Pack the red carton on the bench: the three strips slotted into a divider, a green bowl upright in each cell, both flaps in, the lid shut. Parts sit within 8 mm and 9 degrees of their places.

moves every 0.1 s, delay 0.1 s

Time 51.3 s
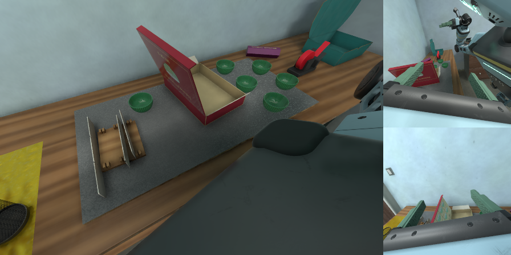C552 R543488333431507572572497570110e611548323 L450521271586507550545536418110e394583207

hold
R500497499 L500497500e498495497
R501489499e502490498 L501489499e495485493
R501481499e503483497 L501481499e493475491
R501477499e504478496 L500476499501500501500e493471491
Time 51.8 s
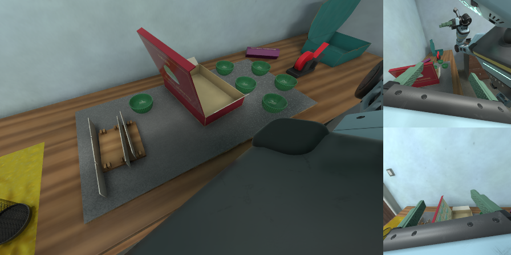C552 R542487333430507572572497570110e611547323 L449520272586507550545536418110e392581205

R500477500500500500500e504478496 L500477500e495472492
R499482501e502482497 L499482501e498476491
R499490502e500490499 L499491501499500499500e499485491
R499497502 L499498501e499494494
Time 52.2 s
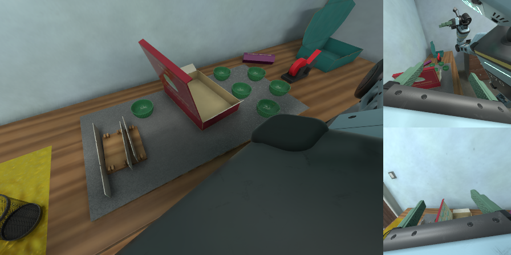C551 R541488335431507572572497570110e611548324 L447521274586507550544536418110e389580204

R499501501
hold
hold
hold
B501498500
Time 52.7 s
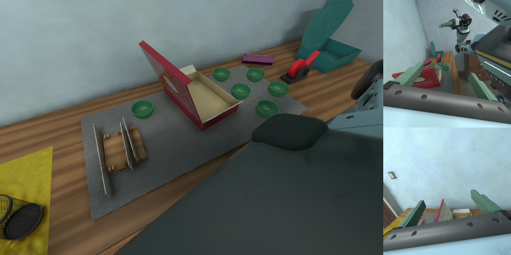C552 R540488336430507572572497570110e610549324 L447521274586507550544536418110e388579203

B506492500
B513484500
B519477500
B522473500
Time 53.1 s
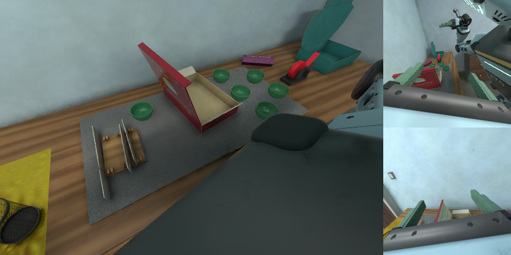C551 R540488336431507572572497570110e611549327 L447521274586507550545536418110e389580206

B520475500
B515481500
B508490500
hold
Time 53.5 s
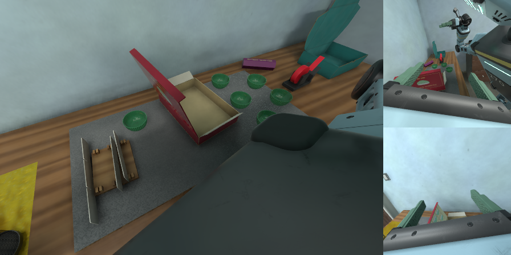C552 R540488336430507571571497570110e610549324 L447521274586507550544536418110e388579203

hold
hold
hold
hold
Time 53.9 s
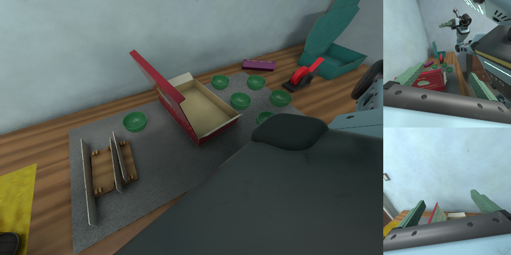C551 R540488336430507572572497570110e610549324 L447521274586507550544536418110e389579204

hold
hold
hold
R500500501
R499501502499499501500
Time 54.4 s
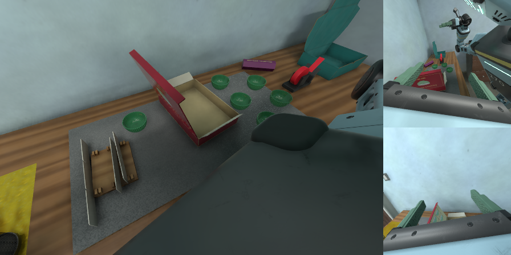C552 R540488336430507572572497570110e610549324 L447521274586507550544536418110e388579204

R497502503497498501500
R496503505496498501500
R494504507495498502500e494505505
R493505508494497503500e490506507
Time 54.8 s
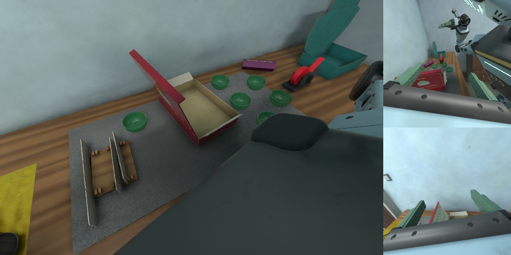C552 R539489338428509569569503572110e609550325 L447521274586507550544536418110e388579204

R491506510492496503500e492507506
R488508511491495503500e490507506
R486509511490494503500e487508508
R484509512489494504500e486509509
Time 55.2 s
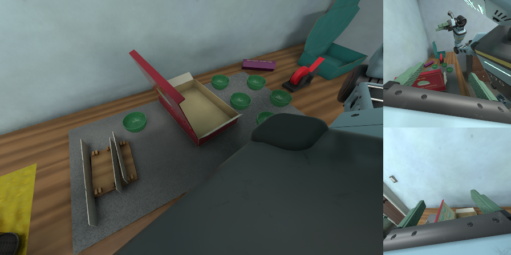C551 R534493342423515562563516576110e604553328 L447521274586507550544536418110e388580204

R481510513489494504500e484509509
R477511513488493504500e483509509
R474512512487492503500e481508510
R470514511485491503500e479507510
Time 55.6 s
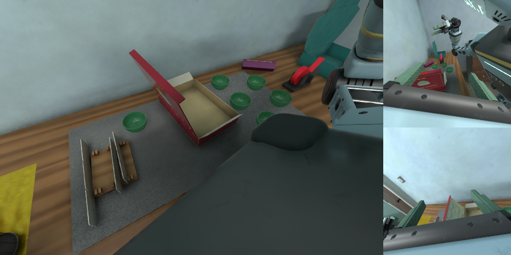C552 R524497348416521550554533577110e597557332 L447521274586507550544536418110e388579204

R466515510485491502500e476508511
R463516508485491502500e473508511
R459516506484490501500e472507511
R455517503484490500500e470505510
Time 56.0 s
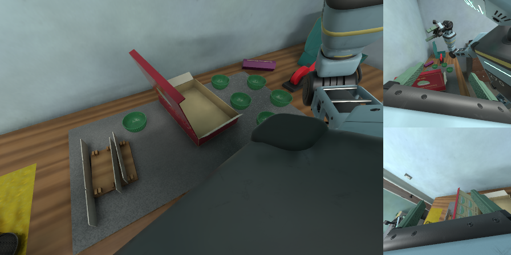C552 R508504351409529531542553574110e585560337 L447521274586507550544536418110e388579204

R452518499485490499500
R449518495485490498500
R446519490484490496500
R445520486485490495500e464498508
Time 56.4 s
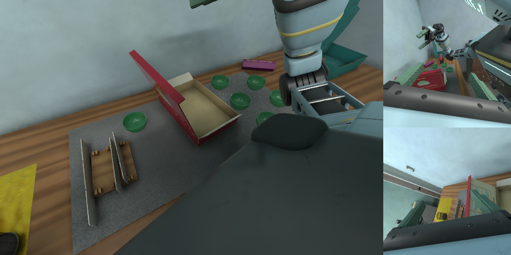C552 R485512349408537509533568565110e570561341 L447521274586507550544536418110e388580203

R444521482487490494500e465496506
R443522478488491493500e463494504
R444523473488491491500e462492503
R445525469490492490500e462491501
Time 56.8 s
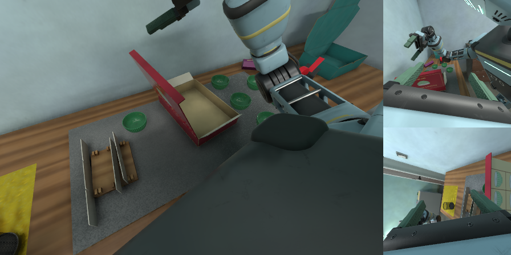C551 R460522339413547487533576555110e554558343 L447521274586507550544536418110e388579204

R446526466491493489500e463488500
R449528464493494488500e462486498
R453531463495494487500e462486496
R457532462497495486500e463484494
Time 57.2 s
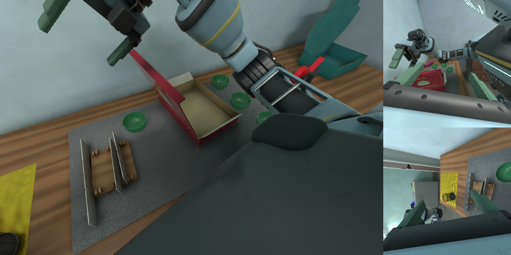C552 R438534323425560473542575551110e537552342 L447521274586507550544536418110e388579204

R461534463498497486500e465483492
R465535465500498486500e466483490
R469535468502499486500e468481489
R474536472504500486500e470481488
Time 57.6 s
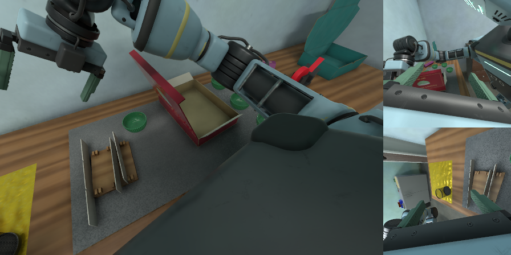C552 R422550307441575470556564553110e521545338 L447521274586507550544536418110e389580204

R478536476505501487500e472481487
R481536480506502488500e474481486
R484534486508503489500e476482485
R487532491509504489500e478482484
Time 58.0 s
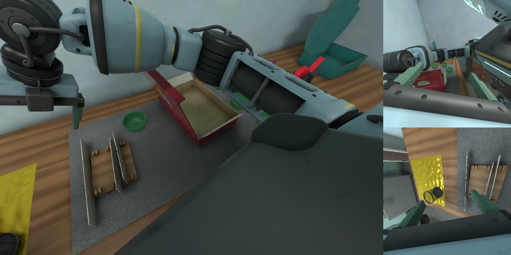C552 R414566298456588479568547556110e509536331 L447521274586507550544536418110e388579204

R490530496510504490500e480481484
R492527500511505492500e481483484
R493523504511505493500e483485484
R494520507511505494500e484486484
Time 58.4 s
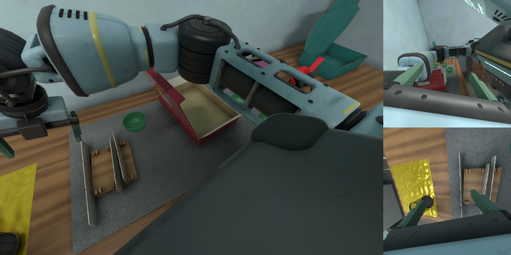C552 R410579298468595496577528557110e501529324 L447521274586507550544536418110e388580204

R495517510511505495500e487486485
R495513512511505496500e486486484
R496510514511505496500e488488485
R497507514510504497500e490489486
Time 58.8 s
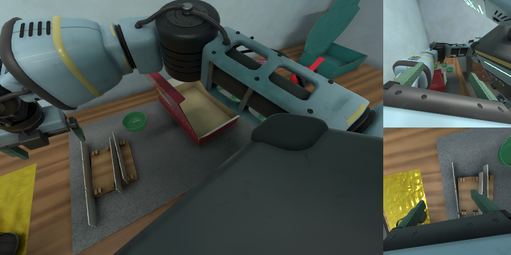C552 R408585303475596514583513555110e495523317 L447521274586507550544536418110e388579204

R497505514510504498500e493491488
R498503514509504499500e493491489
R498502513508503499500e494493490
R498499511507502499500e495493491
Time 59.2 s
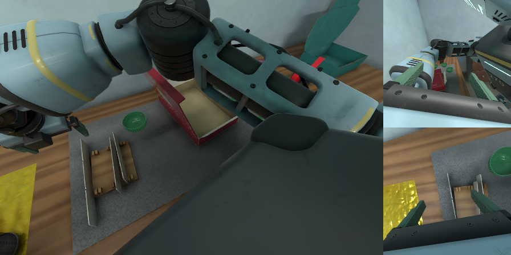C552 R406586309478593529586504551110e492519312 L447521274586507550544536418110e388579204

R498500509505502499500e495496492
R498498508504502500500e497495494
R499500505503501500500
R500499503502501500500
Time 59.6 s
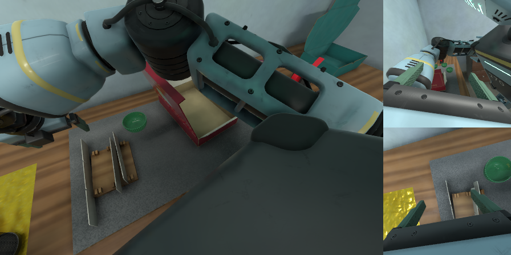C552 R406587312480591535587500549110e490518309 L447521275586507550544536418110e389580203

R500501502501501500500
R500500501
hold
hold
R500501500500500500460
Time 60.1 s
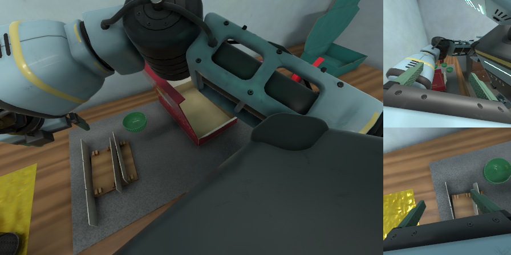C552 R406587313480591536587500549110e490518309 L447521275586507550544536418110e389580203

R500508499500500500460
R500516498500499500460
R500525497500499500460
R500530496500500500460
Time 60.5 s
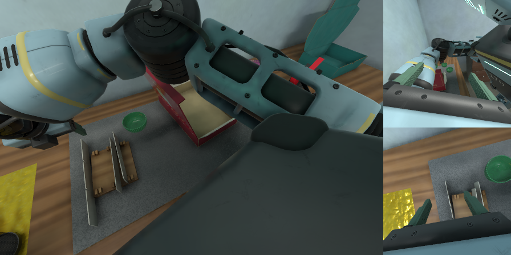C552 R406593312480591536587500549064e489522309 L447521275586507550544536418110e388580203

R499527498500500500466
R498518501
R499508501
R500503500
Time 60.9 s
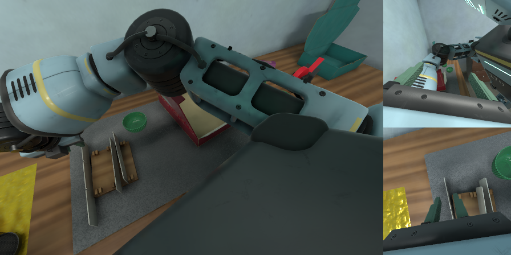C552 R405602312480591536587500549030e488527309 L447521275586507550544536418110e389580203

hold
hold
R498504504500500500484
R496509507
R495515510
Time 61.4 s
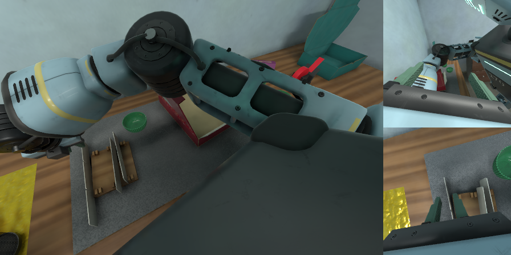C552 R405603313480591536587500549015e487529308 L447521275586507550544536418110e388580203

R494519511
R494519510
R495518508
R497514506
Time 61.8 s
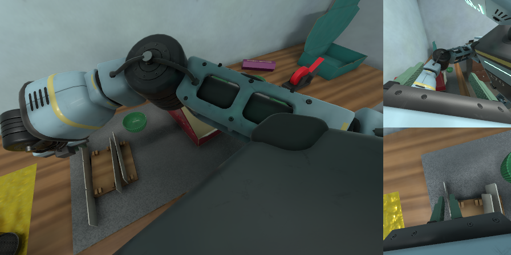C552 R402611317480591536587500549014e486536307 L447521275586507550544536418110e389580203

R498511505
hold
R499502500
hold
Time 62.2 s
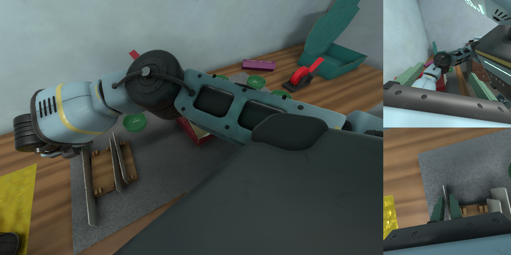C552 R401615319480591536587500549014e485538306 L447521275586507550544536418110e389580203

R500500500
R500500500500500500486
hold
R500500500
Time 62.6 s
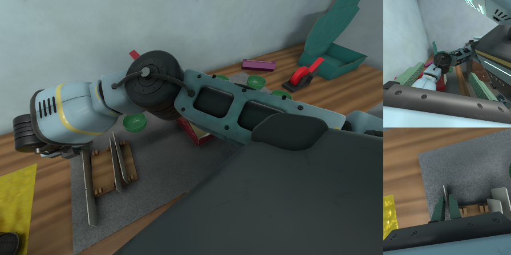C552 R401615318479591536587500549001e485539306 L447521275586507550544536418110e389580203

hold
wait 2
R500498500
R500492500
R500484500
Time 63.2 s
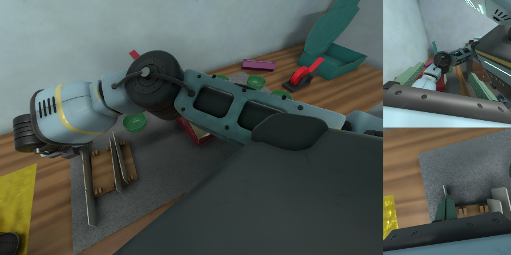C552 R401614318480591536587500549001e485538306 L447521275586507550544536418110e389580203

R500474500
R501466501
R502458506500500499500
R504453511500500498500
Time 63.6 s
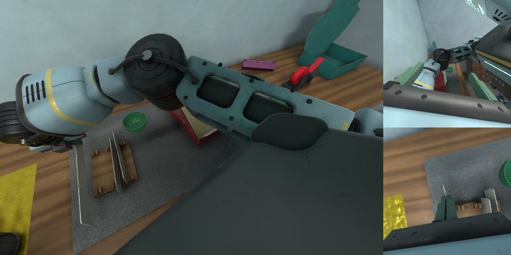C552 R401602319480591536587500549001e487529308 L447521275586507550544536418110e389580203

R508451515500501497500
R513452519501501497500
R518455521501500497500e515471509
R523458522500500498500
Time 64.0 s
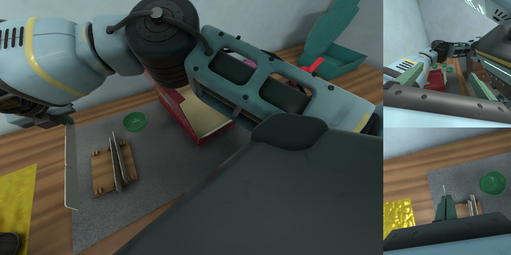C552 R406581326483591537587496549001e492517311 L447521275586507550544536418110e389580203

R527461522499500498500
R530463523
R532466524
R535469524
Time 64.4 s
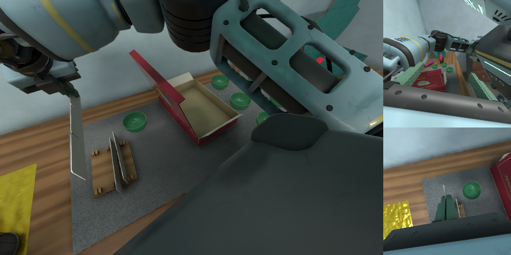C552 R418564337485592537587494549001e505506319 L447521274586507550544536418110e389580203

R537472523
R539474523
R540476525499499500500
R541479525499499501500
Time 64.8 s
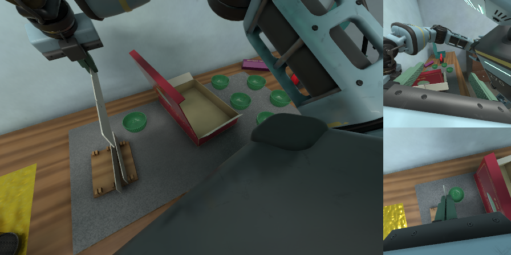C552 R434551347485592537587494549001e522500328 L447521274586507550544536418110e389580203

R542484525499499501500e544492513
R543486526500499501500
R543491527500499502500
R543496529499498502500
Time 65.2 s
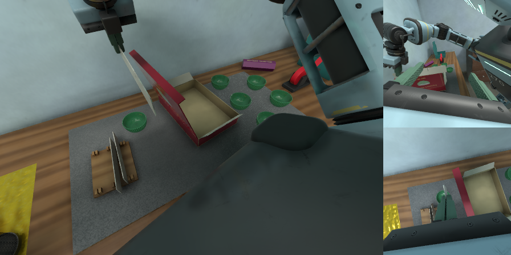C552 R452544359482592536586497551001e542498333 L447521274586507550544536418110e388580204

R542501530499498502500
R540507530500498502500
R537515531500498501500e536514506
R534522532500498501500e531516505
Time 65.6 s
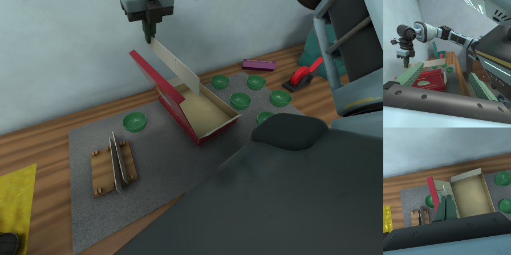C552 R470545372478591535584500554001e560504338 L447521274586507550544536418110e388580203

R527529530500497501500e525520506
R522537528500497501500e518521506
R516542526
R510545523501498500500
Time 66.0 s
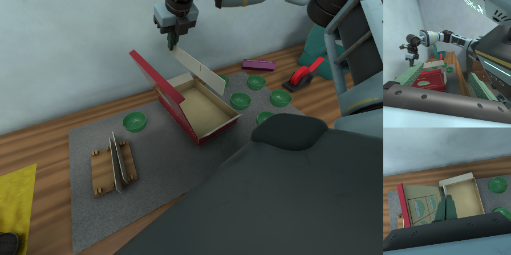C552 R482559385475591533582502557001e568513340 L447521274586507550545536418110e388579204

R505547520501498500500
R503550517
R501550513500499500500
R500548509501499499500e491516505
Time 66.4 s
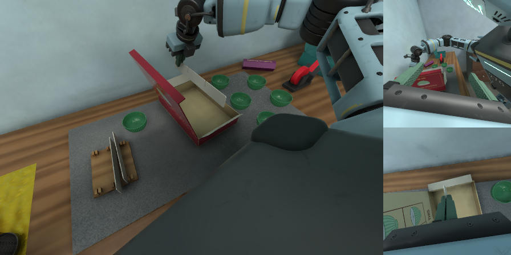C552 R484580393474591533581501559001e567522343 L447521274586507550544536418110e388579204

R499539504
R499529502
R500520501
R500513500
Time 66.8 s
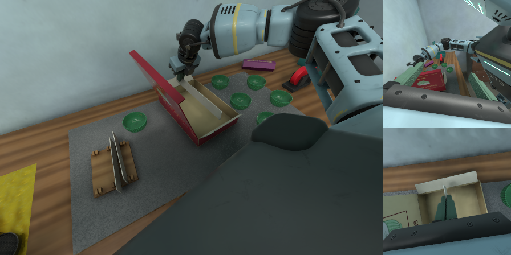C552 R484597395475591534580500559001e565527344 L447521274586507550544536418110e389580204

R500507499
hold
R500500500
hold
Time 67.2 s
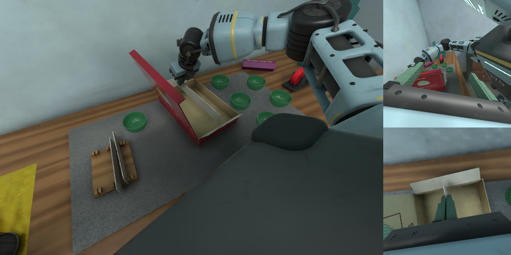C552 R484599395475591534580500559001e565528344 L447521274586507550544536418110e388580204

R500501500
R501505499
R501511498
R501516499
R501520500
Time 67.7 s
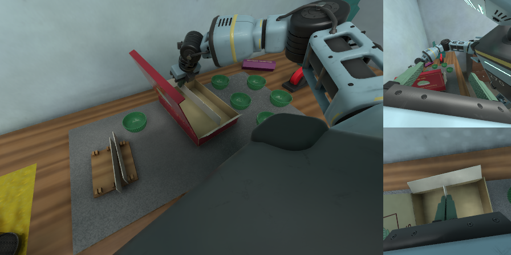C552 R484603395475591534580500559001e564530344 L447521274586507550544536418110e388580204

R500522500
R500522500
R500517500
R500512500
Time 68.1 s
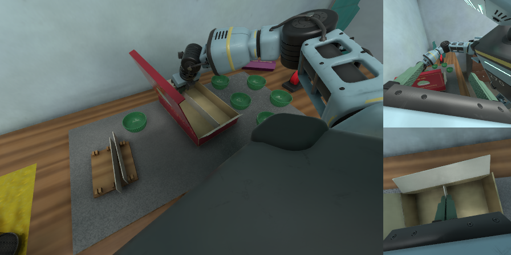C552 R484612395475591534580500559001e563534345 L447521274586507550544536418110e388579203

R500506500
hold
hold
R500501500500499500527
Re499497500
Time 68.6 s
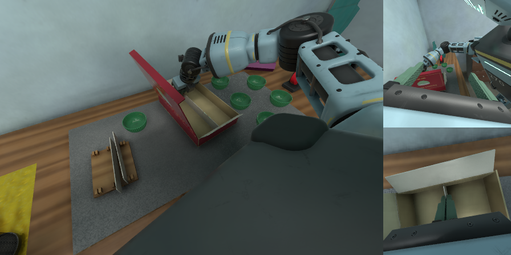C552 R484614395475591533580500559001e563535345 L447521274586507550544536418110e388580204

hold
hold
hold
hold
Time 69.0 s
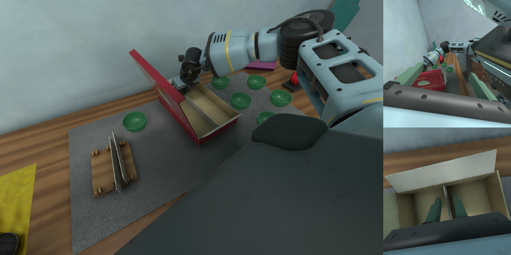C552 R484614394474591533580500560028e562534345 L447521274586507550544536418110e388579204

R500496500
R500489500
R500477500
R500466500
R499457500499501500500
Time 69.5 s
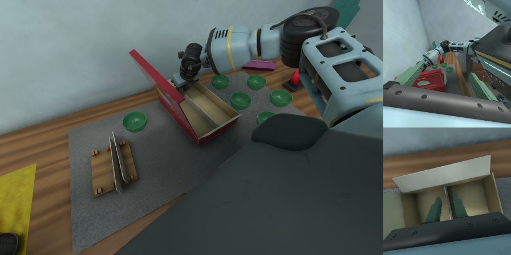C552 R484607394475591533580500560028e565530344 L447521274586507550544536418110e388579204

R498451501497501500500
R497448500495501500500e498479497
R496448497494502500500e496477496
R494448493494502500500
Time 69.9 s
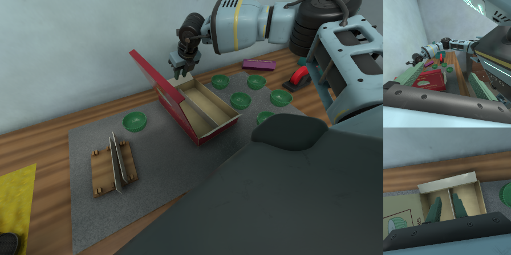C552 R483585395475592529581503559028e565521343 L447521274586507550544536418110e388579204

R493449489494502500500
R491452483493503501500
R489454478493504501500
R487458471493504502500
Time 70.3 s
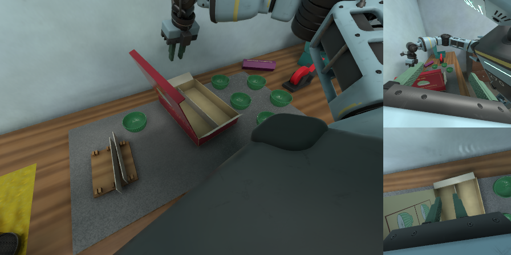C552 R480563389475595521583510554028e562513341 L447521274586507550544536418110e388579204

R485463465494504502500e496480493
R484471460495504502500e497481493
R482478455495505503500e497485494
R482487452495505503500e497490496
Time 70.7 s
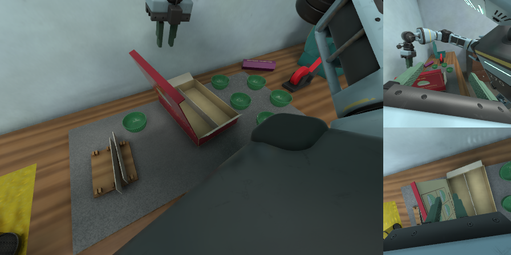C551 R473548373473595515586516548028e560506338 L447521274586507550544536418110e388580204

R481494451496504502500e496490496
R481501451497503502500e493490496
R481507451498503501500
R481511452498502501500
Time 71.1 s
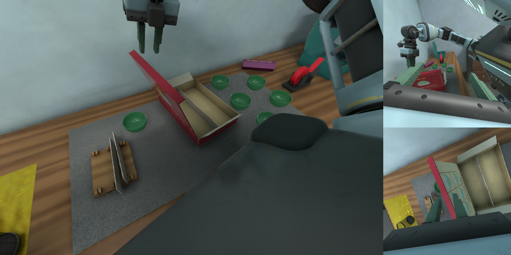C552 R466547351471595512588522541028e557502337 L447521274586507550544536418110e388580204

R481515453498502500500
R482520454
R482523456499501499500e476494495
R482525458500501498500
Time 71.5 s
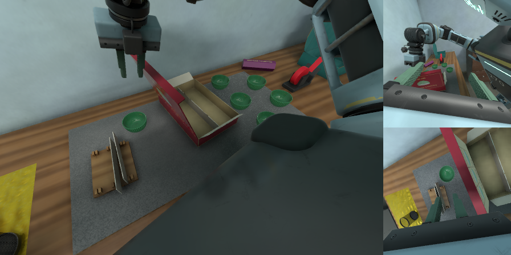C552 R458554330472595511590522539028e548499335 L447521274586507550544536418110e388579204

R482527459
R482531462500500497500
R482533464501500495500
R482536466501499495500
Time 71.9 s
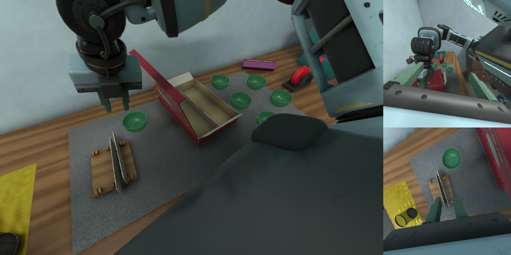C552 R450566313477597512591517538028e532499331 L447521274586507550544536418110e388579204

R483538469501498494500e457508487
R483540473501498493500e457512486
R483540478501498492500e458517485
R486538484501497492500
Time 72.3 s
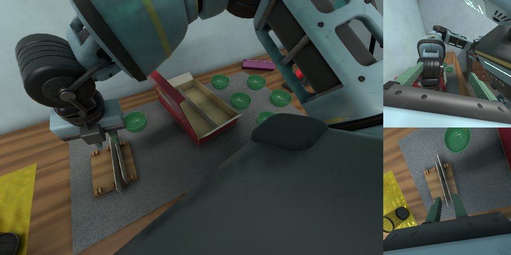C551 R443584300486598513591508541028e513505325 L447521274586507550544536418110e388580204

R490530491501498494500
R495522497500499496500
R498514500
R499507501
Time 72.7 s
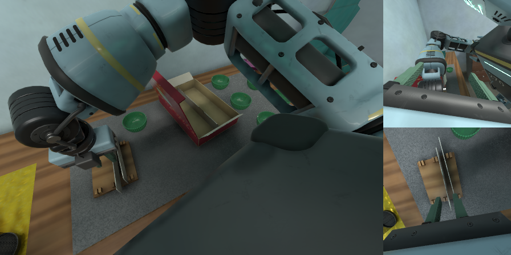C552 R439596296494599514590499543028e505511322 L447521274586507550544536418110e388579204

hold
hold
hold
R500500500500499500482
hold
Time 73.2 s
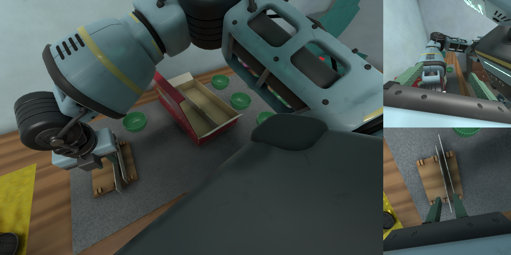C552 R439597296494599513590500543028e505512322 L447521274586507550544536418110e388579204

hold
hold
R500503501
R498508503
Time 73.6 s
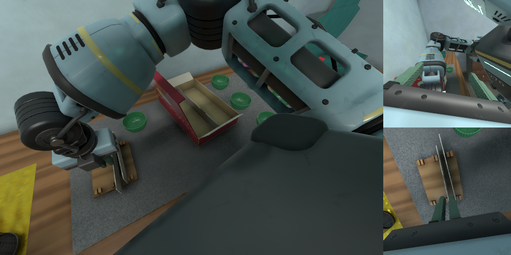C552 R439597296494599513590500544010e505512323 L447521274586507550544536418110e388579204

R496514506500501501500
R496521508
R496523507
R497522505
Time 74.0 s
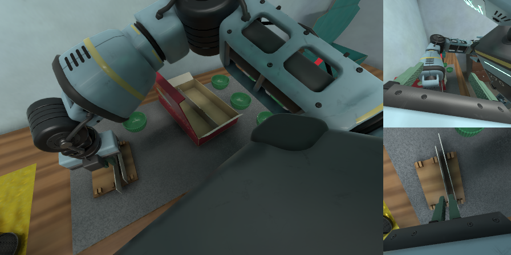C552 R438604299493599513590500543010e504517323 L447521274586507550544536418110e388579204

R498518503
R499514501
R500509501
R500504501
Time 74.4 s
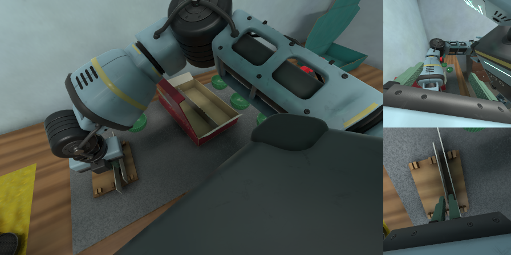C552 R437611300493599513590500543010e502521323 L447521274586507550544536418110e388579204

hold
hold
R500500500500500500490
hold
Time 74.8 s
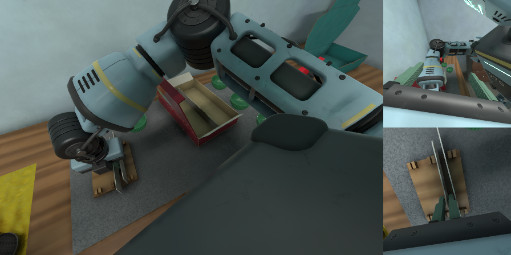C552 R437612300493599513590501543008e502522323 L447521274586507550544536418110e388579204

hold
hold
hold
hold
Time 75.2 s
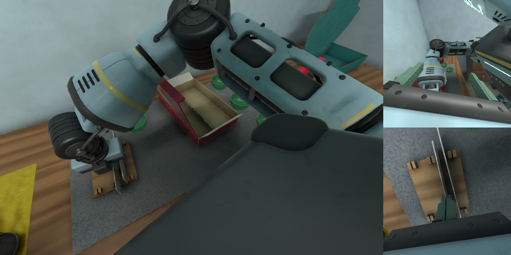C552 R437612300493599513590501543000e502522323 L447521274586507550544536418110e388579204

R500499500
R500492500
R500483500
R500476500e504483498
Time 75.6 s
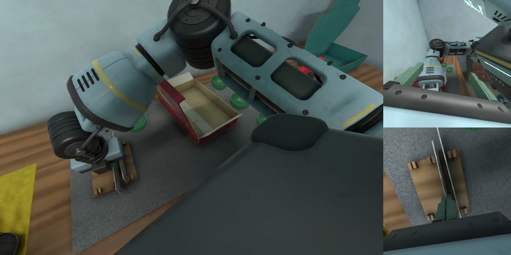C552 R437609300493599513590501543000e503520323 L447521274586507550544536418110e388579204

R500470500
R502463504499501499500
R505458510498504498500
R507454515497506498500
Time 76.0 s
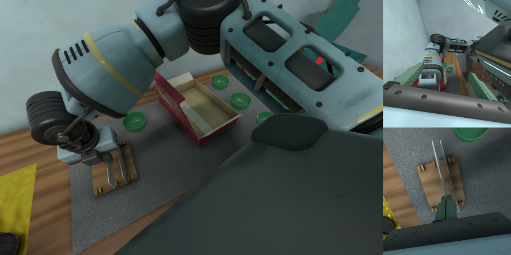C551 R438595301494599513591500542000e508511324 L447521274586507550544536418110e389579204

R510452518496507498500
R511452521495509498500
R512453522495510498500
R514454522496510498500
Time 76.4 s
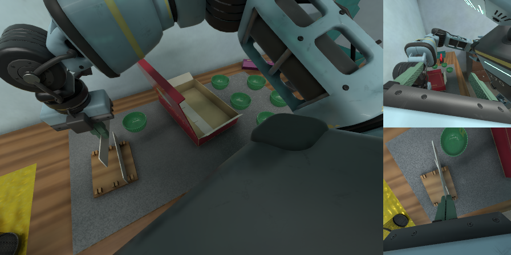C552 R441574310498600507595500530000e517504327 L447521274586507550544536418110e388579204

R515454522496510498500
R517455523496511499500e520483500
R519457524497512499500
R521459526498514499500
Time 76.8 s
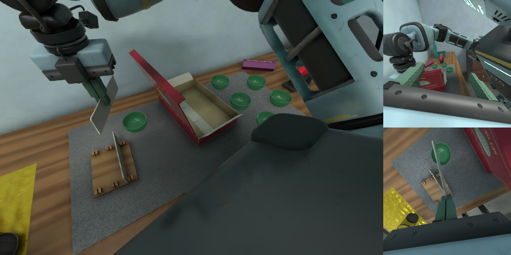C552 R448554320501600501599499514000e526497327 L447521274586507550544536418110e388579204

R522461528498515499500
R525465530498516500500
R528470533498517500500
R530477535499518499500
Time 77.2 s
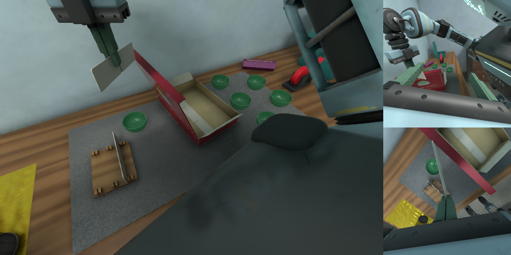C552 R459537333501600498600499491000e536493328 L447521274586507550544536418110e389579204

R531485536500518499500
R532495537501518499500
R532504537502518499500e523501505
R531514538503518498500
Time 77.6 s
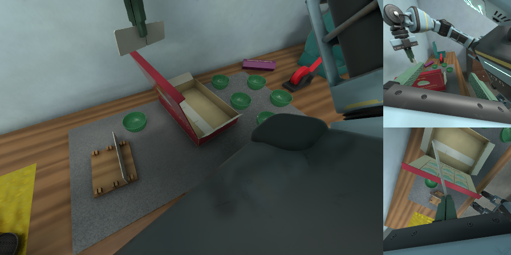C552 R472533349502600497593497464000e546493331 L447521274586507550544536418110e388579204

R530521537504518498500
R528530535504517498500
R525535533503515498500
R522540530503514497500e513524513
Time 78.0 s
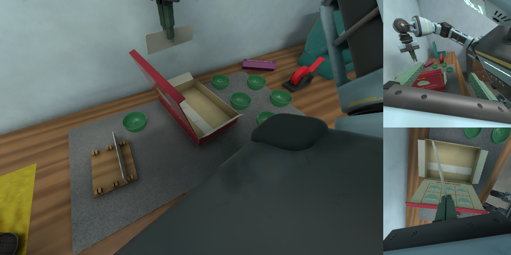C552 R485543365504600502581498441000e554498335 L447521274586507550544536418110e388579204

R518543527504513497500e510524512
R515546523504511497500e507520509
R512548519504509498500e505517507
R508550515503508498500
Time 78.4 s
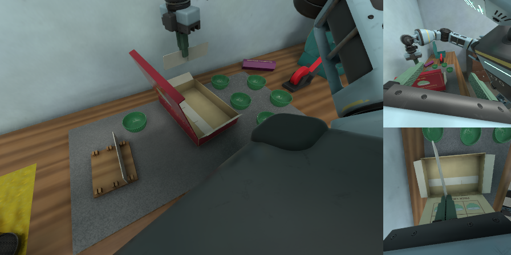C552 R492563376509599506568498427000e557508339 L447521274586507550544536418110e388579203

R504551512503507498500
R500551507503506498500
R497549502502504499500
R495540499501502500500
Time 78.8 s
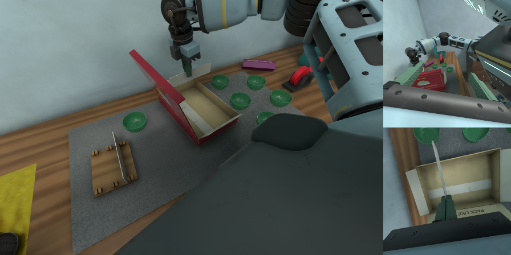C552 R494585380513599509560499420000e554517342 L447521274586507550544536418110e388579203

R494530498
R495519497
R497511498
R498507499
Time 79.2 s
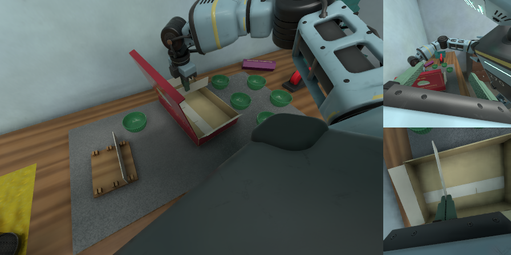C552 R491597379513599509559500420000e552521343 L447521274586507550544536418110e388579204

R499507499
R499505499
hold
hold
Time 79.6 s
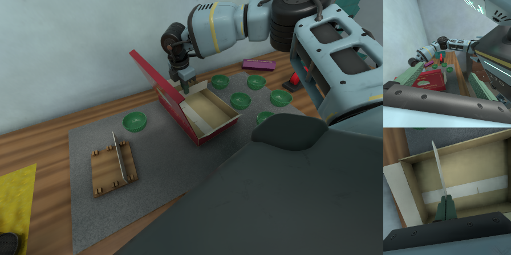C552 R491599379513599509559500420000e551522343 L447521274586507550544536418110e388579204

hold
R502492501
R506486503
R518486509500497499500
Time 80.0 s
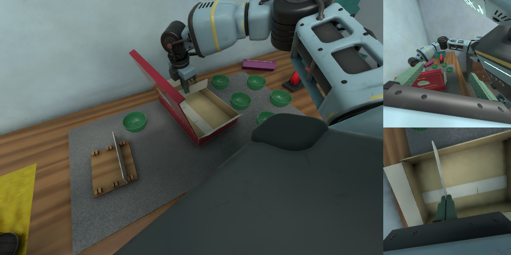C552 R492596380512599509560500420000e553521343 L447521274586507550544536418110e389579204

R532492517500494499500
R541495523500492500500e533506500
R545498525500491500500
R546500526500490500500
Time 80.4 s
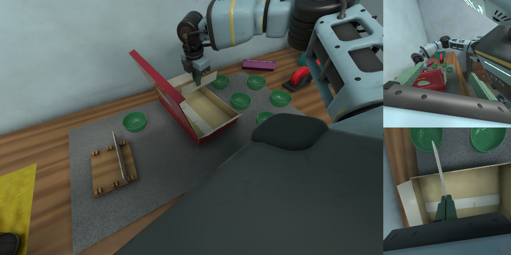C552 R508594389512599511568500427000e566523343 L447521274586507550544536418110e388580203

R545500526500490500500
R545500526500490500500
R544500527500490500500
R544501527500490500500
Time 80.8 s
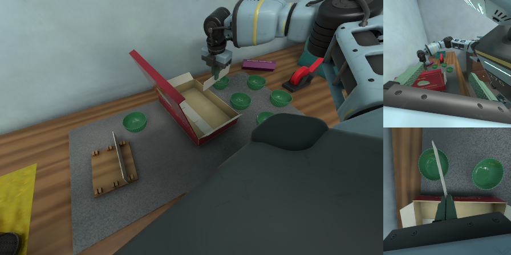C552 R528594401510599512579500438000e577526341 L447521274586507550544536418110e388580204

R544502527500490500500
R544503527500490500500e510504497
R544504527500490499500
R541506526501491499500
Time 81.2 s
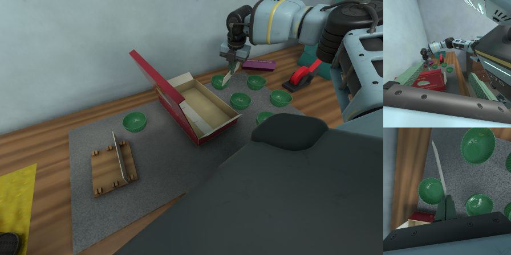C552 R547595413508599513587500451000e582528340 L447521274586507550544536418110e388580204

R534511522501493499500
R521517513501495499500
R507523505
R500525501
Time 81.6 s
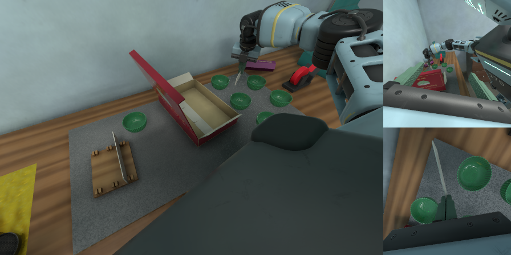C552 R557602419508599514591499458000e581533341 L447521274586507550544536418110e388580203

R499524500
R500520500
R500516500
R500514500
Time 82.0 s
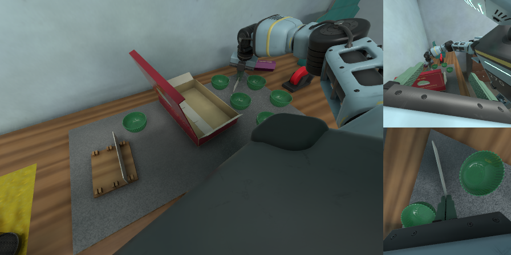C552 R557611419508599514591499458000e579537342 L447521274586507550544536418110e388580203

R500512500
R500507500
hold
hold
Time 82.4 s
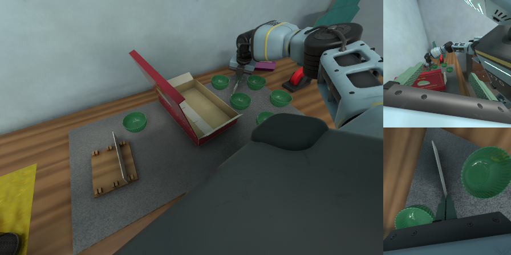C552 R557615419508599514591499458000e579539342 L447521274586507550544536418110e388580204

R500500500500500500528
hold
hold
hold
hold
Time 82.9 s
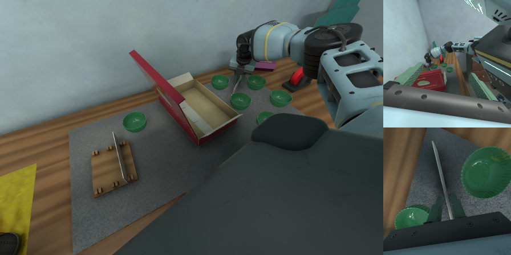C552 R557615419508599514591499458028e579539342 L447521274586507550544536418110e388580203

hold
R500497500
R500490500
R499479499
R499469498500499500500
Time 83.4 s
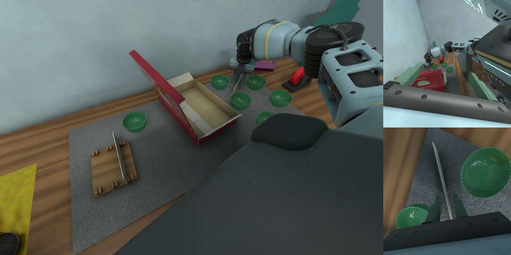C552 R557612419508599514591499458028e580537342 L447521274586507550544536418110e389580203

R493469489499495500500
R484480475498488500500e520485492 Le500500501
R478490465497484500500
R475495460497483500500
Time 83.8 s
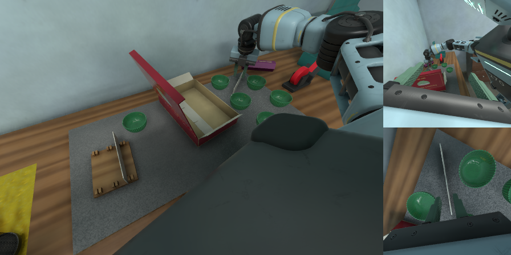C552 R552600412506599514595499469028e588531338 L447521274587507550544536418110e389580204

R475497459497483499500
R474498458496482499500
R474498457496482500500
R473499456496482500500e508498495
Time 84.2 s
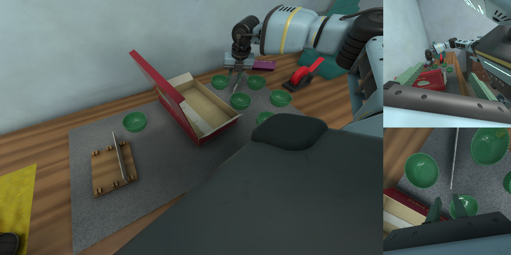C552 R541599394504599510600497495028e595530335 L447521274586507550544536418110e389580204

R473499457497483500500e504496497
R473500457497483500500
R473500456496482500500
R473500457496482500500
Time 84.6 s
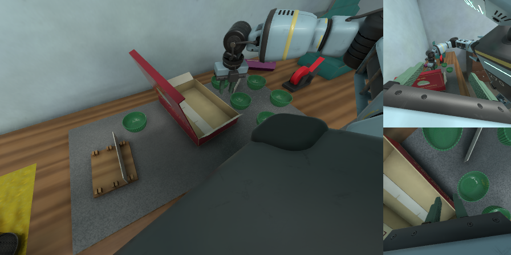C552 R530598374502600507598497522028e596529334 L447521274586507550544536418110e389579204

R473502457496483500500
R473503458497483501500e488494505
R475504461497483501500
R477506465497485500500
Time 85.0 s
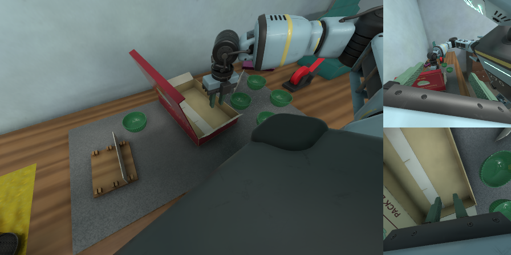C552 R518599355500600503588499547028e591527337 L447521274586507550544536418110e389579204

R483510474497489500500
R490512486498494500500
R497510495499497501500
R499505498500499501500
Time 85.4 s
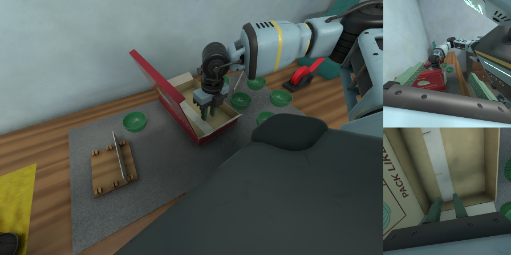C552 R512603346500600499581500559028e587528339 L447521274586507550544536418110e389579204

hold
hold
hold
R501500501500500500529
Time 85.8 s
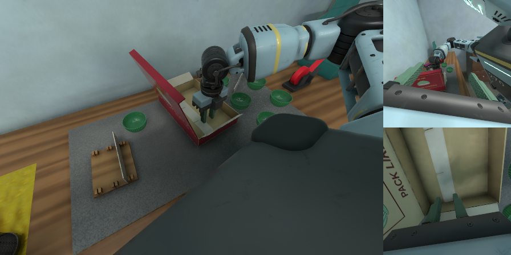C552 R512604345500600500580501559028e587528339 L447521274586507550544536418110e389579204

hold
hold
hold
hold
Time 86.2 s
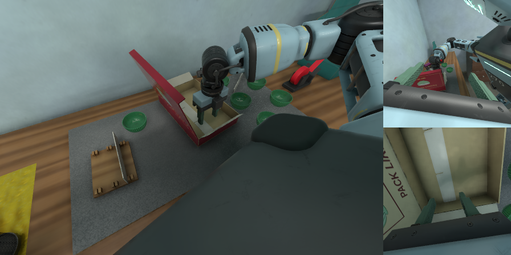C552 R512604346500600500580501560057e587528338 L447521274586507550544536418110e389579204

hold
R499502500
R499508501
R499515502
R499521503
R498523502
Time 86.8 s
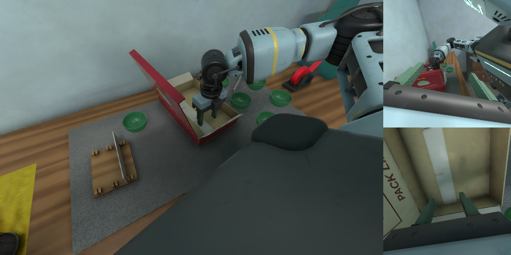C552 R512608346500600500580501560057e585530339 L447521274586507550544536418110e388579204

R499521501e493504503
R500518500e496502502
R500514500
R501510500
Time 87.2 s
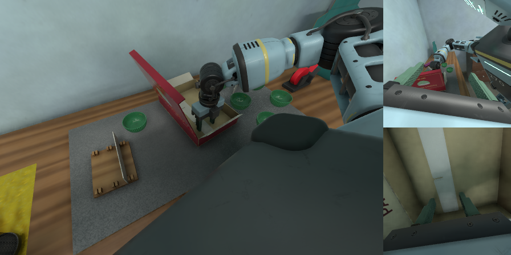C552 R512617346500600499580501560057e583532341 L447521274586507550544536418110e389580204

hold
hold
hold
R499501500
R500502500
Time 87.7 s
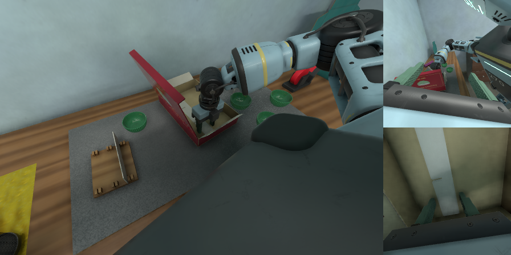C552 R512619346499600499580501559057e582533341 L447521274586507550544536418110e388579204

Re500503500
R500501500
hold
hold
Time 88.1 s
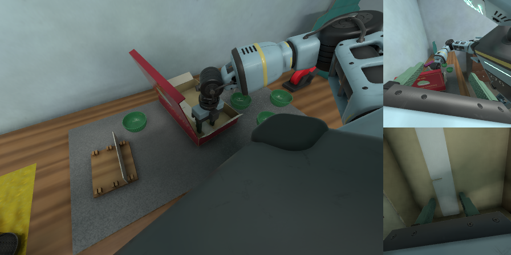C552 R512619346500600500580501559057e583533341 L447521274586507550544536418110e388579204

R500501500500501500482 L499500501500500500460
L496502504501500503460
L492503508502499506460
L486505514502499510460
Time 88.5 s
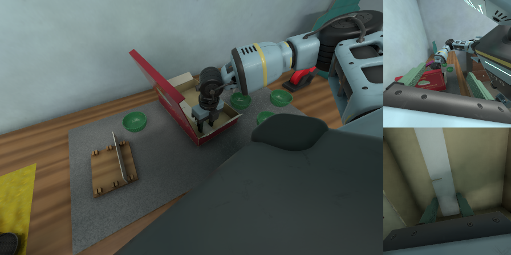C551 R512619346500600500581500559043e582533341 L446521275586509550543538418086e388578205

L480506518503499514460
R500501500500500500495 L476507522504498516464
R500500500 L475508524505498517500
R500493500 L475508524505498518500
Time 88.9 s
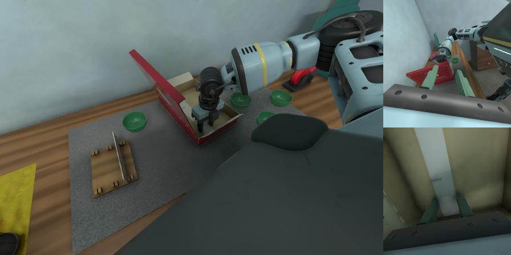C552 R512619346500600500581500559043e582533341 L437524284582524553536551421029e386570209

R500484500 L474507523504497519500
R500475500 L473507523505497519500
R500470500 L473507523505498518500
R500469500 L474506523504498518500
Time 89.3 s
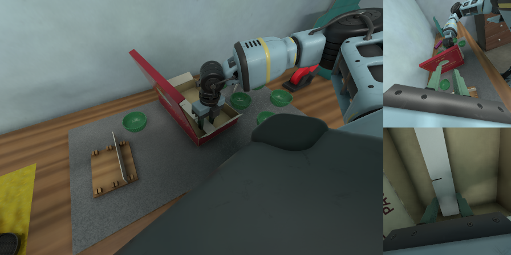C552 R512611346500600500581500559043e585530339 L425528294571542557522564427028e384562213

R500467502500499500500 L473506523505498518500
R499460506499498502500 L473506523505498518500
R496453510498496504500 L473506523505497518500
R492450512497494506500e504486496 L473505522505497518500
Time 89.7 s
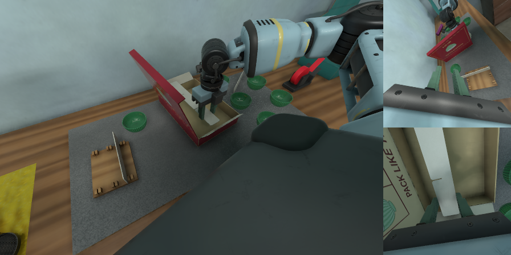C552 R511595348497600499579503561043e589526338 L413530304556555562505573432028e384554217

R488450513497492508500e500484497 L472505522505497518500
R483450511497490509500 L472505523505498518500
R480451507496489509500 L473506523504498517500
R475452503496489509500 L477505522504498515500
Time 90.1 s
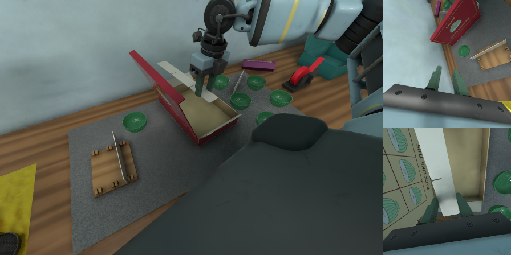C552 R505573353486599493570515570043e587520337 L401533314538563568486576437028e384549220

R470454500496488510500 L483505519504498512500
R465457495495487510500 L490507514502499508500
R462461490494486510500e472485504 L497506510501499504500
R459467486494485510500 L500504506
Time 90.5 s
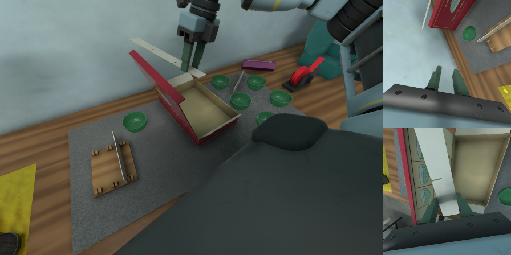C552 R491553352474595482552530580043e576514339 L395536321526566570475575439028e385547222

R457473484495485509500
R456482481494485508500
R456490479494484508500
R457500478494484507500
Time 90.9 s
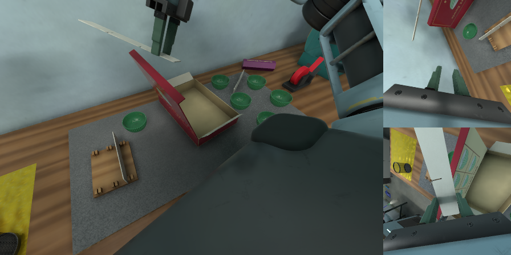C552 R473543344469589466528542586043e560512341 L395536322526566571475575439028e386547223

R458508478493484506500e460508502
R460518479493484506500e460511501
R461525480493484506500
R466530483494486506500
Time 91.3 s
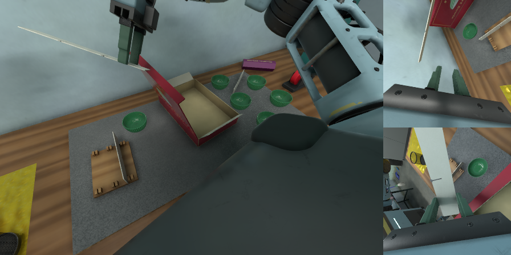C552 R455547335471581450502553585043e541518341 L395536322526566571475575439028e386547223

R472530487495489505500
R481525491497492503500
R488516495498495502500
R495508498
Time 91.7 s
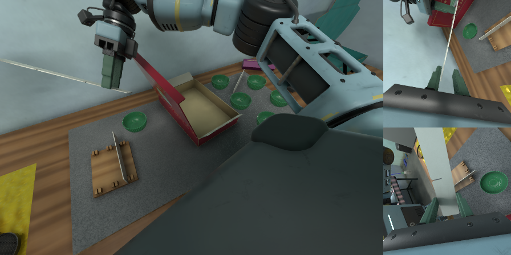C552 R444559329475576440485558580043e531525340 L395536322526566571475575439028e386547223

R499502499500500501500
hold
hold
L503504503500500500488
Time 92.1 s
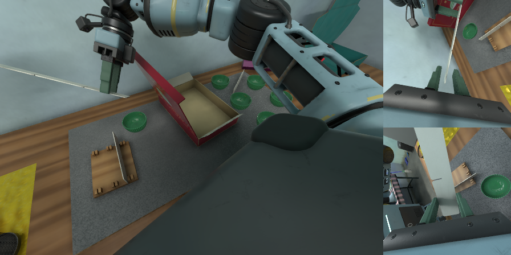C552 R443560329475575439484558580043e531526340 L395536322526566571475575439028e386547223

L506509506
L509514510
L510517513
L509517515
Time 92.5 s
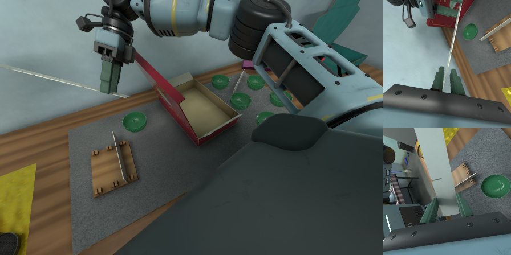C552 R443560329475575439484558580043e531526340 L398541325526566571475575439016e387550224

L507515515
L505511512
L504508508
L502504504
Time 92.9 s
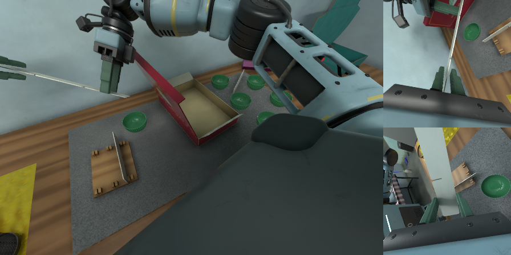C552 R443560329475575439484558580043e531526340 L401547331526566571475575439016e389552227

hold
hold
L499500500500500500484
hold
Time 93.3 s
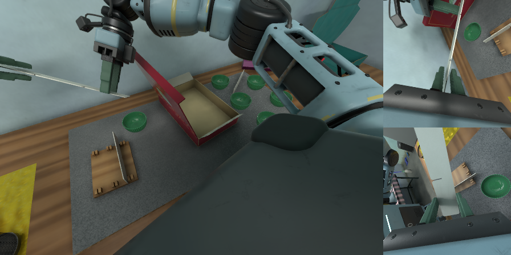C552 R443560329475575439484558580043e531526340 L401547332526566571475575439012e390552228

L500500500
hold
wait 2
R500501500500500500511
hold
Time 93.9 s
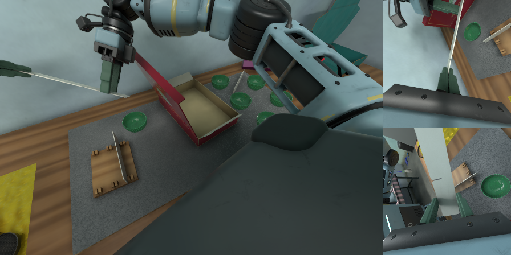C552 R443560329475575439484559579043e531526340 L401547332526566571475575439001e389552228

hold
hold
R501496503
R503490508
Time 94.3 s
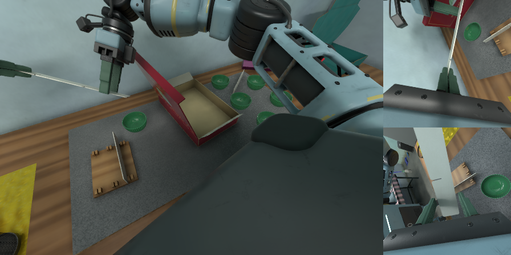C552 R443560329475575439484559579054e531526340 L401547332526566571475575439001e390552228

R504485512501500501500
R504484513504499502500
R503488509508499505500 L499500498500499499500
R499496501513499508500 L498501495500496499500
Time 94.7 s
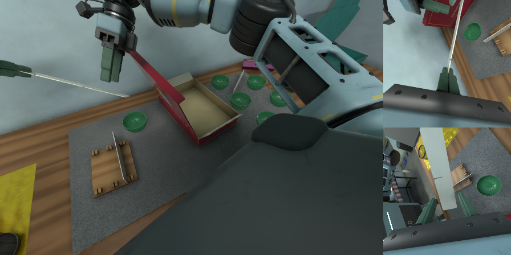C552 R445554334472578444481553583054e533522340 L401547331526566571476576439001e389552227

R496502497516498510500 L497503491499493499500
R496504495516498511500 L495504486499490499500
R496504495515498511500e520492502 L492505482499486499500
R496503496515498510500e517492501 L492505480499484498500
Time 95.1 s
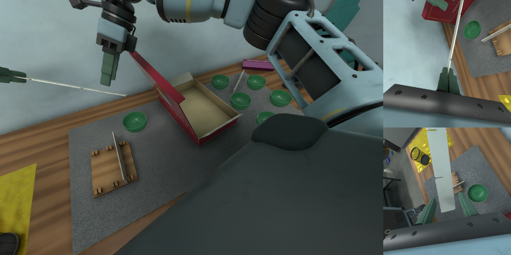C552 R443555332460583462472528592054e541519341 L398549326515566573486575435001e386555221

R496503495516498510500 L492506478498483498500
R496503495516498510500 L491505478498483498500
R496503495516498510500 L491507478498483498500
R496502496516498511500 L491506478499483498500e496507486
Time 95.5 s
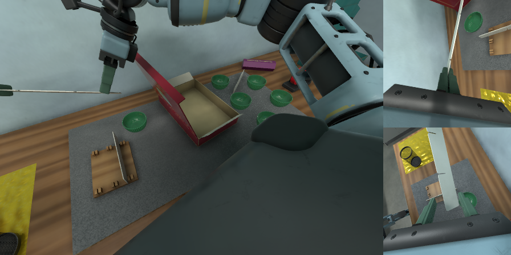C552 R441556330448583481467501594054e547518342 L395551316498568574506574433001e383557213

R497501495516498511500 L492506479499484499500
R497501495515497510500 L493505481498486499500
R497501496515498510500 L494504485498489499500
R497501496516498510500 L495503489499492499500
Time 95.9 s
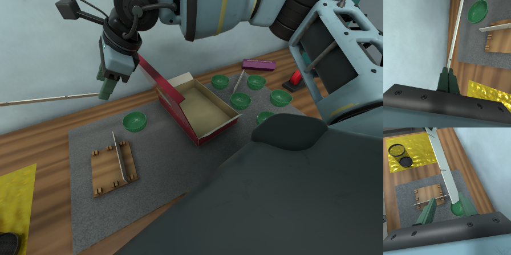C552 R440557328435576498465473590054e552516342 L392553308484569570521572434001e382559209

R497500495516498510500 L498502494
R497500495516498510500 L500501498500498500500
R497499495516497511500
R497500495516497511500 L500500500
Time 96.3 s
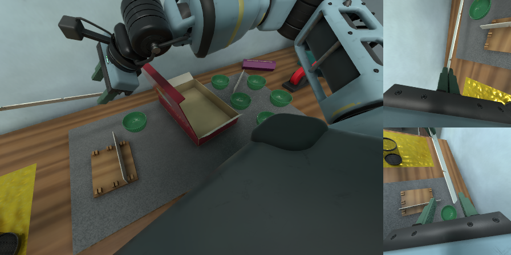C552 R439557326423563512469447579054e555517342 L391554306481569569525572435001e382559208

R497499496514498509500
R497498497512498508500e501507502
R496500498509498506500
R494502500505499504500
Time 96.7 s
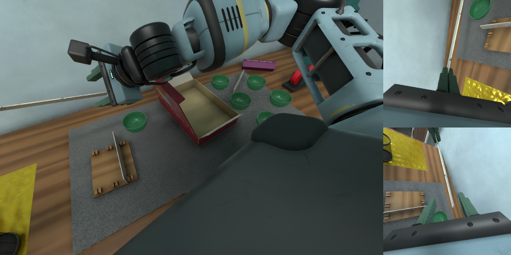C552 R437557324416550519474431567054e555521343 L391554306481569569524572435001e381559208

R495502500502500502500
hold
R499500500
hold
hold
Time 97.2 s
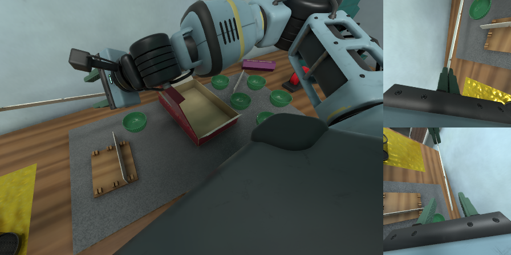C552 R436557324415549520475429566054e553522344 L391554306481569569524572435001e381560208

R492503501501500500462
R483505502
R476508504
R473511506
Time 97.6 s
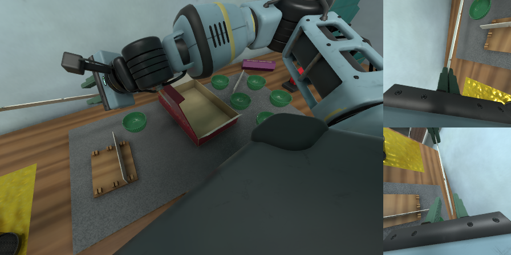C552 R430559325415548521475429565016e547524343 L391554306481569569524572435001e381559208

R477511506501500500500e479504498
R484508504
R492503502
R498501501
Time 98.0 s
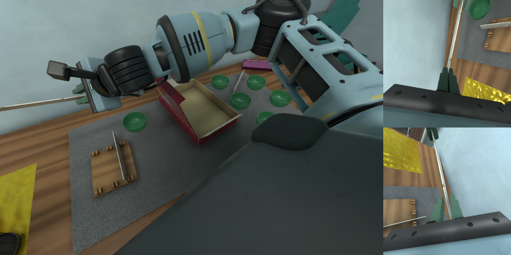C552 R422563327415548521475428565016e540525343 L391554306481569569524572435001e382559208

hold
hold
R500500500500500500484
hold
hold
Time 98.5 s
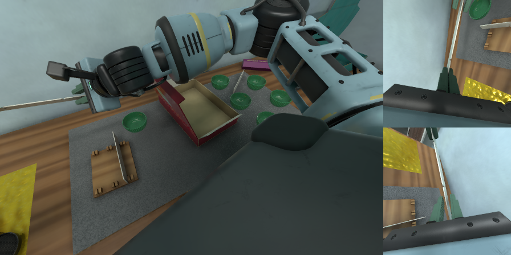C552 R422563327415548521475428565002e540525343 L391554306481569569525572435001e381559208

hold
hold
hold
L500500500500500500523
hold
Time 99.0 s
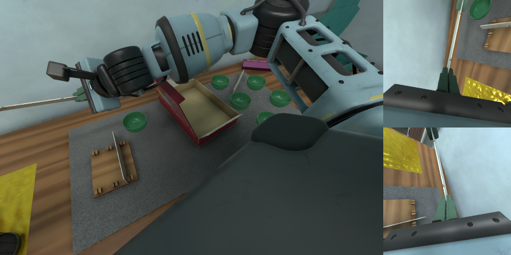C552 R422563327415548521475428565001e540525343 L391554306481569570525572435010e381559208

hold
hold
L501497497
L502492492
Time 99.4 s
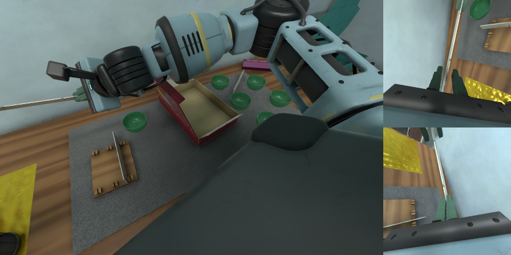C552 R422563327415548521475428565001e540525343 L391554305481569569525572435024e381559208

R503497501499501500500 L504488486499500499500
R507491503498503500500 L506487481499500498500
R514482507496505500500 L507497482497498494500
R521474512494509500500 L508515487495495489500
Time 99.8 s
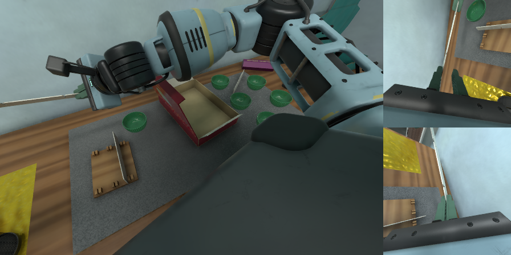C552 R425560327416550522476430567002e543523343 L394549299484571568528570434024e380557205

R528466519492514500500e525479498 L507530490492493486500
R533462520490516502500e529480497 L507536491491493486500
R537462522489518504500e534485497 L507537491490493486500
R539464523488520505500 L508538490490493485500
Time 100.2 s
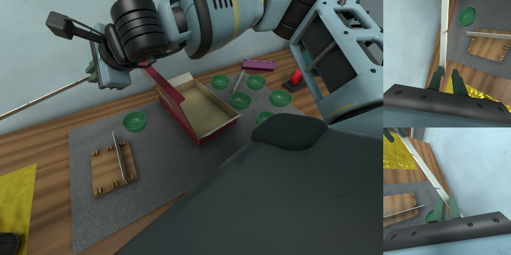C551 R439548334424557532484437576014e554514341 L397560295492579561548556433025e381562204

R541468523488521507500 L508538490490493484500
R542484518488519505500 L507531492492493485500
R542491518489518503500e533501496 L507529493492493486500
R542497517490517502500e531502495 L508527493492493486500
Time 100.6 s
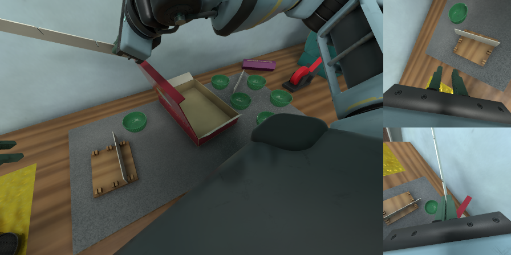C552 R457538343432559543511450586001e569513340 L401575291506587550566534433024e383569201

R542503515490516501500e531505495 L508526492492493486500
R542509514490516501500e530507494 L508525493492493486500
R541514513490516501500 L508524494493494486500
R540518512490515500500 L508522495494494487500
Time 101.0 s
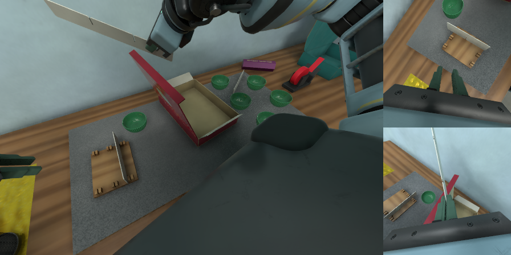C552 R475541350442565549533463587001e583516338 L404586288520589541577511438024e385575200

R538523511489514500500 L506517496495495490500
R537528509489514500500 L504512497496497494500
R536531508489515500500 L502507498498498497500
R533534506489514500500
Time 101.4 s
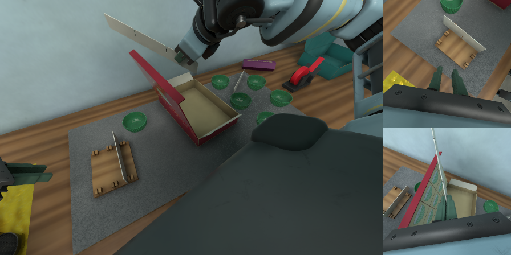C552 R492553354453573550551477583001e594524335 L406592287527589537581499442024e386578198

R531538505488514499500
R529541503488514499500
R527543501488513499500e515511491
R525546500487513498500
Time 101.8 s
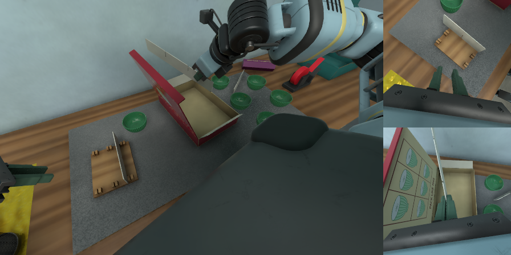C552 R505571356464582544568491573001e602531331 L406592287527589537581499442024e386578198

R521547499488512498500
R518549498489511498500
R513542497491509498500
R507533497494506498500
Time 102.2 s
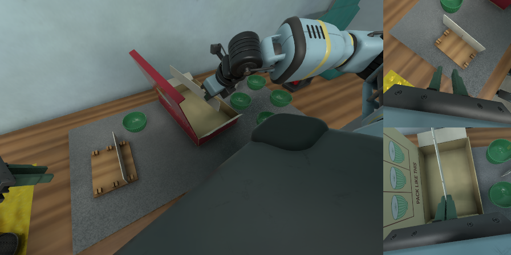C552 R513591355473590535579500562001e604535330 L406592287527589537581499442024e386578198

R503524498497503499500
R501517499
R500510500
hold
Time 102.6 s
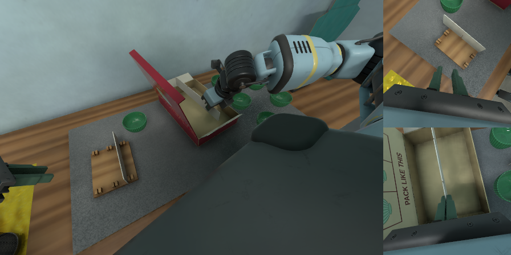C552 R513598355474591534580501559001e604537330 L406592287527589538581500442024e386578198

hold
hold
R501502498500500500500
R503504496501500501500
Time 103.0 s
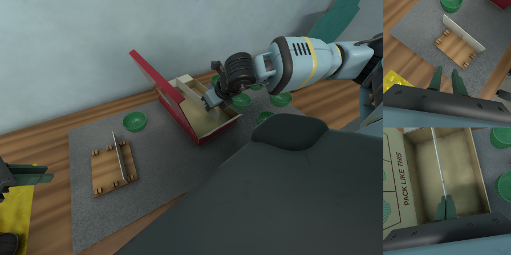C552 R513599354474590534581501559001e604537330 L406592287527589537581499442024e386578198

R503504496501500501500
R503502496501500501500
hold
hold
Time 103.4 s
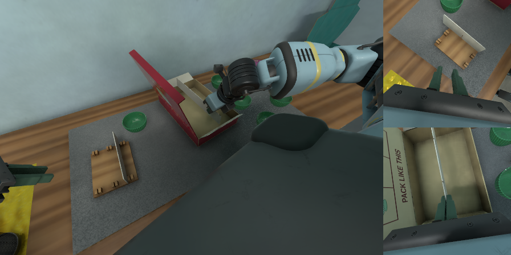C552 R515600353473589536581501559001e606538329 L406592287527589537581499442024e386578198

hold
hold
R500505500
R500511500
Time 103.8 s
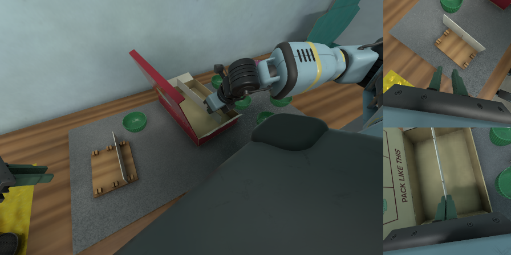C552 R515601353473589536581501559001e606538329 L406592287527589537581499442024e386578198

R500517500
R501520500
R501522500
R500521500e495501504
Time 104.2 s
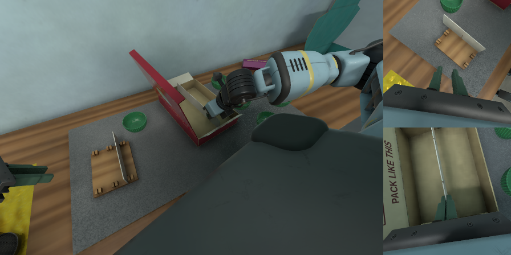C552 R515609353473589536581501559001e604540330 L406592287527589537581499442024e386578198

R500516500
R500510500
hold
R501503499
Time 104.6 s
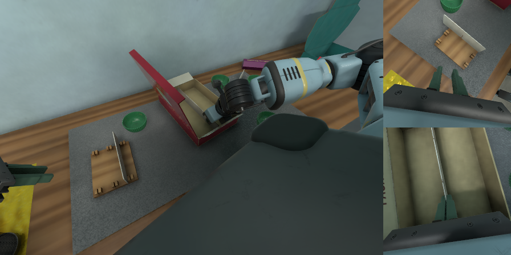C551 R515613353472589536581501559001e603540331 L406592287527589538581499442024e386578198

hold
hold
R500502500
R500501500
hold
hold
R500501500500500500527
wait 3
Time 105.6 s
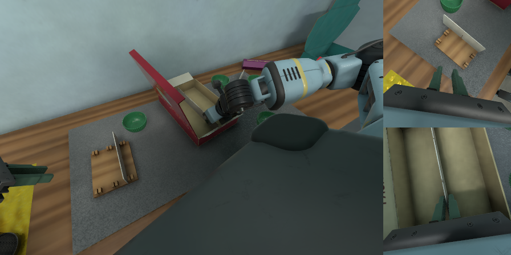C552 R515614352472589536581501559024e603540330 L406592287527589537581499442024e386578198

hold
hold
R500496500
R500488500
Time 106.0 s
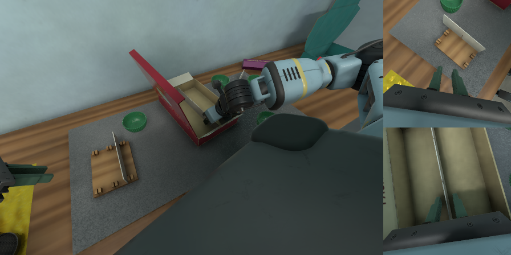C552 R515613352472589536581501559028e603540330 L406592287527589537581499442024e386578198

R501478502500501500500
R503468504499502499500
R509469512499506499500
R517480526498513500500
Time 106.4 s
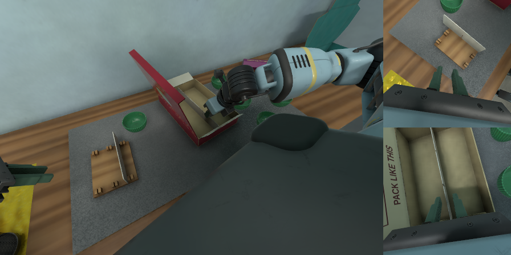C552 R517601355475589537583501556028e606538328 L406592287527589538581499442024e386578198

R523490535497518500500
R526495537497519499500
R526496537498518499500
R525497536498518499500
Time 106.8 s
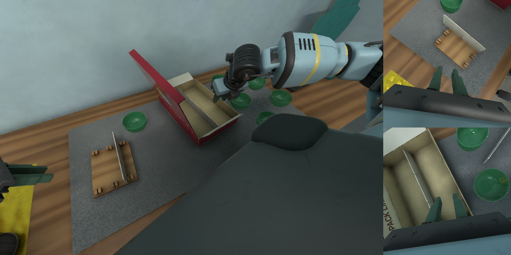C552 R527598371486591539595502531028e608538327 L406592287527589537581499442024e386578198

R525498536497519500500e496496504
R524499536497519500500e494494505
R524498536497518500500 Le502503502
R524498535497518499500
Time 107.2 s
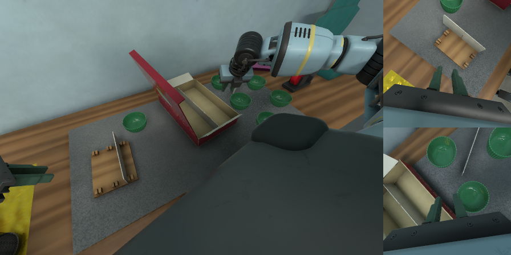C551 R537598387497593536600502503028e606537329 L406592287527589537581499442024e387579198

R524498535497518499500
R524499534497518499500
R523500534498518500500
R522501533498518500500
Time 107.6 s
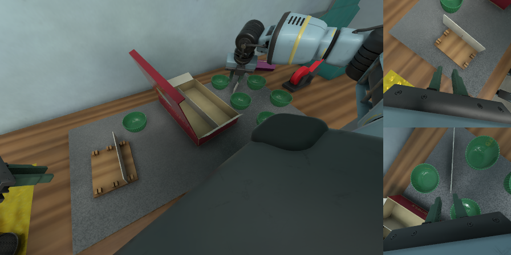C552 R547597403507595532597501476028e600536333 L406592287527589537581499442024e387579199

R519503529498516500500e481496511
R515505523498512500500
R510507516499508499500 L500500500
R505509508
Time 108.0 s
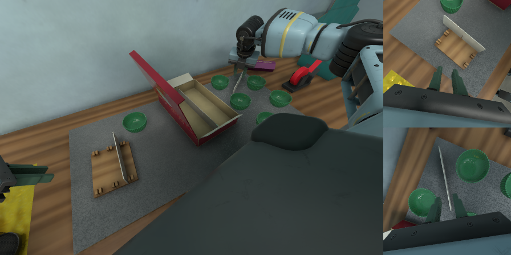C552 R554600413513596526591499458028e592536337 L406593287527589537581499442024e387579198

R501506503
hold
hold
hold
R501505503500500500486
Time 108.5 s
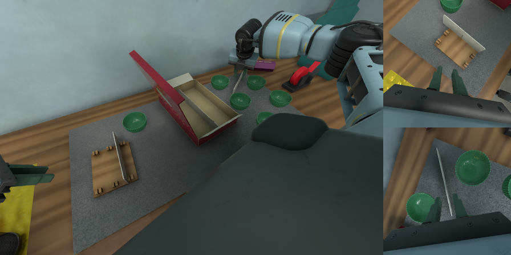C552 R554602414513595527590499457028e591536337 L406592287527589537581499442024e387579199

R502511505
R503517507
R503521508
R503521507
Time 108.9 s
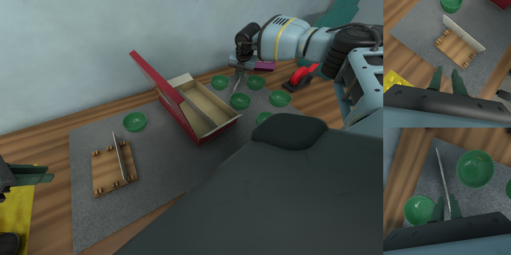C552 R555607416513596526590499457014e588539339 L406592287527589537581499442024e387579199

R502518506
R501515504
R502511503
R502506501
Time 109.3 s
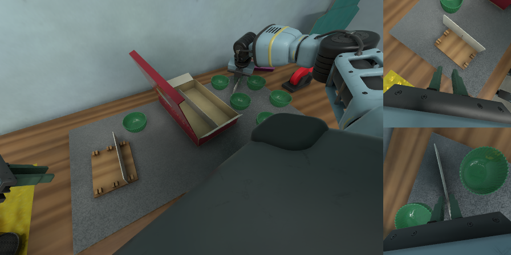C552 R556615419513596526590499457014e586541340 L406592287527589537581499442024e387579199

hold
hold
hold
R500500501500500500486
hold
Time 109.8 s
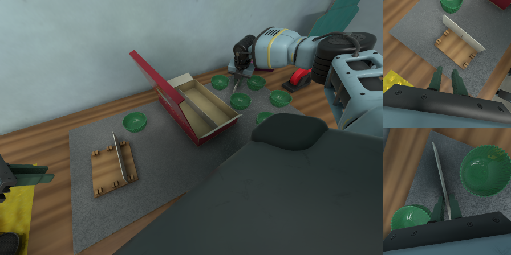C552 R556616419513595527590499457014e586542340 L406592287527589537581499442024e387579199

hold
hold
hold
hold
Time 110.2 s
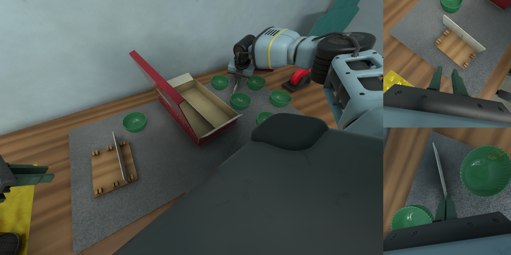C552 R556616419513596526590499457001e585542340 L406592287527589537581499442024e387579199

R500496500
R500488500
R496478496
R491469491499502500500
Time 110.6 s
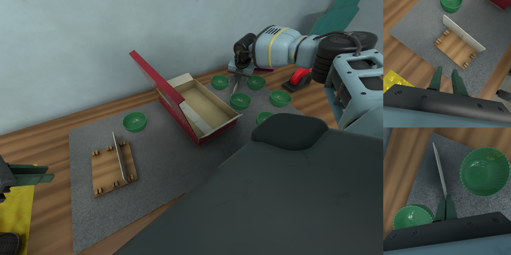C552 R556612419513596526590499457001e587540339 L406592287527589537581499442024e387579198

R482467484499505500500e504484498
R471471476499507500500
R464477472499508500500
R460483472499509500500
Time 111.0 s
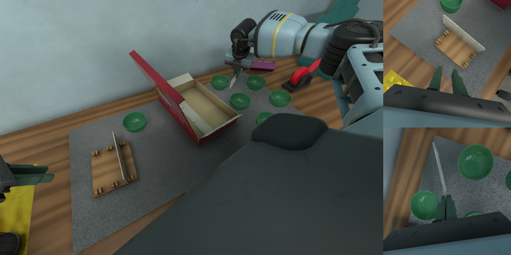C552 R547599411515596525587499450001e588534339 L406592287527589537581499442024e387579199

R457488472499510500500
R455493473499510500500
R454497475500510500500e472492509
R454500476500511500500
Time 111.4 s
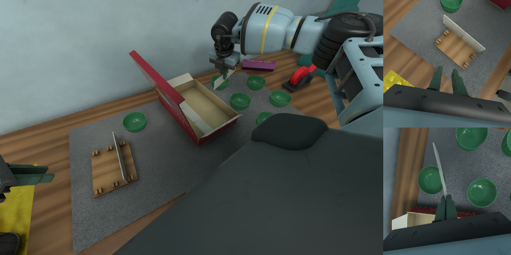C552 R528594398519596521579499438001e578532342 L406592287527589537581499442024e387579199

R454501477500511500500
R453502477500510500500
R454503478500510500500
R455504478500509501500
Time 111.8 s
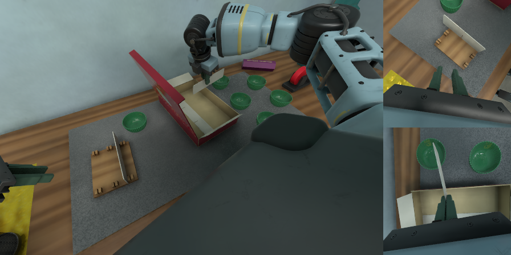C552 R508595388522596519568499426001e562531345 L406592287527589537581499442024e387579199

R461504481501507501500
R471505485501505501500
R482506490500503500500
R491508495
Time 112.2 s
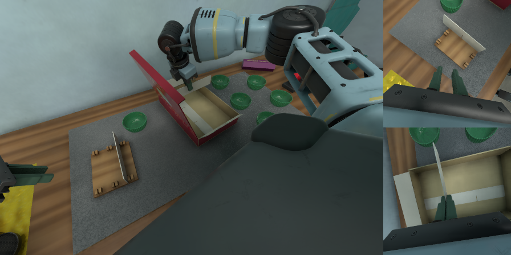C552 R493597380523596517560500420001e552532345 L406592287527589537581499442024e387579199

R496508498
R498507499
R499505500e497498500
hold
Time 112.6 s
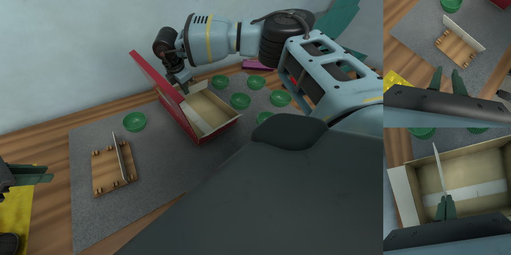C552 R491600379524596517560499420001e550533345 L406592287527589537581499442024e387579199

R500500500 L500500500
hold
R500500500500501500500
hold
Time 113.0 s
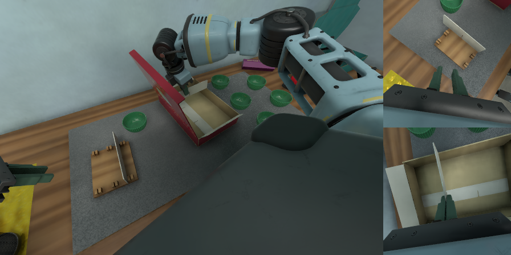C552 R491600379524596517559499419001e550532345 L406592287527589537581499442024e387579199

hold
R503496502
R506491504
R508485507
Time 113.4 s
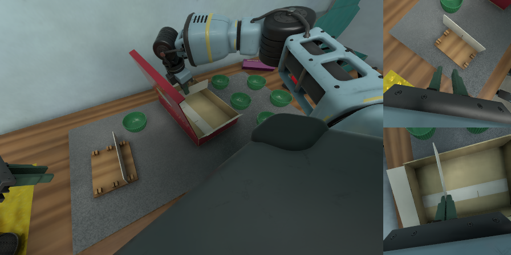C552 R492598379524596517559499419001e551531345 L406592287527589537581499442024e387579199

R510482508
R509484507
R506489504
hold
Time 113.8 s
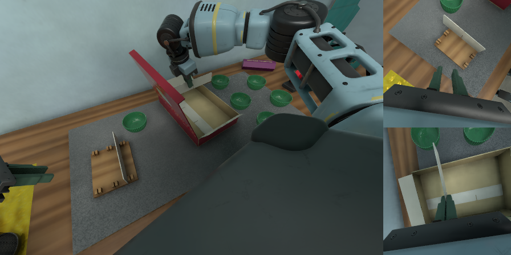C552 R496592382524596517559499419001e554529345 L406592287527589537581499442024e387579199

R500498501
hold
R500500500
hold
B499498501
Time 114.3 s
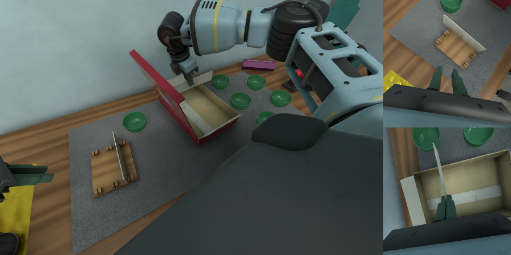C552 R496591383524596517559499419001e554529345 L406592287527589537581499442024e387579199

B498495502
B497491503
B496487504
B495484505
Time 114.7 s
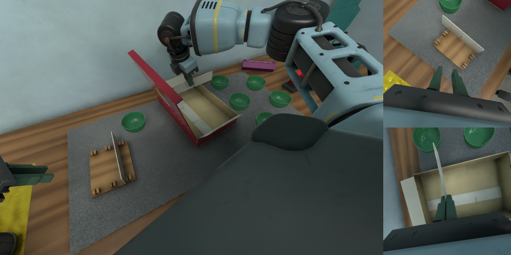C551 R496591383524596517559499419001e554529345 L406592287527589538581499442024e387579199

B494481506
B493478507
B492474508
B491472509
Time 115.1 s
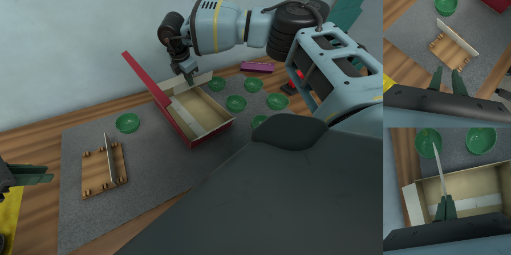C551 R496591383524596517559499419001e554529345 L406592287527589538581499442024e387579199

B491469510
B490467510
B489465511
B489464511
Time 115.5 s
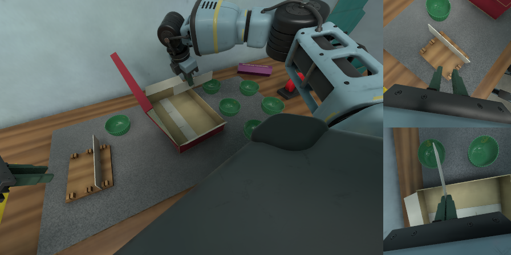C552 R496591383524596517559499419001e554529345 L406592287527589537581499442024e387579199

B489463512
B489462512
B488462512
B488462512
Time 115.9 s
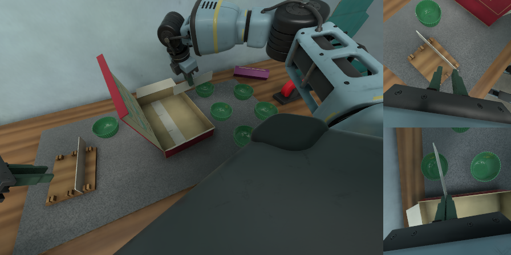C552 R496591383524596517559499419001e554529344 L406592287527589537581499442024e387579198

B488462512
B489462512
B489463512
B489464512
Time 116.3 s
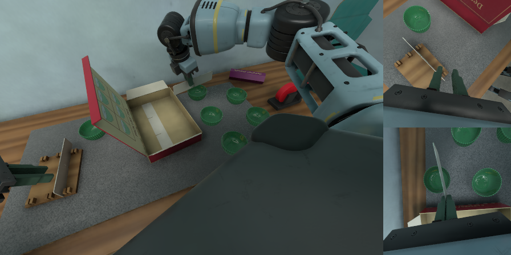C552 R496591383524596517559499419001e554529345 L406592287527589537581499442024e387579198

R500500500 B489466511
B490469510
B491471509
B492473508
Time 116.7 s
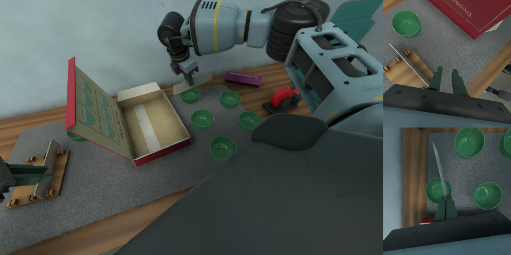C552 R496591383524596517559499419001e554529345 L406592287527589538581500442024e387579199

B493475508
B494478507
B494482506
B495486504
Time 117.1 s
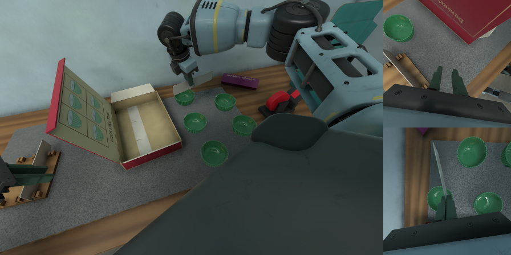C552 R496591383524596517559499419001e554529344 L406592287527589537581499442024e387579198

B496490503
B498493502
B499496502
hold
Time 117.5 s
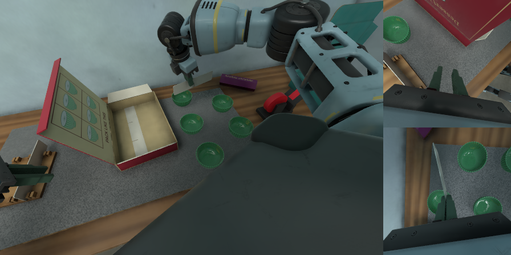C552 R496591383524596517559499419001e554529345 L406592287527589537581500442024e387579198

hold
hold
hold
R501501500
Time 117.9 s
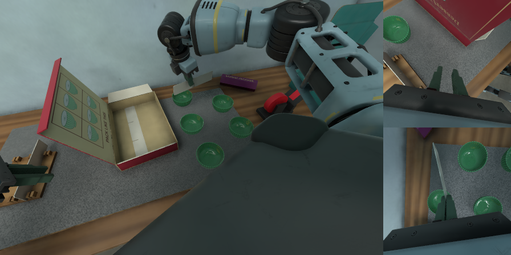C552 R496591383524596517559499419001e554529345 L406592287527589537581499442024e387579199

R505502501500497500500
R510505501500494500500
R517510500500490500500
R522514499500486500500
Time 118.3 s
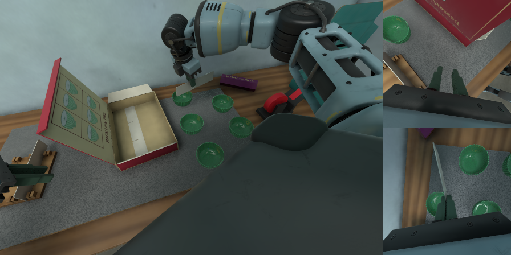C552 R500594383522596519566499425001e559530345 L406592287527589538581499442024e387579199

R524513498500485500500
R522512498500486500500
R514517498500490500500
R506524499
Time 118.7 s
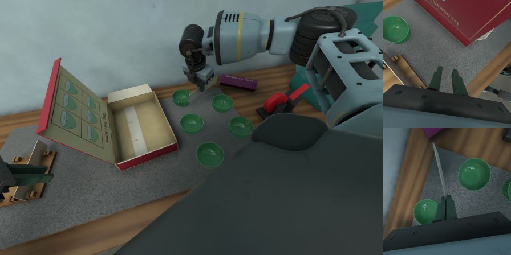C551 R509600382518596523580500439001e570532344 L406592287527589538581499442024e387579199

R502526500500499500500
R500523501
R500520500
R500517500
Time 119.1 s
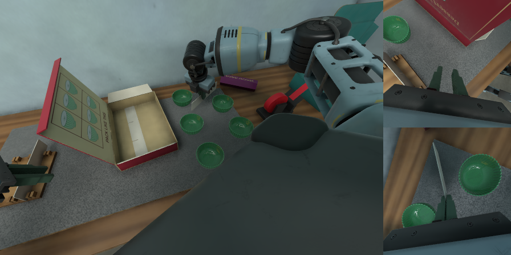C552 R509610382518596523580500440001e570537344 L406592287527589537581499442024e387579199

R500514500
R500512500
R500507500
hold
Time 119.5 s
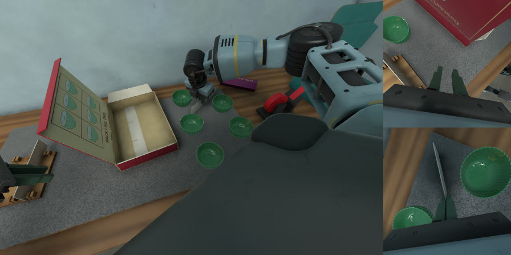C552 R509615382518596523580500440001e569539344 L406592287527589537581499442024e387579199

hold
R500501500499500500527
Re499496500
hold
hold
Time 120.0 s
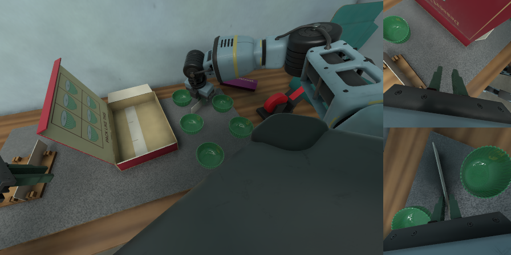C552 R509615382518596523580499440027e568538344 L406592287527589537581499442024e387579199

hold
hold
R500496500
R500489500
R499479499
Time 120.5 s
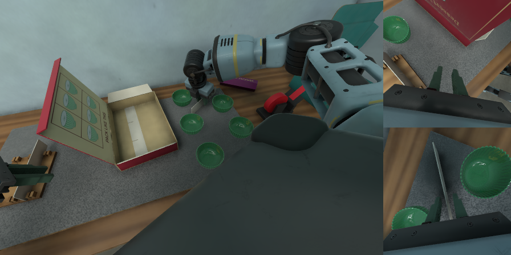C552 R509614382518596523580499440028e569537344 L406592287527589537581499442024e387579199

R498469497500499500500
R489468489499494500500
R476478477496488500500
R467489468494484500500
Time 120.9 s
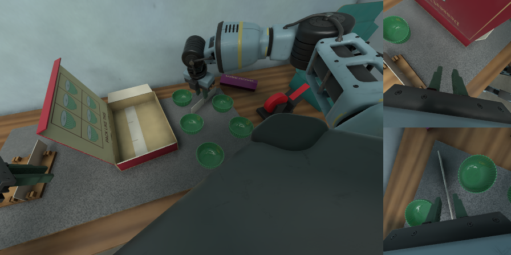C552 R506602379516596522584499445028e568533344 L406592287527589538581500442024e387579199

R466494465494483500500e482495502
R466496464495483501500e479495502
R467496465495483501500e481495501
R467498465495482501500e480499501
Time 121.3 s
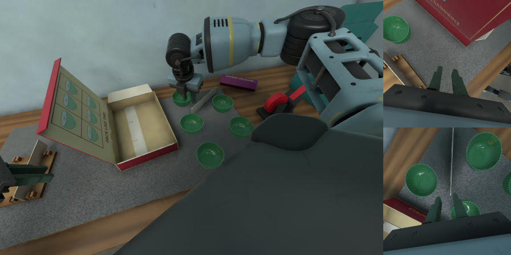C552 R491599363510598518595496469028e560530345 L406592287527589537581499442024e387579199

R466499464495482501500e477498500
R468502464495483501500 Le500501500
R467499465495483502500
R469502464494483501500e472501498
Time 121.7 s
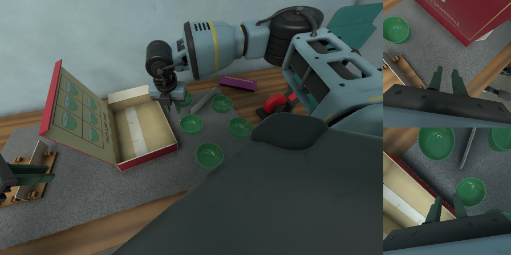C551 R477600347505599512600496495028e549532345 L406593287527589537581499442024e387580199

R467498465495483502500
R467502464495483501500
R467504465495483500500
R468504467495483501500
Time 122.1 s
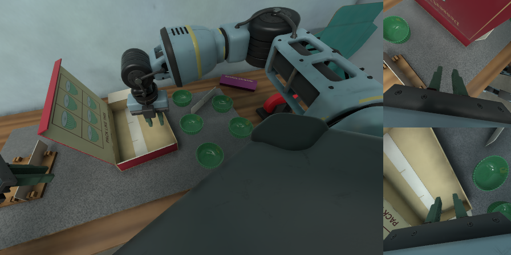C552 R463600331501600505598498522028e535533343 L406593287527589537581499442024e387579199

R471506470496485501500
R478509477497489500500
R487511487498493500500
R494510495
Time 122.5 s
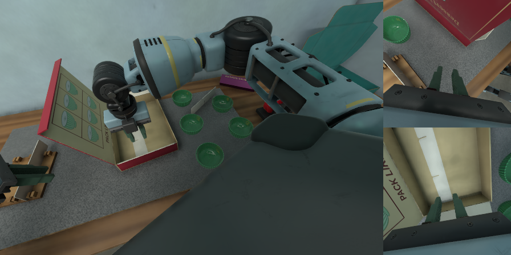C551 R452603320501600500591499541028e525536340 L406593287527589537581499442024e387579199

hold
hold
hold
R500500500500500500530
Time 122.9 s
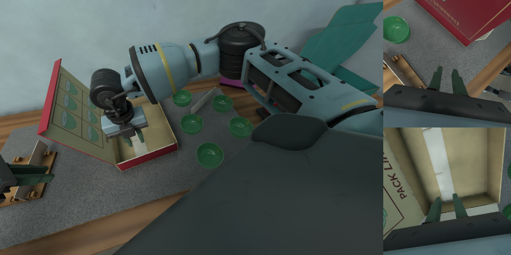C552 R451605319500600500591500542028e525537339 L406592287527589538581499442024e387579199

hold
hold
hold
hold
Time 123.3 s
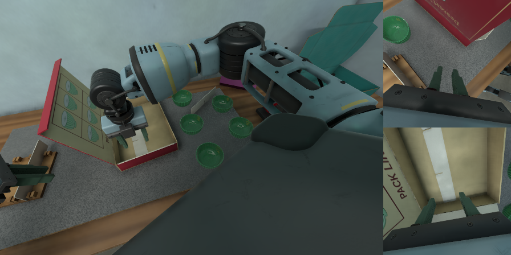C552 R451605319500600499591500542058e525537339 L406593287527589537581499442024e387579199

hold
R500502501
R500508502
R499515503
R498521504e497508499
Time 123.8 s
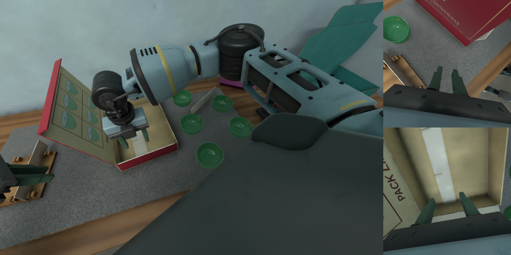C552 R451608320500600499591500542058e524539339 L406593287527589537581499442024e387579199

R498523503
R499522501
R500518500
R500514500
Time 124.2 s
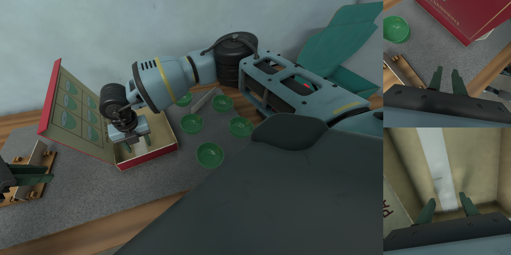C552 R451617320500600499591500542058e523543339 L406592287527589537581499442024e387579199

R500509500
hold
hold
hold
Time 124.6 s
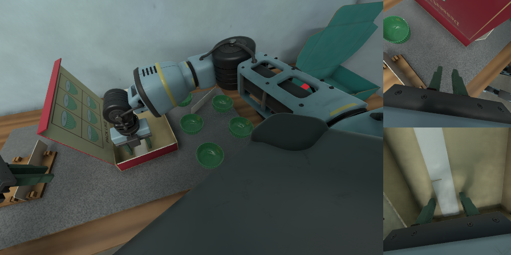C552 R451620320500600499591500542058e523544338 L406592287527589538581499442024e387579199

hold
R500501500500500500481 L499497501502501502504
L498493501504502504500
L497488502507504506500
L497484503510506508500
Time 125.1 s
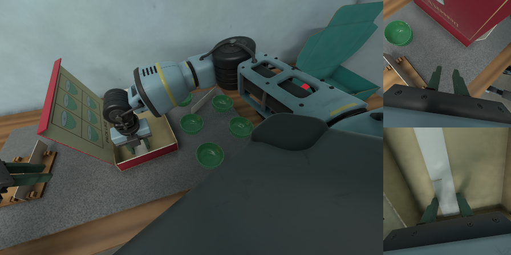C552 R451620320500600499591500542043e523544338 L405589287524588542579507439028e386578198

L496480503512507510500
R500500500500500500495 L496479503512506511500
R500493500 L497479503512507511500
R500484500 L497479503513507511500
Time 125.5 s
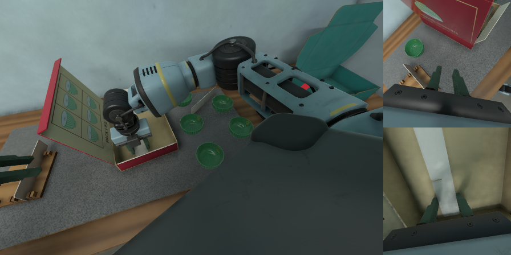C552 R451619320500600499591500542043e523544338 L404580289515582555569531435028e385576194

R499476500 L497479502513507511500
R500472500 L498479502512507511500
R500469500 L498478502512507511500
R501467500500499500500 L498478501513507511500
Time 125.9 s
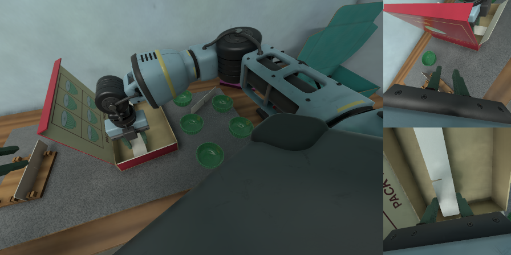C552 R450607320500600499591500542043e524538339 L403571290508572569555554437028e383575191

R507463502500494501500 L498479500513507510500
R513458504501489503500e519475505 L499478501513507511500
R516457505502485504500 L500477501513507511500
R517459506502483504500 L500478500512507511500
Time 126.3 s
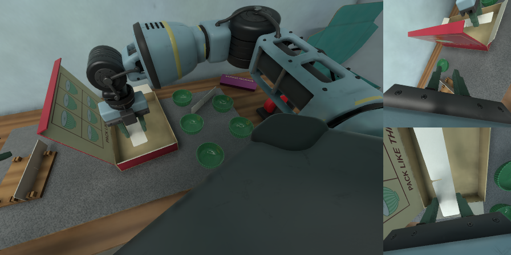C552 R455589322496600501583503555043e532528341 L402561290505558581538574444028e382574186

R516462506502483503500 L499478500512507511500
R514463506503483503500 L499478500513507511500
R511464505503482504500 L499477499513507511500
R509466504503482504500 L500478499513507510500
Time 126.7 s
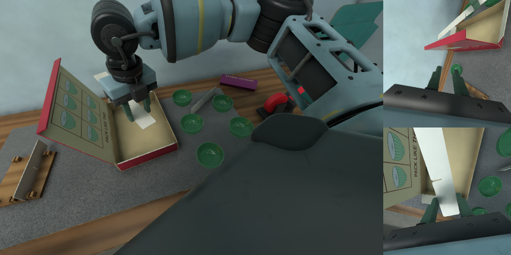C552 R461572325489599503565505575043e542521342 L402551290506543590518588457028e382573181

R507468504503483503500 L500478499513507511500
R505470503503483503500 L500477499512507511500
R502471501503482503500 L500477499512507511500
R500473500503482502500 L500478499513507511500
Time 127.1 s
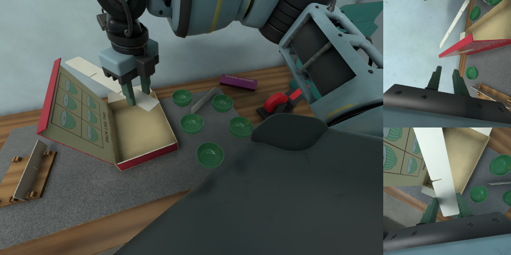C552 R464559326483598504543504590043e547517342 L402541289510527596499596473028e382573178

R497475499503482502500e500489497 L500477499513508510500
R494476497503482502500 L500477500512507510500e501502499
R492479494502482501500 L500481501511506509500
R489483492502482501500 L501486503509505507500
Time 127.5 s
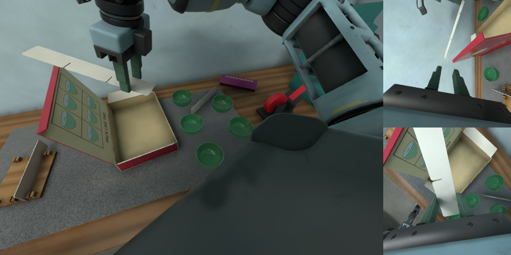C552 R461549324480598503516501599043e546514341 L402531289517511598482598492028e383574177

R485485490502482501500 L502491506505503505500
R483487487502483501500 L502496508502501502500
R482490485501484501500
R482492485501485501500
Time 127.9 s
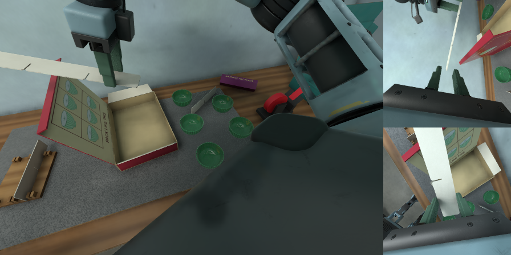C552 R455543319478598500490498599043e538512339 L403529292520507598477597497028e383574180

R485495488501489501500 L500500500
R490497492501493501500
R495499497
R499500499
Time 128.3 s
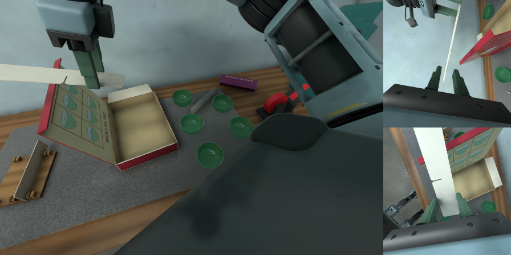C552 R450541315477597498478497597043e533511337 L403529292520507598477597497028e383574180

hold
hold
L503501505500501500488
L506501510
L509502517
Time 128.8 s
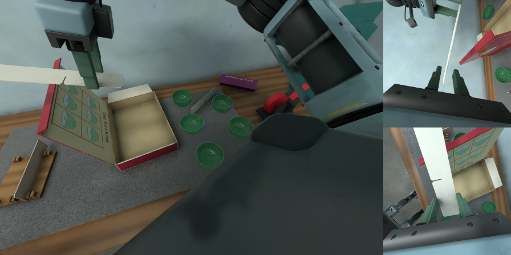C551 R450541315477597498478497598043e533511337 L403529293520507598477597497019e383575183

L510503522
L509503523
L506502521
L504501516
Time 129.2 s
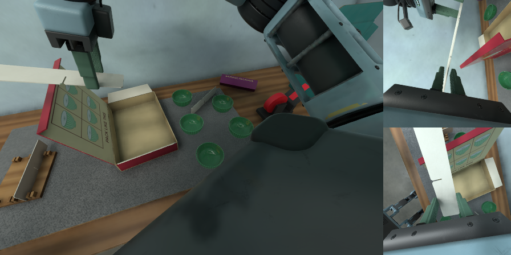C552 R450541315477597498478497598043e533511337 L407530302521507598477597497016e384576193

L503501511
L501500506
hold
hold
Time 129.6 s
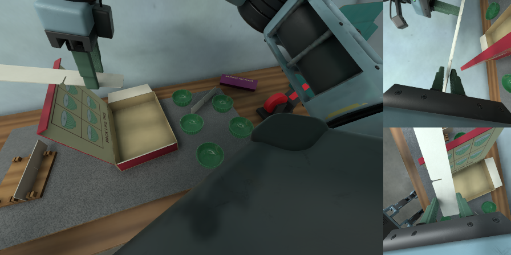C552 R450541315477597498478497598043e533511337 L408531307520507598477597497016e385576196

L500501500501500500484
hold
hold
hold
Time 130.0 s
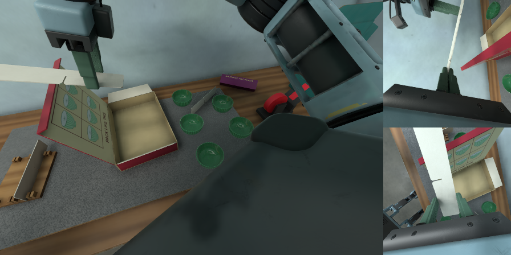C552 R450541315477597498478497598043e533511337 L408531307520507598477597498001e385577196

L500499499500500500500
R500500500
hold
hold
R500500500500500500525
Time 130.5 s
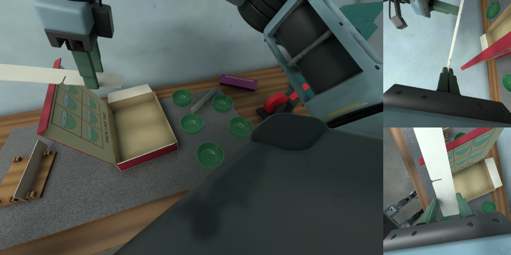C552 R450541315477597498478497597043e533511337 L408531307520507598477597498001e385576196

hold
hold
hold
hold
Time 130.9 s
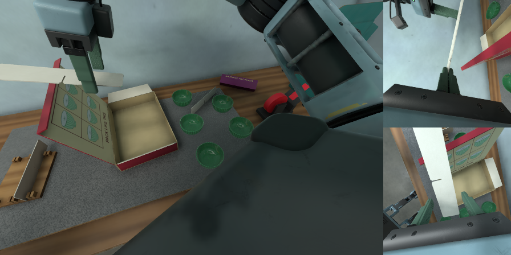C552 R450541315477597498478497597068e533511337 L408531307520507598477597498001e385576196

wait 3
R501496500
R503488500
R507482503499499500500
R513479508499498500500
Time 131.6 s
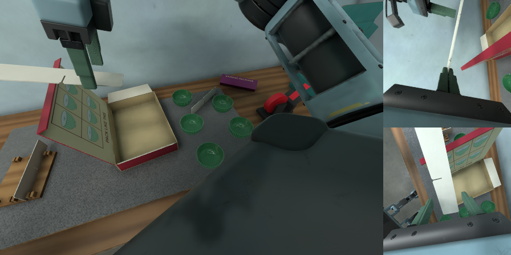C552 R451536316477597497477497597068e534509337 L408531307520507598477597498001e385577196

R521488517499496501500 L499497499499499499500
R529504527498493502500e532512511 L497491497498498497500
R533519534497492501500e538521513 L494483494497496494500
R532524536497491501500e538523511 L492476490495493491500
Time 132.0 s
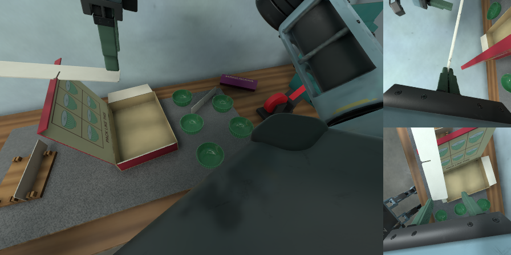C552 R463537326475597493469499595068e547513341 L407527305518508598482598495001e384574196

R530526535498491502500e536522508 L491472488493492488500
R529527534498491502500 L493473489492493486500
R528529535498491502500 L497478493491494486500
R528529536498491502500 L502483498489494486500
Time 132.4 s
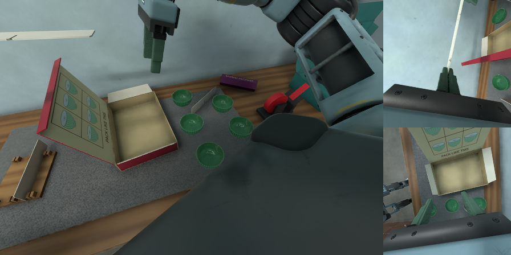C551 R475548342474595486456501590068e562524344 L404515301509517598503598482001e381565201

R527530535498492501500 L507489501489493487500
R527530535498492502500 L510495504489493487500
R526530534499491502500 L513500507489493487500
R526530534499491502500 L516505509489492488500
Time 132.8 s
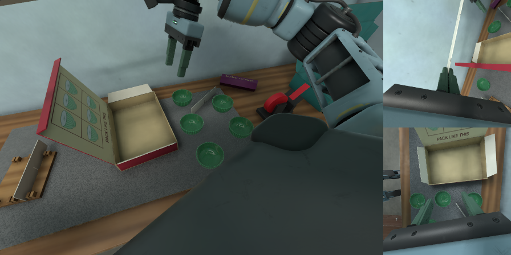C552 R487562357473594479445503583068e571532344 L408513302504532595525591468001e381555210

R526531534499491502500 L518509511489491488500
R527531534499491502500 L520513513489491488500
R527531533499492502500e506508499 L521516515489491488500
R527532534499492502500 L522519515489490489500
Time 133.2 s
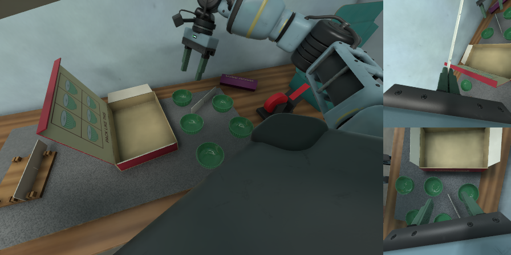C552 R499575372473593473434503575068e575538343 L417518308499547588546578458001e385550221

R527531533500492502500 L523522516490489490500
R528532532500491502500 L524524516490489490500
R528531531500492502500 L524525516490488489500
R528531530500492502500 L524527516491487490500
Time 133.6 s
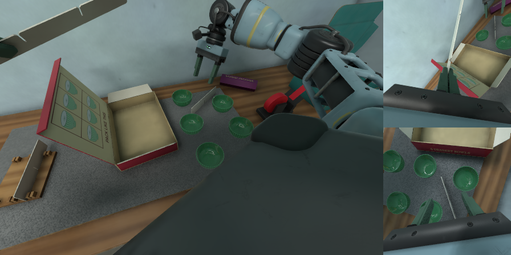C552 R511589387474591469425501566068e573543343 L427528315494561579565563457001e393549233

R524528525500493501500 L523528516492487491500e517497520
R518524518500495501500 L523530515492487491500e511490514
R510517510500497500500 L522530514492486490500e512491514
R504512503 L521531513492486490500e516499516
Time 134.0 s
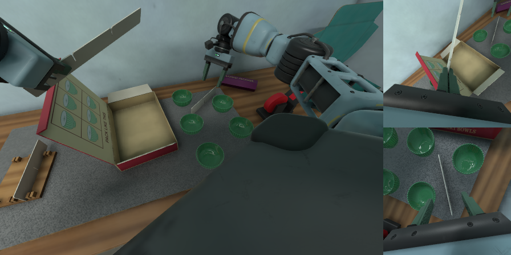C552 R519600395475591466420500560068e566546344 L437541322488572568581547465001e399546241

R500507499 L521531513493486491500e516498515
L520533512493485491500e516500514
L518532511494485491500e516502513
L516533509495485492500e515503511
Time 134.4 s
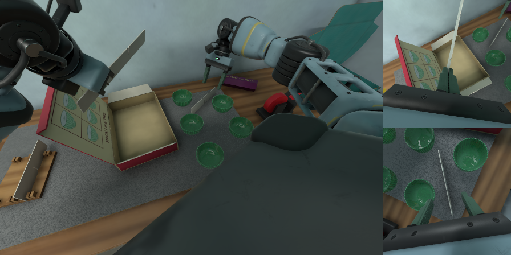C552 R519602395475591466420500560068e566547344 L446556327484580557593532481001e406547247

L515533508495485492500e515507510
L514533507496485491500
L513534506496484491500
L511532504497484492500e513512506
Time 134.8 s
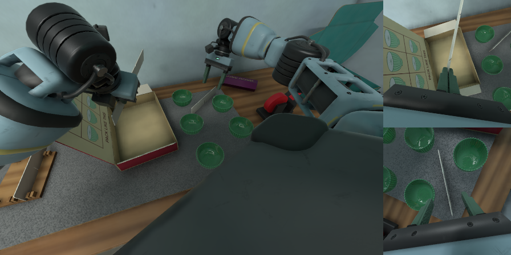C552 R519602395475591466420500560068e566547344 L452570330482586548598519502001e414551251

L508533502497484492500e508508503
L506533500498484492500
L504533498499484492500
L501533497500484492500
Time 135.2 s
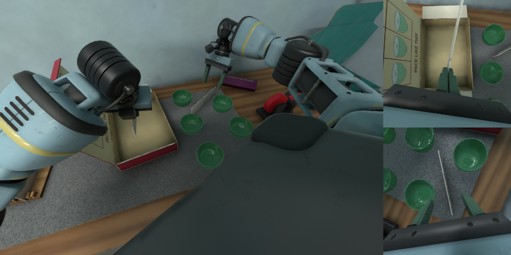C552 R519602395475591466420500560068e566547344 L455585330482590540596508526001e417558252

L499530496500486494500
L497526495500490495500
L498521496501494497500
L499517498
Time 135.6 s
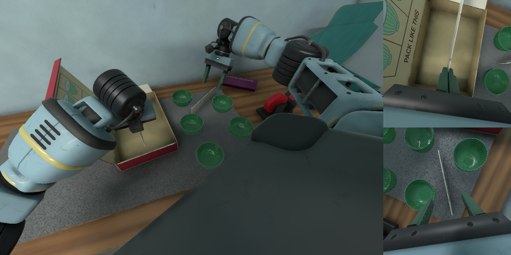C552 R519602395475591466420500560068e566547344 L454597329483591538591500541001e417566250

L499510499
L500505500
L500501500
hold
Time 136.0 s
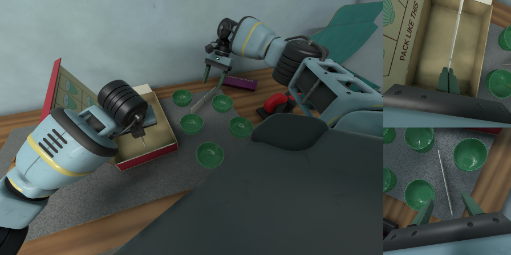C552 R519602395475591466420500560068e566547344 L454600328482591538591500541001e417567249

hold
R500500500500500500460 L500505501
R500500500500500500460 L500511502501499500500
R500500501500500500460 L500516502
R499501500500500500461 L500519501
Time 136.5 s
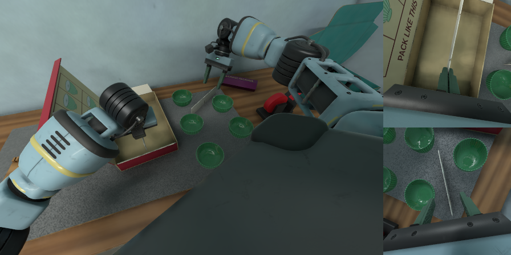C552 R519602395475591466420500560046e566547344 L454603329482590539591500542001e417569248

R498505497 L500522500
R496510494 L499522500
R494516492 L500518500
R492520490 L500511500
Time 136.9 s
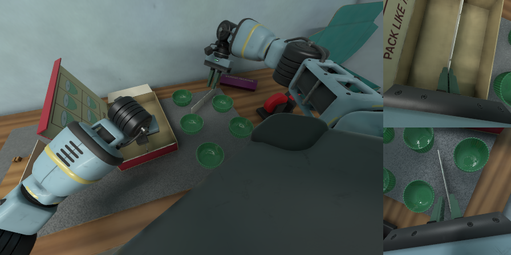C552 R517605393475591466420500560015e568549344 L454612329482591538591500542001e418573247

R493521490 L500505500
R494519492
R496515494
R496511496
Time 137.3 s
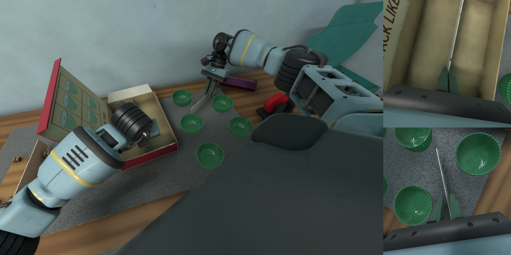C552 R515613389475591466420500560015e569553343 L454614329482590539591500542001e418574246

R498506498
hold
hold
R500500500500500500486 L500501500
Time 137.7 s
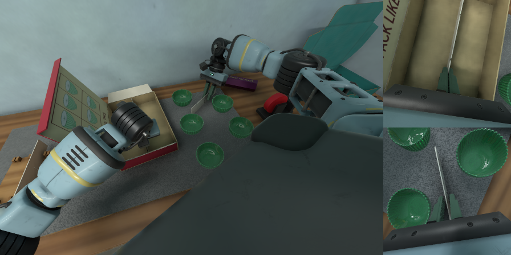C552 R514616389475591466420500560015e569553343 L454614329482590539591500542001e418574246

hold
L500502500
R500498500
R500492500
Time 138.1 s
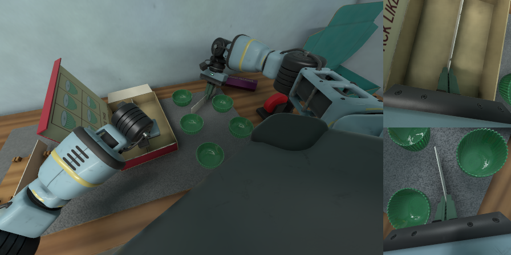C552 R514615388475591466420500560001e569553343 L454615329482590539591500542001e418574246

R499484500
R494474496500501500500
R486467491500503500500
R474467486500506501500
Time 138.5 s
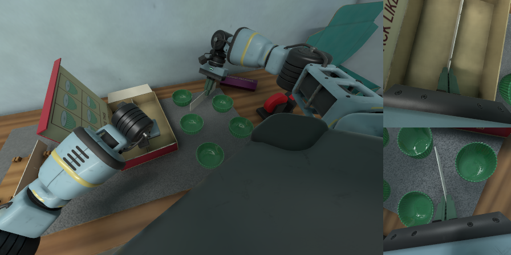C552 R511605387474591467421500562001e571549343 L454615329482590539591500542001e418574246

R463474481499508501500
R457482478499509500500e492492503
R453487478499509500500
R452491479500510501500
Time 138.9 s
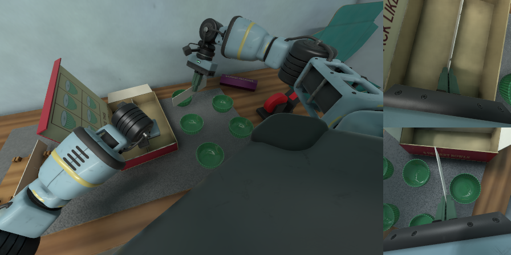C552 R493596377470590470430501571001e568546344 L454615329482590539591500542001e418574246

R452495480500510501500
R451498481500510500500
R451499482500510500500
R450500482500510500500
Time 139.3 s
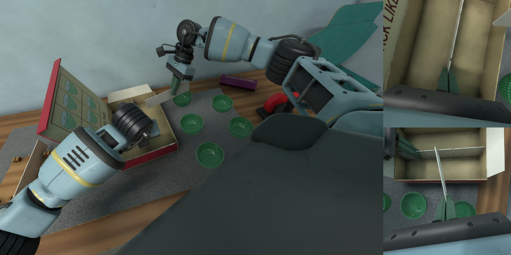C552 R472594369465590475442500581001e558547345 L454615329482590539591500542001e418574246

R451502484500510500500
R452502485500509500500e466498498
R455502486500508501500e467497497
R464504489500506501500
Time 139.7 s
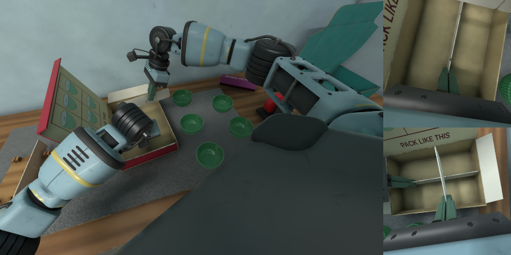C552 R451595362462590480453501589001e543546344 L454615329482590539591500542001e418574246

R475507492500504500500
R487508496
R494507498
R498507499
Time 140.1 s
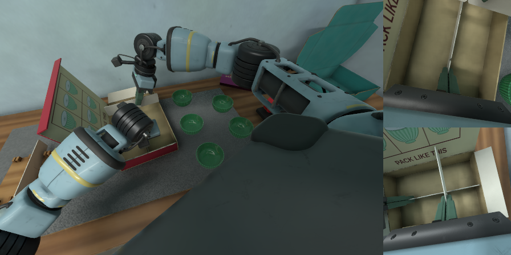C552 R444598359462590481457501590001e537548343 L454615329482590539591500542001e418574246

R498507499
hold
hold
hold
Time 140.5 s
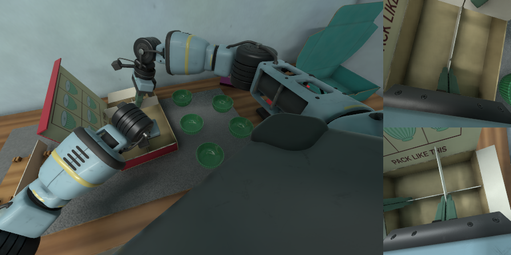C552 R443600359462590481457501590001e536548342 L454615329482590539591500542001e418574246

L500501500
L500502500
L500503500
hold
L500504500
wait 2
R500506499501501500500 L500502500
R500512498
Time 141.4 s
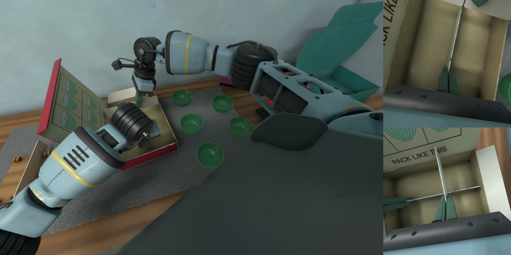C552 R443600359462590481457500590001e537549343 L454615329482591538591500542001e418574247

R501514499
R500512500
R500513500
R500515500
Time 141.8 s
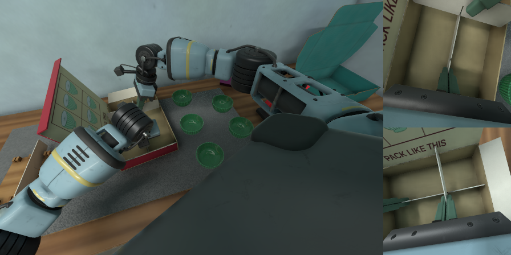C552 R443606358461590482457500590001e537552342 L454615329482591538591500542001e418574247

R500516500500499499500
R500513500
R500508500
hold
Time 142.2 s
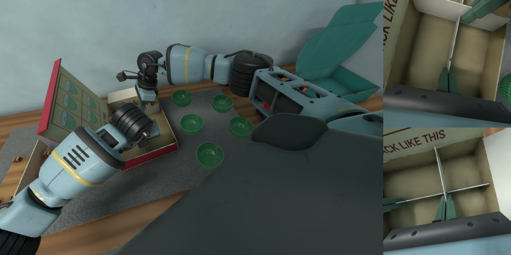C551 R443610359461590482457500590001e536553342 L454615329482591538591500542001e418574247

hold
L499500501500500500500
hold
L499501501
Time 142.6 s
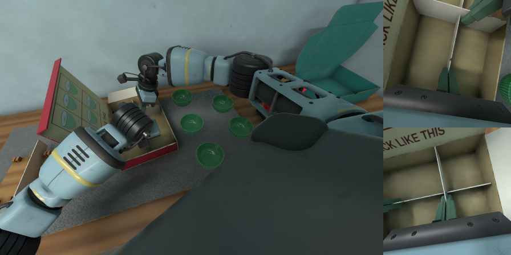C552 R443612358462591482457500590001e536554342 L454615329482591538591500542001e418574247

hold
R500501499501500500500 L499501500500500500513
R500502499504500502500
R500503499
R500503501495500498500
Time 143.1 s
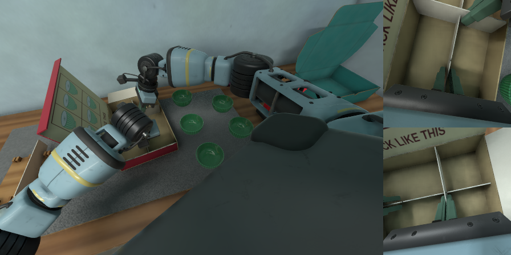C552 R443612358460591485457496590001e538554342 L454615329482591538591500542014e418574246

R500503501491500496500
R499504500498500498500 L500500501
R500504500504500501500
R500503500
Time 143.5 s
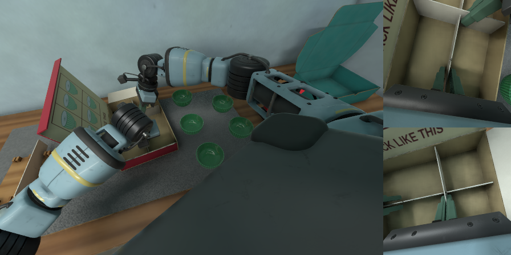C552 R443614358463591481457502590001e536555341 L454615329482591538591500542014e419574247

R500502500
hold
hold
hold
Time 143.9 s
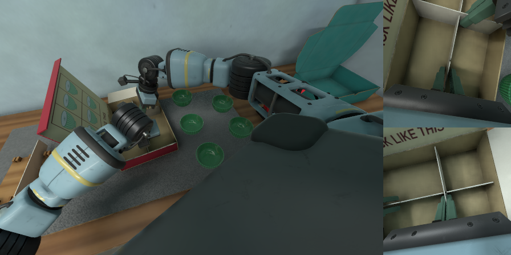C552 R443614358462591482457500590001e536555341 L454615329482591538591500542014e418574247

R500503500
R500505500
R500505500
hold
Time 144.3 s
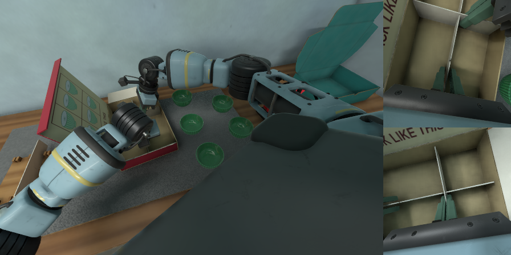C551 R443615358462591482457500590001e536555341 L454615329482591538591500542014e418574247

R500501500
R501500500
hold
R500499500
hold
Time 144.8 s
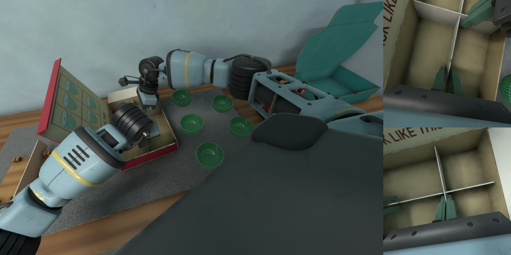C552 R443615358462591482457500590001e536555341 L454615329482591538591500542014e418574247

hold
hold
R500500500500500500527 L500500500500500500514
hold
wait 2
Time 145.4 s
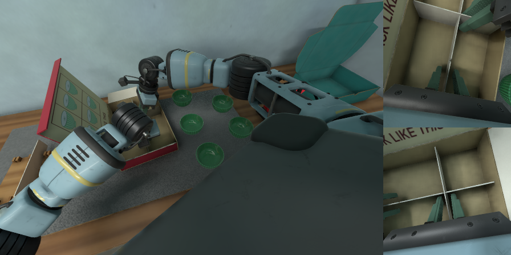C552 R443615358462591482457500590028e536555341 L454615329482591538591500542028e418574247

R500498500 L500498500
R500491500 L500491499501500500500
R500481500 L500481499
R500469500 L500469499
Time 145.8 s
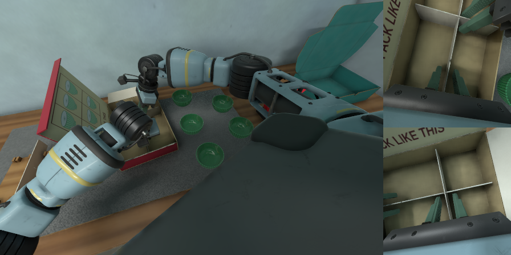C552 R443611358462591482457500590028e536553342 L454611329482590539591500542028e418573247

R503465502500502500500 L500462495500501500500
R512472507500508500500 L499462480501502501500
R522484511500514501500 L496469464502503501500e471483487
R527491514500517501500 L491477455502504501500e464486478
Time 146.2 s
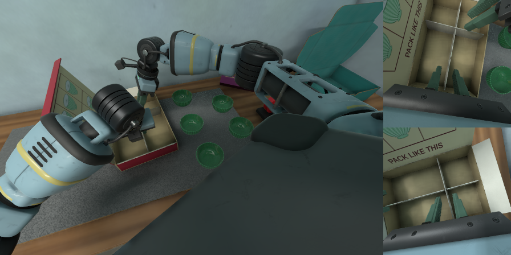C552 R448599361460591487468500595028e544548344 L453595321483589541592500540028e410566245

R528495515500518501500 L487483451502504501500e462486473
R528498515500519501500 L483487450502503501500e462487469
R529498515500519501500 L477488451501503501500e464491464
R529497514500518501500 L471490454500502500500e467496459
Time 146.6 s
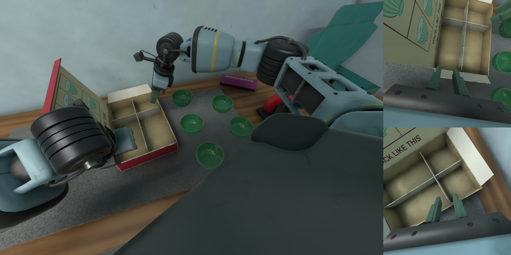C552 R461597368456590499496499600028e558546345 L446588299484588545594500534028e394561232

R529496514500518501500 L466492457500502500500e469497454
R529496514500519501500 L460495462e470497448
R530496514500519501500 L455498467499501500500e473495443
R530496514500518501500 L452501472498501500500
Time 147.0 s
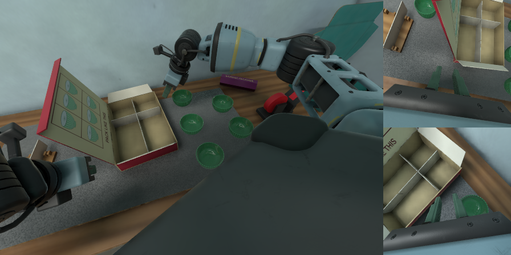C552 R474595374456589512524499597028e571545344 L429585282485588546595500532028e382559209

R530495514500518501500 L450502477498501500500
R530495515500519501500 L448505482
R529495514500518501500 L447508487498501499500
R527496513500517500500e516495495 L446511490498501499500
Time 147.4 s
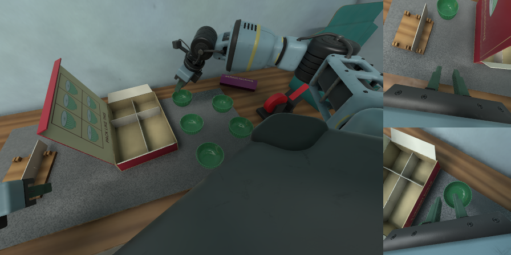C551 R486593381460588523550500587028e581543341 L407588274486589544595500531028e377557185

R523497512500515500500e515493495 L446513493498501500500
R516497509500510500500e509495497 L449516497498501500500
R511498506500506500500e505500498 L453518500498501499500
Re502502499 L464517502
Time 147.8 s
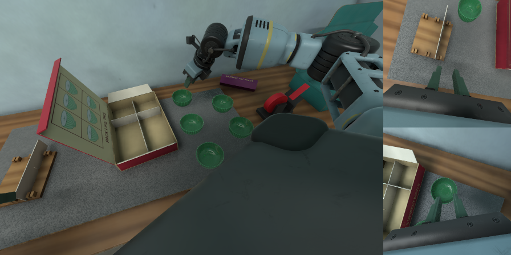C552 R494592385464588530564500577028e586542340 L384594272488590541596500529028e377556175

R501500500500501500500 L476516503
L488513503
L496508503
hold
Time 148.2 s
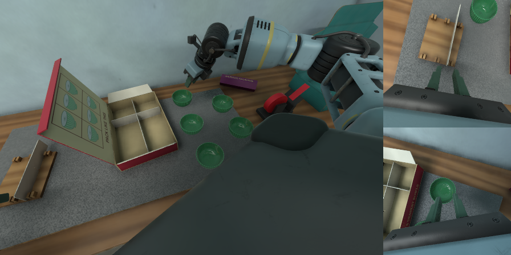C552 R494592385464588530564500576028e586542340 L377600273488590541596500529028e377558174

hold
hold
hold
L499504504499500500486
L498509508
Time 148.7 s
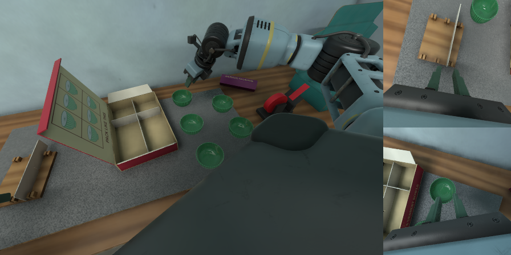C552 R494592385464588530564500576028e586542340 L377600273488590541596500529026e377558175

L498515511
L497519513
L498520512
L498518509
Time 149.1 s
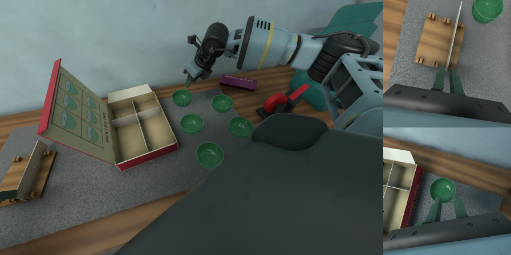C552 R494592385464588530564500576028e586542340 L376607278488591540596500529014e378562180

L498515507
L498511505
hold
L500502500
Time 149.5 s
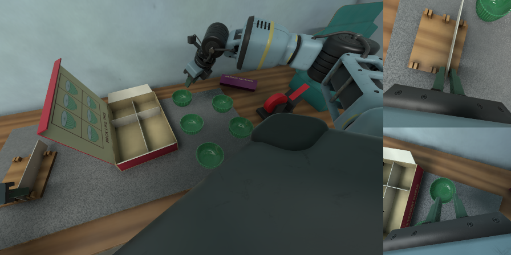C552 R494592385464588530564500577028e586542340 L376613281488591540596500529014e379564182

hold
L500500500
L500499500500501500486
R497496495500497500500
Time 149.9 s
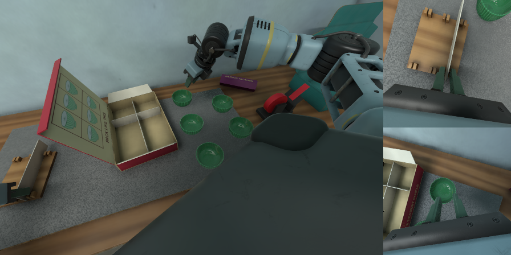C552 R494592385464588530564500577028e586542340 L376613281488591540596500528013e379564182

R493490488500494500500 L500500500
R487483480501490500500
R483477472501486500500 L500499500
R481473466501483500500 L500492500
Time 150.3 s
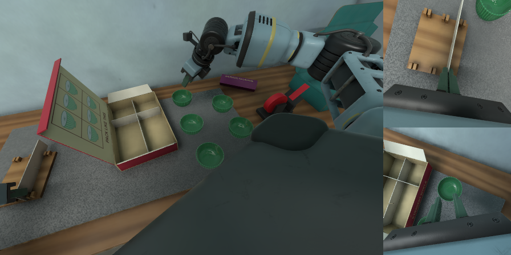C552 R490585376460588526553499585028e585540340 L376613281488591540596500528001e379564182

R481471462502482500500e495490502 L500484499
R481471460502482499500e491486503 L500476492500503501500
R481471460502481499500 L501472484500508501500
R482471459501481499500 L505474474499513501500
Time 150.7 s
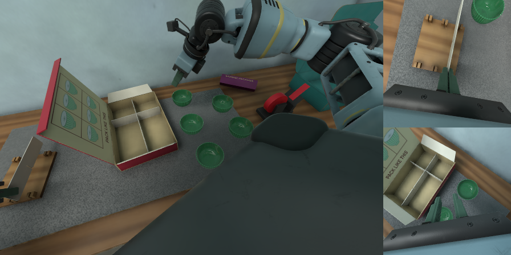C552 R481572359455588517527496596028e582536341 L376603278490590541597501523001e377560178

R483473458501482499500 L511481467498516502500
R483472458502482500500 L516482466499517502500
R483473458502482500500 L521483466499518501500
R483474458501482500500 L525483469499518501500
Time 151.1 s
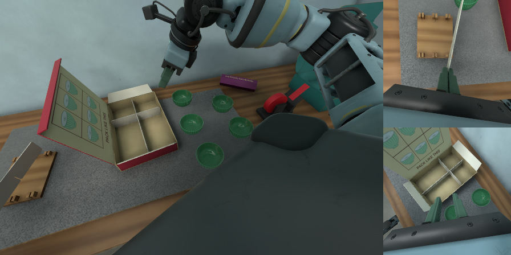C552 R474560341452588506500493600028e575531343 L383595263498591541600504497001e378554164

R483476458501481500500 L529482472499518501500
R484477458502481499500 L532480476499518501500
R484478458502482499500e474483501 L534478480499518501500e502494492
R484478459502482500500 L535476486500518501500e500491496
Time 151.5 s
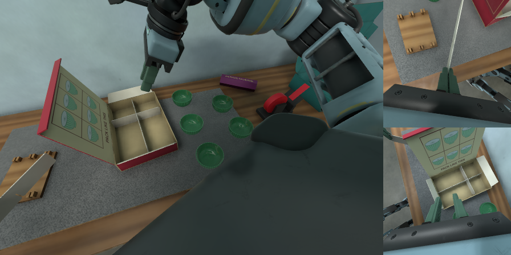C551 R468549322453588495472490595028e564525344 L396586252507592540595506470001e380549156

R484480460502482500500 L536474493501518501500e498491506
R483482460501482500500 L537471503501518502500e494495521
R483486461501483500500 L537471511501517501500e491499534
R485490466501485500500 L535470520501516501500e490499546
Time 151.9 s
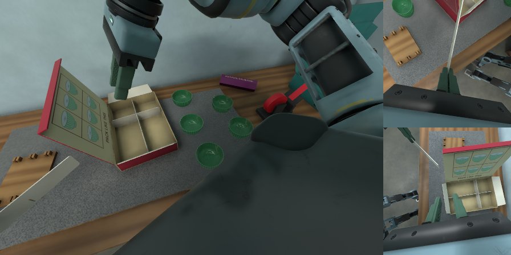C551 R461542304456588485447488584028e551519343 L412573253515591538584509446001e377547164

R487495473501487500500 L532470527501515502500e492496556
R490501483501492500500 L528470533501514502500
R494506492500497500500 L524473536501512501500
R497505497 L520476536501510501500
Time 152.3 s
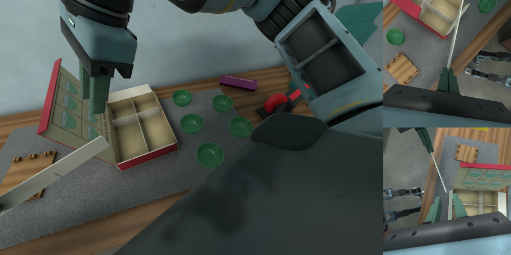C552 R456541296458589481437487576028e543518342 L425561267521591536570511430001e375544189

L516479533501508501500
L511485524501506500500
L507490515501504500500
L503495507
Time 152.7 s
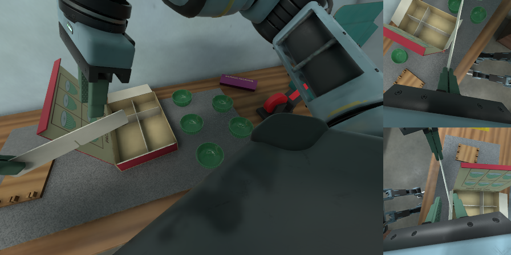C552 R456542295458589481437487576028e543518342 L430554278524591534563513423001e378541204

hold
hold
R496504498500499500488
R492509496
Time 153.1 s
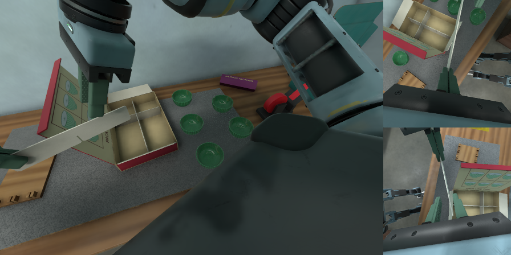C552 R455542295458589480436487576027e542518342 L430553278523591535563513423001e378540204

R488514494
R486518492500500501500
R487520493
R490518495
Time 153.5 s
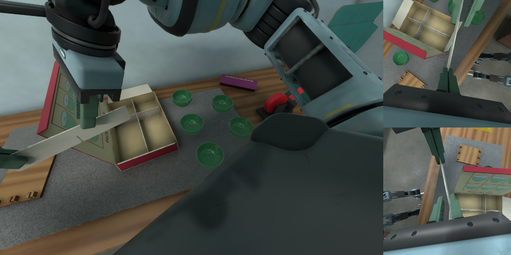C552 R450550292458588480436486576016e537522341 L430553278524591535563513423001e378540204

R493514496
R495511497
R497506499
hold
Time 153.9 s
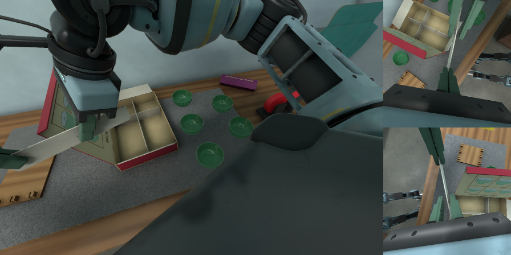C552 R448554291458588480436486576016e535524341 L430553278524591535563513423001e378540204

hold
hold
R500500500500500500484
hold
hold
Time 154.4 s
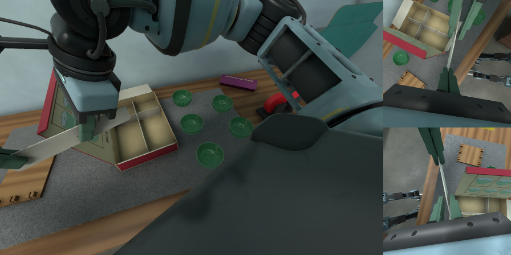C552 R448554291457588480436486576002e535524341 L430553278524591535563513423001e378540204

hold
hold
hold
L500500501500500500523
hold
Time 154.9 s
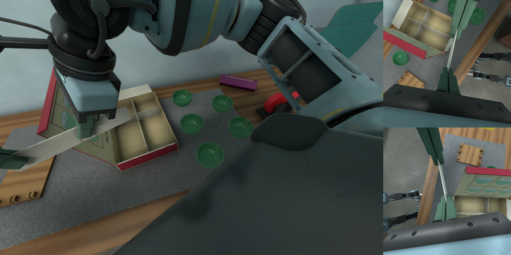C552 R448554291457588480437486576001e535524341 L430553278524591535563513423002e378540204

L500500500
hold
hold
hold
L499496498
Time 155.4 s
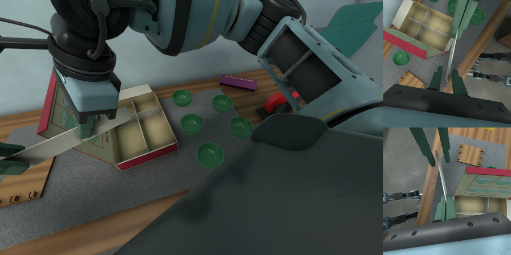C552 R448555291458588480436486576001e535524341 L430553278524591535563513423024e378540204

L497489496
R502501503 L492481494500498500500
R506505508499501499500 L485474493500496499500
R512511517 L476479498500492498500
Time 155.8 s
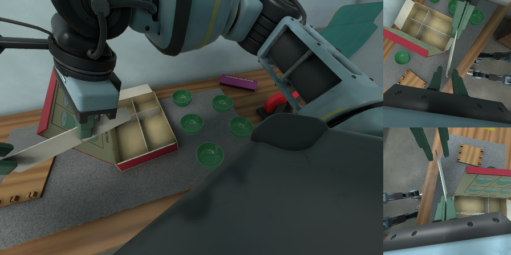C552 R448555292458588480436487576001e537525342 L427547276523591535564513425024e377537203

R518517526498502499500 L468495509500487497500
R521522534497504498500 L465510518500483497500
R520527537497505497500 L467519522500481497500
R516531538497506496500 L470524523501481496500
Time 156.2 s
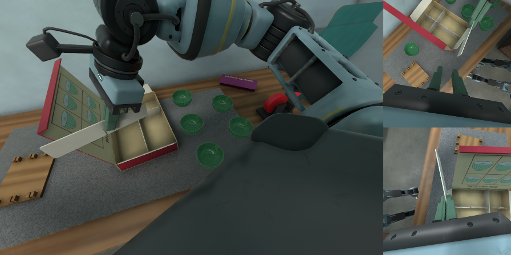C552 R456563304459589479439491579001e550532345 L414547281519590540579510440024e376539199

R511534538497507496500e522515502 L473528524501481496500e500511498
R505536538498507497500 L476531525500481497500
R499538538499508498500 L478532526500481497500
R495539536499508498500 L480532526500482496500
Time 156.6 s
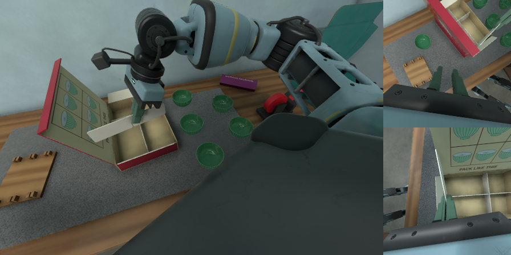C551 R459578321461590479447497585001e556540345 L402559291512589544593505465024e377544201

R492537534498507498500 L481530525500483496500
R491532528499505499500 L484523520500486497500
R493527519500503499500 L488515514501491499500
R495519510500502500500 L493508507501495500500
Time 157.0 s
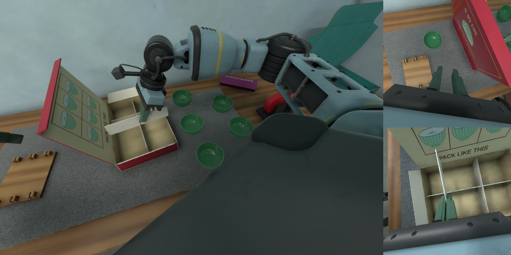C552 R456593334462590481455500590001e554547345 L395571301506589546599500487024e378548204

R496512503
R498508500 L500500500
R498507499 L500500500500500500500
R498505499 L500500500
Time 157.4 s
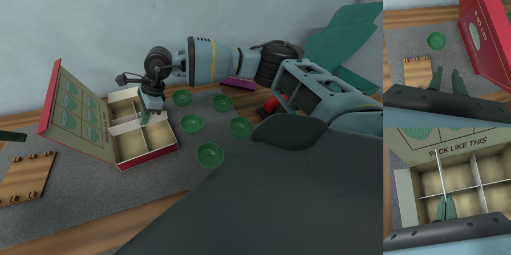C552 R454599335461590481457500590001e553549345 L393573302505588547600500490024e378549205

hold
hold
hold
R498504499
R497508499
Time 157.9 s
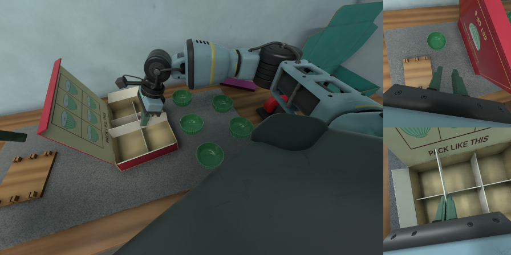C552 R454600335461590481457500590001e552549345 L393573302505588547600500490024e378549205

R498510499
R499510500e499501500
R500511500
R500511500
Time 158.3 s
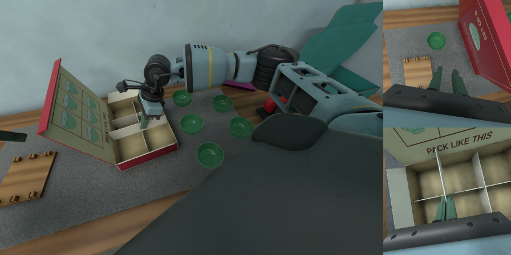C552 R453604335461590481457500590001e552550344 L393572302505588547600500490024e378549205

R500512500
R500514500
R500513500
R501512500
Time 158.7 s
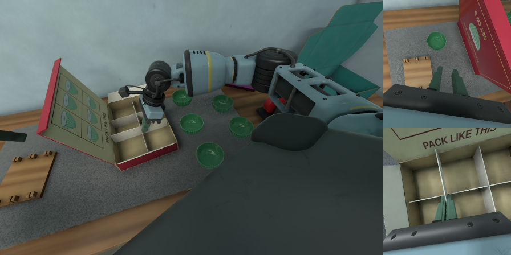C552 R453609335461590481457500590001e551553344 L393572302505588547600500490024e378549205

R501508500
hold
hold
hold
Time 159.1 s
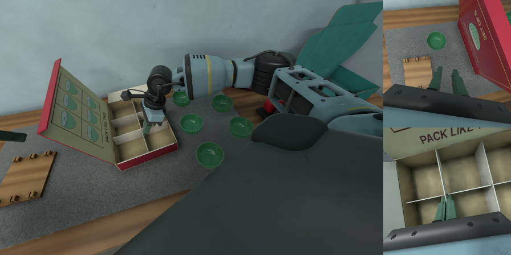C552 R453611335461590481457500590001e552554344 L393572302505588547600500490024e378549205

R500501500
R500507500
R500513500
R500511500
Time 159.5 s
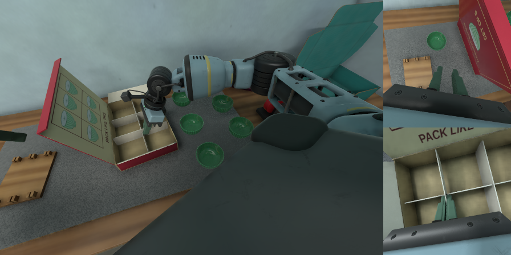C551 R453613335461590481457500590001e551555344 L393572302505588547600500490024e378549205

hold
R500501500
R500499501
hold
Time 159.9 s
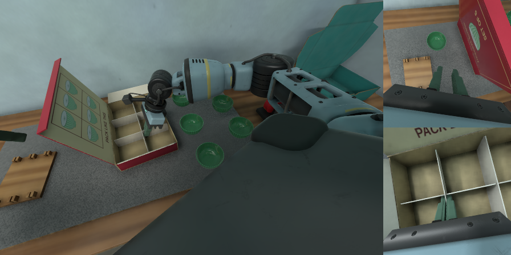C552 R453614335461590481457500590001e551555344 L393572302505588547600500490024e378549205

hold
hold
R500499500500500500527 L500503503500503501497
R500498500 L499507506499506502497
R500492500 L498512509498509503500
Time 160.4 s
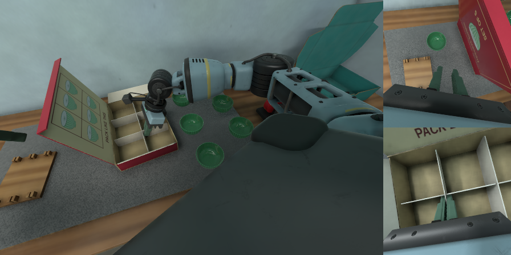C552 R453614335461590481457500590017e551555344 L393573303505588546599501487021e379549206

R501484500 L496516512498513505500
R504473501500501500500 L494519514498516506500
R509466504499504500500 L491520514498516506500
R523472510497510499500 L490520513498517506500
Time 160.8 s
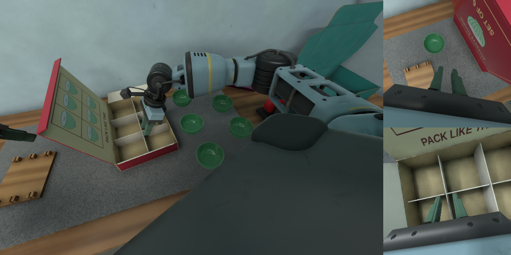C552 R455605335461590482458500591028e554550344 L391581308508591542594507467021e381551212

R537484516495515498500e536487500 L489519513498517506500
R545492518495518497500 L490518513498517506500
R547495519495518497500 L491517513498517507500
R547496519494518498500 L492516513498517507500
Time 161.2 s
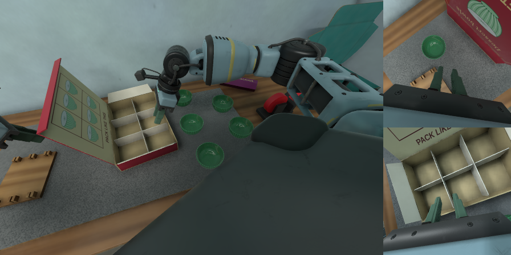C552 R471598342460591485480507598028e572546343 L386589313510593536581513443021e384552219

R547497519494518498500 L494514513498517507500
R548498520495518498500 L497513513498517507500
R547499520495518498500 L499511513498517507500
R543501518494517498500 L502510512498516507500
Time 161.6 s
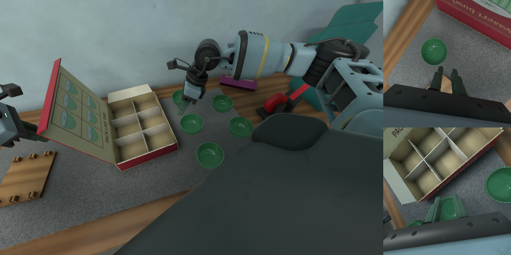C552 R491597351459591489508515599028e591545337 L384595319509595531562518424021e389551227

R536504515495515497500 L503510512498513506500
R521508510497510498500 L503511510499509504500
R507511505498504499500 L503511506499505502500
R501508502 L501508503
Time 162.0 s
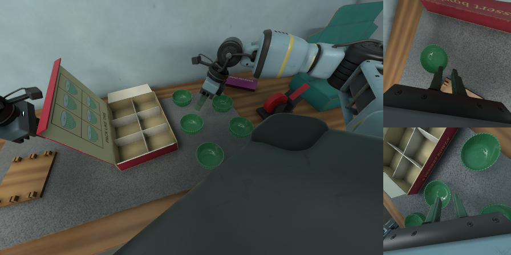C552 R504599357460591491527521594028e597544334 L385600324507596527547520414021e393551233

R499502500500500500500
hold
R500500500
R500501500500500500492
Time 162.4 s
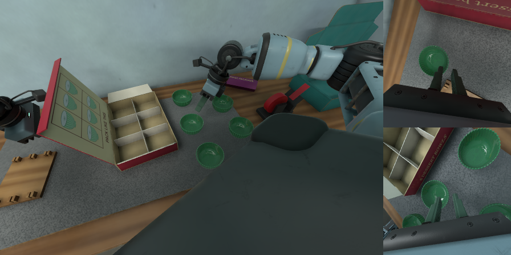C552 R504601357460591491527521594028e597545334 L386601324507596526546520413021e394552234

R497506499
R494512498
R491518498e493501504
R491521498e490503505
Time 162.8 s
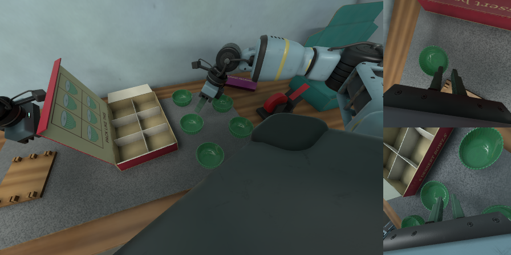C552 R502604357460591490527522594020e595545335 L386601324507596526546520414021e394552234

R492518499
R494514498
R497507499
R499502500501500500500
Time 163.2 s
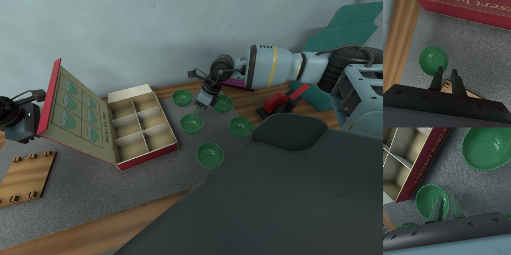C552 R499611356460591490527522594020e593547336 L386601324507596526546520414021e394552234

hold
R500500500
R500500500500500500480
hold
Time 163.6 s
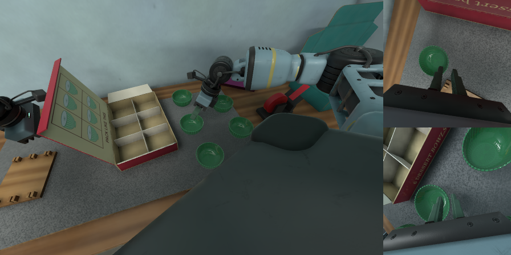C552 R499612356460591491527521594020e593547336 L386601324507596526546520414021e394552234

hold
hold
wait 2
R500498500
R500491500
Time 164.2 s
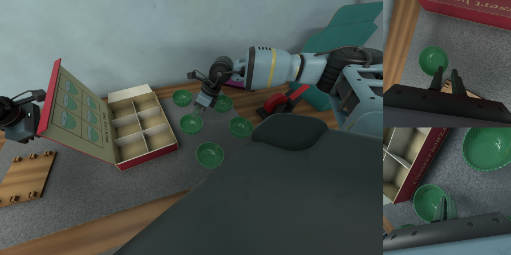C552 R499612356460591491527521594004e593547336 L386601324507596526546520414021e394552234

R498482500
R491470502499501500500
R482463504
R468464503500502501500
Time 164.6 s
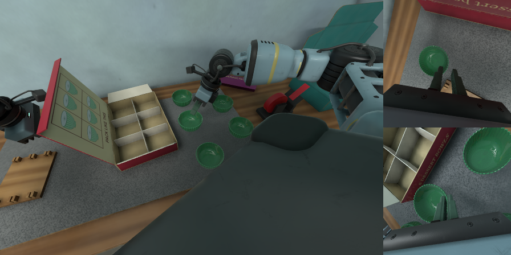C552 R496602357460591491528521594004e590545338 L386601324507596526546520414021e394552234

R457471501
R450480498500502500500e456494515
R447488494500503500500e453494513
R446494492500503501500
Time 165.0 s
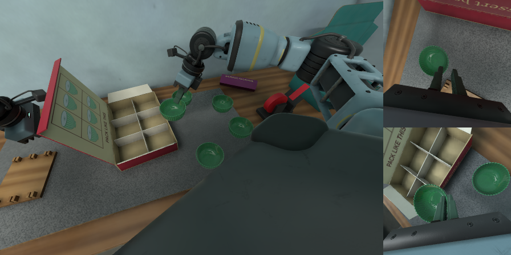C552 R477591356460591492530521593004e572543344 L386601324507596526546520414021e394552234

R446498491500503501500
R446501491501502500500
R447504491501502500500
R450506491500502500500
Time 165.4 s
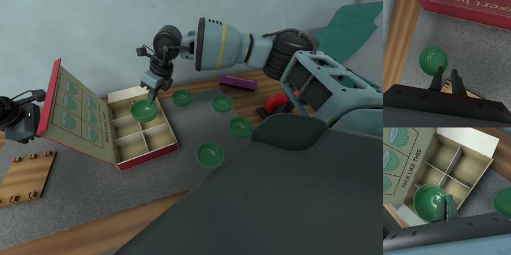C552 R453591352459591494534521592004e549543345 L386601324507596526546520414021e394552234

R457508493500502500500
R471510495
R485511498
R495507500 L501500500
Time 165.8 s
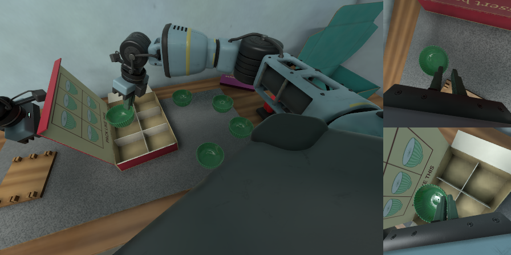C552 R437594349460591495536521591004e536545343 L386601324507596526546520414021e394552234

hold
hold
hold
R501507500 L500506502
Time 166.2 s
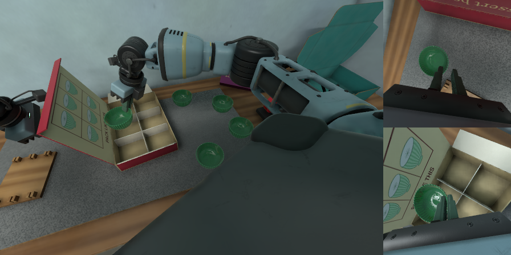C552 R436596349459591495536521591004e536545343 L386601324507596526546520414021e394552234

R501515501500500501500 L501514504
R501522501 L502521506
R501525501500500501500e502509499 L502523506
R501522501 L501521505
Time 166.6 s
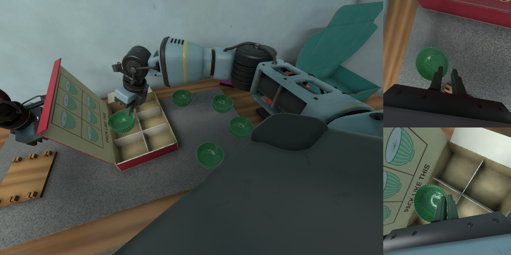C552 R437604349458591495536521591004e536549342 L386609326508596526546520413021e397555236

R501518501 L501515504
R501514501 L501508502
R501510501
R500505501
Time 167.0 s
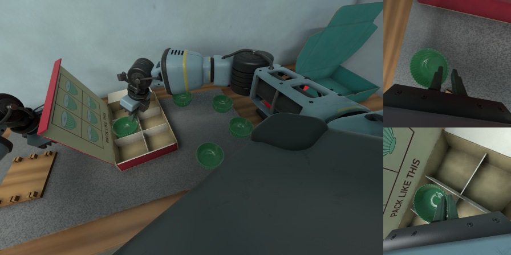C552 R437611350458591495536521591004e536553342 L387614327507596526546520413021e398557238

R500501500
hold
hold
R500501500500500500510 L500500500500500500479
R500501500500500500505
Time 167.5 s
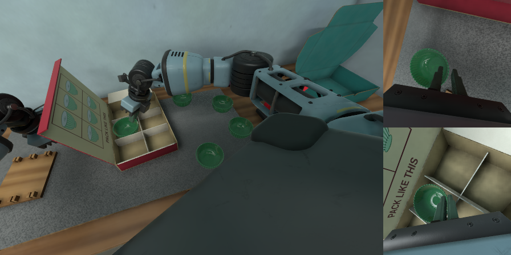C552 R437611350458591495536521591010e536553342 L387614328507596526546520414015e398557238

hold
hold
R500499500
R502494500
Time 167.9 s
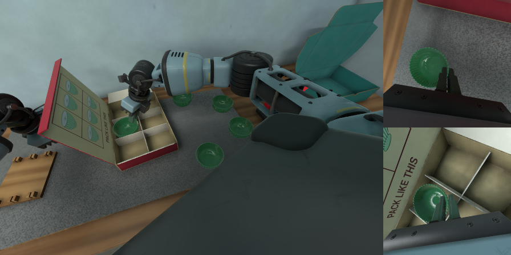C552 R437612350458591495536521591009e536553342 L387614327507596526546520413004e398557238

R504488500 L500498500
R505478501 L500492500
R507472502500502500500 L500484498
R518476509500509500500 L498479485501500499500
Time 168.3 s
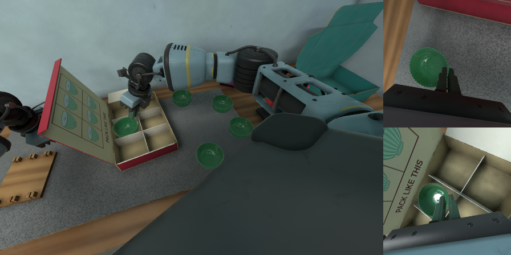C552 R439603350458591496537521591009e539549343 L387610327507596526546520413004e398555237

R531486516500515500500 L497477470501499498500
R537493521501517500500 L498476459501499498500
R538495522500517500500 L503477454501499498500
R539497522500518500500e535494501 L509478453500498498500
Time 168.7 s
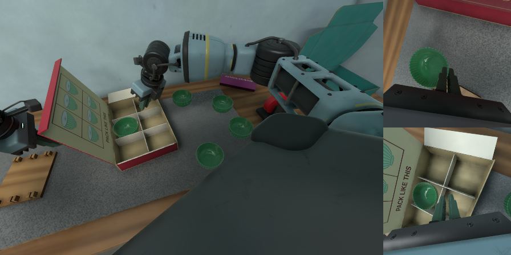C552 R454599359458591507558521579009e554546345 L387600311509595528548521415004e385554219

R540498522500518500500e533492500 L515479454500498498500
R541498523500518500500e533495498 L521479456499499498500
R541498524500518500500 L526480458499499499500
R541499523499518500500 L531482462499498499500
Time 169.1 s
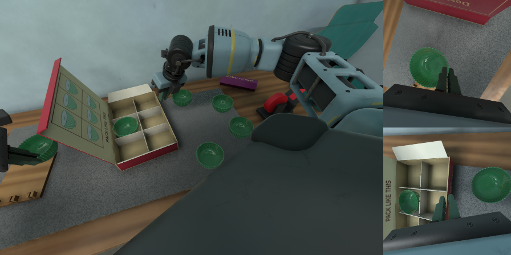C552 R472597369461590518577521560009e569543344 L395590292510595528550520416004e378552202

R542500522499517500500 L535485465499498500500
R542500523500517499500 L540487468499498500500
R541500522500518499500 L544490472499498500500e498494492
R536501520500517500500 L546494477499498501500e500495502
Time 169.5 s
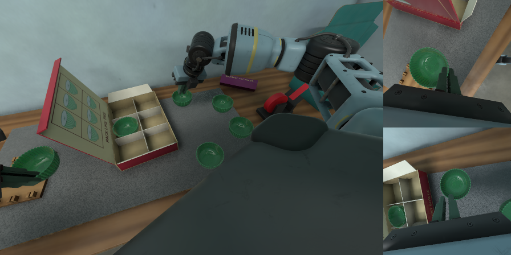C552 R490597379468591527590521538009e581543341 L412585279509596528553519417004e377550196

R531504519500514500500 L548497480499498501500e502498511
R519509514500509500500 L550500484500498501500e504501519
R508510509501504500500 L551502489500498501500e507501529
R501507503 L551501496500499501500
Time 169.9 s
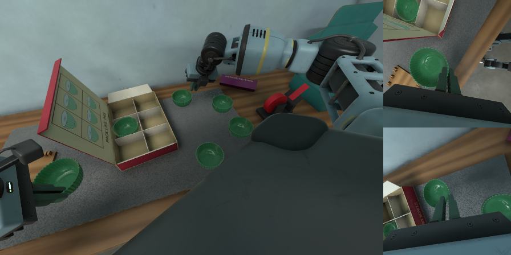C551 R499600386472591532595521524009e586544340 L434584272506596527555520419004e378550204

R500502501500501500500 L549499504500498501500
L544495517500492501500
R500500500 L537495530500487501500
L529496539501484500500
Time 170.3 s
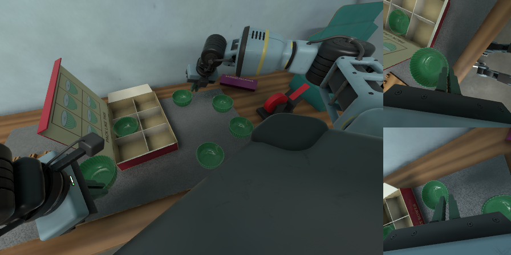C552 R499600386472591532595521523009e586544340 L453583279501596527564520426004e388549226

L522499543501482500500
L515502545501482500500
L508505546502482500500
L500509546502482500500
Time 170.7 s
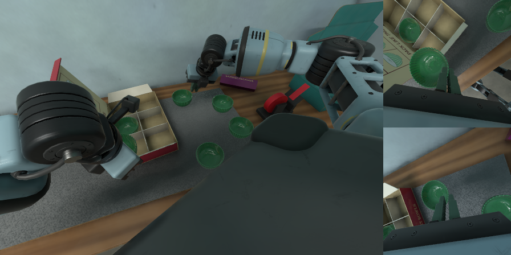C552 R499601386472591532595521523009e586544340 L460584298494596527581521445004e401548242

L493514544501482500500
L487519537500483500500
L485522530500486499500
L488521518500491500500
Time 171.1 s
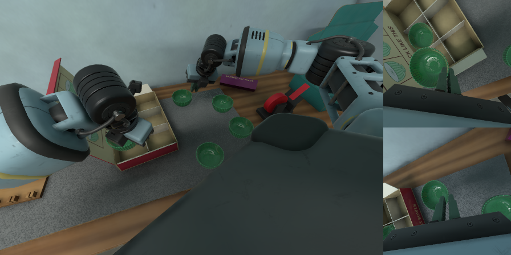C552 R499601386472591532595521523009e586544340 L456592314488596524592520467004e408550248

L493516507501496500500
L497509502501499500500
hold
hold
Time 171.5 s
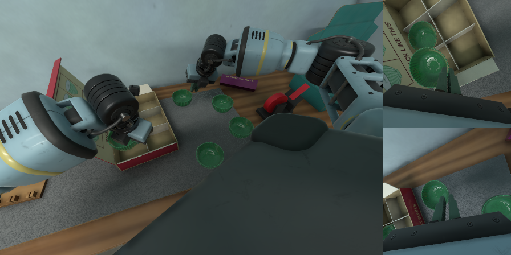C552 R499601386472591532595521523009e586544340 L455596316487596524593520471004e409552248

hold
R498506502500500500511 L499507500
R496513504 L499515500
R494519506 L500522500500500499500
R493521507 L500525499
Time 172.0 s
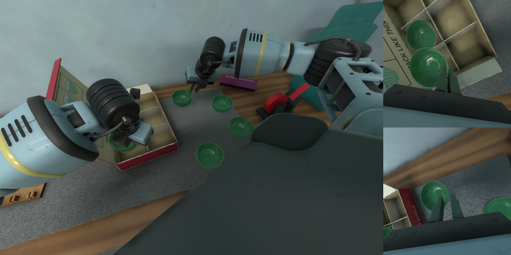C552 R497604387472591532595521523020e583546340 L455601316487596524593520471004e409555247

R495519506 L500523499
R496514505e493501502 L501517499
R498507503500500500500e494499502 L502513499
R499501501 L502510500
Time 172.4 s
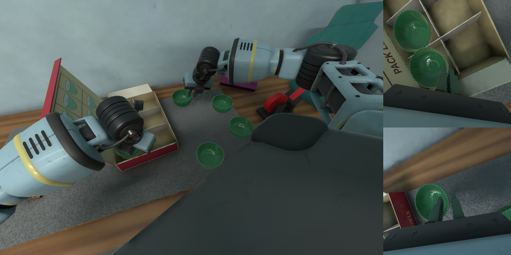C552 R495612389472591532595521523020e580547341 L455610316488596524594519471004e409560246

hold
L501501500
hold
hold
R500500500500500500480 L500501500499500500510
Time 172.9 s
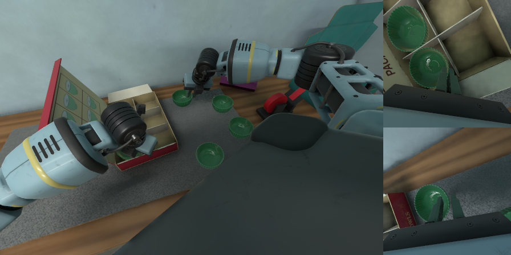C552 R495612390472591532595521523020e580547341 L455612316488596524594520471004e409561246

L500501500499500500505
hold
hold
hold
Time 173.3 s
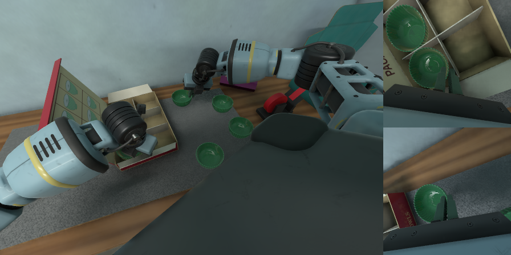C552 R495612390472591532595521523004e580547341 L455612316488596524594519470009e410561247

hold
L500497499
L500492498
R500496500 L500483498
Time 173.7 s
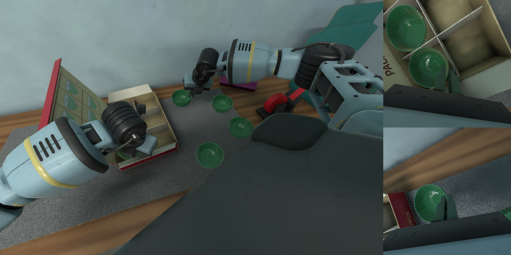C552 R495612389472591532595521523003e580547341 L455612316488596524594519470009e409560247

R500488500 L501473498
R494478498498501500500 L509467499500497497500
R484470495495504501500 L522467500499491493500
R472467492493507502500 L533472499499488490500
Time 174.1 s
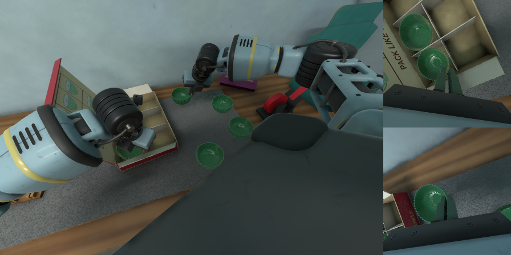C552 R493605389473591530595521521003e578545342 L458600315490597523595516474009e411555249

R463470489492509502500 L540481496499486489500
R457476486493510501500 L544490492499486489500
R454480484494511500500e455490506 L547497489500486489500
R454486483496512500500e455490503 L547502487500486489500
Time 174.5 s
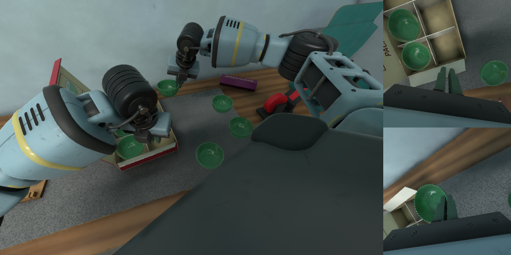C552 R477594383475594524597524505003e561541345 L476592313501598521600500494009e419557254

R453490482498513500500 L547506486500486489500
R454494481500513499500 L542510487500487490500
R453497480502512498500 L536514489499488491500
R454500479504512498500 L526515494499491492500
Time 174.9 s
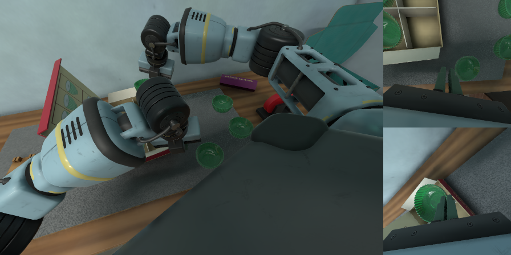C552 R457590375482595525596522486003e539539344 L496596307512597522598485515009e427564255

R456503477506513498500 L514514499500495496500
R460505477507512498500 L505511501
R464506477508511498500 L501505501500500499500
R473509482507508498500 L500501500500500499500
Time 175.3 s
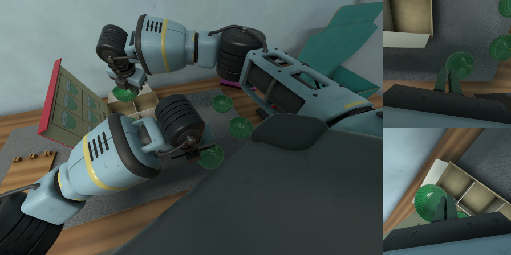C552 R438592365491593536593521470003e518539336 L501601307515596523595480522009e430568255

R485511489504505499500
R495509496502502500500
R499505499
hold
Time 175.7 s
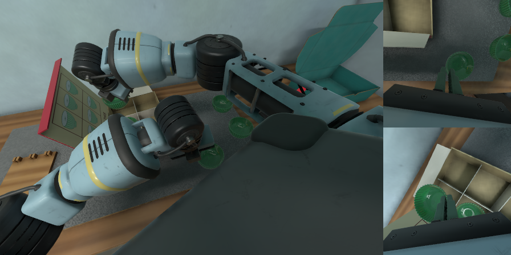C552 R432596361495590542591521465003e512541333 L501601307516596523595479522009e429568255

hold
hold
R501507500 L501506502500500500511
R501515500 L502513504
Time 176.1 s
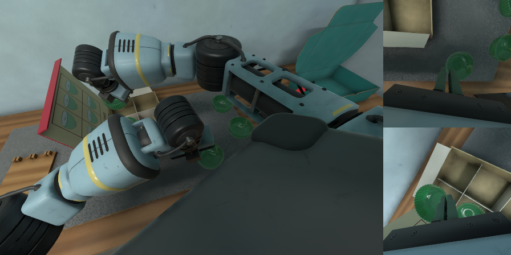C552 R432596361495591542591521465003e512542333 L501601307516596523595479522010e430568255

R501522500 L504520506
R500524500500500501500 L504523507
R501523499 L503519505
R501518499 L502514503
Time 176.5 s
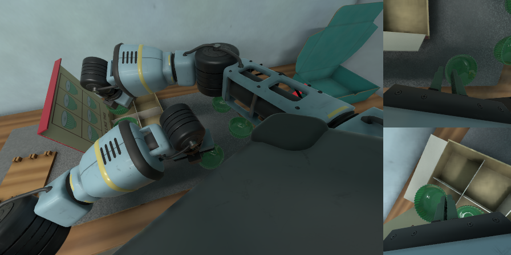C552 R433606361495591542591522465003e512547332 L503610310516596522595479522020e432572254

R501513499 L502507502
R501510499
R501506500e500499500
hold
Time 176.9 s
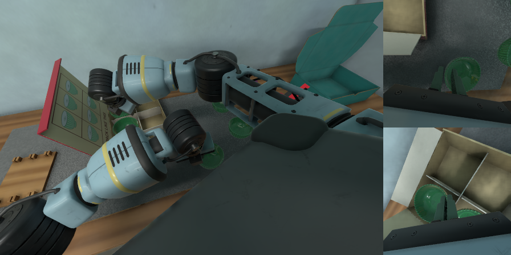C552 R433612360494591542591522465003e512549332 L503612310516596523595479522020e432572254

hold
hold
R500501500500500500510 L500500500500500500480
R500501500500500500505
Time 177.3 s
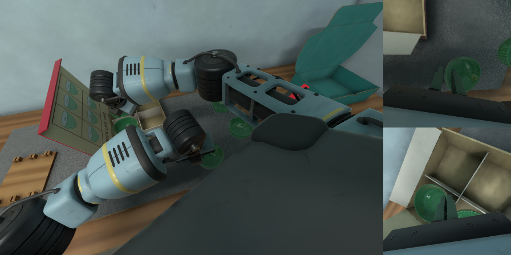C552 R433612360494591542591522465003e512548332 L503613310516596523595479522017e432572254

hold
hold
R500497499
R500491497
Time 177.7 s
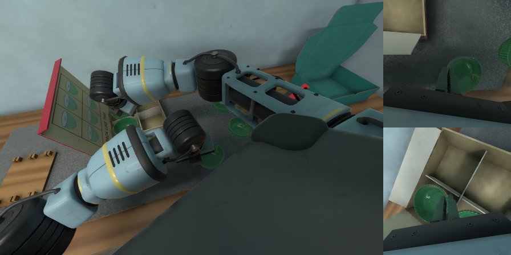C552 R433612360494591542591522465007e512548332 L503613310516596523595479522004e432572254

R501482496
R503473497500499500500
R515473499499495499500
R533480500499489499500
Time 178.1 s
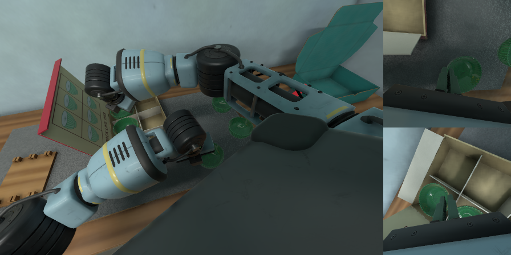C552 R434603359494590542592522467007e517543335 L503613310516596523595479522004e432572254

R546488501499485499500 L500495500
R551493501498484499500 L501488500
R551496500498483499500 L498479504500497500500
R551497499498483499500 L492470511500491500500
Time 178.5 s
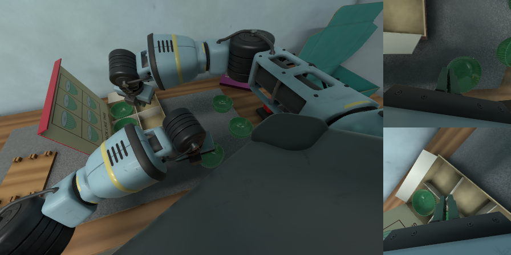C552 R454598359486591538597520487007e542541344 L503609310516596523595479522004e432570255

R551499498498484499500 L487468517501486499500
R551500498498484500500e561496499 L484472519501483499500
R551500497498484500500 L481477518501482499500
R551499496499485500500 L479480516501482499500
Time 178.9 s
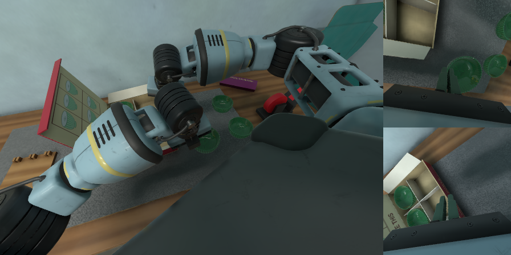C552 R477597359477592532597520511007e570539344 L497596317511596526588478542004e432563258

R551499495499485500500 L476484514500482500500e494486502
R551501495499486499500 L475489512500482500500e490483501
R551501495499487500500 L473492509501482500500e488486499
R551500493499487500500 L471496506500482500500e488493497
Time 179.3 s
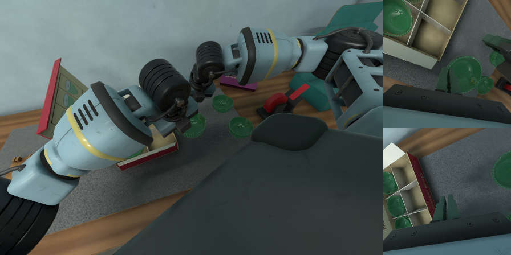C552 R499597357471592525592520532007e595539335 L486590323504596529573478565004e428557258

R551500493499487500500 L470499502500482500500
R551501493500488500500 L468502499500482500500
R551501492500489500500 L468505496499483500500
R551500491500489500500 L469509494499484500500
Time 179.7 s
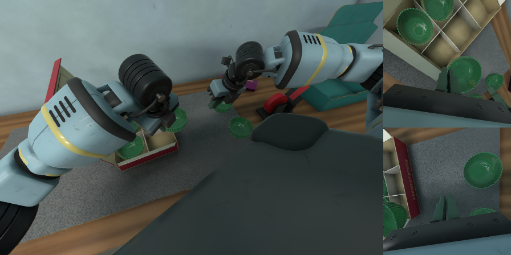C552 R522597354466592519585521549007e616539319 L473591324496596528553478582004e422558255

R551501491500489500500 L475512494499487500500
R551502491500489500500e532503454 L485513495499493500500
R549502491500491500500e526503455 L493510498500497500500
R545503492500492500500
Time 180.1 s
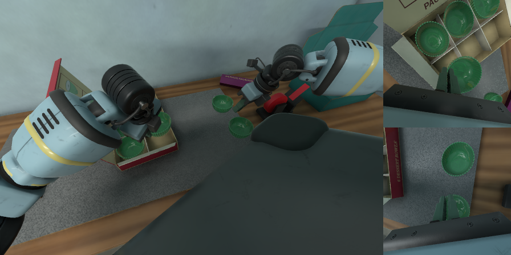C552 R544597351463592514576521562007e631540299 L464596321491596525539480590004e418561252

R534506494500494499500
R518510497500496499500
R506509499
hold
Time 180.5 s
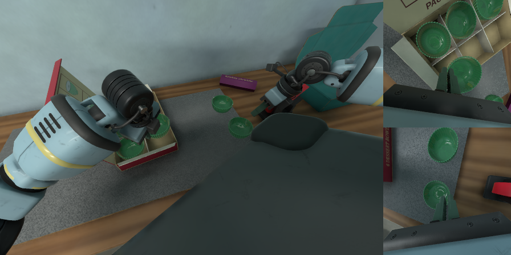C552 R556600349463592511571521567007e634540292 L463597322491596526538480590004e418562252

hold
R500500500
hold
R498503501500500500513 L500504499500500501500
R496509502 L501510498499500501500
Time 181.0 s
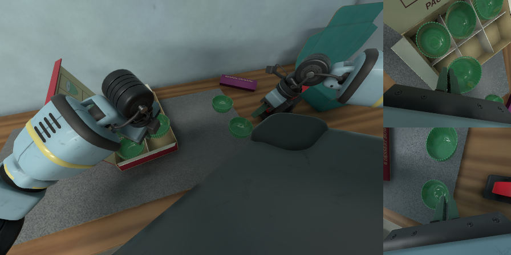C552 R556601349463592511571521567014e634540292 L463597321491596525539480590004e418562252

R493515502 L501518498499500501500
R491520503 L500524498
R491520503 L500525498
R493516502 L500520499500500500500
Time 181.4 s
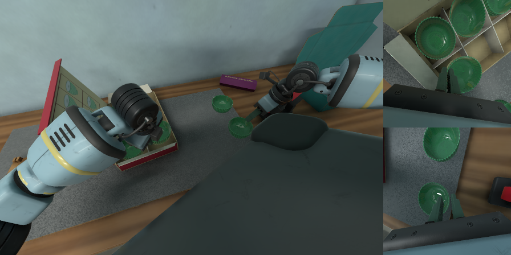C552 R552609350463592511571521567020e631539297 L464607320490596524539481590004e419566250

R496510501e499504504 L500515499
Re500503501 L500512498
L500507498
R500500500
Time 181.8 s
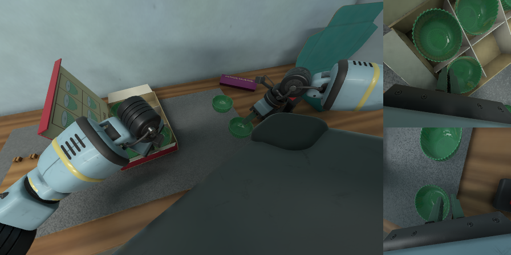C552 R551612350462592511571521567020e631541299 L463613320489596524539482590004e419569249

L500501500
hold
hold
R500500500500500501480 L500501500500500500510
L500501500500500500505
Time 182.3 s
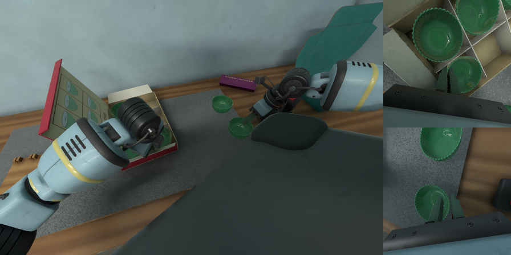C552 R551612350462592511571521567017e631541299 L463613320490596524539482590004e419569249

hold
R499499500
hold
hold
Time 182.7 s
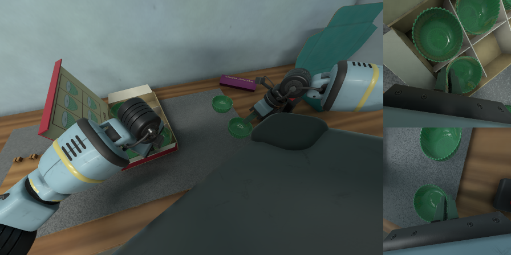C552 R551612350462592511571521567004e631541299 L463613320490596524539482590008e419569249

L500497500
L501491499
R500495500 L501482498500501501500
R500487500 L501473497500502501500
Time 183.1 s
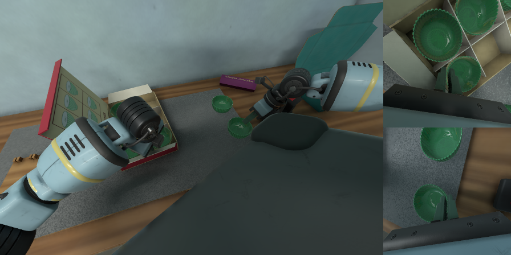C552 R551612350462592511571521567004e631540298 L464610320489596524539482590008e418567250

R491481501500503500500 L500471495500505502500
R475478503500510500500 L499476491501511504500
R461479505499515499500 L499482489501516506500
R453482506499517500500 L500486487501518506500
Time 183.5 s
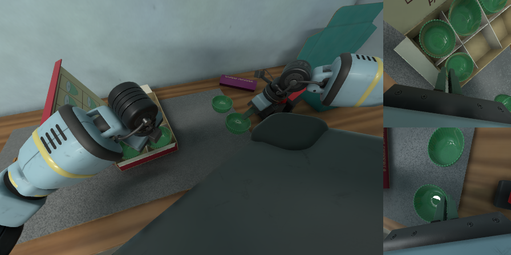C552 R544604351464592515577521560004e627540305 L463599317488596527551483585008e415562250

R450486506499518500500 L501490486501517506500
R449488505499519500500 L502493486501517506500
R448488504499519500500 L503495485501517506500
R449489503499519501500 L503498484501517506500
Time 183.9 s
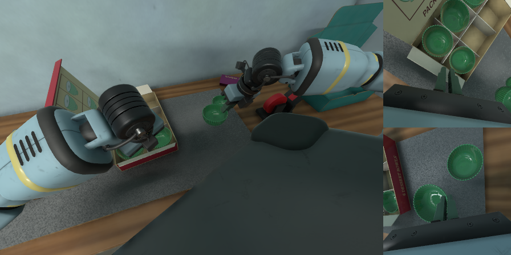C552 R522598353470593522591521537004e611540325 L464595311487594532573487568008e411559248

R450490502499519501500 L504501484501517506500
R449491501499520500500 L505505484501517507500
R450492499500519500500e439494530 L505508484501516506500
R450493498500519500500e438492524 L505510484501515505500
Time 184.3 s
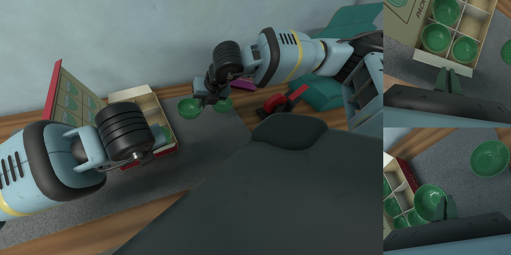C552 R500594353478593529597521509004e586538340 L466596304487592537588494546008e407559246

R451494497500519500500e437494518 L504509487501512505500
R450495495501519500500e437497513 L503507491500509503500
R453500494502518500500e437498507 L502507494499505502500
R457502493502517500500
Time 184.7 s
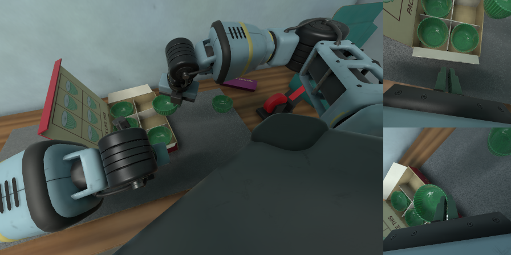C552 R479592351488593535596520481004e558536345 L468599298488591540595499531008e406558244

R468506493501513501500
R482511495501507501500
R492509498501503501500
hold
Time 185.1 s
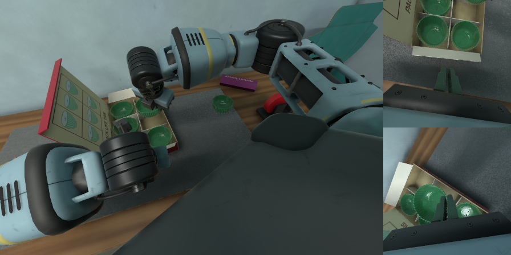C552 R467595349494592538592520466004e545538345 L468599298487591540595500531008e406559244

R500501500500500500500
hold
hold
R501507499
R501514499500500499500
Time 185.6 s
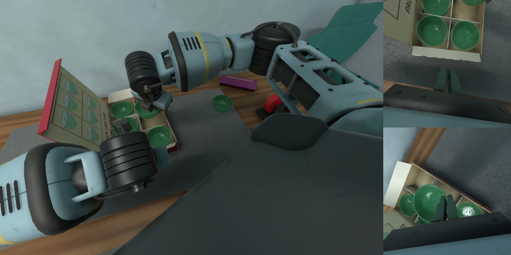C552 R466596349494592538592520465004e545539345 L468599298487591540595500531008e406559244

R501522499
R501524500
R501522499
R501517500
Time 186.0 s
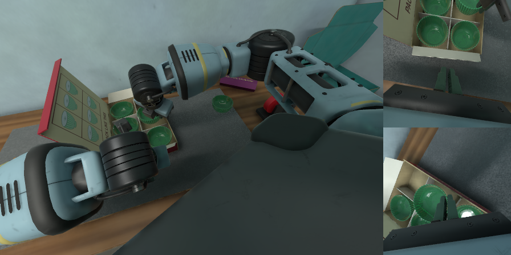C552 R467606349495592538592519465004e544544344 L468599298487591540595500531008e406559244

R501514499
R501510499e499501500
R501505499
hold
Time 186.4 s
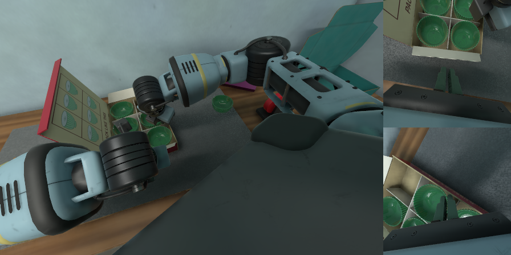C552 R467611348495592538592519465004e544545344 L468599298487591540595500531008e406559244

hold
hold
R500500500500500499510
R500500500500500499505
R500498499
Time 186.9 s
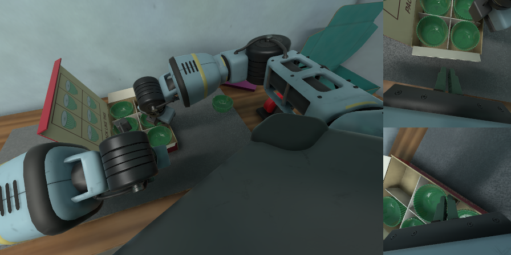C552 R467611348495592538592519465014e544545344 L468599298487591540595500531008e406559244

R500493498
R500483497
R502474498
R514475502
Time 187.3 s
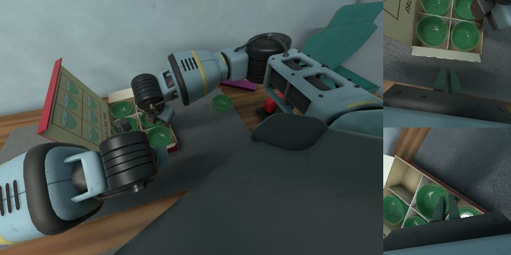C552 R468606347496592538592519465009e545542344 L468599298487591540595500531008e406559244

R532486509501499501500
R546496513
R550499514500499500500e553495498
R550500514
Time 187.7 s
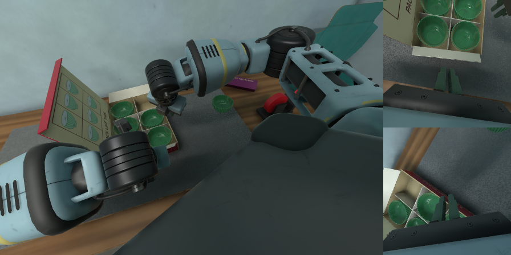C552 R482600352494592539592520467009e564539345 L468599298487591540595500531008e406559244

R549500513501499499500
R549500513501498500500
R550499513
R550498513
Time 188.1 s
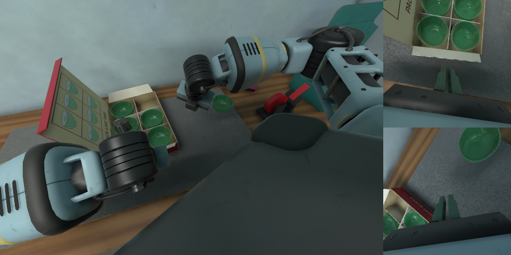C552 R504600358493591540593520469009e587540339 L468599298487591540595500531008e406559244

R550498513501499499500
R549497512
R549496512500499500500
R547497513500499500500
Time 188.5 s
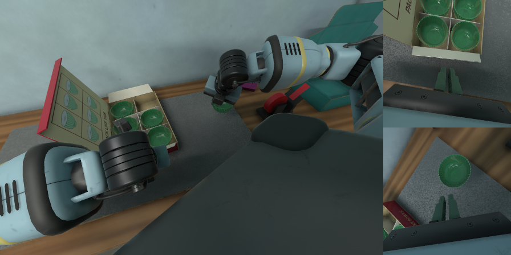C552 R526599364493591541593520470009e608540327 L468599298487591540595500531008e406559244

R544499513501499500500
R532502511501499500500
R517507509
R506508506
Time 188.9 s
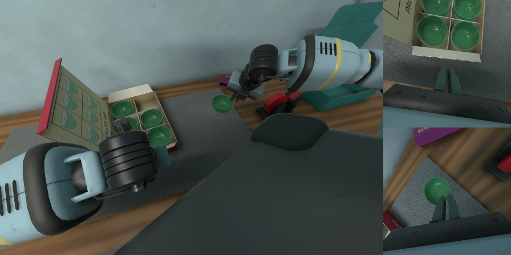C551 R542599369492591541594521472009e618540318 L468599298487591540595500531008e406559244

hold
R500501500
R500500500
hold
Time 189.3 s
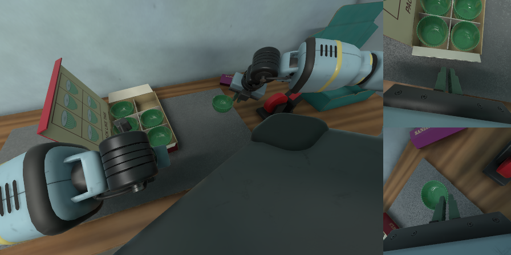C552 R543601370492591541594521472009e618540318 L468599298487591540595500531008e406559244

R499503502500500500511
R498509504
R497515506
R496520508
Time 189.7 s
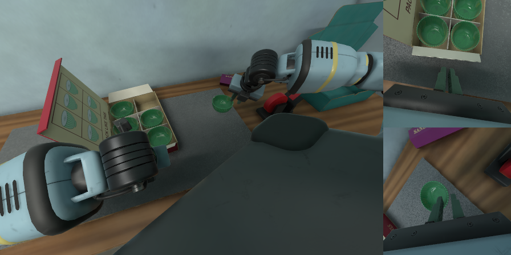C552 R542604372492591541594521472020e616540319 L468599298487591540595500531008e406559244

R497520509
R498516507
R500510505
hold
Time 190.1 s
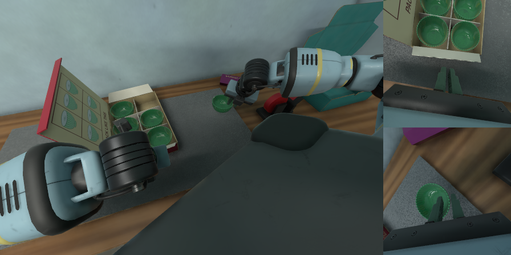C552 R541611375492591541594521472020e614541322 L468599298487591540595500531008e406559244

hold
hold
R499500500500500500480
hold
R500500500
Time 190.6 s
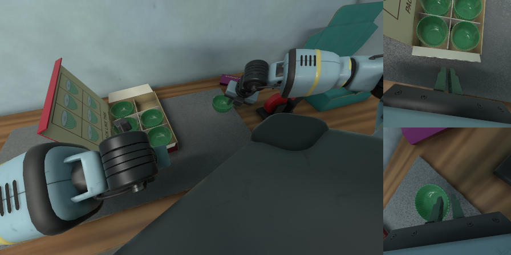C552 R541612375492591541594521472008e614541322 L468599298487591540595500531008e406559244

hold
hold
hold
R500495500
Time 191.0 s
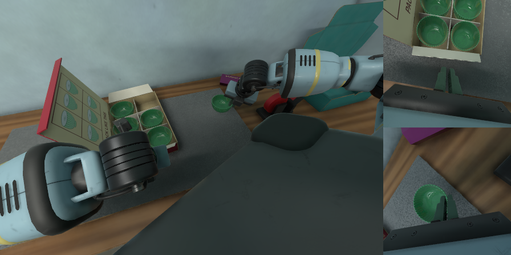C552 R541612375492591541594521472005e614541322 L468599298487591540595500531008e406559244

R500488500
R491482499
R476479499
R462480498500501501500e476496522
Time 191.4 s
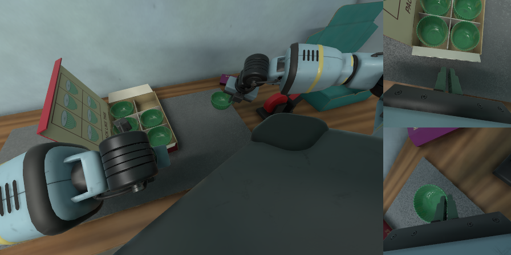C551 R536605374492591541594521472005e611541324 L468599298487591540595500531008e406559244

R454482497e468493526
R451485496500501500500
R449487495500501500500
R449487495
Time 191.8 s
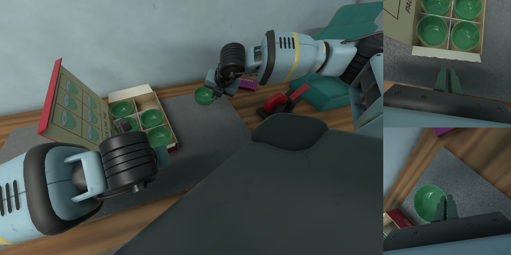C552 R515598373493591541593521470004e595538336 L468599298487591540595500531008e406559244

R449488494500501501500
R450490494e453494517
R449491493501501501500e451493514
R449491493e449495511
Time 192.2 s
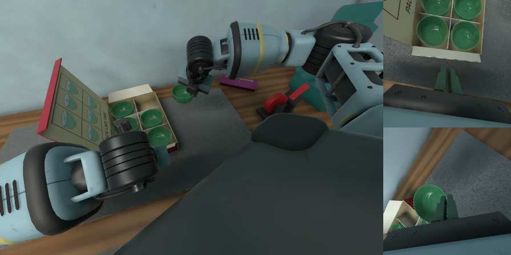C552 R493594370493591541593521469004e574536343 L468599298487591540595500531008e406559244

R449492493500501500500e448497508 L500500500
R450494493e449497504
R449494493e449495500
R449496493501501501500
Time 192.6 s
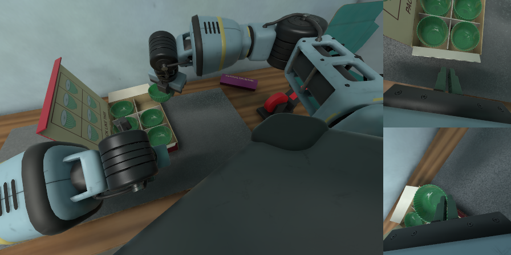C552 R471591366494591541592521468004e551535345 L468599298487591540595500531008e406558244

R449499492
R449499493
R448501493500501500500
R451503493
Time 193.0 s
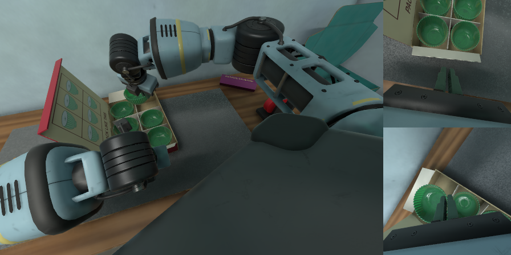C552 R448592363495591541592521466004e528536340 L468599298487591540595500531008e406559244

R455505493501501501500
R466507495501501501500
R480509498
R492508500
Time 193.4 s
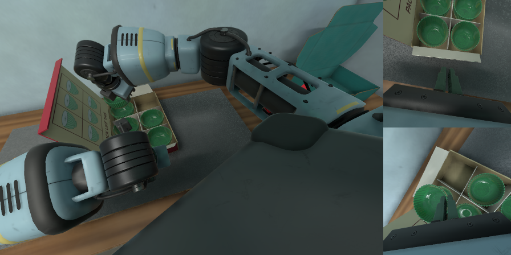C552 R433595360495591542591521465004e513539333 L468599298487591540595500531008e406559244

hold
hold
R500499500
hold
R500504500
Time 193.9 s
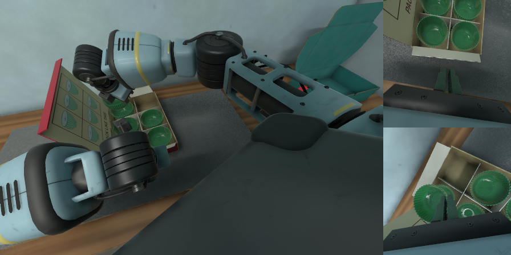C552 R433596360495591542591521465004e512539333 L468599298487591540595500531008e406559244

R502511500499501500500
R503518500
R503524500
R502525499
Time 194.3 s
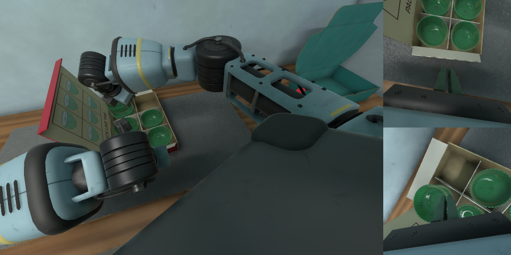C552 R434604360496591541591520464004e513543333 L468599298487591540595500531008e406559244

R501520499
R501515499
R502517499
R502519499
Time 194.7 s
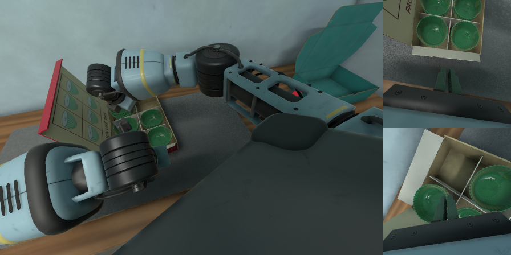C551 R433607361494590543590523464004e512546334 L468599298487591540595500531008e405559245

hold
hold
R501511500
R501503500
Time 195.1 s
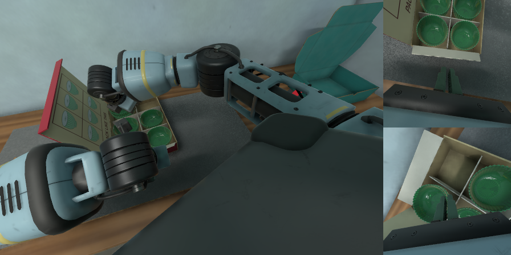C551 R434607361494590543590523464005e513546334 L468599298487591540595500531008e405559245

R501490499
R502476499e501484502
R506466503e507479505
R514469507
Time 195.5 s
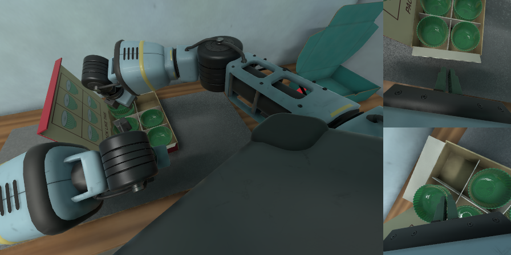C552 R435599360496591541591521464005e515540334 L468599298487591540595500531008e406558244

R526479515
R538490521
R541498521
R536502517
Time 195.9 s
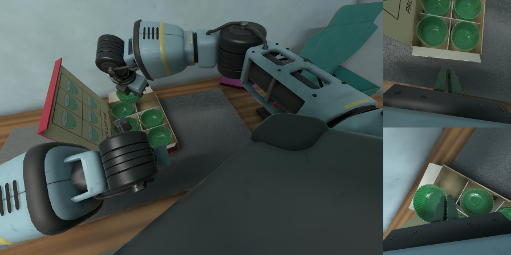C552 R450593368495591541591521464004e529537341 L468599298487591540595500531008e406559244

R523507511
R512509506
R504506502
R501501500500500500500
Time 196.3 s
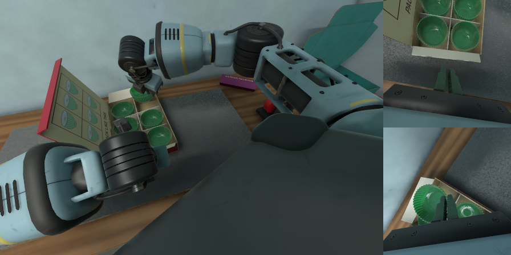C552 R457596372496591541591521464004e536538343 L468599298487591540595500531008e406559244

hold
hold
R499507500
R498515499500500499500
R499523499
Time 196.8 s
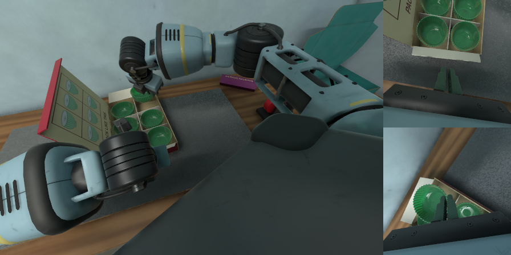C552 R456598372496591541591520464004e535540343 L468599298487591540595500531008e406559244

R499525499
R500522500e498508499
R501517499e499505500
R501513499e500505500
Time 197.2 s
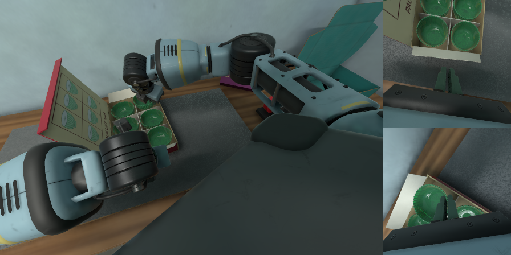C552 R456608371497591541591519464004e534544342 L468599298487591540595500531008e406559244

R502511499
R501505500
hold
hold
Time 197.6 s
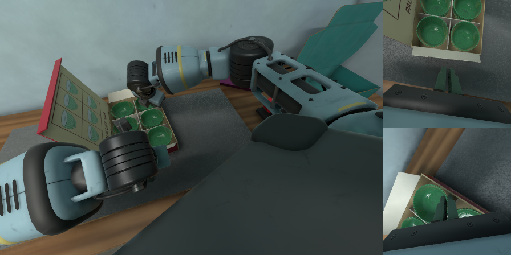C552 R457611371496591541591520464005e534545342 L468599298487591540595500531008e406559244

R500501500500500500510 L498507502500500500492
R500500500500500500505 L497513504
R499495498 L494510510
R499487496 L491503516
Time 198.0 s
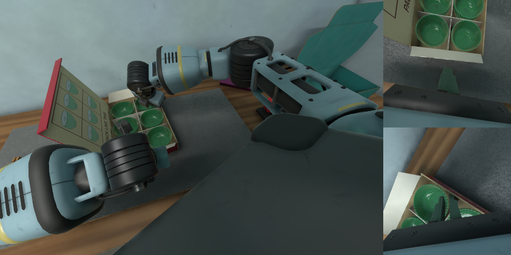C552 R457611371497591541591520464009e534545342 L467602299487591540595500531000e406560244

R498477499500499500500 L490496520
R497471504501496499500 L490492522
R492474513502490498500 L489494524
R488483520503484498500 L489499525
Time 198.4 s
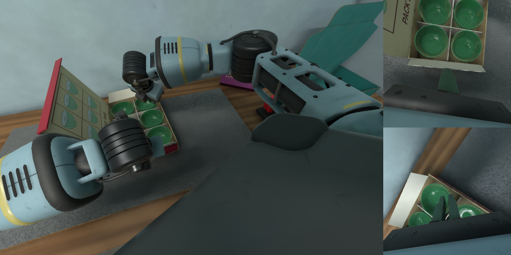C552 R455601371495591542593519469009e534540342 L463601309487591539595500531000e406558245

R485489522504481498500 L490506523
R485491522504481498500 L491509520
R485492521504482498500 L494511513501500500500
R485492519504482498500 L497510507
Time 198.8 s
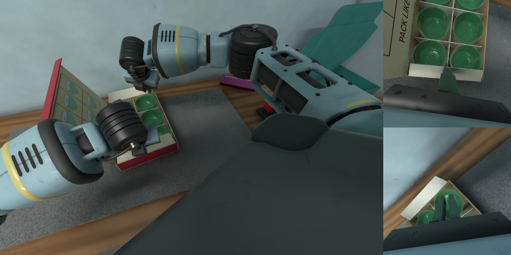C552 R449596381486589544598517496009e531539342 L458603318487591540595500531000e408559245

R485493518504481498500 L499506503
R485494517504481498500
R485496517505481498500
R485497516505481498500
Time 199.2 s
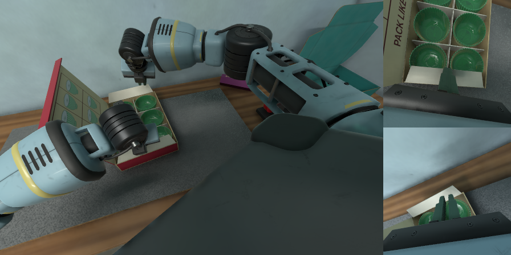C552 R442593389476587544596514525009e527539340 L458605319487591540595500531000e408559245

R486499515505482498500
R487500514505482498500
R487501513505481498500
R488503513505481498500
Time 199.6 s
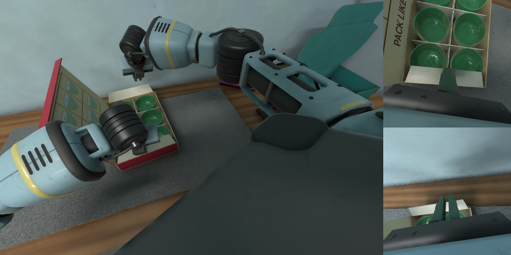C552 R436593395467584542585508552009e523541338 L458605319487591540595500531000e408559245

R489508512505482498500
R491512510505483498500
R496520504504488499500
R501524496503494500500
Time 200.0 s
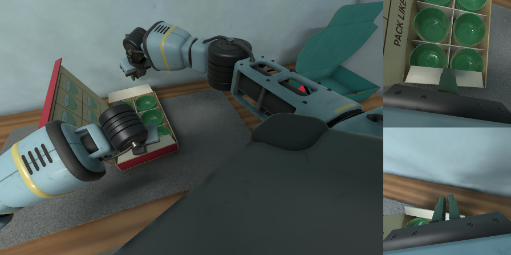C552 R431597400459583538569502572009e518546336 L458605319487591540595500531000e408559245

R506513487
R509497478500499500500
R512491473e531486512
R513495472
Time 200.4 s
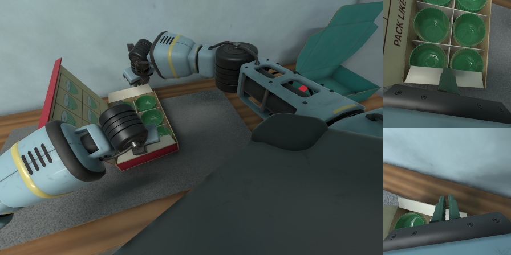C552 R434600393457582538567500575009e529544341 L458605319487591540595500531000e408559245

R513506472
R511513476
R507512484
R504511491
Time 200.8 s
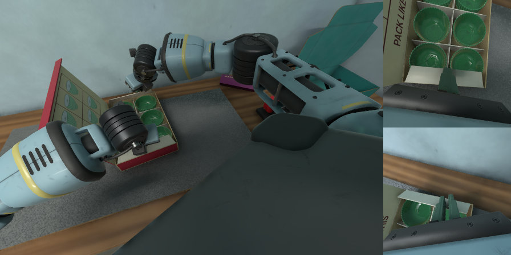C552 R439603382457582538567500575009e537544343 L458606319487591540595500531000e408560245

R501507497
hold
R500500500
hold
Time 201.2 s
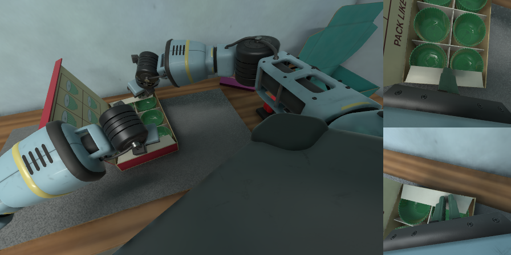C552 R440605381457582538567501575009e538545343 L458606319487591540595500531000e408560245

R500498500500500500540 L500499500
R500491500500500500540 L500491500
R501483501500500500538 L499482498
R509476502 L494474488500502500500
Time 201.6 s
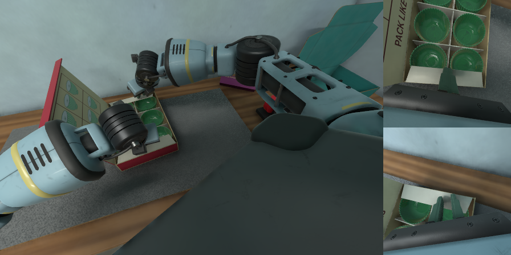C552 R440602380457582538567501575033e538543343 L458603319487591540595500531000e407558246

R520474502499500499500 L488471476500504501500
R535483503498500498500 L482473466501506501500e469483476
R548495503498499498500 L476477460501507501500e466488468
R554500503498499498500 L471479459501508500500e466492461
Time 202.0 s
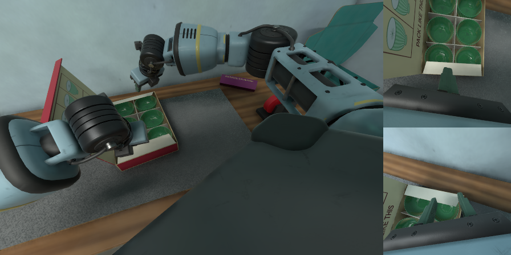C552 R452594382459583536567500575050e552539345 L452591308489590542597500524000e395552236

R555499503498499497500 L468480461500508500500e465489455
R555499502497499497500 L463480465500508500500
R554498501497499497500e546494492 L459478472501508500500
R550497502497499497500 L455477483501508499500
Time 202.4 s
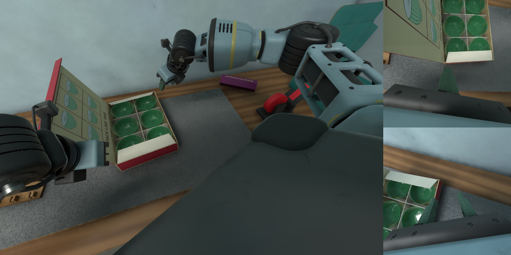C552 R476593383461586533565500576050e574537343 L437582291494589544599500512000e382547215

R545497503497500497500 L453476494502508499500
R533499502498500498500 L454477508502507500500
R521499502 L457477519502506500500
R510500502499500499500 L468480528502505500500
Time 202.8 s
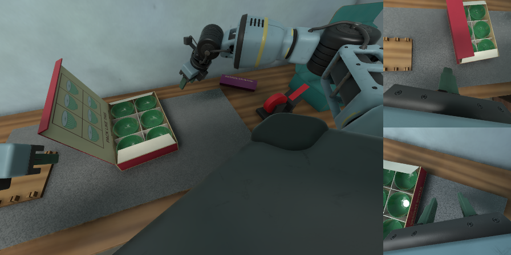C551 R493592384464588530565500576050e586537340 L417572291500588548600499501000e377544202

L484484532502504500500
R500500500 L508490528
L529493521501500501500
L543492519
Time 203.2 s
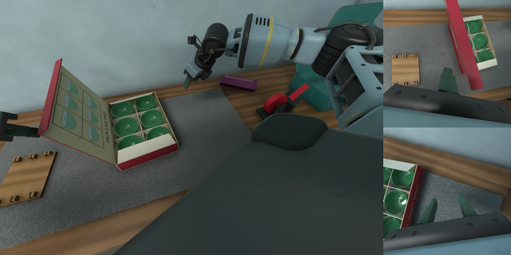C552 R494592384464589530565501576050e586537340 L414566303503587549600499496000e381541212

L548490520499500500500e519487540
L550492522e523486542
L551498522499500500500
L550507522
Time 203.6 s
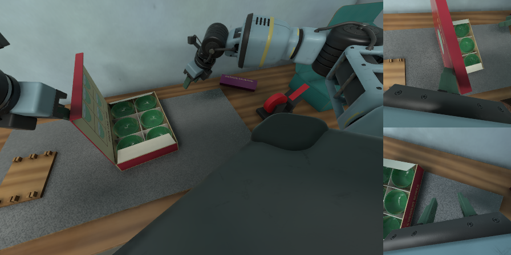C552 R495592384464589530565501576050e586537340 L435562312503588548600499496000e390536230

L549513521499500500500
L547521520
L544526519
L540533518499500500500
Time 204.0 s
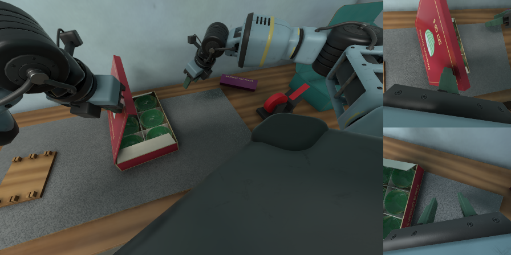C552 R494592384464589530565500576050e586537340 L456569322502588547600499496000e403539245

L535538515
L529540512
L523539510500500500500
L517536507
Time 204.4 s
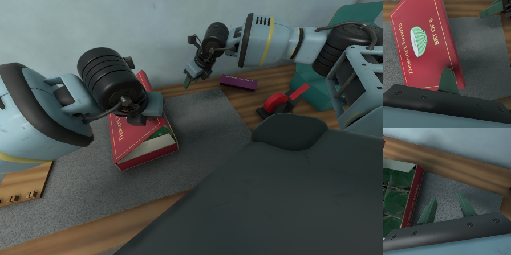C552 R494592384464589530565501576050e586537340 L470585328502589546600500496000e413547252

L512533505
L509529504
L506526502
L503521501
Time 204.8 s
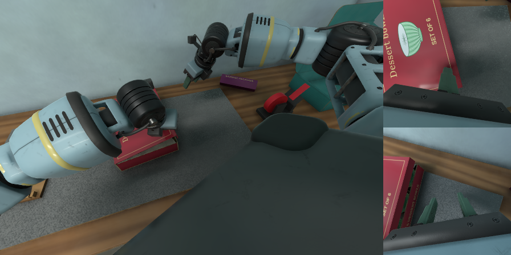C552 R494592384464589530565500576050e586537340 L476599330502589546600500496000e418554253

L501515501
L500508500499500500500
hold
hold
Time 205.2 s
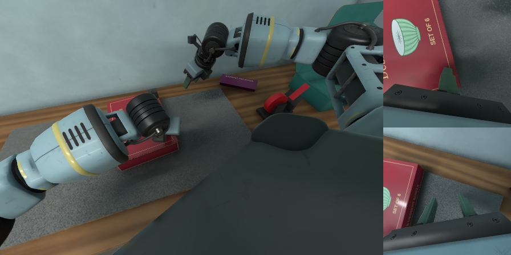C552 R494592384464589530565501576050e586537340 L476605330502589545600499496000e418556253

hold
L500491500500500500540
L500481498500500500540
L500468494500500500540
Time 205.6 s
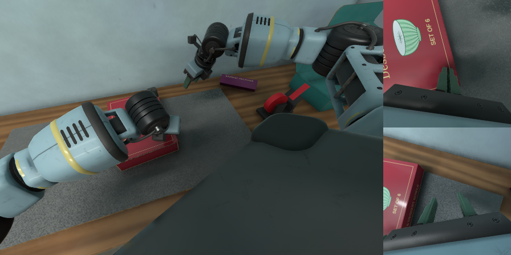C552 R495592384464589530565501576050e586537340 L476601330502589545600500496018e418554254

L499458489500500500532e491474499
L499455486e491473498
L500457486
L500468489
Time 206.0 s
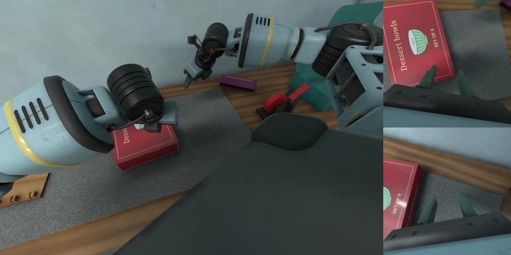C551 R494592385464589530565501576050e586537340 L476583325502589545600499496050e414544253

L499480493
L499490496
hold
hold
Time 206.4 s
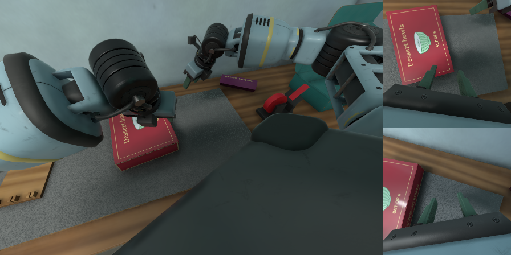C552 R494592385464589530565501576050e586537340 L476577323502589545600499496050e414541253

hold
hold
hold
hold
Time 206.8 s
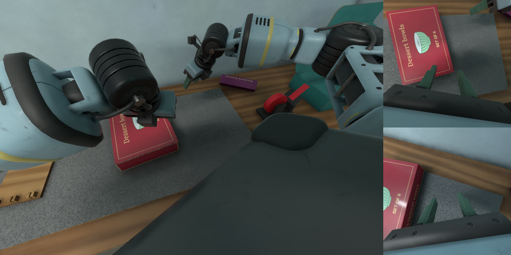C552 R494592384464589530565501576050e586537340 L476577323502589545600499496050e414541253

hold
hold
hold
hold
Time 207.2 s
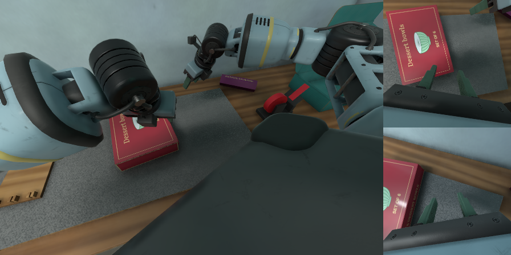C552 R494592384464589530565501576050e586537340 L476577323502589545600499496050e414541253

done
